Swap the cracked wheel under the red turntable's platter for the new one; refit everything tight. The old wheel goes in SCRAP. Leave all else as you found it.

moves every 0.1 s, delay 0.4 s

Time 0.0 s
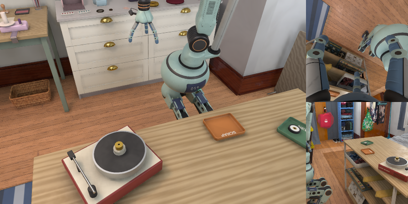C539 R487622542501600500591500540142t500418647i571541647m429541647e572541543

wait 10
B501499500
B502496500
B504492499
B506488499
B508485498
B511481498
B512478498
B514474498
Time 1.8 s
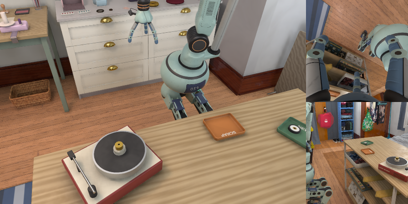C539 R486622541501600499592500540142t500418647i571541647m429541647e569541540

B515472497
B516469497
B518467496
B519465496
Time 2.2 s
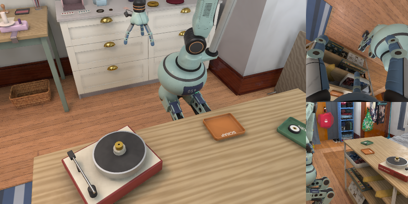C539 R480622533501600499592500540142t500418647i571541647m429541647e563541531

B520463496
B520462497
B520462497
B521462496
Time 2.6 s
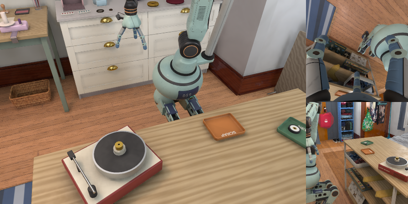C539 R470622522501600499592500539142t500418647i571541647m429541647e553541519

B521462496
B520462496
B520463496
B520464496
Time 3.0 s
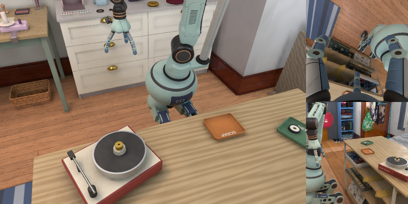C539 R458622508501600499593500538142t500418647i571541647m429541647e541541504

B519465497
B517468497
B516470497
B514473497
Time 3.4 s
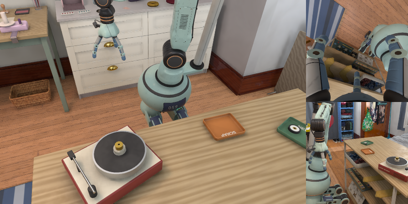C539 R446622495501600499593500537142t500418647i571541647m429541647e529541489

B513476497
B511480498
B509483499
B507486499
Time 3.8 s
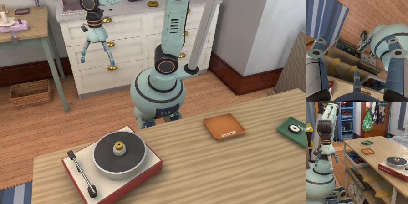C539 R436622483501600500593500536142t500418647i571541647m429541647e519541478

B506490499
B504494499
hold
hold
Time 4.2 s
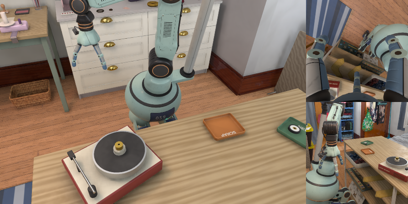C539 R429622476501600500594500535142t500418647i571541647m429541647e513541471

hold
hold
hold
R502495496500498500500t500505500i495497500m505497500
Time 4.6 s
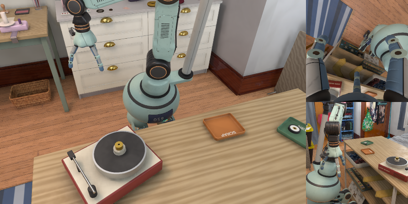C539 R427622474501600500594499535142t500418647i571541647m429541647e512541469

R504490490500496500500t500512500i490494500m510494500
R508488478500493500500i490494500m510494500
R513490467500490500500t500509499i491495499m509495499
R517491457500486500500t500506500i491495500m509495500
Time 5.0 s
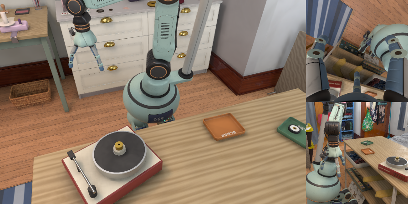C539 R428622474501600500594499535142t500418647i571541647m429541647e512541470

R519491449500484500500t500506500i490495500m510495500
R520493446499484500500t500506500i490494500m510494500
R522494445499483500500t500507500i490494500m510494500
R521495446499483499500t500508500i490494500m510494500
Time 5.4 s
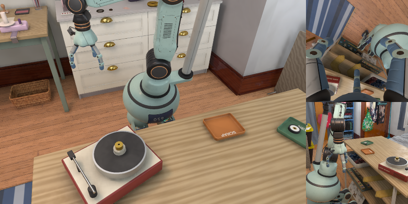C539 R432617463500600500588500547119t500432647i558533647m442533647e518542470

R521497446499484499500t500508500i490494499m510494499
R521498444499484500500t500508500i490494495m510494495
R521498444498484500500t500508500i490494491m510494491
R521499444498483499500t500509500i488493487m512493487
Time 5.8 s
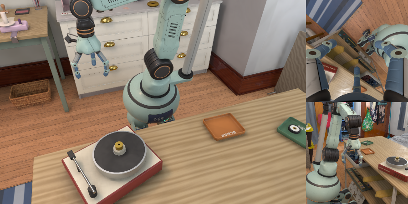C539 R441614440500600501574500567095t500440647i546527647m454527647e520542473

R521500445499483499500t500511495i490494490m510494490
R522501444499484499500t500512492i491495495m509495495
R521502445499484499500t500512489i497499499m503499499
R521503444499483500500t500513490i496498499m504498499
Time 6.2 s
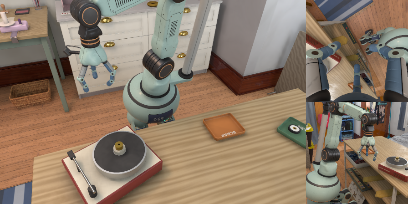C539 R450613420500600501558500582072t500449647i535520642m465520642e517541473

R521503446499484500500t500510494i498499500m502499500
R522505445499483499500t500507497
R520507447499485499500t500499502i496498498m504498498
R517509452499489500500t500503499i487492492m513492492
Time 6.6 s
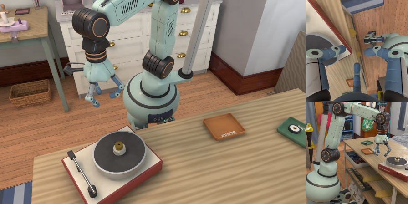C539 R460613393500600501533499594044t500465637i524514633m476514633e508543462

R515510460499494500500t500499499i501500500m499500500
R510511473t500503498i504502502m496502502
R505510486t500501500
R502506494
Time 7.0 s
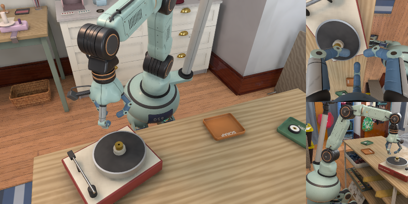C539 R470615370500600501510499599034t500472634i520512632m480512632e503549448

hold
hold
hold
R500503500500501500500
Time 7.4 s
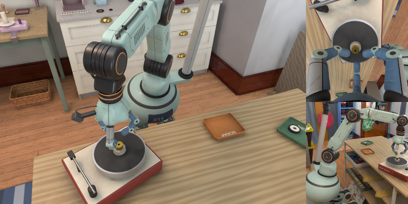C539 R474619360500600501507499600034t500474633i521512632m479512632e502552442

R501507501500503500500
R502511501500504500500
R502513501500503500500
R501515500500502500500
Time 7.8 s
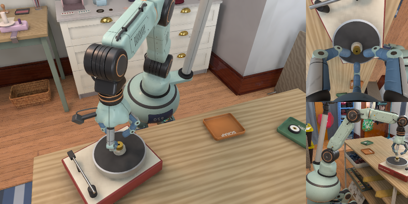C539 R474620360500600500508500600034t500475633i522512632m478512632e502552442

R501515500
R500511500
R500508500
R500504500
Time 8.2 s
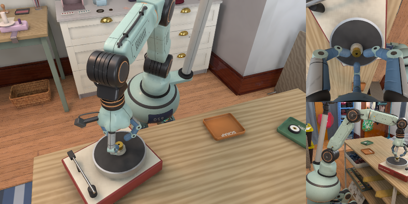C539 R474626361500600500512500599034t500475633i522512632m478512632e502552442

hold
hold
Rt500506499i495497500m505497500
Ri491495500m509495500
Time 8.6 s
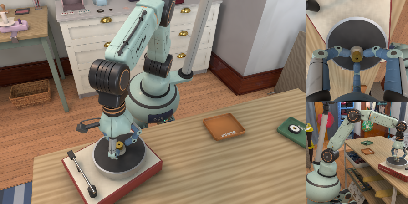C539 R474629361500600500513500599034t500475633i522512632m478512632e502553441

Rt500505500i494497500m506497500
Rt500503500i496498500m504498500
Rt500501498i496498497m504498497
Rt500508494i487493490m513493490
R500501500t500514490i480488482m520488482
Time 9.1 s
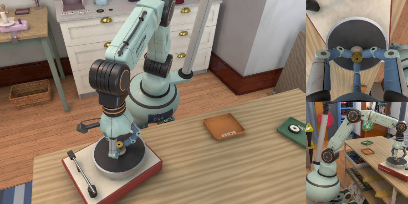C539 R474629361500600500513500599022t500480632i516509633m484509633e502553441

R500500500500498500500t500516490i478487481m521488481
R500499499500489500500t500515490
R500499499500477500500t500513492i480489484m520489484
R500500500500463500500t500513491i481488483
R500500499500453500500t500514490i481486482m523490481
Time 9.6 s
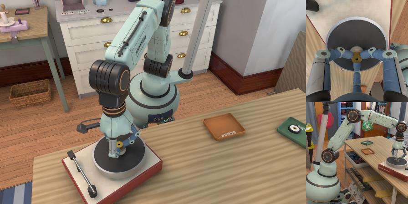C539 R474630361500600500512500599019t500481631i515508631m485508631e502553441

R501500499500447500500i482484482m525493481
R501500499500448500500i484483483m525495482
R501500499500468500500t500513491m524495483
R501500499500488500500i483484483
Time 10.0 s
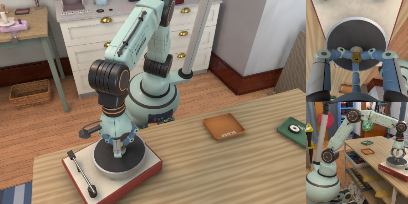C539 R474629361500600500480500598019t500482631i512511632m483505632e502553441

Rm521493484
R500500499t500512491
R500500500500500500500t500512492i483485484
hold
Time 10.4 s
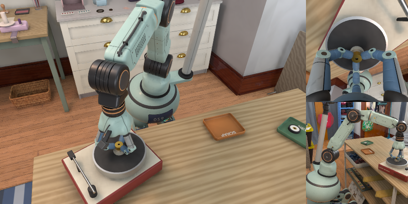C539 R474629361500600500423500564019t500482631i514510632m485507632e502553441

hold
hold
R500500499500478500500m520494485
R500500499500456500500t500509494i486487488m517496489
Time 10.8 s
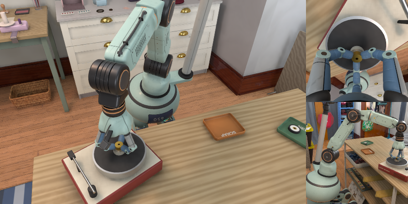C539 R474629361500600500422500563019t500482631i515509632m485507632e502553441

R500500499500448500500t500507495i489488490m514498491
R501500499500445500500t500505497i491489492m512499493
R501500499501446500500t500504497i492491493m510500494
R501500499501446500500t500503498i493492494m509500495
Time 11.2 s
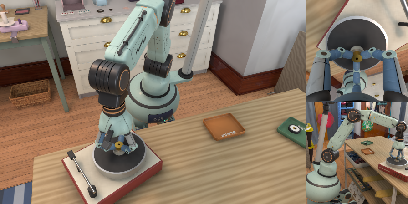C539 R474629361500600500414500552019t500482631i515509632m486507632e502553441

R501500499500446500500m508500495
R501500500500446500500
R502500500500446501500m508499495
R502500500500447501500t500504498i491492494m508498495
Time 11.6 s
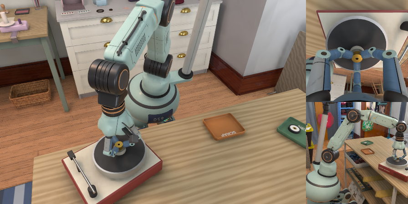C539 R474629361500600500406500466019t500481631i516508632m486508632e502553441

R502500500501447500500m509498495
R502500501501446500500i491492493
R501500501501445500500
R501500501501446501500m509497495
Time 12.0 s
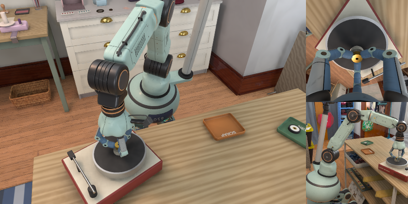C539 R474629360500600499460499409019t500481631i516508632m487509632e502553442

R501500501500447501500
R501500502500446500500
R501500502501446500500
R500500502501446501500
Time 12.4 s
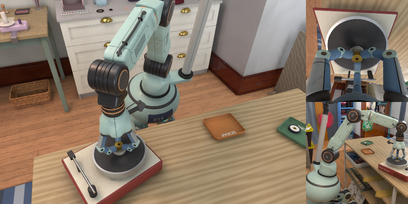C539 R474629360500600500537500407019t500481631i516508632m487509632e502553441

R500500502500446501500
R500500502500447500500
R500500501500446500500
R499500501500446500500
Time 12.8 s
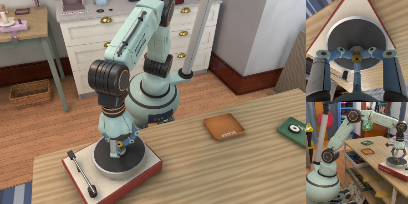C539 R474629360500600500593500463019t500481631i516508632m486509632e502553441

R499500501500447501500
R499500501500451501500
R499500501500469500500
R499500500500488500500
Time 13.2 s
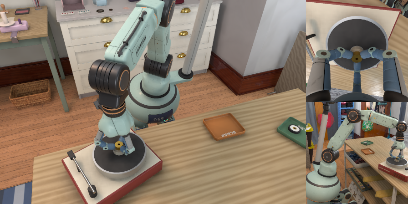C539 R475629360500600500595500532019t500481631i516508632m486508632e502553441

hold
hold
R499499500500502500500t500504498i493495495m506498496
R499499500500504500500t500501500i497498499m502499499
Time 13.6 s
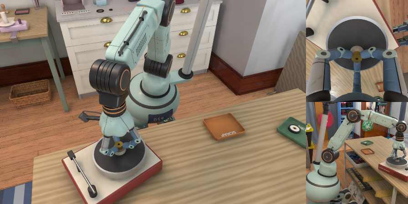C539 R475629360500600500554500584019t500481631i516508632m486508632e502553441

R499499500500510500500t500499500i501500500m499501500
R499500500500519500500t500497500i503501500m497502500
R499500500500534500500
R499500500500548499500t500498500
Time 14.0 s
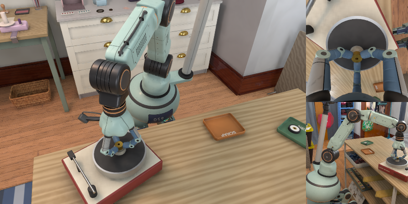C539 R475629360500600500554500584019t500481631i516508632m486508632e502553441

R500500500500555499500t500500499
R500500500500555500500t500501500i500501500
R500500500500554500500
R500500500499555500500t500500501i500501500m498500500
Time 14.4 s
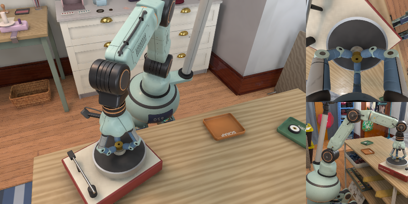C539 R474629360500600500582500557025t500478631i519509632m484510632e502553441

R500500500500555500500t500499501
R500500500500555500500
R500500500500556500500i501501500
R500500500499555499500m499501501
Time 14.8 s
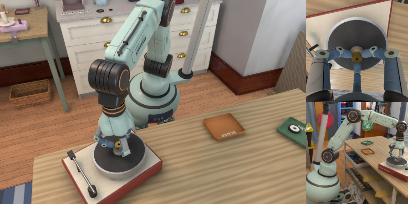C539 R474629360500600500597500477025t500479631i519510632m483511632e502553441

R500500500499556499500
R500500500500555500500
R500500500500556500500
R500500500500556500500
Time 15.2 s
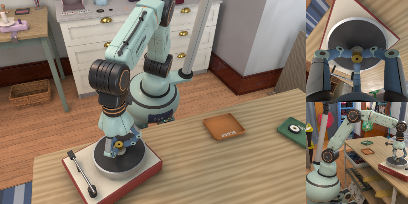C539 R474629360500600500549500413027t500478632i519510632m481511632e502553441

R500500500500555500500
R500500500499555500500
R500500500499555500500
R500500500499555499500
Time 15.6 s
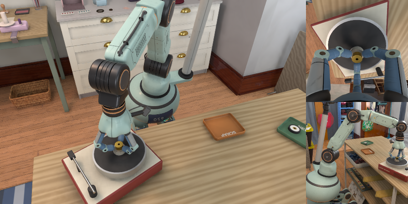C539 R474629360500600500469500405029t500478632i520511632m481511633e502553441

R500500500500555499500
R500500500500555500500
R500500500500554500500
R500500500499556500500
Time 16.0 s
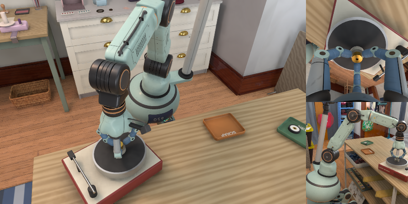C539 R474629360500600500409500459029t500478632i520511632m481511633e502553441

R500500500499555500500
R500500500500555500500
R500500500500556500500
R500500500500553500500t500505501i496498501m504497500
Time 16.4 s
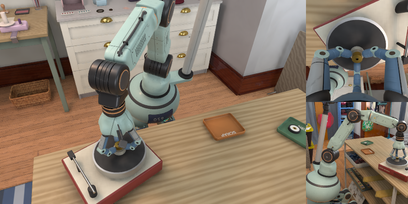C539 R474629360500600500404500530029t500478632i520511632m481511633e502553441

R500500500500545500500
R500500500500537500500t500504500i496498500
R500500500500522500500t500500498i498500498m502499498
R500500501500506500500t500503496i494497495m506497495
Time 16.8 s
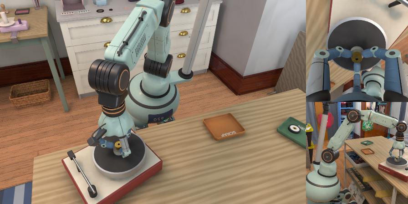C539 R474629360500600500458500591029t500478632i520511632m481511633e502553441

R500500500500480500500t500507494i490495492m510494492
R500499500500457500500t500508495i489495492m511494492
R500498500500446500500i490495493m510494493
R501498500500445500500t500508496i489494493m511494493
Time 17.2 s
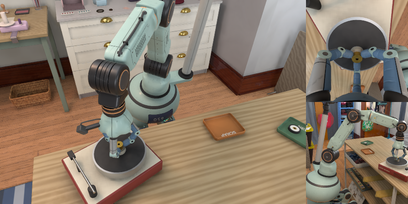C539 R474629360500600501511499599022t500481632i517509632m484509632e502553441

R501498501500444500500
R500498501500444500500i490494493
R500499501500446500500t500507496i490495493m510494493
R500499501500446500500t500506497i491495494m509494494
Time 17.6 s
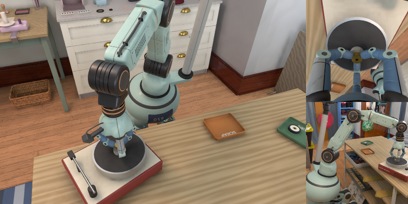C539 R474629360500600500460500591019t500482631i515508631m485508631e502553441

R500499500500444500500t500505497i492496495m508495495
R500499500500443500500m507495495
R500499501500445501500i493496495
R500499501500445501500m507496495
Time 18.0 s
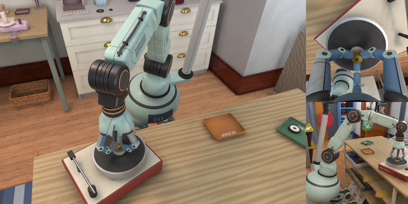C539 R474629360500600500405500532019t500482631i516508631m485509631e502553441

R500499501501445500500t500504497
R500499500501445500500i494496496
R500499500500443500500t500504498
R500499501500445500500
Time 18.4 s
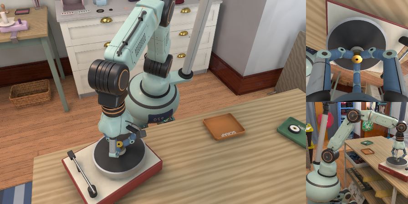C539 R474629360500600500413500450019t500482631i515508631m485508631e502553441

R500499501500445500500
R500499500500444501500
R500499500500444501500t500505497i493496495
R500499500500445500500
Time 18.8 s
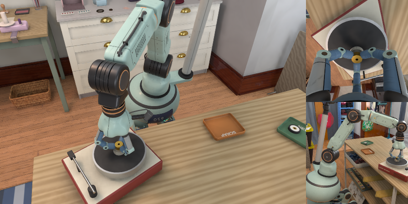C539 R474629360500600500489500401019t500482631i515508631m485508631e502553441

R500499500501444500500
R500499500500444501500m507495495
R500499500500443500500
R500499500500444500500
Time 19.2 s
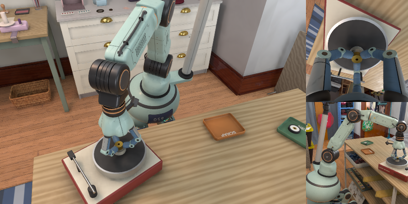C539 R474629360500600500566500425019t500482632i515508631m485508631e502553441

R500499500500444500500
R500499500500444501500
R500499500500445501500
R500499500500448500500
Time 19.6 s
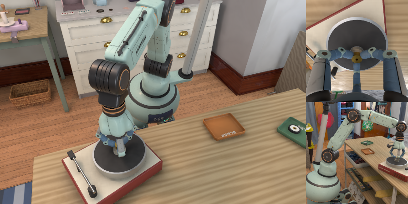C539 R474629360500600500600500499019t500482632i515508631m485508631e502553441

R500499500501468500500
R500499500500488500500
Rt500503498i496497497m506497496
Rt500502499i497497498m505498497
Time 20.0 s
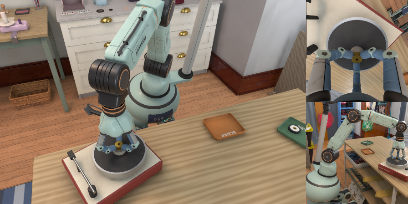C539 R474629360500600500575500566019t500482632i515508631m485508631e502553441

hold
Rm505497496
R500499500t500503498
R500498500
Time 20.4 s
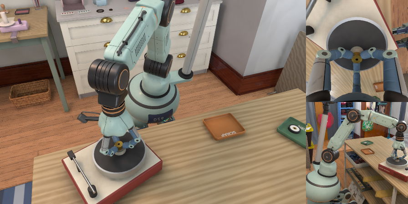C539 R474629360500600500553500585019t500482632i515508631m485508631e502553441

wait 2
R500499500500501500500m504497497
R500500500500503500500t500501499i499499499m502499499
R500499500500510500500t500499500i501501500m499501500
R500499500500519500500t500497500i503502500m497502500
R500500500500534500500t500497500
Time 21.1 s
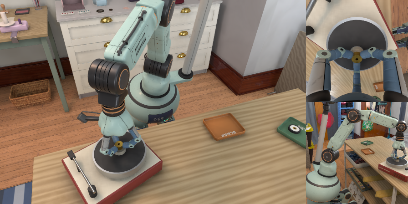C539 R474629360500600500554500584020t500482632i516508632m485508631e502553441

R500500500500547500500
R500500500500553500500m499500500
R500500500500555500500
R500500500500555499500i500501501m499501501
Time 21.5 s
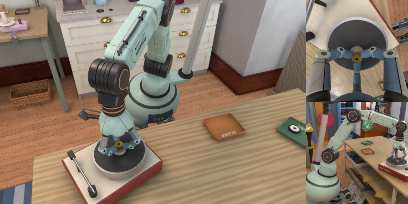C539 R474629360500600500571500570024t500480632i518509632m483510632e502553441

R500500500500555499500
R500500500500555500500t500499501
R500500500500554500500i500501500
R500500500499555500500
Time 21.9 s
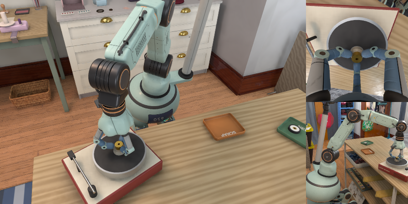C539 R474629360500600500600500498027t500478632i519510632m482510632e502553441

R500500500499556500500
R500500500500555500500
R500500500500555499500
R500500500500555499500
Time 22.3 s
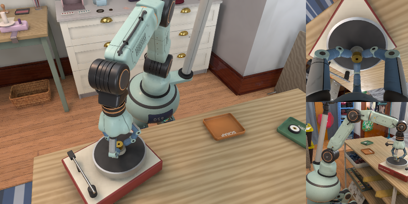C539 R474629360500600500566500425028t500477633i519511633m481511632e502553441

R500500501500554500500
R500500500500555500500
R500500500499555500500
R500500500499556500500
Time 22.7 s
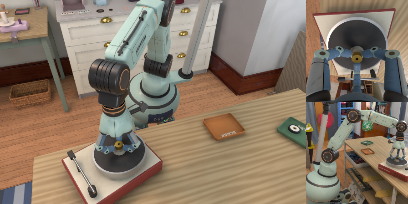C539 R474629360500600500489500401029t500477633i519511632m481511632e502553441

R500500500500555500500
R500500500500556500500
R500500500499554500500
R500500500499555500500
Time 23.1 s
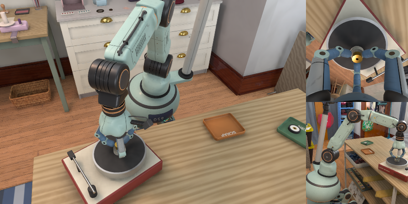C539 R474629361500600500420500440029t500477633i519511632m481511632e502553441

R500500500500555500500
R500500500500556499500
R500500500499555500500
R500500500499554500500
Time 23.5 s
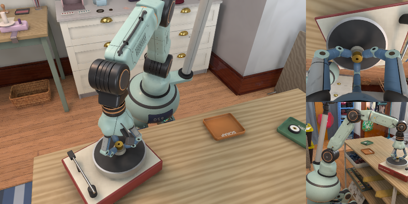C539 R474629361500600500402500519029t500477633i519511632m481511632e502553441

R501500500500554500500t500506500i496497500m504498500
R500500500500547500500
R500500500500536500500t500501500i500499500m500499500
R500500500500522500500t500503497i494497496m505497496
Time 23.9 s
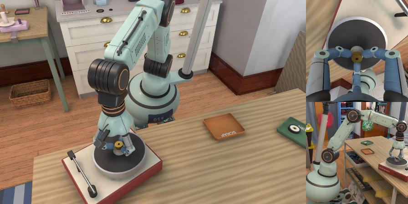C539 R474629361500600500440500580029t500477633i519511632m481511632e502553441

R500500500500506500500t500508494i488494492m511494492
R500500500500480500500t500506496i491496495m508495495
R500499500500456500500t500506497i492495495m508495496
R500499500500447500500t500506496i491494494m509495494
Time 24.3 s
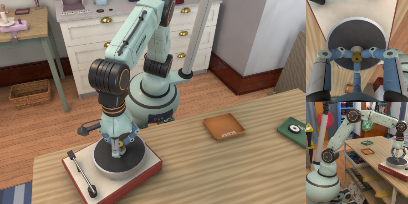C539 R474629361500600500508500600023t500481633i517509633m483510632e502553441

R500499500500444500500t500507496i491493493m510495494
R500499500500444500500i490493493m510495493
R500499500500445500500
R501499500500444500500i491494494m509495494
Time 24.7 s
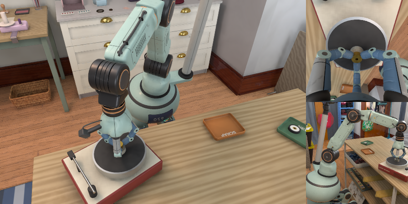C539 R474629361500600500480500598019t500482632i515509631m485508631e502553441

R501499500500445500500
R501499500500444501500t500505497i492494494m508496495
R501499500500443501500i493494494
R501499500501445500500i493494495
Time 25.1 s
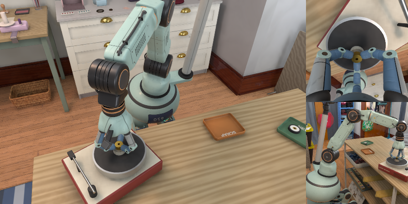C539 R474629361500600500409500542019t500482632i515509631m485508631e502553441

R501499500501444500500m507496495
R501499500500445500500t500504497
R501499501500444500500i494494495
R500500501501445500500
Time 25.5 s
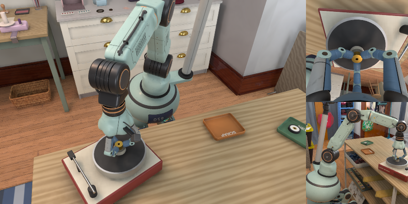C539 R474629360500600500409500459019t500483632i515509632m485509631e502553441

R500500501501444501500
R501499501500444501500
R501499501500444500500
R500499501501444500500t500505497i493493495m509495495
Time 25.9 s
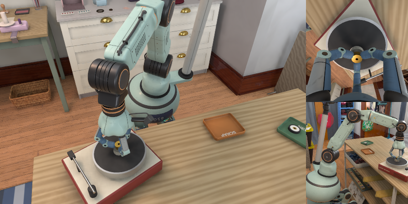C539 R474629360500600500468500405019t500483631i515509631m485509631e502553441

R500499501501444500500i493493494
R500499501500444500500
R500499501500445500500
R500499501500446501500
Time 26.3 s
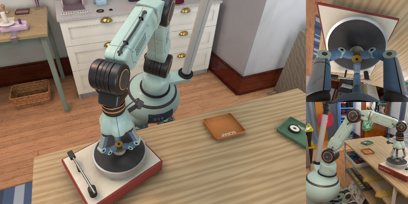C539 R474629360500600500549500413019t500482631i515509631m485509631e502553441

R500499501500444501500
R499499501500444500500
R499498501500444500500
R499498501500444501500
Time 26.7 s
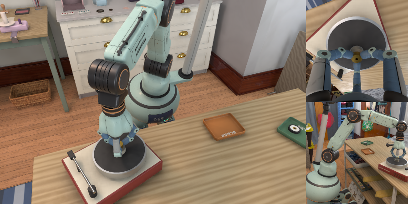C539 R475629360501600500597499478019t500482632i515508631m485508631e502553441

R499497500500449501500
R500497500500467500500i493494495m508496495
R500498500500489500500
Rt500505497i494495495m507496495
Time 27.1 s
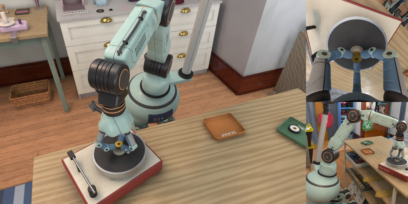C539 R475629360501600500582500558019t500482632i515508631m485508631e502553442

hold
R499498500t500503498i495496497m505497497
R499499500500501500500t500501499i498499499m502499499
R499499500500503500500t500499500i501500500m499500500
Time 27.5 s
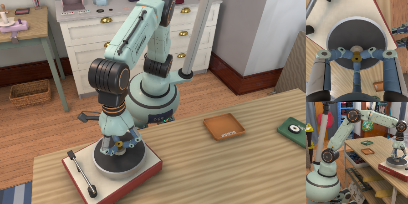C539 R475629361500600500553500585019t500482632i515508631m485508632e502553441

R500500500500510500500t500497500i503501500m497501500
R500500500500519500500t500497500i503501500m498501500
R500500500500534500500
R500500500500547500500
R500501500500554500500i501501500m499501500
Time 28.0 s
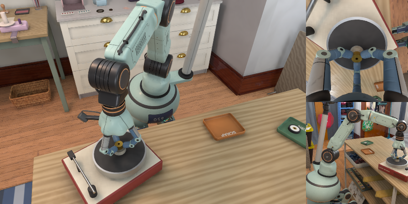C539 R474629361500600500559500581023t500480632i517509632m484510632e502553441

R500501500500555500500m498501500
R500500500499556499500
R500500500499554499500i500501500
R500500500500554500500
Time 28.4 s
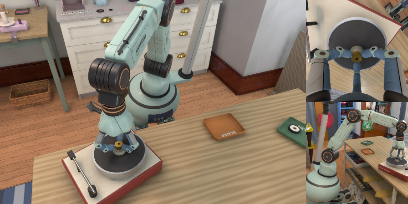C539 R474629360500600500596500530026t500478632i519510632m482510632e502553441

R500500500500555500500
R500500500500556500500
R500500500500556499500
R500500500500554499500
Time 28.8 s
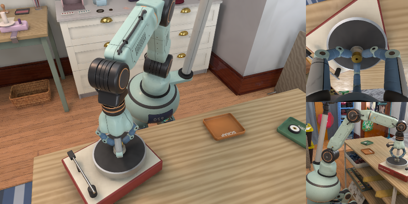C539 R474629361500600500586500450028t500478632i519511632m481511632e502553441

R500500500500554500500
R500500500500554500500
R500500500499556500500
R500500500499556500500
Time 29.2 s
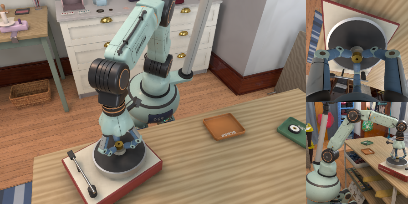C539 R474629360500600500530500404028t500478632i519511632m481511632e502553441

R500500500500555500500
R500500500500555500500
R500500500499555500500
R500500500499555500500
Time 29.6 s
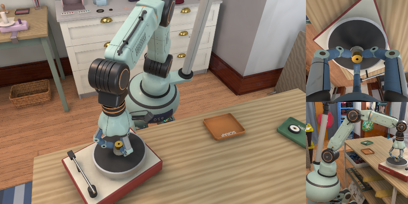C539 R474629360500600500450500413028t500478632i519511632m481511632e502553441

R500500500500555499500
R500500500500555499500
R500500500500555500500
R500500500500554500500
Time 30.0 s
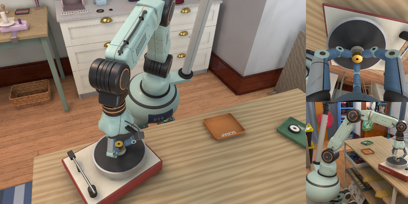C539 R474629360500600500401500489028t500478632i519511632m481511632e502553441

R500500500499555500500
R500500500499556500500
R500499500500553500500t500505500i496498500m504498500
R500500500500547500500
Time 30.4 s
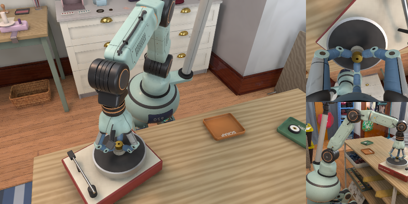C539 R474629360500600500424500565028t500478632i519511632m481511632e502553441

R500500500500535500500
R500500500500521500500t500503498i495497497m505497497
R500500500500506500500t500508494i488493491m511493491
R500500501500480500500t500512491i484491487m515491487
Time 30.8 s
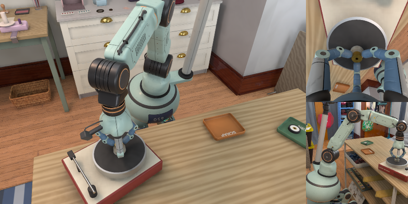C539 R474629360500600500492500600023t500481632i517510632m483510632e502553441

R500499501500457500500t500510494i486492490m513492491
R500499500500447500500t500509495i488493492m512494492
R500499500500443500500t500508495i489493492m511494493
R500499500500444500500m510495493
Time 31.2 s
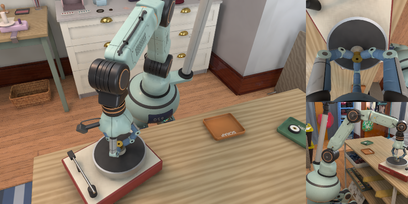C539 R474629360500600500498500600019t500482631i515509631m485508631e502553441

R500499500500445501500t500507496i491494493m509495494
R500499500500445501500t500506496i491495494
R500499500501444500500i492495494m508496495
R500499500501445500500
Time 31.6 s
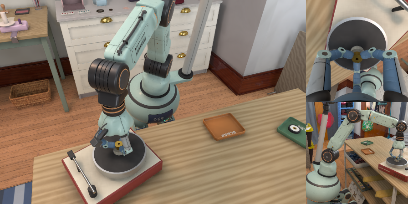C539 R474629360501600500426500567019t500483631i515509631m485508631e502553441

R500499500500443500500t500505497i493495495
R500499500500445500500
R500499500500445500500m507497496
R500499500500444500500
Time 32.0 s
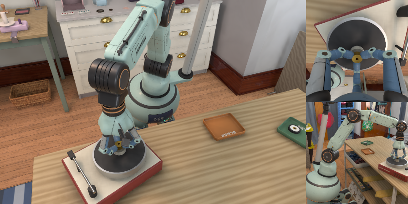C539 R474629360500600500401500490019t500483631i515509631m485508631e502553441

R500499500500445501500
R500499500500444501500
R501499500501444500500
R500499500501444500500
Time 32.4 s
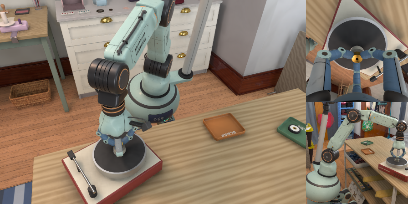C539 R474629360501600500440500420019t500483631i515509631m485508631e502553441

R500499500500444500500
R501499501500445500500
R501499501500445501500
R500499501500444501500i494494495
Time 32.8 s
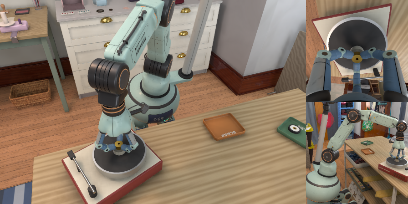C539 R474629360500600500520500402019t500483632i515509631m485508631e502553441

R500499501500443500500
R500499500501444500500
R500499501501444501500
R500499501500446500500
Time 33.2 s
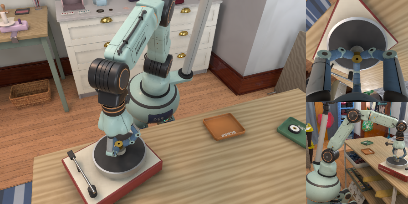C539 R474629360500600500586500449019t500483631i515509631m484508632e502552442

R500498501500445500500
R500498501500445500500
R500497501500448500500
R500497501500467500500
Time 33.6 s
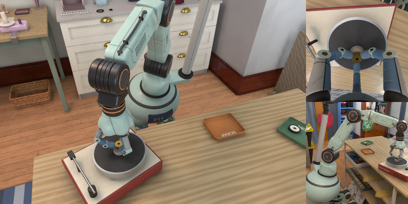C539 R474629360500600500595500530019t500482632i515509631m484508632e502553441

hold
Rt500505497i495495496m507498496
hold
Rt500504498i496496497m505498497
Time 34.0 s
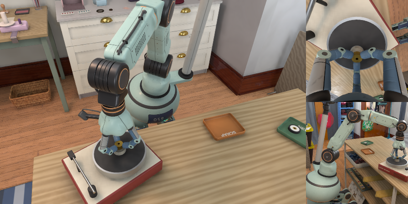C539 R474628360500600500554500584019t500482632i515508631m484508632e502553441

R500499500500501500500t500501499i498499499m502499499
R500500500500503500500t500499500i501501500m499500500
R500500501500510500500t500497500i502502500m497502500
R500500501500519500500t500497500i502501500
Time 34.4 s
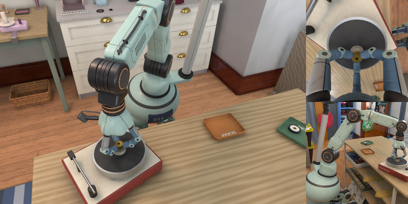C539 R474628360500600500553500585019t500482632i515508632m485508632e502553441

R500501500500534500500
R500501500500548500500
R500500500500553500500t500499500i501501500
R500500500500555500500i501501500m499501500
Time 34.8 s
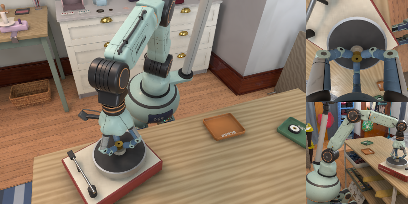C539 R475628361500600500566500575025t500479632i517510632m482510632e502553441

R500500500499556500500i501501500
R500500500499555500500
R500500500500555500500
R500500500500555499500
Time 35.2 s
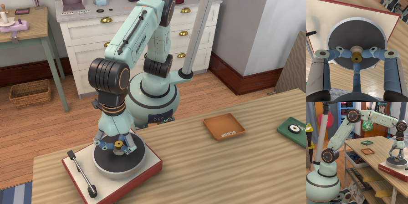C539 R474628361500600500600500508027t500478632i518510632m481510632e502553441

R500500500500555499500i501500500
R500500500500555500500
R500501500500555500500
R500500500499556500500
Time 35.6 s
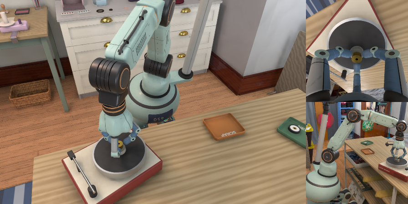C539 R475628361500600500574500432028t500478632i519511632m481511632e502553441

R499499500499555500500
R500500500500555500500
R500501500500555499500
R500500500499554499500
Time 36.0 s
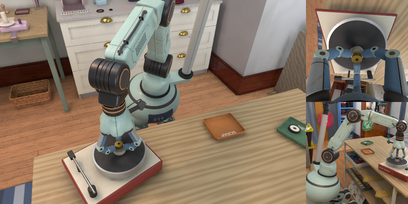C539 R475628361500600500499500400029t500478632i520511632m481511632e502553442

R500499500499555500500
R500500500500555500500
R500500500500555500500
R500500500500555500500
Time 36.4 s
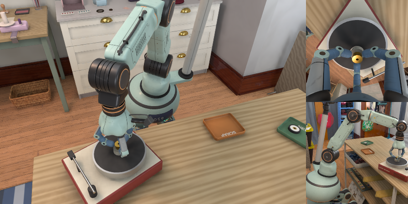C539 R474629361500600500426500433029t500478632i520511632m481511632e502553441

R500500500499555500500
R500500500499555500500
R500500500500555500500
R500500500500555499500
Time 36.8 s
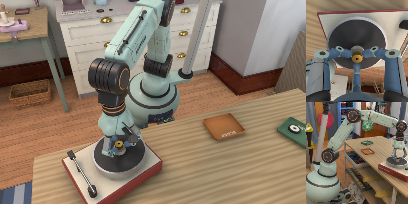C539 R474628361500600500400500510029t500478632i520511632m481511632e502553441

R500500500499555500500
R500500500500554500500t500505500i496498500m504498500
R500500500500547500500
R500500500500536500500i496498500
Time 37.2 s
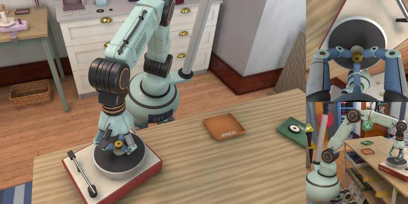C539 R474629361500600500440500580029t500478632i520511632m481511632e502553441

R500500500500522500500t500500499i498499499m501499499
R500500500500505500500t500505496i492496494m507496495
R500500500500480500500t500510493i486492489m513492490
R500500501500457500500t500511493i485492489m514492490
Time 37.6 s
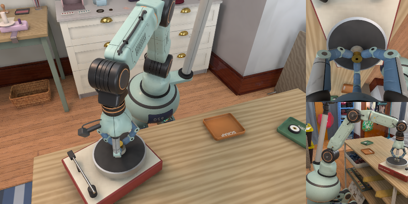C539 R475628360500600500505500600022t500481633i517509633m484509632e502553441

R500499500500446500500i487492490m513493491
R500499500500444500500t500509494i488493491m512494491
R500499500500444500500t500509495m512494492
R500500500500444500500t500508495i489493492m511494492
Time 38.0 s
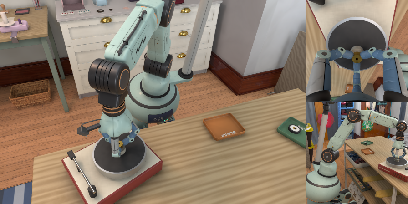C539 R474629360500600500480500598019t500482631i515509631m485508631e502553441

R500500500500445500500t500508496m511495493
R500500500500444500500t500507496i490494493m510495493
R500499500500444501500
R500500500500445501500
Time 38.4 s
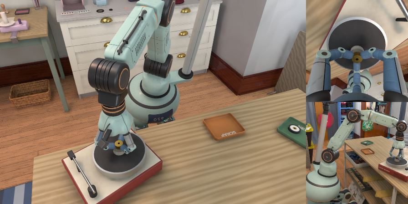C539 R474628360500600500414500551019t500482631i515509631m485508631e502553441

R500500500501444500500m509495494
R500500500501444500500
R500500500500444500500
R500499500500445500500
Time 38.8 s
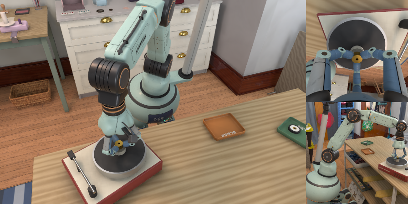C539 R474628360500600500405500470019t500482631i515509631m485508631e502552442

R500500500501444500500t500506497i491494494
R500500500501445500500
R500500500500446500500m509496494
R500499501500444500500
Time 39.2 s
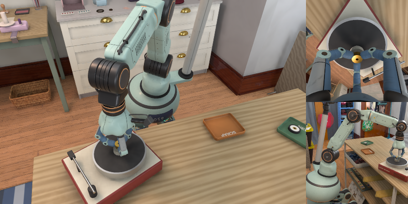C539 R474628360500600500450500414019t500482631i515509631m485508631e502553441

R500500501500444501500
R500500500500444501500
R501500500500445500500
R500500500501444500500
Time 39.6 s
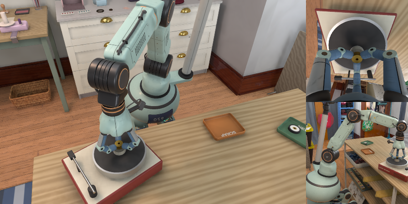C539 R474628360501600500540500408019t500482631i515509631m485509631e502553441

R500500500501445500500
R500499500500445500500
R500499501500445500500
R500499501500445501500
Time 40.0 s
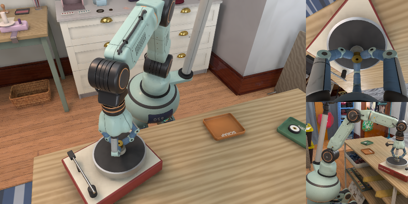C539 R474628360500600500591500458019t500482631i515508631m485509631e502553441

R500498500500444501500
R500498500500448500500
R500499500500467500500
hold
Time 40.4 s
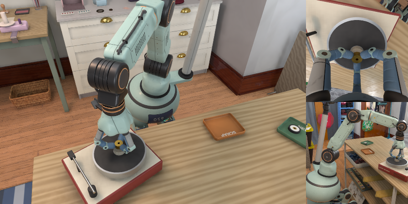C539 R474628361500600500588500548019t500482631i515508631m485509631e502553441

Rt500504497i493496495m506496496
Rt500503498i495497496m505497497
R500499500t500504498i493496495m506496496
R501495501500500500500t500508495i488493491m511494492
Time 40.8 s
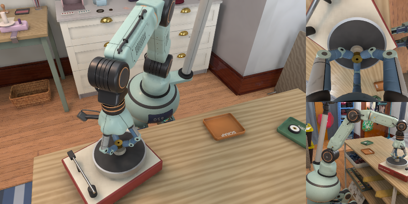C539 R474628360500600500553500585019t500482631i515508631m485509631e502553441

R503490503t500510494i487493490m512493491
R510491510500499500500m513493491
R520495518
R530502527500499500500i487494491
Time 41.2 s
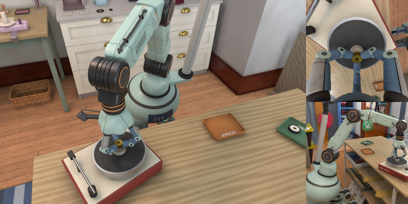C539 R475627361500600500553500584019t500482631i515508631m485508631e502552442

R537509534500498500500i486493491m514492490
R541516537500497500500
R542521538t500511493i485493489m515490488
R538528535501498499500t500513492i483492487m517490486
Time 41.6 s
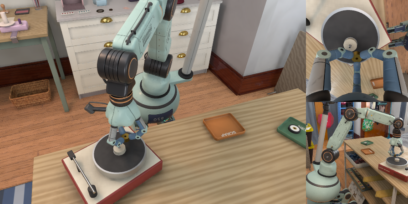C539 R483625368500600500552500585019t500482631i515508630m485509631e507548450

R534534531501498499500t500513491m517489485
R526537523500498499500
R518537516t500512492m517490486
R509530508500499500500
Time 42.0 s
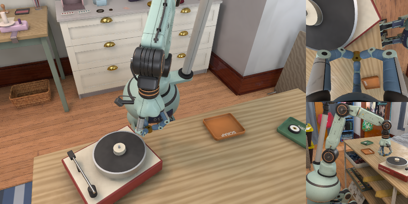C539 R500635385500600500549500587019t500482631i515508631m485509631e512542465

R503519502i484492488m516490486
R500510501t500510493i486494490m514491488
Rt500507495i489496493m511493492
R500500500t500508495i489495493m512492491
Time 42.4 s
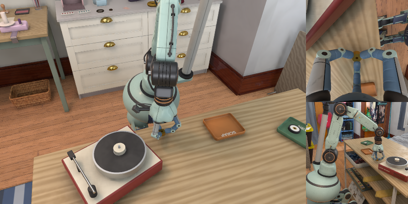C539 R508650392500600500548500588019t500482631i515508631m485509631e513542466

Rt500510494i487494491m514491489
R500501500t500509494i488495492m513492490
R500502500t500508495i489496493m511492491
R500504500t500509494i488495493m512492490
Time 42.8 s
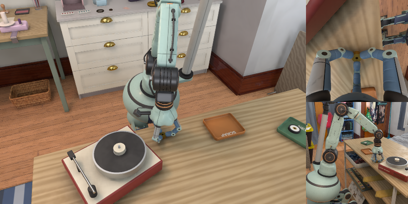C539 R508652393500600500547500588019t500482631i515508631m485509631e513542465

R500506500t500511493i486494491m514491488
R500500500t500512492i484493490m517490487
Rt500514491i482492489m519489485
Ri482492487
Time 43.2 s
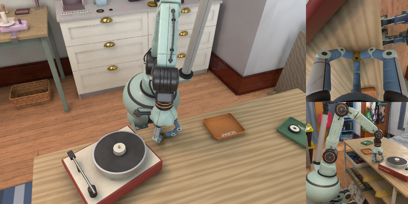C539 R508652392500600500547500588019t500482632i515508630m485508631e513542465

Rt500514490
Rm519488484
hold
Rt500513491i483492488m518489485
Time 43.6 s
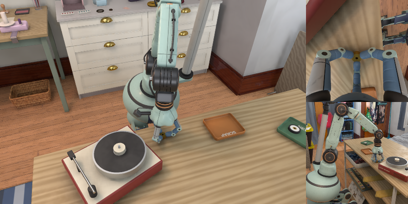C539 R508652392500600500547500588019t500482632i515508630m484509631e513542465

Rt500507496i491496495m509494494
Rt500499500i499500500m501500500
R500500500t500497500i502501500m498501500
Rt500495500i504502500m496502500
R500495500m497502500
R500488500t500499500i501501500m499501500
R497478498500502500500t500491500i509506501m492505501
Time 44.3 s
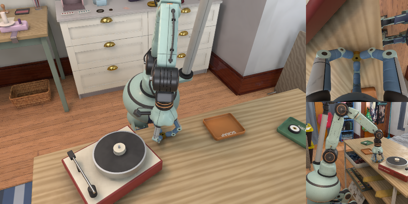C539 R508652392500600500547500588021t500481632i515508630m484509631e513542465

R494469494500504500500t500491501i509506502
R486463487501506500500
R476460478501508500500
R467464470500509500500
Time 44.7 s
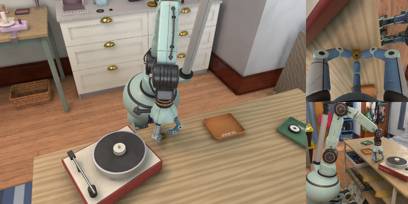C539 R508647392500600500548500588030t500476632i519510631m480511631e513542468

R462470466500509500500
R459476463500509500500m499501500
R458483461500508500500
R460492464500507500500
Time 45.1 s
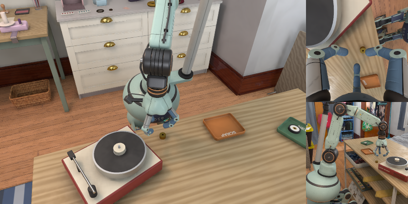C539 R499631383500600500558500582046t500468633i527515632m474515632e512543465

R465500468500506501500
R476506477500504501500
R486511487
R494509495499501500500
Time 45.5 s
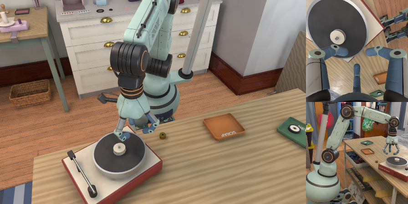C539 R481623367501600501567499574046t500468633i527515632m473516632e506548449

hold
R500501500
hold
hold
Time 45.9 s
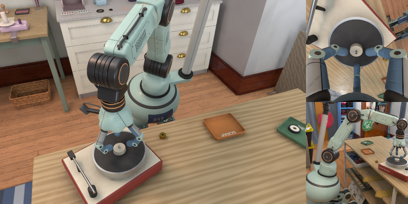C539 R474626360501600501570499572047t500468633i527515632m473516632e502553441

hold
hold
R500501500
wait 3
R501503500
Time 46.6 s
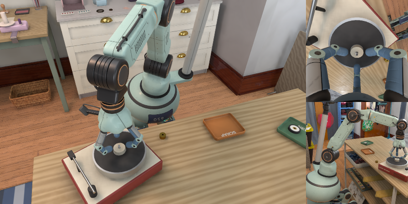C539 R474626360500600500570499571047t500468633i527515632m473516632e502553441

R501507499
R500512499
R500514500
R500512501
R500508500
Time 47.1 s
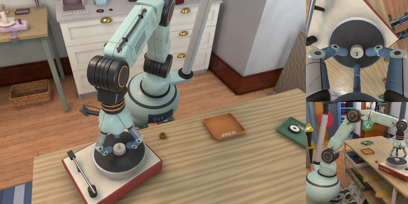C539 R475628360500600500570500571047t500468633i527515632m473516632e502553441

R500504500
hold
R500500500
hold
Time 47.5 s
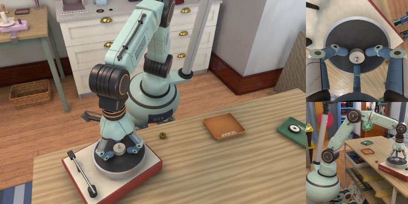C539 R474633360501600500570499571047t500468633i527515632m473516632e502553440

Rt500504500i496498500m504498500
hold
R500500500500499500500i496498500
Rt500506500i496498500m504498500
Ri496498500m504498500
Ri496498500m504498500
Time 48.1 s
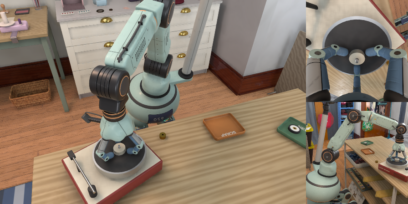C539 R474633360500600500570499571043t500470633i525514632m474515632e502553440

Rt500498500i498499500m504498500
Rt500502498i495497497m504497498
R500499500t500511493i485491489m514492490
R500493500t500518489i477486481m523487482
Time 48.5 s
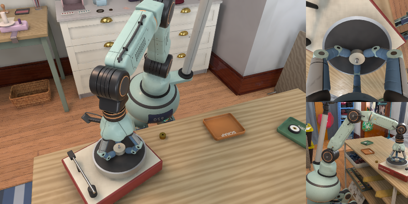C539 R474633360500600500569499572033t500476633i521512633m479513632e502553440

R500487500500501500500t500519488i475486479m525486479
R500482500
R501477500t500519487
R504471501
R510469502
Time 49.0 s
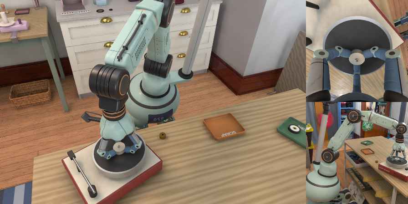C539 R475631360500600500570499572029t500477632i519511631m481511632e502553441

R522474502
R536480503
R550491505
R559503507
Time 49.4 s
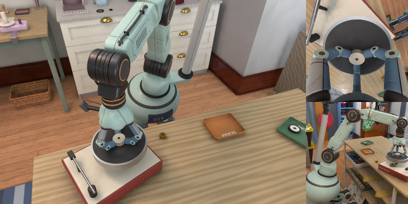C539 R477619361500600500570499571029t500477632i519511632m481511632e503552443

R562514507
R560521507
R558526507
R557530507
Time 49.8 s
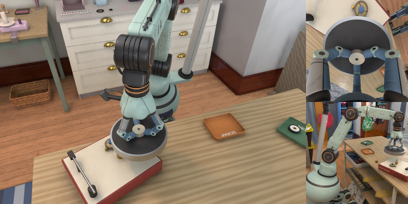C539 R497616363500600500570500571029t500477632i519511632m481511632e509549448

R553533506
R546535505
R534534504
R524531503499500499500
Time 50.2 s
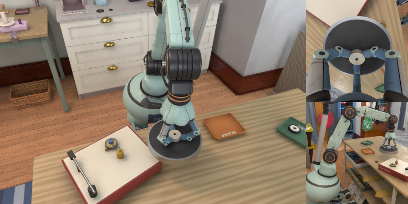C539 R522627366499600501570500571029t500477632i519511632m481511632e514548451

R512524501
R504516501
R501508500
R500502500
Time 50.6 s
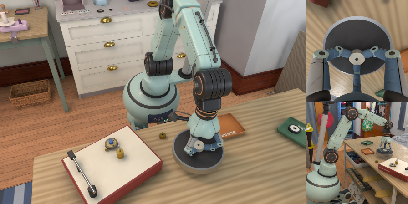C539 R538642368500600500570500571029t500477632i519511632m481511632e518550448

hold
hold
hold
hold
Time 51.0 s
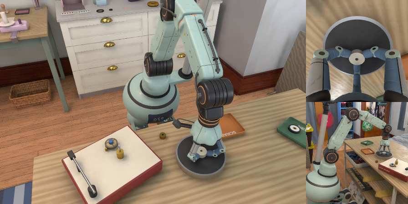C539 R539647369500600500570500571029t500477632i519511632m481511632e519551446

R500501500
R500503500
R500504500
R500503500
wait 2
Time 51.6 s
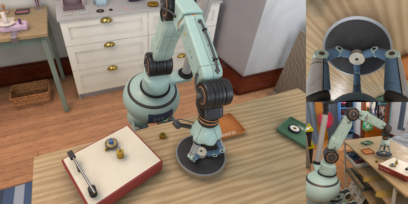C539 R539647368500600500570500571029t500477632i519511632m481511632e519551446

R500499500
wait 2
Ri475486480m525487479
R500501500t500512493i483491489m517491489
R500502500t500502499i497498499m503498499
R500502500501499500500t500498500i501501500m499501500
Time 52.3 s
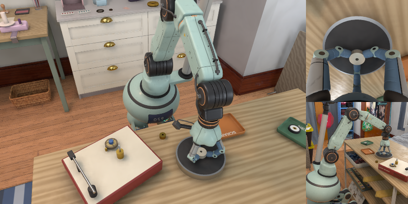C539 R539648368500600500570500571029t500477632i519512632m481512632e519551446

Rt500496500i503502500m497502500
R500498500500500500500t500493500i505503500m494503500
R500489501500501500500i506503501m494504501
R497478501500505500500m496502501
R489466500500513500500i502501500
R477459501500520500500t500500501
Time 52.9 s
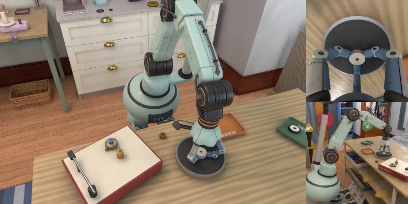C539 R539648368500600500569500572034t500474632i521513632m479512632e519551446

R460460502500525500500
R447466503500527500500t500508501i496498501m505497500
R438475503501529500500t500509500i496498500
R434482503501529500500t500505500i496497500
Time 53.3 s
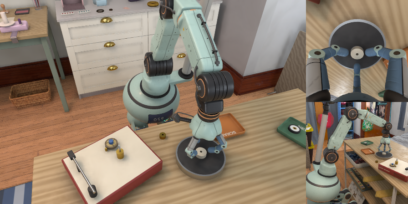C539 R537639369500600500576500565044t500469632i526515632m474515633e518550449

R432490503500529501500t500503500i496497500m505497500
R431496503500529501500t500502500i496497500
R431502504501529501500t500502498i495497497m505497497
R434509503501527501500t500500499i498499500m501500500
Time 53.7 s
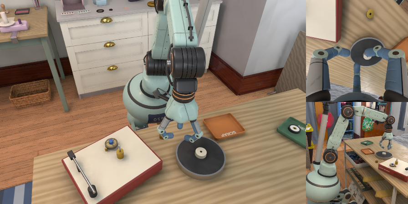C539 R512623370501600500597499525034t500477633i523514633m478513633e512546455

R442516503500523501500t500502498i495497497m505497497
R454521502500517501500t500500501i500500501m499501501
R471522501t500502500i497498499m503498499
R487518500500502501500t500499502i502501502m498501502
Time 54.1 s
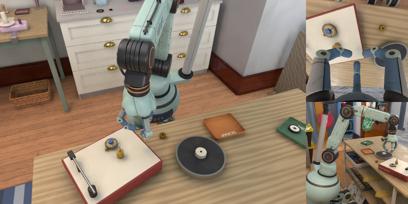C539 R483622371501600500598499481025t500479632i518510631m483510632e506547452

R496509500m498501501
hold
hold
R501503500
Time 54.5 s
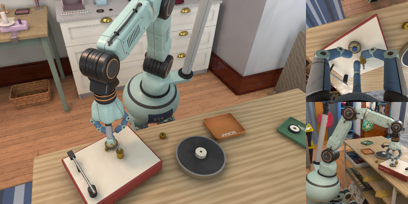C539 R466630371501600500593499462022t500480632i516509631m484509631e502549447

R501507500t500500499
R500511500
R500513500
R500512500
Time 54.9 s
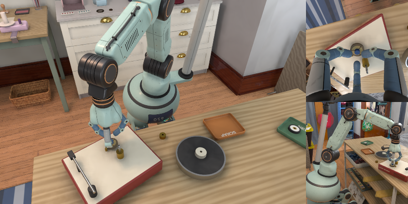C539 R466632371500600500592500462026t500479633i518510633m482510632e502549447

R500509500
hold
hold
Rt500505500i496498500m504498500
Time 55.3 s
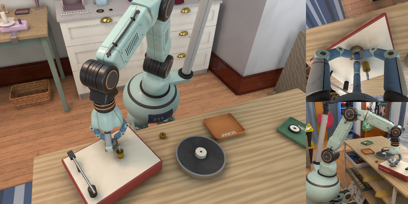C539 R466637371500600500593500462026t500479632i518510633m482510632e501550446

hold
R500501500500499500500
Rt500503500i496498500m504498500
Rt500503501i496498501m504498501
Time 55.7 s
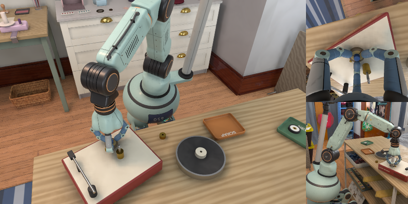C539 R466638371500600500593500462025t500479632i518510632m482510632e501550446

Rt500503501
Rt500499500i500500501m500500501
R500500500t500505495i492495493m508495493
R500499500500501500500t500512490i484490485m516490485
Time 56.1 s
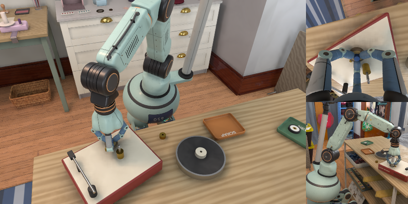C539 R466638371500600500593500463015t500485632i513507632m487508632e501550446

R500498500t500517487i478488479m522487479
R500496500t500515489i479488481m520488481
R500494500
R500492500i479488480
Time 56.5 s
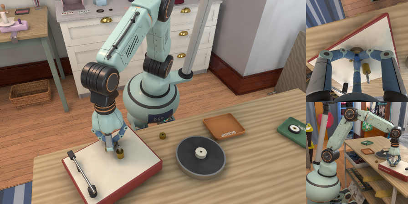C539 R466638371500600500593500462010t500486631i511506631m489506631e501550446

R500492501
R500496500m521488480
R500497500
hold
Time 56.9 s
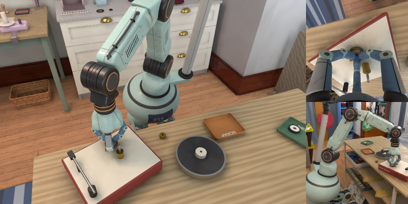C539 R466636371500600500593500462010t500487631i511506632m489506632e502550446

hold
hold
R500493500
R502486500
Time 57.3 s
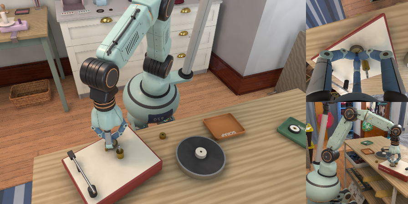C539 R466634371500600500593500462010t500487631i511506632m489506632e502549447

R508483502
R514485503
R523495504
R530508505
R530519505
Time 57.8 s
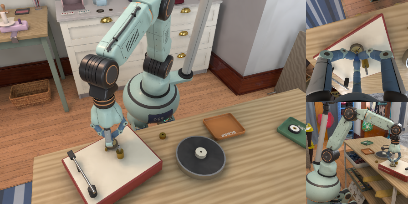C539 R467630371500600500592500462010t500487631i511506632m489506632e503549449

R525525504
R515523502500500500500
R507518501
R501509501
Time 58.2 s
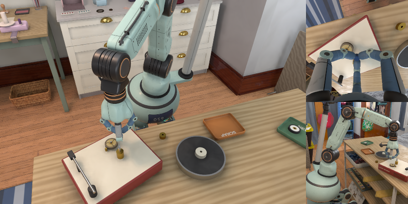C539 R477630374500600500593500462010t500487631i511506632m489506632e507547452

R500503500
hold
hold
hold
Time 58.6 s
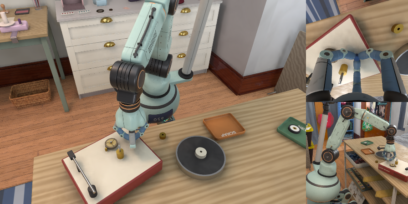C539 R483639375500600500592501462010t500487631i511506632m489506632e507547452

R500502500
R500503500
R500504500
R500504500
hold
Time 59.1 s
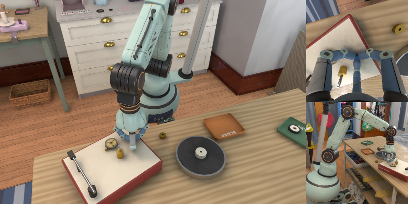C539 R483640375500600500593500462010t500487631i511506632m489506632e507547452

hold
Rt500508495i488493491m512493491
R500501500t500501500i499500500m501500500
R500500500500499500500t500498500i502501500m498501500
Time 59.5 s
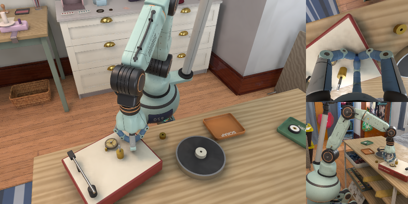C539 R483641374500600500593500462010t500487631i511506632m489506632e507547451

R500499500t500496500i504502500m496502500
R500492500500500500500t500494500i506503500m495503500
R499482500500501500500t500498500i503502500m498501500
R492470499t500487502i511507500m489506500
R484463498t500487500i512507500m488507500
R475470496t500489500
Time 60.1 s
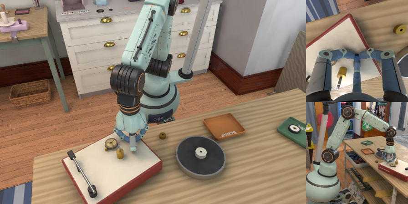C539 R483640374500600500593500463015t500484632i513507632m486508632e507547452

R469483495
R471502495
R476516496
R486521497
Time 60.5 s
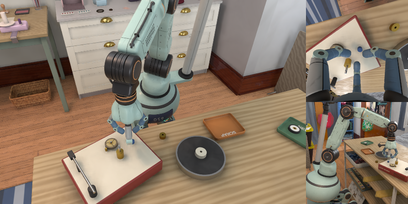C539 R478627374500600500593500462040t500471633i524514632m476514632e506547453

R494520499
R499512500
hold
R500500500
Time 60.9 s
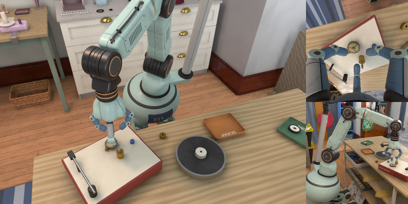C539 R467628372500600500593500462047t500468632i527516632m473516632e503548449

hold
R500501500
R500503500
R500507500
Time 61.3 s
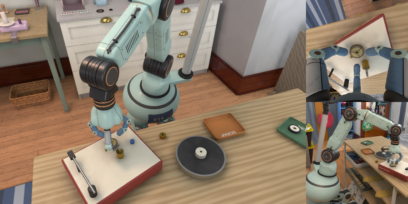C539 R466633371500600500593500462047t500468632i528516632m472516632e502549447

R499511499
R500513499
R500511500
R500508501
hold
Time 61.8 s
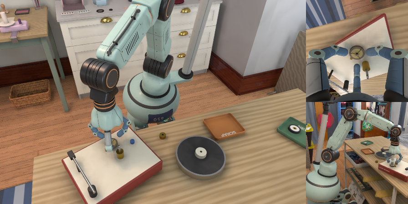C539 R466636371500600500593500462047t500468632i528516632m472516632e502550446

R500501499
hold
R500500500
Rt500504500i496498500m504498500
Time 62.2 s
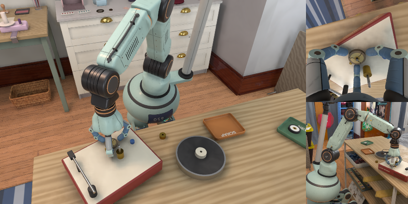C539 R466640371500600500593500462047t500468632i528516632m472516632e501550446

hold
Rm504498500
Rt500506500i496498500m504498500
Ri496498500m504498500
Rt500501500i501500500m500500501
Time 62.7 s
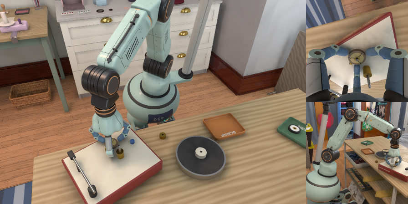C539 R466640371500600500593500462046t500469632i527516632m473515632e501550445

R500499500t500501499i496497498m504497498
R500493500t500504497i492495495m508495495
R500485500t500507496i488493494m512493493
R503476501t500507496i489494494m510494494
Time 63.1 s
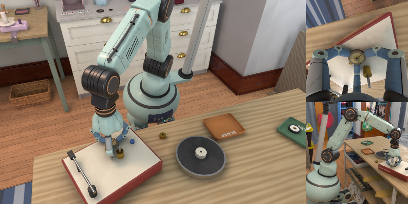C539 R466640371500600500593500462037t500475633i523514633m477514633e501550446

R508469503500499500500i490495495
R521466507500498500500
R535469512500498500500
R550478517500497500500
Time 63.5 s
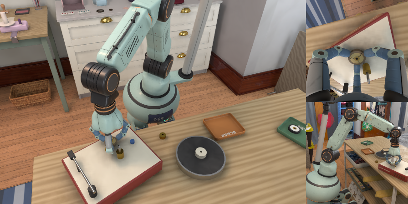C539 R466637371500600500593500462035t500474632i523513632m478513632e502550446

R559488520501497499500
R564497521501497499500
R564505521500497499500
R563510521500497499500
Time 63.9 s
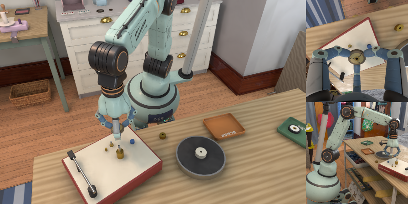C539 R474623374499600500593500464035t500475632i522513632m478513632e506546454

R561513521500497499500
R562516521500497499500
R562518521500497499500
R562521520501497499500
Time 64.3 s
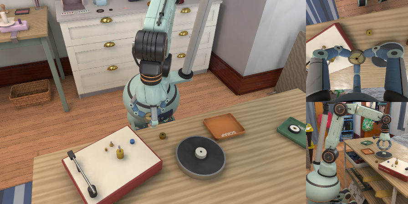C539 R504622385499600500595501469035t500475632i522513632m478513632e513541471

R561523520501497498500
R561525520500497498500
R558527520500497499500
R552528517501497499500
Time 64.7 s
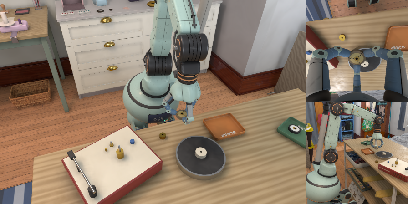C539 R530628394499600499596501473035t500475632i522513632m478513632e511540475

R546528515
R531524510
R517518506
R507511502
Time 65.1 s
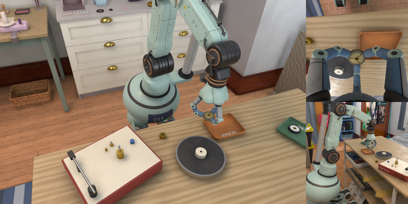C539 R552638402499600499597501477035t500475632i522513632m478513632e512541471

R502504500
R500501500500500499500
hold
hold
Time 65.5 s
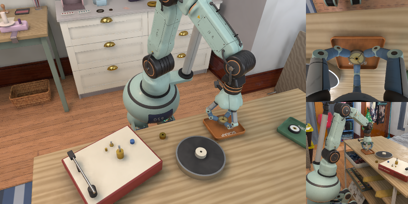C539 R567648407499600500598501478035t500475632i522513632m478513632e518543464

R500502499
R501505499
R501508500
R500510500
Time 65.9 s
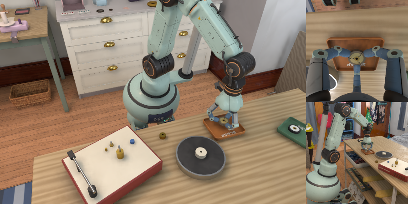C539 R567649407500600500598500478035t500475632i522513632m478513632e517543464

R500508500
R500505500
R500503500
hold
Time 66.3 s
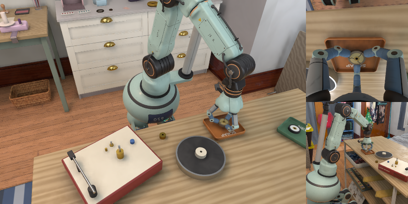C539 R567651407500600500598500478035t500475632i522513632m478513632e519544463

hold
R500501500500499500500t500504498i495497498m505497498
Rt500501500i499500500m501500500
R500500500t500498500i502501500m498501500
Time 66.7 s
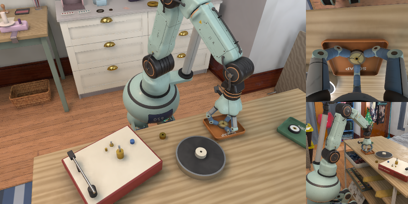C539 R567653407500600500598500478035t500475632i522513631m478513632e519544462

R500498500t500497500i503502500m498502500
R500493500t500497500i502501500m498501500
R502486500t500499500i499500500m501500500
R510482499500498500500t500498500i501501500m498501500
R520482498500495500500i502501501
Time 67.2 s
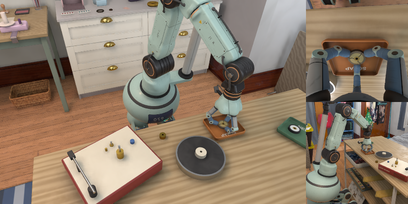C539 R567653407500600500598500479038t500473632i524514632m476514632e519544462

R535485496500493500500t500498501m497501501
R548487495500491500500
R556490495500490500500
R559493494500489500500
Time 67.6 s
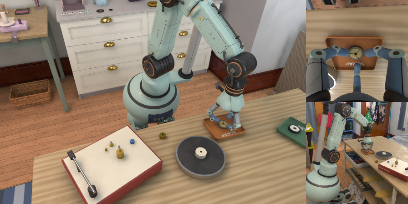C539 R569647407500600500598500480041t500471632i524514632m476514632e518544463

R561496494500489499500
R561499494500489499500
R560502495500489499500
R559504495499489499500
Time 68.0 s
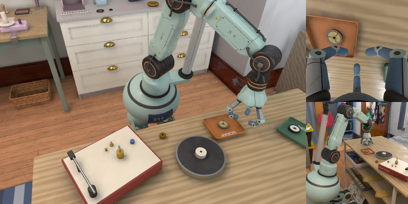C539 R591641405499600500600501495045t500469633i526515633m473515633e531550455

R552508495499491499500
R544511496500493499500
R528513497
R515513498
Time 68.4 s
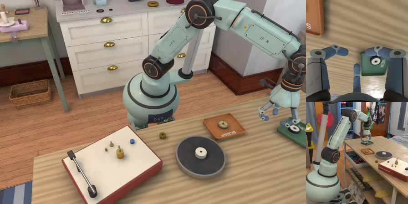C539 R618641403499600500599501512046t500469633i526515633m473515633e549562448

R505507499
hold
R500500500
hold
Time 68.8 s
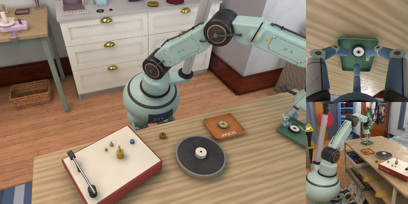C539 R634646401499600500598500520046t500469633i526515633m473515633e561572445

hold
R499502500
R498505500
R499508499
R500509499
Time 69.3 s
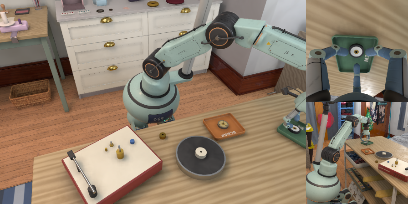C539 R635647401500600500598500520046t500469633i526515633m473515633e561572445

R500509500
R500507501
hold
hold
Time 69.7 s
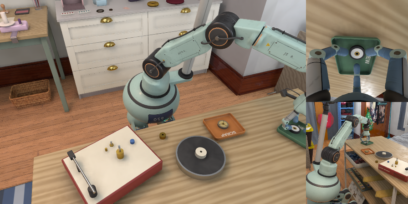C539 R634650401500600500598500520046t500469633i526515633m473515633e561573445

hold
R500501500500499500500t500499501i499500500m501500500
R500501500500498500500t500501500i497498499m504498499
R500501500499497500500t500503499i495497498m505497498
R500501500499496500500t500503498m505497498
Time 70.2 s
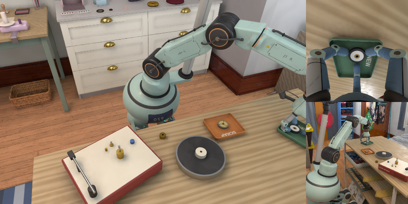C539 R634651401500600500598500520045t500469633i526515633m473515633e561573445

R500500500500496500500t500504498i496498498
R500500500500496500500t500499500i503502501m497502501
R500502500500496500500t500499501i504502502
R500503500500496500500i505503503m496503502
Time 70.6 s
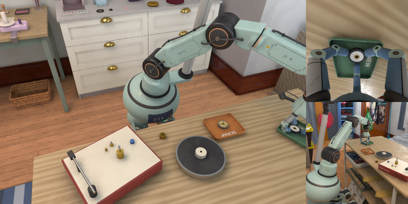C539 R634652401500600500597500524038t500471632i523513631m477513631e561573445

R500503500500496501500i502501501m498501501
R500503500500497501500
hold
hold
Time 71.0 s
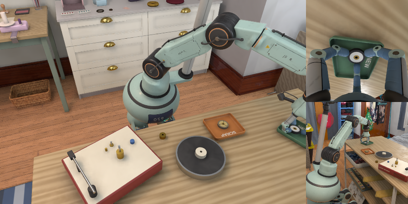C539 R634652401501600500595500530042t500471632i525514632m475515632e561573445

Rt500505501i497498501m504498501
R500502500500499500500
Rt500505500m504498500
R500502500t500500499i499499499m502499499
R500502500t500503497i494496496m506497496
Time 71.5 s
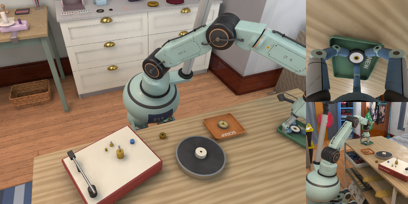C539 R634652401500600500595500533042t500471632i525514632m474514632e561573444

R500500500t500506496i490494494m510494494
R499493500500501500500t500507496i490494494m510494494
R496485499500502500500i491495495
R485479497500503500500
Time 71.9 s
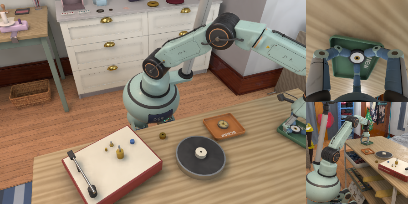C539 R634652401500600500594500534037t500474633i523514632m477513633e561573445

R472475495500505500500
R456474493500506500500
R446476491500507500500
R440477490500508500500
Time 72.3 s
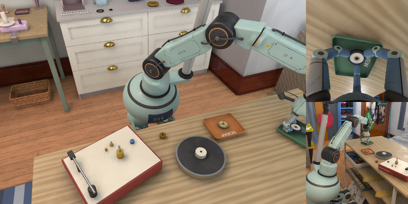C539 R633649401500600500595500532035t500475632i522513631m478513631e559570445

R438479489500508501500
R437481489501508501500
R436482489501509501500
R437484489500508501500
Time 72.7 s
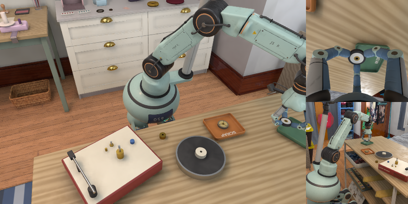C539 R613638397501600500597499522035t500475632i522513631m478513631e542557449

R437485489500508501500
R435486488500508501500
R436487489500508501500
R435488489500509501500
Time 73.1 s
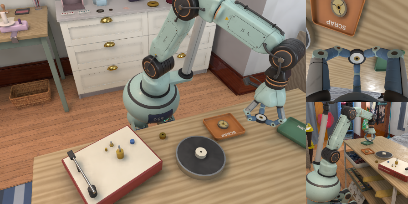C539 R586630392501600500600499510035t500475632i522513631m478513631e526548455

R436489489500508501500
R435491488500508502500
R434492488500508502500
R434493488500508501500
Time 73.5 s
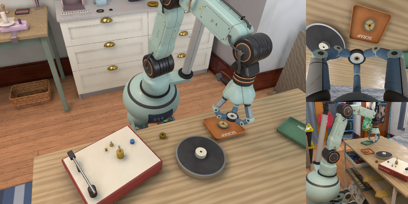C539 R558624387501600500600499498035t500475632i522513631m478513631e516543463

R433494489500509501500
R434496489500509501500
R434498488500508501500
R433501488500508501500
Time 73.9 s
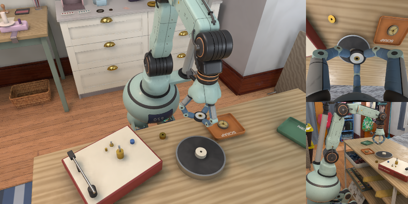C539 R530620382501600500599499485035t500475632i522513631m478513631e513542466

R435505489500508502500i491494495
R435510488500508502500
R437516489501508501500
R446524490
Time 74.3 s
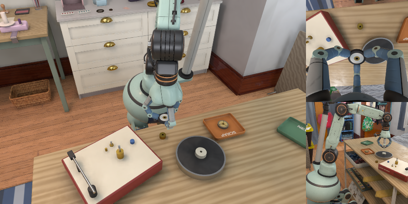C539 R502618377501600500596499473035t500475632i522513631m478513631e511543462

R458530492500502501500
R476529495
R491522498m508494496
R498512500
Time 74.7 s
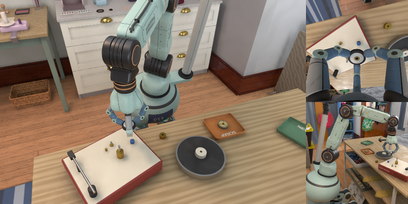C539 R475623373501600500592499462035t500475632i522513631m478513631e505548451

R499504500
hold
hold
hold
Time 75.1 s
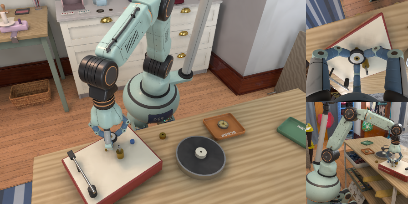C539 R466634371501600500592500461035t500475632i522513631m478513631e502550446

R501502501
R501504501
R500505501
R500505500
R500505500
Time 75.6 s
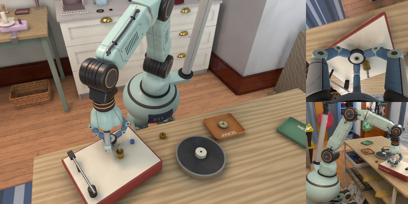C539 R466635371500600500592500461035t500475632i522513631m477512631e502550447

R500506500
R500506500
R500506500
R500505500
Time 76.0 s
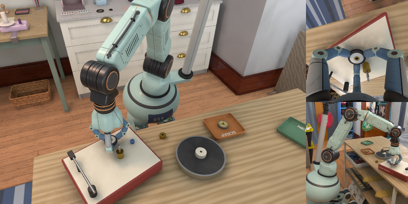C539 R466637371500600500592500461035t500475632i522513631m477512631e502550446

R500504500
R500503500t500507497i492493495
hold
hold
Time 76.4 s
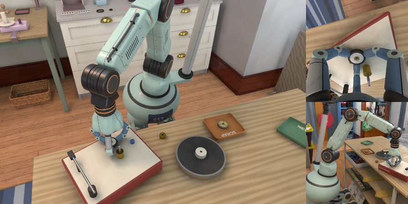C539 R466639371500600500592500461035t500475632i522513631m477512631e501550446

Rt500503499i495496498m504497498
Rt500500499i499500500m501500500
R500500500500499500500t500498500i502501500m498501500
R500498500t500496500i504502500m496502500
R500491500500501500500i503502500
R501482500m498501500
R505471501500502500500t500498500
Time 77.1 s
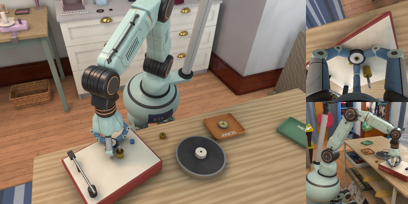C539 R466640371500600500592500461037t500473632i522513632m477513632e501550445

R511465502500503500500t500499501i501501501m499501501
R520471504
R527486505500502500500t500504501i497498501m505498501
R530507505500503500500t500510500m509496500
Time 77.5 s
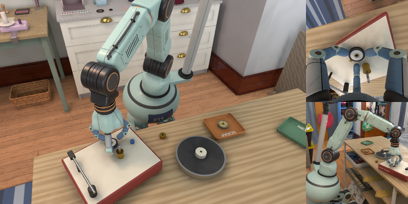C539 R466635371500600500592500461044t500470632i526515632m474514632e502549448

R529521504500503500500t500506500i496497500m505498500
R520524503t500504500i496497500m505497500
R510520502t500502500i496498500
R502512501t500498499i499500499m501499499
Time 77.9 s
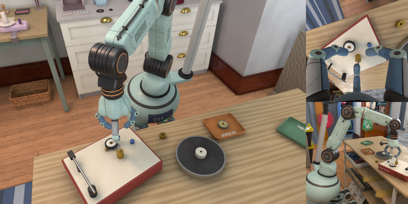C539 R476625373500600500590500457041t500471633i525515633m475514633e507546453

Rt500502498i495498497m505497497
R500500500t500500499i498499499m502499499
Rt500504499i494497498m506497498
R500500500t500506498i492495496m508495496
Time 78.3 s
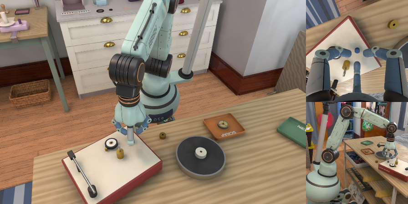C539 R483634374499600500589501455030t500477633i521512633m481511633e508546454

R500503500t500500501i500500501m500500501
R500506501t500499502i503502503m495503503
R500509501
R500511500
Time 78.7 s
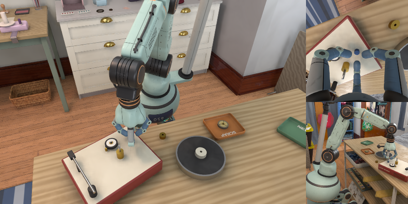C539 R483635374500600500589500455024t500478631i517510631m484509631e508546453

R500509500
R500507500i501500500
R500504500
hold
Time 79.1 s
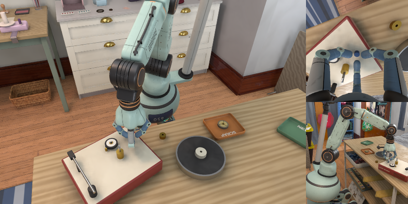C539 R483638375500600500589500455024t500479633i517510632m483510632e508547452

hold
hold
Rt500505500i496498500m504497500
hold
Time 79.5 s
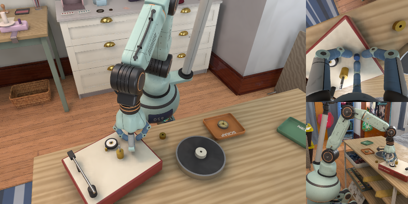C539 R483640375500600500589500455026t500479633i518510633m482510633e507547452

Rt500505500i496498500m505497500
Rt500504500i496497500m505498500
Rt500504500i496497500m505498500
Rt500504500i496497500m505497500
Rt500500499i499500499m501499499
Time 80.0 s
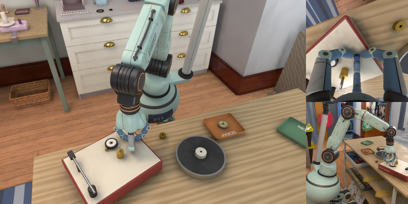C539 R483640375500600500589500455017t500484633i515509633m486508633e507547452

R500498500t500507494i490495492m510494491
R500492500t500514489i481490483m519489482
R499483500t500518486i477487477m523486476
R494473499500498500500t500517487i477487478m523487478
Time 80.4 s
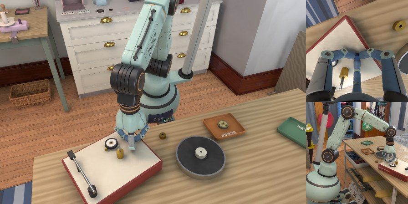C539 R483640375500600500589500455011t500487633i513507633m489507634e507547452

R487466498500497499500
R478473496500498499500
R472486494500498500500
R470504494500497501500
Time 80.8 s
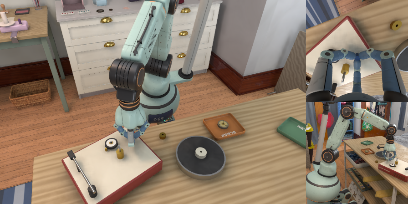C539 R482633374500600500590500456009t500488631i512507632m490506632e508546454

R472517495500497501500
R481521497
R492518498
R498510499500500500500
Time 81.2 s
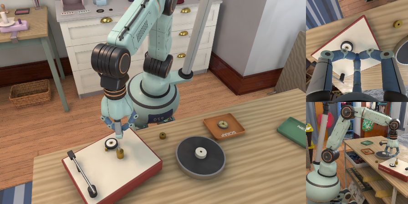C539 R473626372500600500591499459009t500488631i512507632m490507632e505547452

hold
hold
hold
R500501501
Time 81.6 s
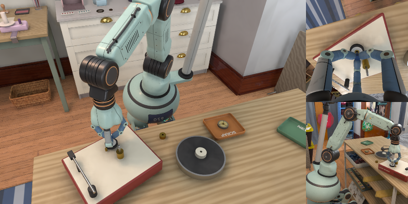C539 R466634371500600500592500461009t500488631i512507632m490507632e502550447

R500503500
R500504500
R500505500
R500505500
R500504500
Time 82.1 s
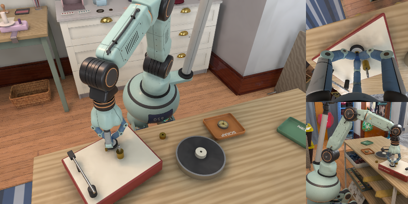C539 R466635371500600500592500461009t500488631i512507632m490507632e502550447

R500505500
R500505500
R500503500
R500500500
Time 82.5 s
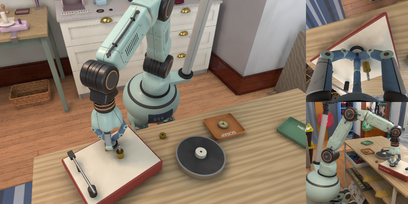C539 R466636371500600500592500461009t500488631i512507632m490507632e502550446

hold
hold
hold
hold
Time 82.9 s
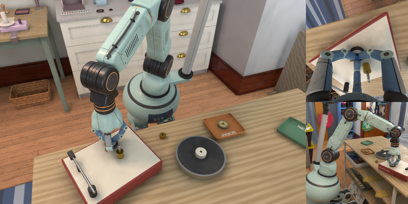C539 R466637371500600500592500461009t500488631i512507632m490507632e501550446

hold
R500502500
R500503500
R500505500
R500506500
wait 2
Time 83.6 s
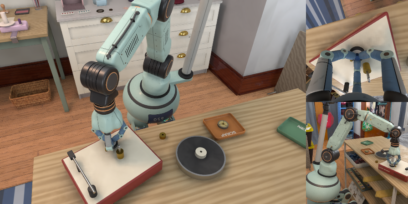C539 R466637371500600500592500461009t500488631i512507632m490507632e501550446

R500507500
R500509500
R500510500t500516488
R500511500
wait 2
R500513500
R500514500
R500515501
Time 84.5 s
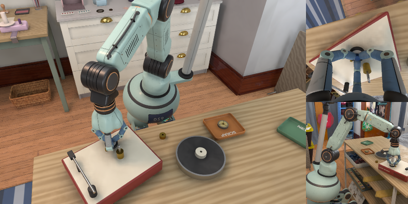C539 R466637371500600499592500461010t500488631i512507631m489507631e501550446

R500516501
hold
hold
R500508501
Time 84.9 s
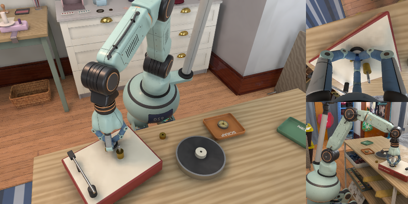C539 R466638371500600499592500461010t500488631i512507631m489507631e501550446

R500501501
R500499501
R500498501
hold
Rt500517486m523486477
hold
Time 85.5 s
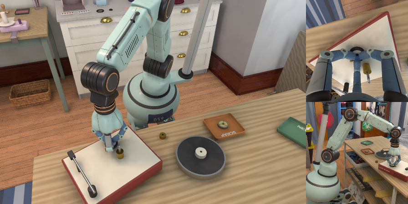C539 R466638371500600500592500461010t500488631i512507631m489506632e501550446

hold
R500500500
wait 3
R500499501t500511493i485491488m515491488
R500499501500499500500t500502499i497498498m503498498
Rt500498500i501501500m499501500
R500498501t500496500i503502500m497502500
R500492500t500494500i506503500m494503500
R501483500500498500500t500498500i502501500m498501500
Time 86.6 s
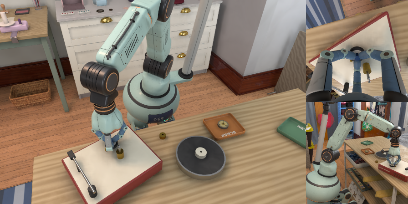C539 R466637371500600500592500461009t500488632i512507632m489506632e501550446

R507473500500492500500t500490501i509505501m491505500
R516467499500485501500t500487500i511507500m488507500
R531468498500480501500t500488500
R545472497500477500500i506504500
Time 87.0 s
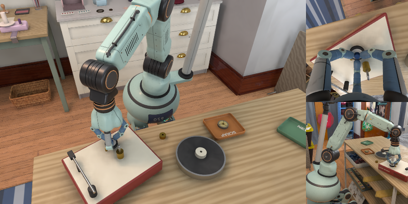C539 R466634371501600500593499463020t500482632i516509632m485509633e502549447

R555481497501475499500
R558492497501475499500
R561499497500475500500
R562505498500475500500
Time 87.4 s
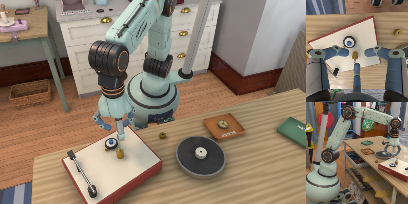C539 R479620371500600499600500490044t500470632i526515632m474515633e507547452

R561511498500474499500
R561516497500474499500
R559522497500474499500
R553526497500476499500
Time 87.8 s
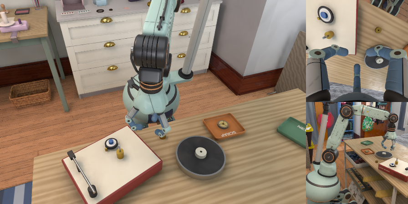C539 R501618370499600500597501523046t500469632i527516632m473516633e510546455

R542531498500481499500
R531533499500487499500
R519528499500493499500
R508519499
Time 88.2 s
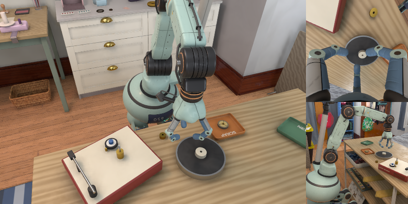C539 R530627369499600500578501562046t500469632i527516632m473516633e516547453

R502510500
R500503500
hold
hold
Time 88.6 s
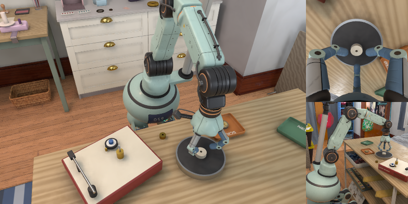C539 R539639369500600500570500572046t500469632i527516632m473516633e518550448

R500504499
R500508499
R500513499
R500515500
R500514500
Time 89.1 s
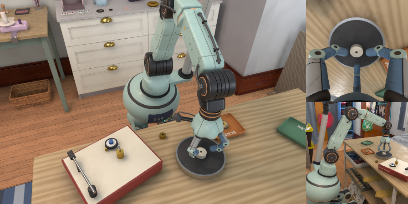C539 R539640369500600500570500571046t500469632i527516632m473516633e518550448

R500510500
R500506500
hold
hold
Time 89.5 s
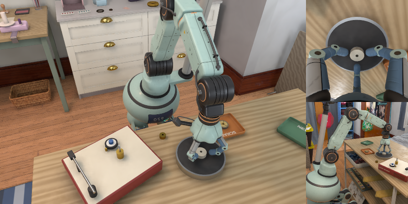C539 R539646369500600500570500571046t500469632i527516632m473516633e519551446

R500500500500499500500t500504500i496498500m504498500
hold
Ri496497500m504498500
Rt500505500i496497500m504498500
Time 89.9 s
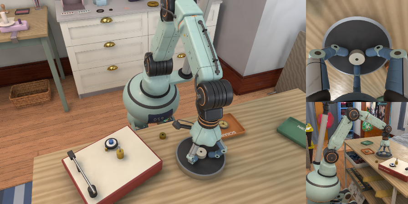C539 R539648369500600500570500571046t500469632i526516632m473516632e519551446

Rm504498500
Ri496498500m504498500
R500499500t500498500i496498500m501499500
R500497500t500502498i495497497m505497497
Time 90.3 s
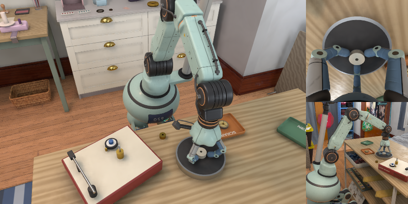C539 R539648369500600500569500572038t500473632i523513632m477514632e519551446

R500492500t500511494i485491490m515491490
R498484500t500518489i478488482m523487482
R493473499499500500500t500519487i476486479m524486479
R485463498t500519488m524486480
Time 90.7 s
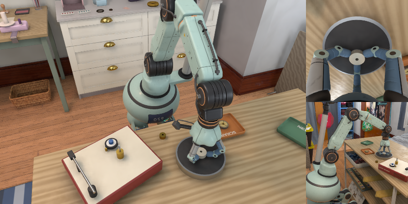C539 R539647369500600500569500572032t500475633i520512633m479513633e519551446

R472458497
R458458496500501501500
R446462494
R440468493
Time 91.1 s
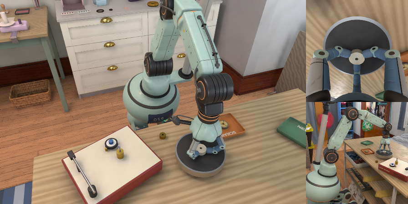C539 R537639368500600499569500572029t500477632i519511632m480511631e517549449

R436476492
R434483492
R435492493
R436498493
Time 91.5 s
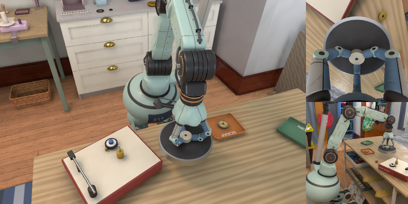C539 R518622366500600499570501571029t500477632i519511632m480511631e513547452

R446506494
R459513495
R476516497
R489514499
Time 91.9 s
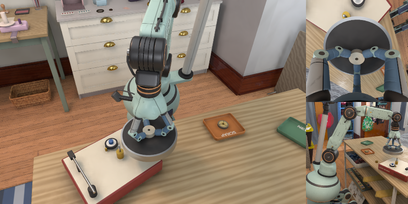C539 R493616363500600499570500571029t500477632i519511632m480511631e508549448

R497508500499500501500
hold
hold
hold
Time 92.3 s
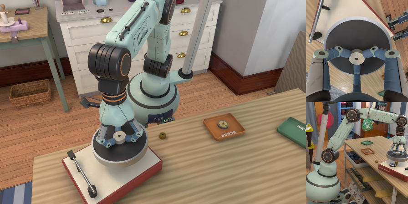C539 R475621360500600499570501571029t500477632i519511632m480511631e502552442

R500499501499500501500
R501499501499500502500
hold
R500499501
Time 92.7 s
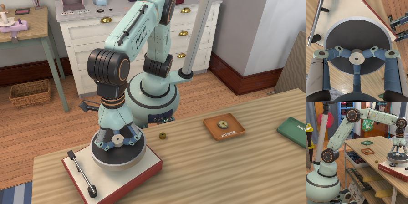C539 R474623360499600498570502571029t500477632i519511632m480511631e503552443

hold
hold
hold
R500501500
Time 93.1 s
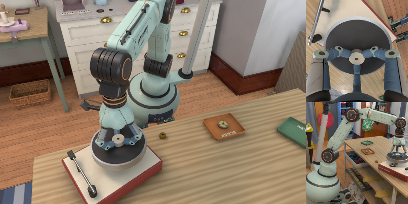C539 R475623360498600497570504571029t500477632i519511632m480511631e503551444

R500503500
R500505500
R500505500
R500504500
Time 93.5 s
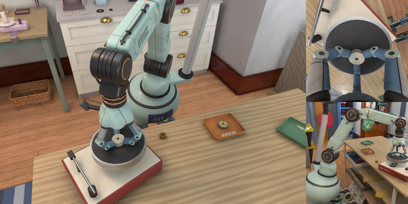C539 R474623360498600497570503571029t500477632i519511632m480511631e503551444

R500504500
R500504500
R500504500
R500504500
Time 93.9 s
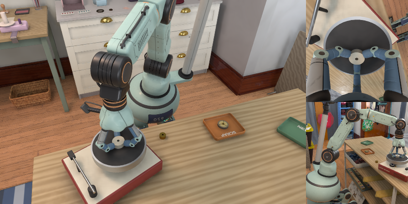C539 R474625360498600498570503571029t500477632i519511632m480511631e503551443

R500504500
R500505500
R500504500
R500504500
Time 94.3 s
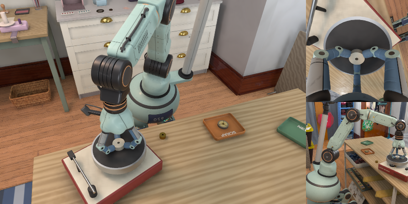C539 R474628360498600498570503571029t500477632i519511632m480511631e503552443

R500504500
R500505500
R500505500
R500504500
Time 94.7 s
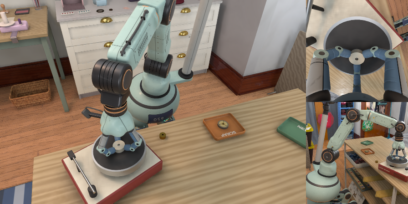C539 R474630360498600497570503571029t500477632i519511632m480511631e503552443

R500503500
R500502500t500519487i477485479m523485481
hold
R500499500
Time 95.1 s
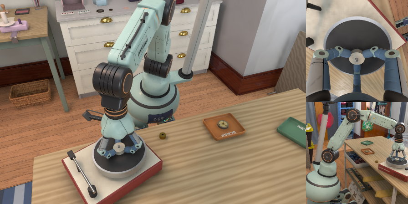C539 R474633360498600497570503571029t500477632i519511632m480511631e503552442

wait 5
R500499500500499500500t500517489i479486482m521486483
R500500500t500508495i489493493m511493494
Rt500499500i500500501m500500501
R500499500t500497500i502501500m498501500
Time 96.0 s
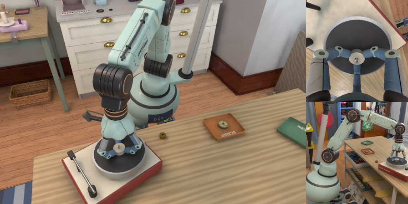C539 R474633360498600497570503571029t500477632i519511632m480511632e503552442

R500492500t500495500i504502500m496503500
R501485501501500499500t500494500i506504499m495503499
R506479506t500496500i505504500m495503500
R513478512501499500500i503502500m497501500
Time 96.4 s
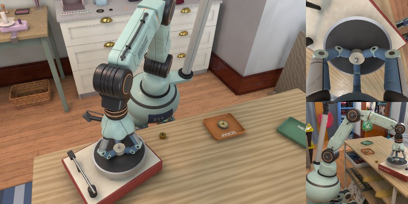C539 R474633360498600497569503572032t500475632i520511633m479512632e503552442

R524484523500498500500i501501501m499501501
R535494532500497500500t500503501i496498501m504498501
R542504538501497500500
R544515540501497499500t500504500
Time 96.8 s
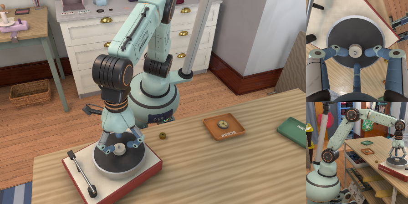C539 R476626362499600498569502572043t500470632i525515632m475515632e503551444

R541525538501496499500t500503499i498498499m502498499
R538532536501496499500t500506497i493496496m507496496
R529536527501497499500t500501500i497498499m502499499
R521537518501498499500t500503499i495497498m505497498
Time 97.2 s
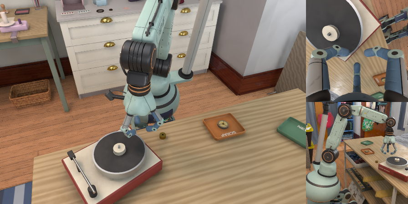C539 R494626379498600498566502575037t500473633i522513633m478513633e511543462

R512531510t500498502i503502502m497502502
R505522505t500499501
R501510501500500499500
R500503500
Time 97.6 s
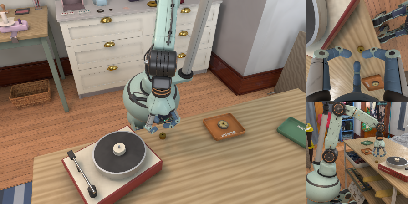C539 R507641391499600499562501578028t500476632i518510631m482511631e513541470

hold
hold
R500503499
R501507499
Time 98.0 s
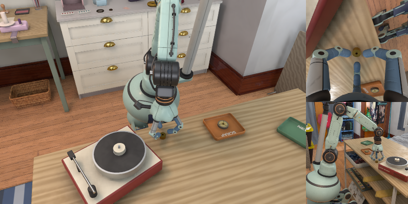C539 R508647393500600499562501579033t500475633i521512633m479512632e513542468

R501511499
R500513499
R500512500
R500509500
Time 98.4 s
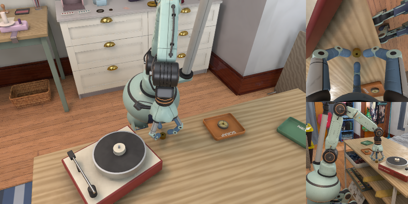C539 R508648392500600500562501579033t500475633i521512633m479512632e513542468

hold
hold
Rt500506500i496498500m504498500
R499501500500499500500
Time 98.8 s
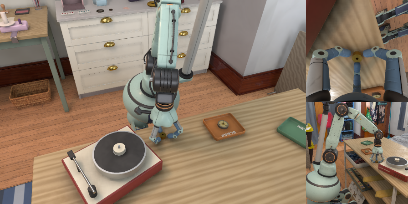C539 R508654392500600500562500579033t500475633i521512632m479512632e513543464

hold
R500501500t500503500i496498500m504498500
Rt500503501i497498501m503498501
Ri497498501m503498501
Rt500500499i498498499m502498499
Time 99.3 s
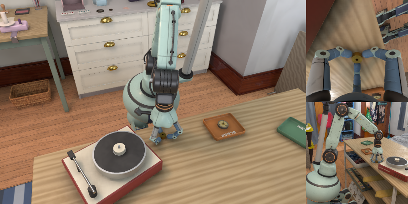C539 R508654392500600500561500579025t500480632i518511632m482511632e513543464

R500499500t500505495i491494493m509494493
R499491500t500510492i485491488m515491488
R498480498t500512492i484491488m516491488
R492466493500499500500t500511493i485492489
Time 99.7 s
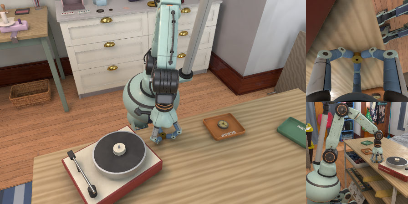C539 R508653392500600499561501579021t500482633i516510633m484510633e513543464

R485455486
R473453476501498500500
R464459467501497500500
R456468460500497500500
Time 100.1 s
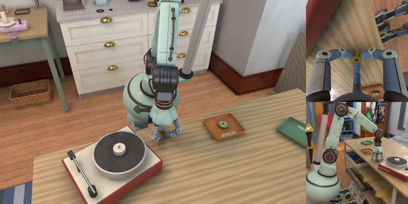C539 R508648392500600500561500579019t500483632i515508631m485509631e513542467

R453476457500497501500
R454487459500498501500
R459497463500498500500
R471505474
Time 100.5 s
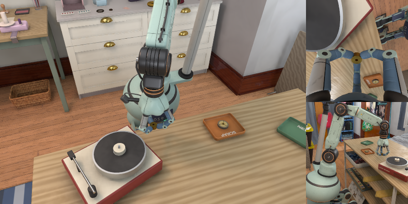C539 R495628380500600500558500581019t500483632i515508631m485509631e511544460

R483509484
R493506494
hold
hold
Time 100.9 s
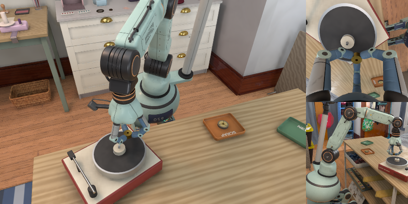C539 R479624365501600500556499583019t500483632i515508631m485509631e505550446

hold
hold
R501502500
R501504500
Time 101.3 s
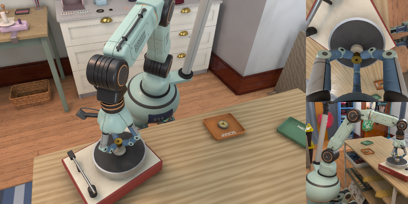C539 R474626360500600500555500583019t500483632i515508631m485509631e502552442

R500505500
R500506500
R500506501
R500505500
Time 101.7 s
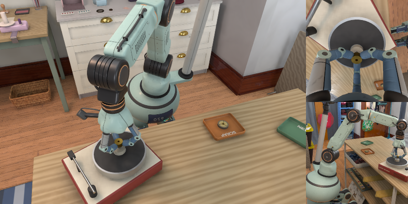C539 R475627360500600500555500583019t500483632i515508631m485509631e502552442

hold
hold
R500500500
hold
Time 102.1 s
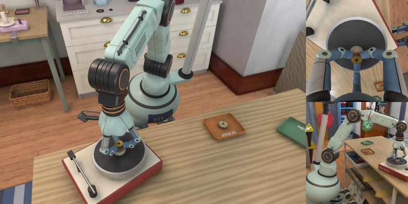C539 R474629361500600500555500583019t500483632i515508631m485509631e502553441

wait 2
R501501500500523500500t500510494i486493490m514492489
R501501500500546500500t500508495i488494492m512493491
R501501500500555500500t500507496i490495494m510493493
R501501500500556500500t500506496i491495494m509494493
R500501500500555500500t500505497i492496495m509495494
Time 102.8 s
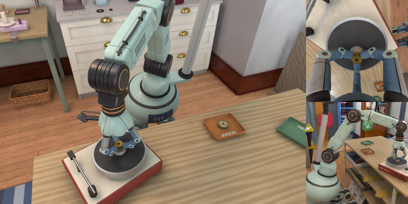C539 R474629361500600500559500581019t500483632i515508631m485509631e502553441

R500501500500555500500m508495494
R500501500500556500500
R500501500500554499500
R500501500499556499500
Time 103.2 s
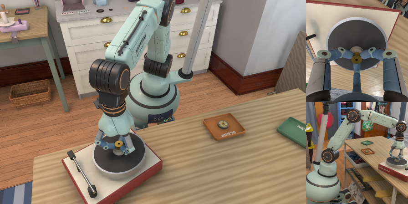C539 R475629361500600500600500503019t500482632i515508631m485508631e502553441

R500501500499555500500
R500501500500555500500
R499501500500555499500t500506497i491495495m510494494
R499501500499555499500
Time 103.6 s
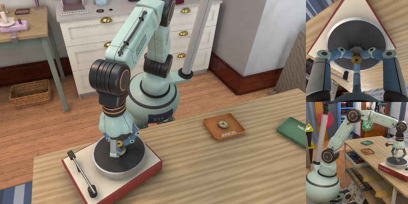C539 R475629360500600500569500428019t500482631i515508631m485509631e502553441

R500501500499555500500
R500501500500556500500
R500501500500555499500
R500501500499555500500
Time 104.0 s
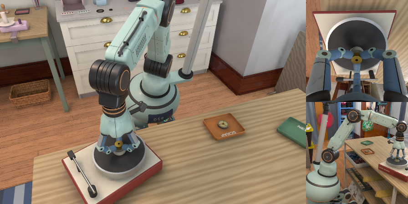C539 R474629360500600500494500400019t500482631i515508631m485509631e502553441

R500501501499556500500
R500501501499556500500
R500501500499556500500
R500501500499554500500t500505497i491496495m508494494
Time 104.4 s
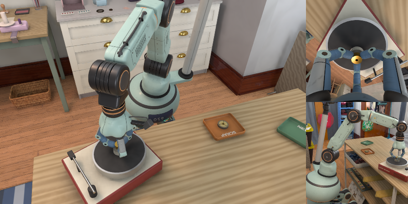C539 R474629360500600500428500430019t500482631i515508631m485509631e502553441

R500501500499554499500
R500501501499556499500
R500501501500555500500
R501501500500556500500
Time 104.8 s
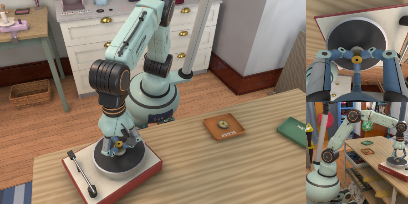C539 R474629360500600500400500506019t500482631i515508631m485509631e502553441

R501501500499555500500
R501501500499554500500t500506497i491495494m509494494
R501501500500552500500
R500501500500533500500
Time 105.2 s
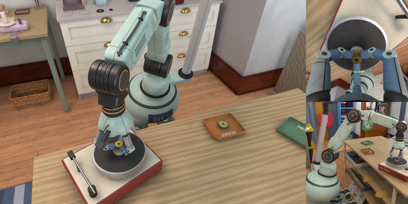C539 R474629360500600500438500578019t500482631i515508631m485509631e502553441

hold
hold
hold
R500500500500498500500t500503498i495498497m505497497
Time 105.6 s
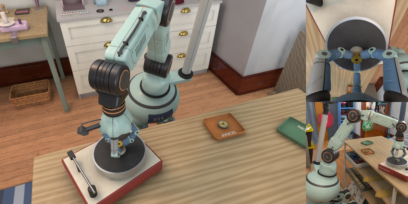C539 R474629361500600500512500599019t500482631i515508631m485509631e502553441

R500499500500496500500t500499500i499500500m501500500
R500499500500490500500t500498500i502501500m498501500
R501498500500481500500t500497500i503501500m497502500
R501498499500466500500
R500498499500452500500m499501500
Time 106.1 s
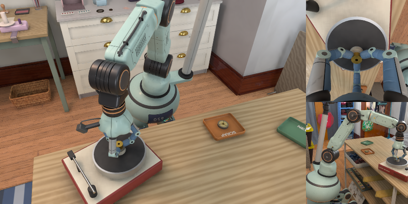C539 R474629361500600500512500599019t500482631i515508631m485508631e502553441

R500499500500446501500i501501500
R500499500500444501500m499501501
R500500500501445500500t500499501i501501501
R499500500501446500500
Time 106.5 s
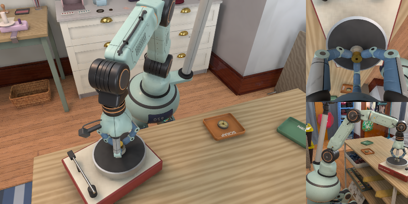C539 R475629360500600500473500596025t500479632i518509632m482510631e502553441

R499500500500445500500i501501501
R500500500500445500500
R500500500501445500500
R500500500501446501500
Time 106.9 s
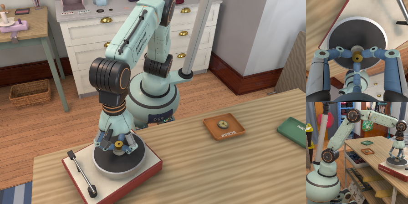C539 R474629360500600500411500545027t500478632i519510632m481511632e502553441

R500500500500445500500
R500500500500445500500
R500500500500444500500
R501500500501444500500
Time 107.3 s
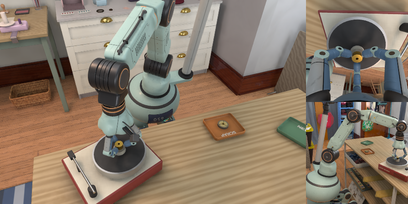C539 R474628360500600500407500464028t500478632i519511633m481511632e502553441

R500500500501445501500
R500500500500445501500
R500500500500445500500
R500500500501445500500
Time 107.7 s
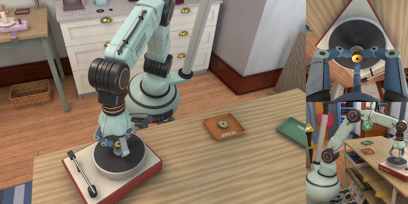C539 R474628361500600500464500407028t500478632i520511633m481511632e502553441

R500500500501444500500
R500500500500445500500
R500500500500445500500
R500500500500445501500
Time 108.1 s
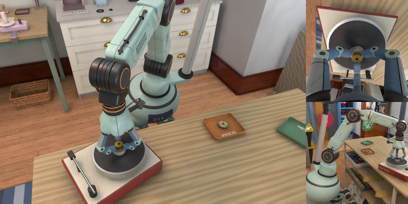C539 R474628361500600500544500410028t500478632i520511633m481511632e502553441

R500500500500445501500
R500500500501444501500
R500500500501444500500
R500500500500447500500t500505500i496498500m504498500
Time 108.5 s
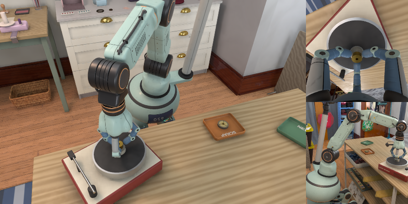C539 R474628361500600500596500472028t500478632i520511633m481511632e502552442

R500500500500455500500
R500500500500465500500t500501500i499500500m500499500
R500500500500479500500t500502498i496498497m504498498
R500500500500494500500t500507495i490494493m509495493
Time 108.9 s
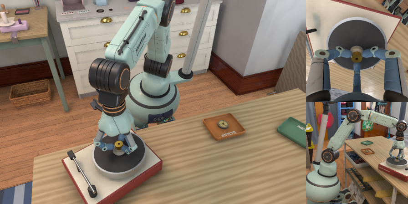C539 R474628360500600500585500553028t500478632i519511633m481511632e502553441

R500500500500520500500t500510493i486492490m514492490
R500500500500543500500t500507496i491495494m510494494
R500499500500554500500t500507496i490495494m510494494
R500499500500555500500t500508496i489494493m510494493
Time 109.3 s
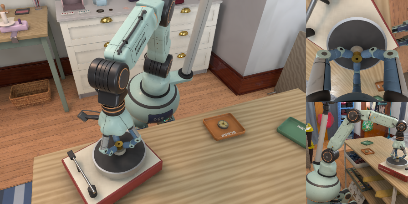C539 R474628361500600500555500584021t500481632i516509632m484509632e502553441

R500500500499555500500t500508495i489494492m511493492
R500500500499556500500
R500500500500555500500t500507496i490495493m510494493
R500500500500554499500i490495494m509494494
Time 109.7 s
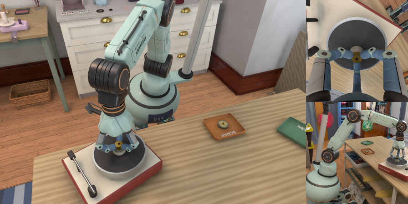C539 R474629361500600500590500544019t500482631i515508631m485509631e502553441

R500500500499556499500t500506496i491495494
R500500500500556500500i491496494m508494494
R500500500500556500500t500506497
R500500500499555500500i492496495
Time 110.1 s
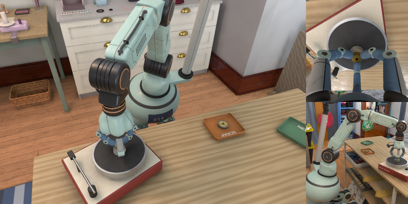C539 R474629360500600500589500455019t500482631i515508631m485509631e502553441

R500500501499556500500
R500500501500555499500
R499500500500557499500t500505497
R499500500499555500500
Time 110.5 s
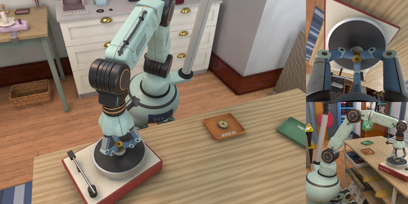C539 R475629360500600500537500407019t500482631i515508631m485509631e502553441

R500500501499556500500
R500500501499555500500
R500500501500556500500
R500500501500555500500
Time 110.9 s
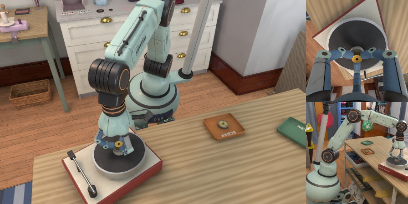C539 R474629360500600500445500416019t500482631i515508631m485509631e502553441

R500500501499555500500
R500500501499555500500
R500500501499555499500
R500500501500556500500
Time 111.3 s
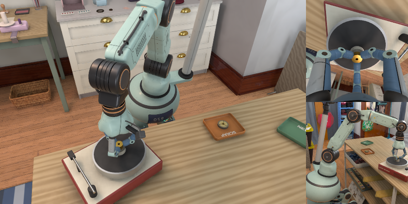C539 R474629360500600500401500484019t500482631i515509631m485509631e502553441

R500500501500557500500i491496494
R501500500499556500500
R501500500499555500500
R501499500500552500500
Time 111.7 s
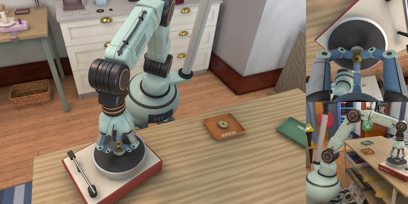C539 R474629360500600500421500562019t500482631i515508631m485509631e502553441

R500499500500533500500
R500499500500511500500
hold
hold
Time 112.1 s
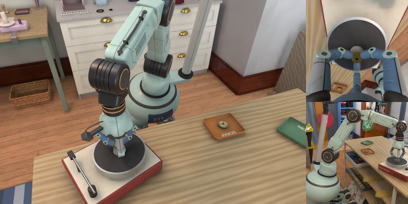C539 R474629360500600500494500600019t500482631i515508631m485508631e502553441

hold
hold
hold
hold
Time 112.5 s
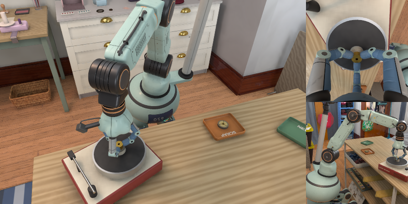C539 R474629360500600500512500599019t500482631i515508631m485508631e502553441

R500498500500499500500t500503498i495498497m504497497
R500498500500497500500t500500499i499500500m501500500
R501499500500490500500t500498500i502501500m498501500
R501499500500481500500t500497500i503501500m498501500
R500499500500466500500
R500500500500452500500
R500500500501447500500i501501500m499501500
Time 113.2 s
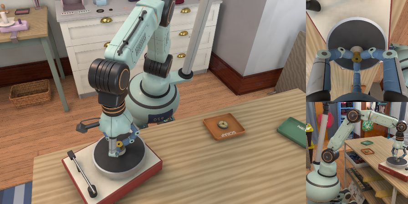C539 R474629360500600500508500600021t500481632i515509632m484509632e502553441

R500500500501445500500
R500501500500444500500
R500501501500444500500t500499501i501501501m499501501
R500500500500446501500
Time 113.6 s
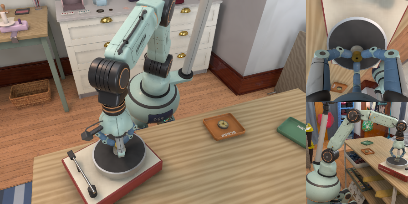C539 R474628360500600500463500593025t500479632i518510631m483510631e502553442

R500500500500445501500
R500500500501444500500
R499500500501444500500m499500500
R499500500501445500500
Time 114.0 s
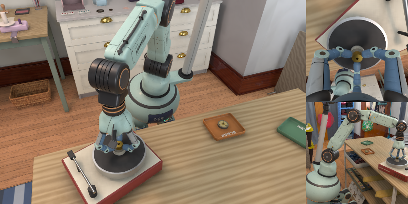C539 R474629361500600500403500526027t500478632i519511632m482511632e502552442

R500500500500445500500
R501500500500444500500
R500500500501445500500
R500500500501445501500
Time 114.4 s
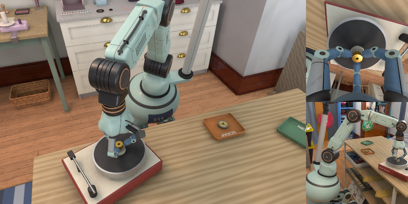C539 R474629360500600500416500446028t500478632i519511632m481511632e502553441

R500500500500445500500
R500499500500445500500
R500500500500445500500
R500500500501444501500
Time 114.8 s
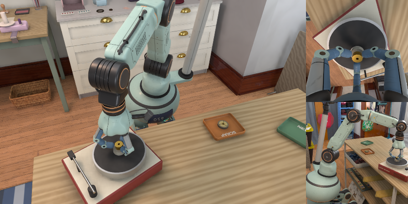C539 R474628361500600500474500403028t500478632i519511632m481511632e502553441

R500500500501444501500
R500500500500445500500
R500500500500445500500
R500500500500445500500
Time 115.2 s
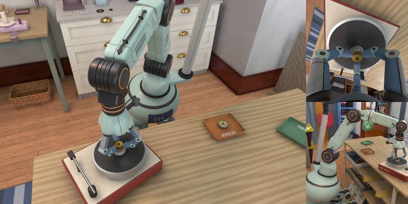C539 R474628361500600500562500421029t500478632i519511632m481511632e502553442

R500500500501444501500
R500500500501445501500
R500500500500446500500t500505500i496498500m504498500
R500500500500454500500
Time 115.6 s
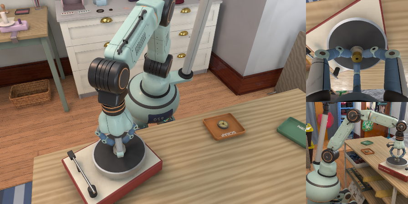C539 R474628361500600500600500492029t500478632i519511632m481511632e502552442

R500500500500464500500i496498500m504498500
R501500500500478500500t500502498i497498498m503498498
R500500500500494500500t500506496i492495494m509495494
R500500500500520500500t500510492i487492489m514492489
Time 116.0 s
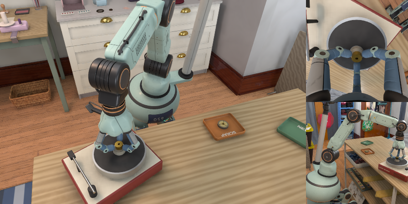C539 R474628361500600500575500566025t500480633i518510633m482510632e502553441

R500500500500543500500t500506496i492496494m508495494
R501499500500554500500
R500499500499556500500t500506497i491496495
R500499500499556500500t500507496i490496494m509494494
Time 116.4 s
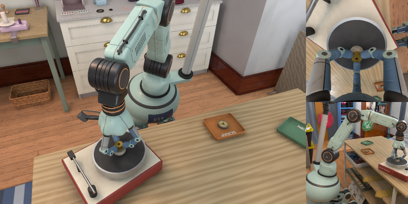C539 R474629360500600500558500581019t500482632i515508631m485509632e502553441

R500499500500554500500
R500499500500556500500
R500499500499555500500t500506496i491496494m508494494
R500499500499555499500i492496495
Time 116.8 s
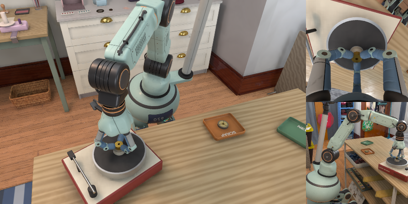C539 R474629361500600500599500515019t500482632i515508631m485509631e502552442

R500499500499556499500i492497495
R500499500500555500500t500505497m507495495
R500499500500555500500
R499499500499555500500
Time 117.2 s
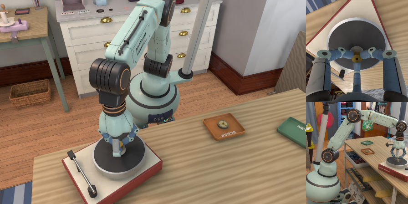C539 R474629361500600500577500436019t500482632i515508631m485509631e502552442

R499499500499556500500
R500499500500557499500
R500499501500556499500
R500499501499556500500
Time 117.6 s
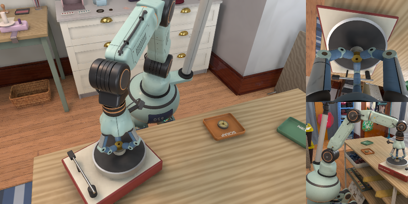C539 R475629360500600500506500400019t500482631i515508631m485509631e502553441

R500499501499554500500
R500499501499555500500
R500500501500555500500
R500499501500555500500
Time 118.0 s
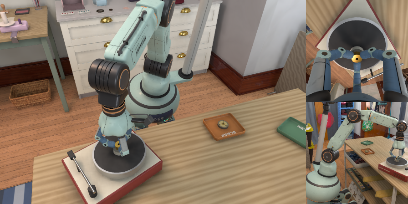C539 R474629360500600500429500430019t500482631i515508631m485509631e502553441

R500499501499556500500
R500499501499555500500
R500499501499556499500
R500500501500555499500
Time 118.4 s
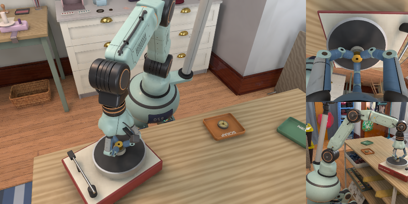C539 R474629360500600500400500505019t500482631i515508631m485509631e502553441

R500500501500556500500
R501499501500556500500i492498495m506494495
R501499501499552500500
R501499500500533500500
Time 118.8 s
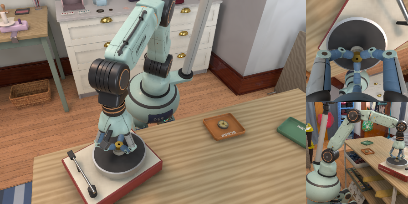C539 R474629360500600500437500577019t500482632i515508631m485509631e502553441

hold
hold
hold
R500500500500499500500t500503498i496498497m504497497
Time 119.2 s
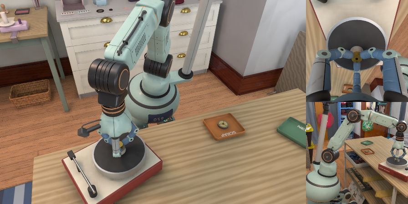C539 R474629360500600500508500600019t500482632i515508631m485508631e502553441

R500500500500496500500t500501500i499500500m501500500
R501500500500490500500t500498500i502501500m498501500
R501500500500481500500t500497500i503502500m497501500
R500500500500465500500
R500500500500452500500m499501500
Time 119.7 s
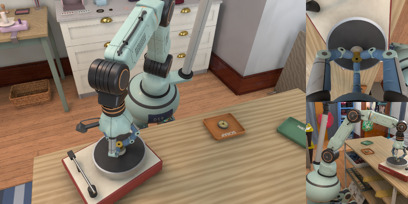C539 R474629360500600500512500599019t500482632i515508631m484508631e502553441

R500500500500447500500t500499500
R500500500500445501500i501501501m499501501
R500500500500445501500t500499501m499501501
R500500500501445500500i501501501
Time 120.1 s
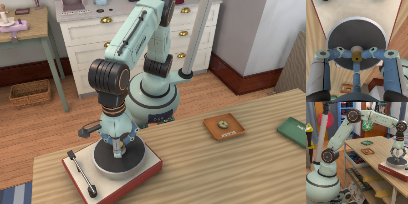C539 R474629360500600500472500596025t500479632i518510631m482510632e502553441

R500500500501446500500
R500500500500445500500
R500500501500445500500
R499500500501445500500
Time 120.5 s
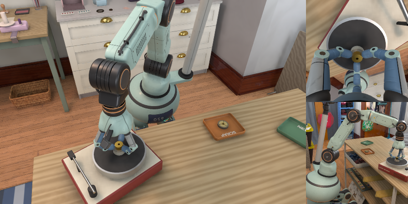C539 R474629360500600500415500553027t500478632i518511632m481510632e502553442

R500500500501445500500
R500500500500445500500
R500500500500445500500
R500500500500444501500
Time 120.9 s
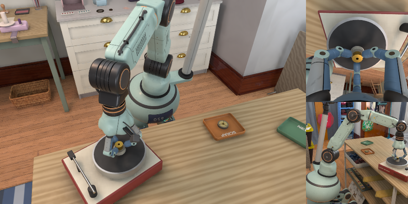C539 R474629361500600500407500464028t500478633i519511632m481511632e502553441

R500500500501445501500
R500500500501445500500
R500501500501445500500
R500500500500444500500
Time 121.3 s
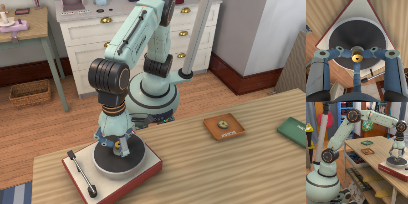C539 R474629361500600500454500411028t500478633i519511632m481511632e502553441

R500500500500444500500
R500500500500445500500
R500500500501446501500
R500500500500445501500
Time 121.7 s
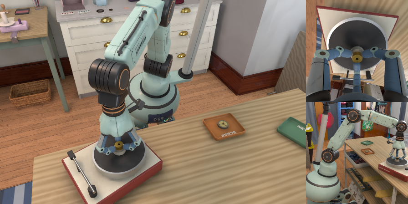C539 R474629361500600500534500406028t500478633i519511632m481511632e502553441

R500500500500445500500
R500500500501445500500
R500500500501445501500
R500500500500446500500
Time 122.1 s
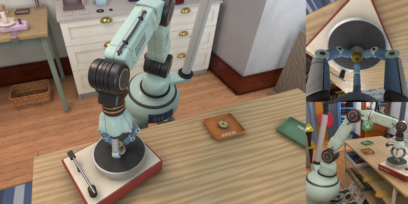C539 R474629361500600500593500462028t500478633i519511632m481511632e502553441

R500499500500453500500
R500500500500465500500t500505500i496497500m504498500
R500500500500478500500
R500500500500490500500t500505500m504498500
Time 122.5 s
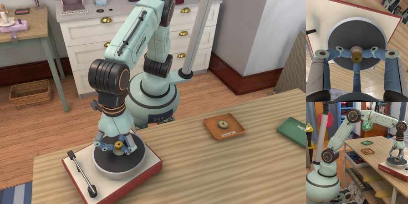C539 R474629361500600500585500552028t500478633i519511632m481511632e502553441

Rt500500499i500500499m501500500
Rt500506495i492495494m509495493
Rt500511492i485491488m516491487
Rt500512493i485491489
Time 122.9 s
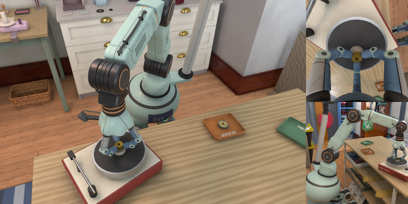C539 R474629361500600500554500584022t500481633i516509632m483510633e502553441

R500499500500504500500
R500499500500523500500t500511493i486492490m515491489
R500499500500544500500
R500499500499553500500
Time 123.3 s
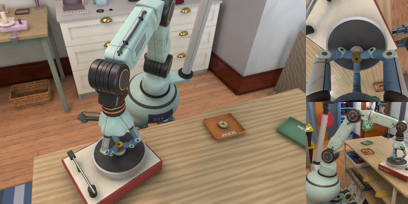C539 R474629360500600500553500585019t500482631i515509631m485509631e502553441

R500499500499555500500t500512492i484491488m516490487
R500499500500555500500t500513491i482490486m518489485
R500499500500554499500
R500499501499555499500
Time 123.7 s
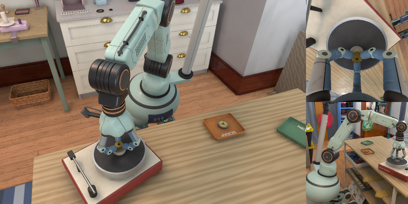C539 R474629360500600500578500562019t500482632i515509631m485509632e502553441

R500499501499555500500
R500499501500555500500i483490487m517489486
R500499500500556500500
R500499501499556500500
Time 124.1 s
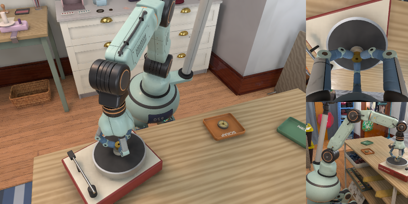C539 R474629360500600500596500474019t500483632i515509631m485509632e502553441

R500500501499556500500
R500500501499555499500
R500499501499555500500t500512492i484490488
R500499501500556500500
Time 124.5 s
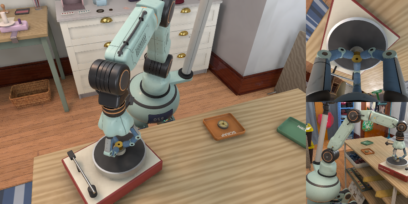C539 R474629360500600501546501411019t500483632i515509631m485509632e502553441

R500500500500555500500
R500500500499555500500
R500500501499555500500
R500500501499556500500
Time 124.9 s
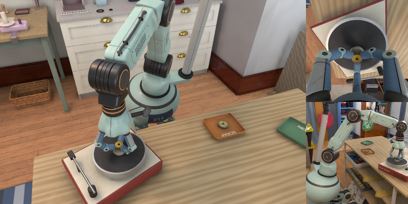C539 R474629360500600500465500406019t500483632i515509631m485509632e502553441

R500500500500557500500
R500500500500556500500i484491488m516489487
R500500500499556500500
R500500500499555500500
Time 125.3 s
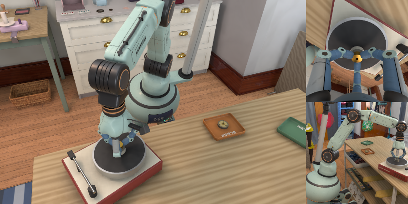C539 R474629360500600500407500463019t500483632i515508631m485509632e502553441

R500500500500556500500
R500500500500555500500
R500500500500555500500
R500500500499556500500
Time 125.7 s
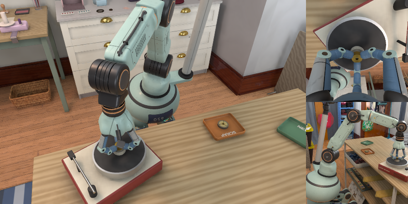C539 R474629360500600500411500545019t500483632i515508631m485509632e502553441

R500500500499552500500
R500500500500533500500
hold
Rt500510493i486493490m513490489
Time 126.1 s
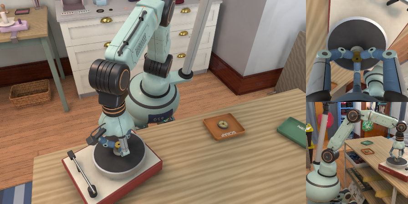C539 R474629360500600500473500596019t500483632i515509631m485509632e502553441

R500499500500500500500t500507495i489494493m510492492
hold
Rt500506497i492496495m508494494
R500500500500499500500t500502499i497499498m503498498
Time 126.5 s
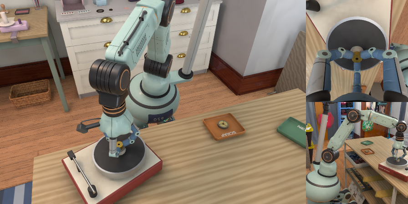C539 R474629360500600500512500599019t500483632i515508631m485509632e502553441

R500500500500497500500t500499500i501501500m499501500
R500500500500490500500t500497500i503502500m498502500
R500500500500481500500t500496500m497502500
R500500500500466500500i502501500
R500500500500453500500
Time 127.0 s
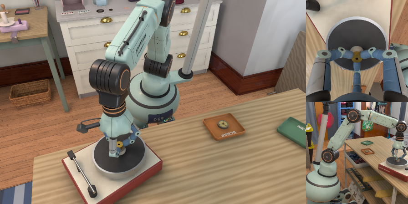C539 R474629360500600500510500599020t500482632i516509632m484509632e502553441

R500500500501447500500
R500500500501446500500
R500500500500446500500i501500500m499500500
R500500500500446500500i501501501
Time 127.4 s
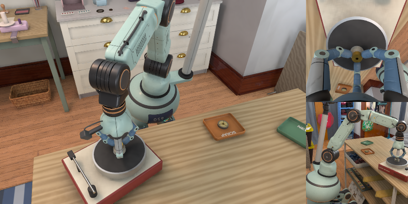C539 R474629360500600500463500593027t500478632i518511632m482511632e502553442

R500500500500446500500
R500500500500446500500
R500500500500446501500
R500500500501445501500
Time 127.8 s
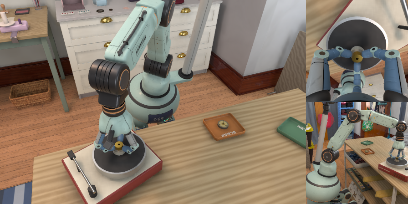C539 R474629361500600500407500537028t500478632i519511632m481511632e502553441

R500500500501446500500
R499500500501445500500
R499500500500447500500
R500500500500447500500
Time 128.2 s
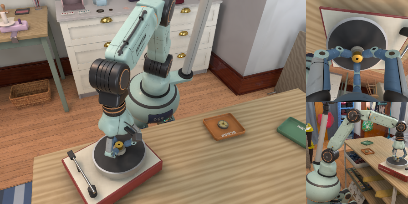C539 R475629361500600500409500458029t500478632i519511633m481511632e502553441

R500500500500446500500
R501500500501446501500
R500500500501445501500
R500500500500446500500
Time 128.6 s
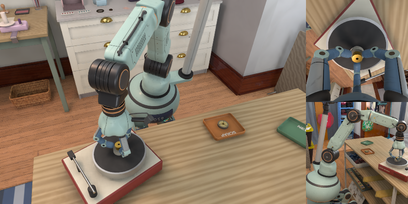C539 R474629360500600500469500405029t500478632i519511633m481511632e502553441

R500500500500445500500
R500500500501447500500
R500500500501447501500
R500500500500446501500
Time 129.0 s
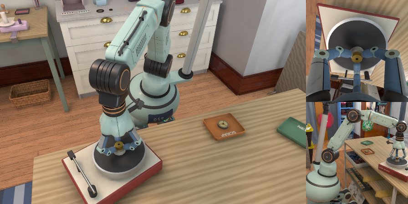C539 R474629360500600500549500413029t500478632i519511633m481511632e502553441

R500500500500445500500
R500500500501447500500
R500500500500455500500
R500500500500464500500t500505500i496497500m504498500
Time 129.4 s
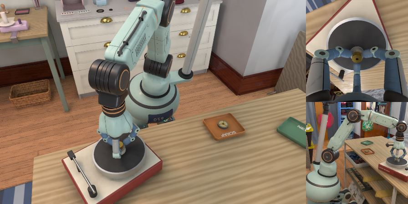C539 R474629361500600500597500475029t500478632i519511633m481511632e502553441

R500500500500479500500
R500500500500491500500i496497500
Rt500498500i496498500m504498500
Rt500505497i492495495m508495495
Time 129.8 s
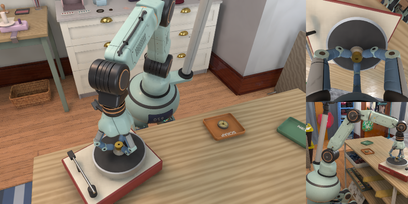C539 R474629361500600500591500542027t500479632i518511633m481511632e502553441

Rt500512492i484491487m517490487
Rt500518488i479488480m522488480
Rt500515489i480489482m520489482
Rt500514491i481489484m520489484
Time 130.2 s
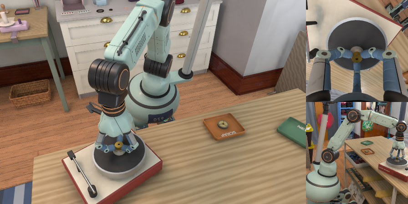C539 R474629361500600500587500549020t500480632i515508633m484509633e502553441

R500500500500512500500t500510493i485491488m515491488
R500500500500534500500t500508495i488493491m513493491
R500500500500549500500m512493491
R500500500500554500500i488494491
R500500500499555500500m510492491
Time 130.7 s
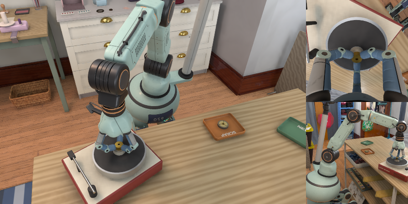C539 R474629361500600500590500543019t500482631i514508632m485509632e502553441

R500500500499555500500t500507496i487497492m509491492
R499500500500555500500t500508495i484498490m510487490
R500500500500500500500t500510494i481500489m509483489
Rm507480489
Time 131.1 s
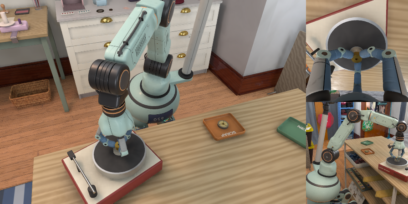C539 R475629361500600500595500468019t500483631i517504632m487512632e502553441

Ri482501489
hold
hold
R499500499500502500500i482500489m510480487
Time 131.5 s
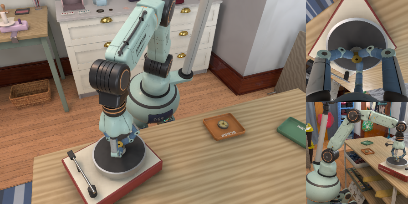C539 R475629361500600500586500449019t500482631i515504632m487514632e502552442

R499500499500508500500
R499500499500515500500
R499500499501518500500t500511493i482500489m509478486
R500500500500498500500
Ri483501490m507476487
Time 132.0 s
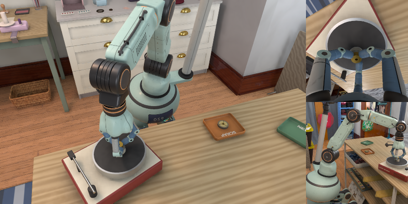C539 R475629361500600499584500445019t500482632i515505631m488514632e502552442

hold
hold
Rt500513492i485501491m508477486
R500500500500500500500
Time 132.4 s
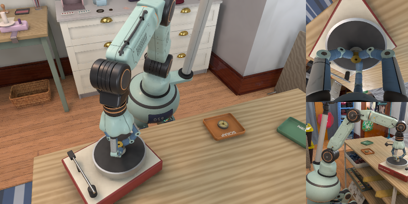C539 R475629361500600499581499442018t500481632i513506631m487513632e503552442

hold
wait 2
R499500499t500511493i489497493m510481487
R498500499t500505497i494500497m506492495
R497500499t500499500i501500500m499500500
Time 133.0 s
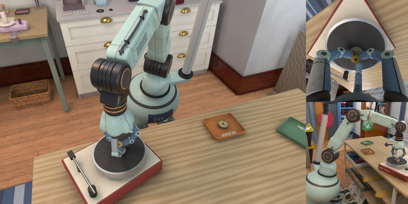C539 R475629361500600499582499443018t500481632i512507631m487513632e503552442

R497499499t500497500i502501500m497501500
R498494499t500495500i503502500m495502500
R499488500t500498500m497500500
R499478501t500496500i504503499m495501500
R500469502t500492501i510506500m490502500
R503465508i510506501
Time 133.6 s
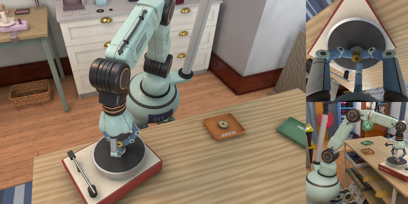C539 R474628360500600499582499442025t500478632i516509632m485514632e502552442

R505464515i507504501m493501500
R506470520t500498500m497500501
R506476523
R505485519
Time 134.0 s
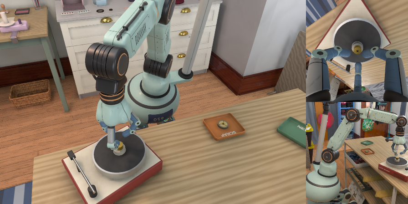C539 R475616362500600499581499442040t500471633i523514632m477516632e503551445

R504490514
R503496507
hold
hold
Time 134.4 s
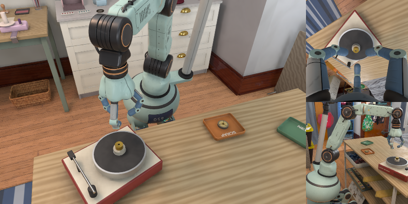C539 R477605371500600498581499442046t500469633i526515632m474516633e506546453

hold
hold
hold
R500501500
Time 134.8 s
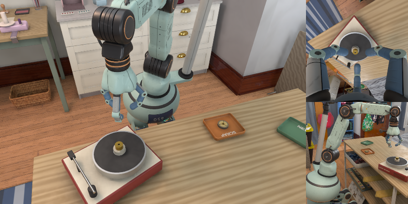C539 R478604373500600499581499442046t500469633i526515632m474516633e507546455

hold
hold
hold
hold
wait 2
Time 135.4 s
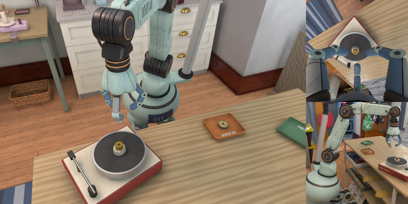C539 R478604373500600499581499442046t500469633i526515632m474516633e507546455

hold
hold
hold
hold
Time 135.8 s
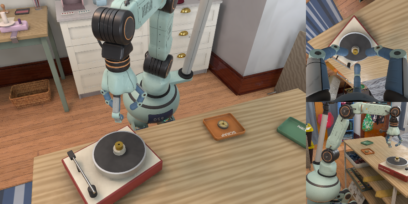C539 R478604373500600499581499442046t500469633i526515632m474516633e507546455

hold
hold
hold
hold
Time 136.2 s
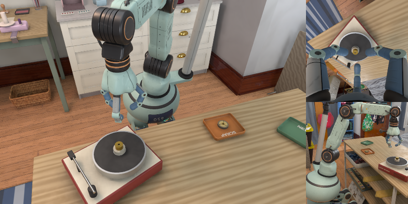C539 R478604373500600499581499442046t500469633i526515632m474516633e507546455

done
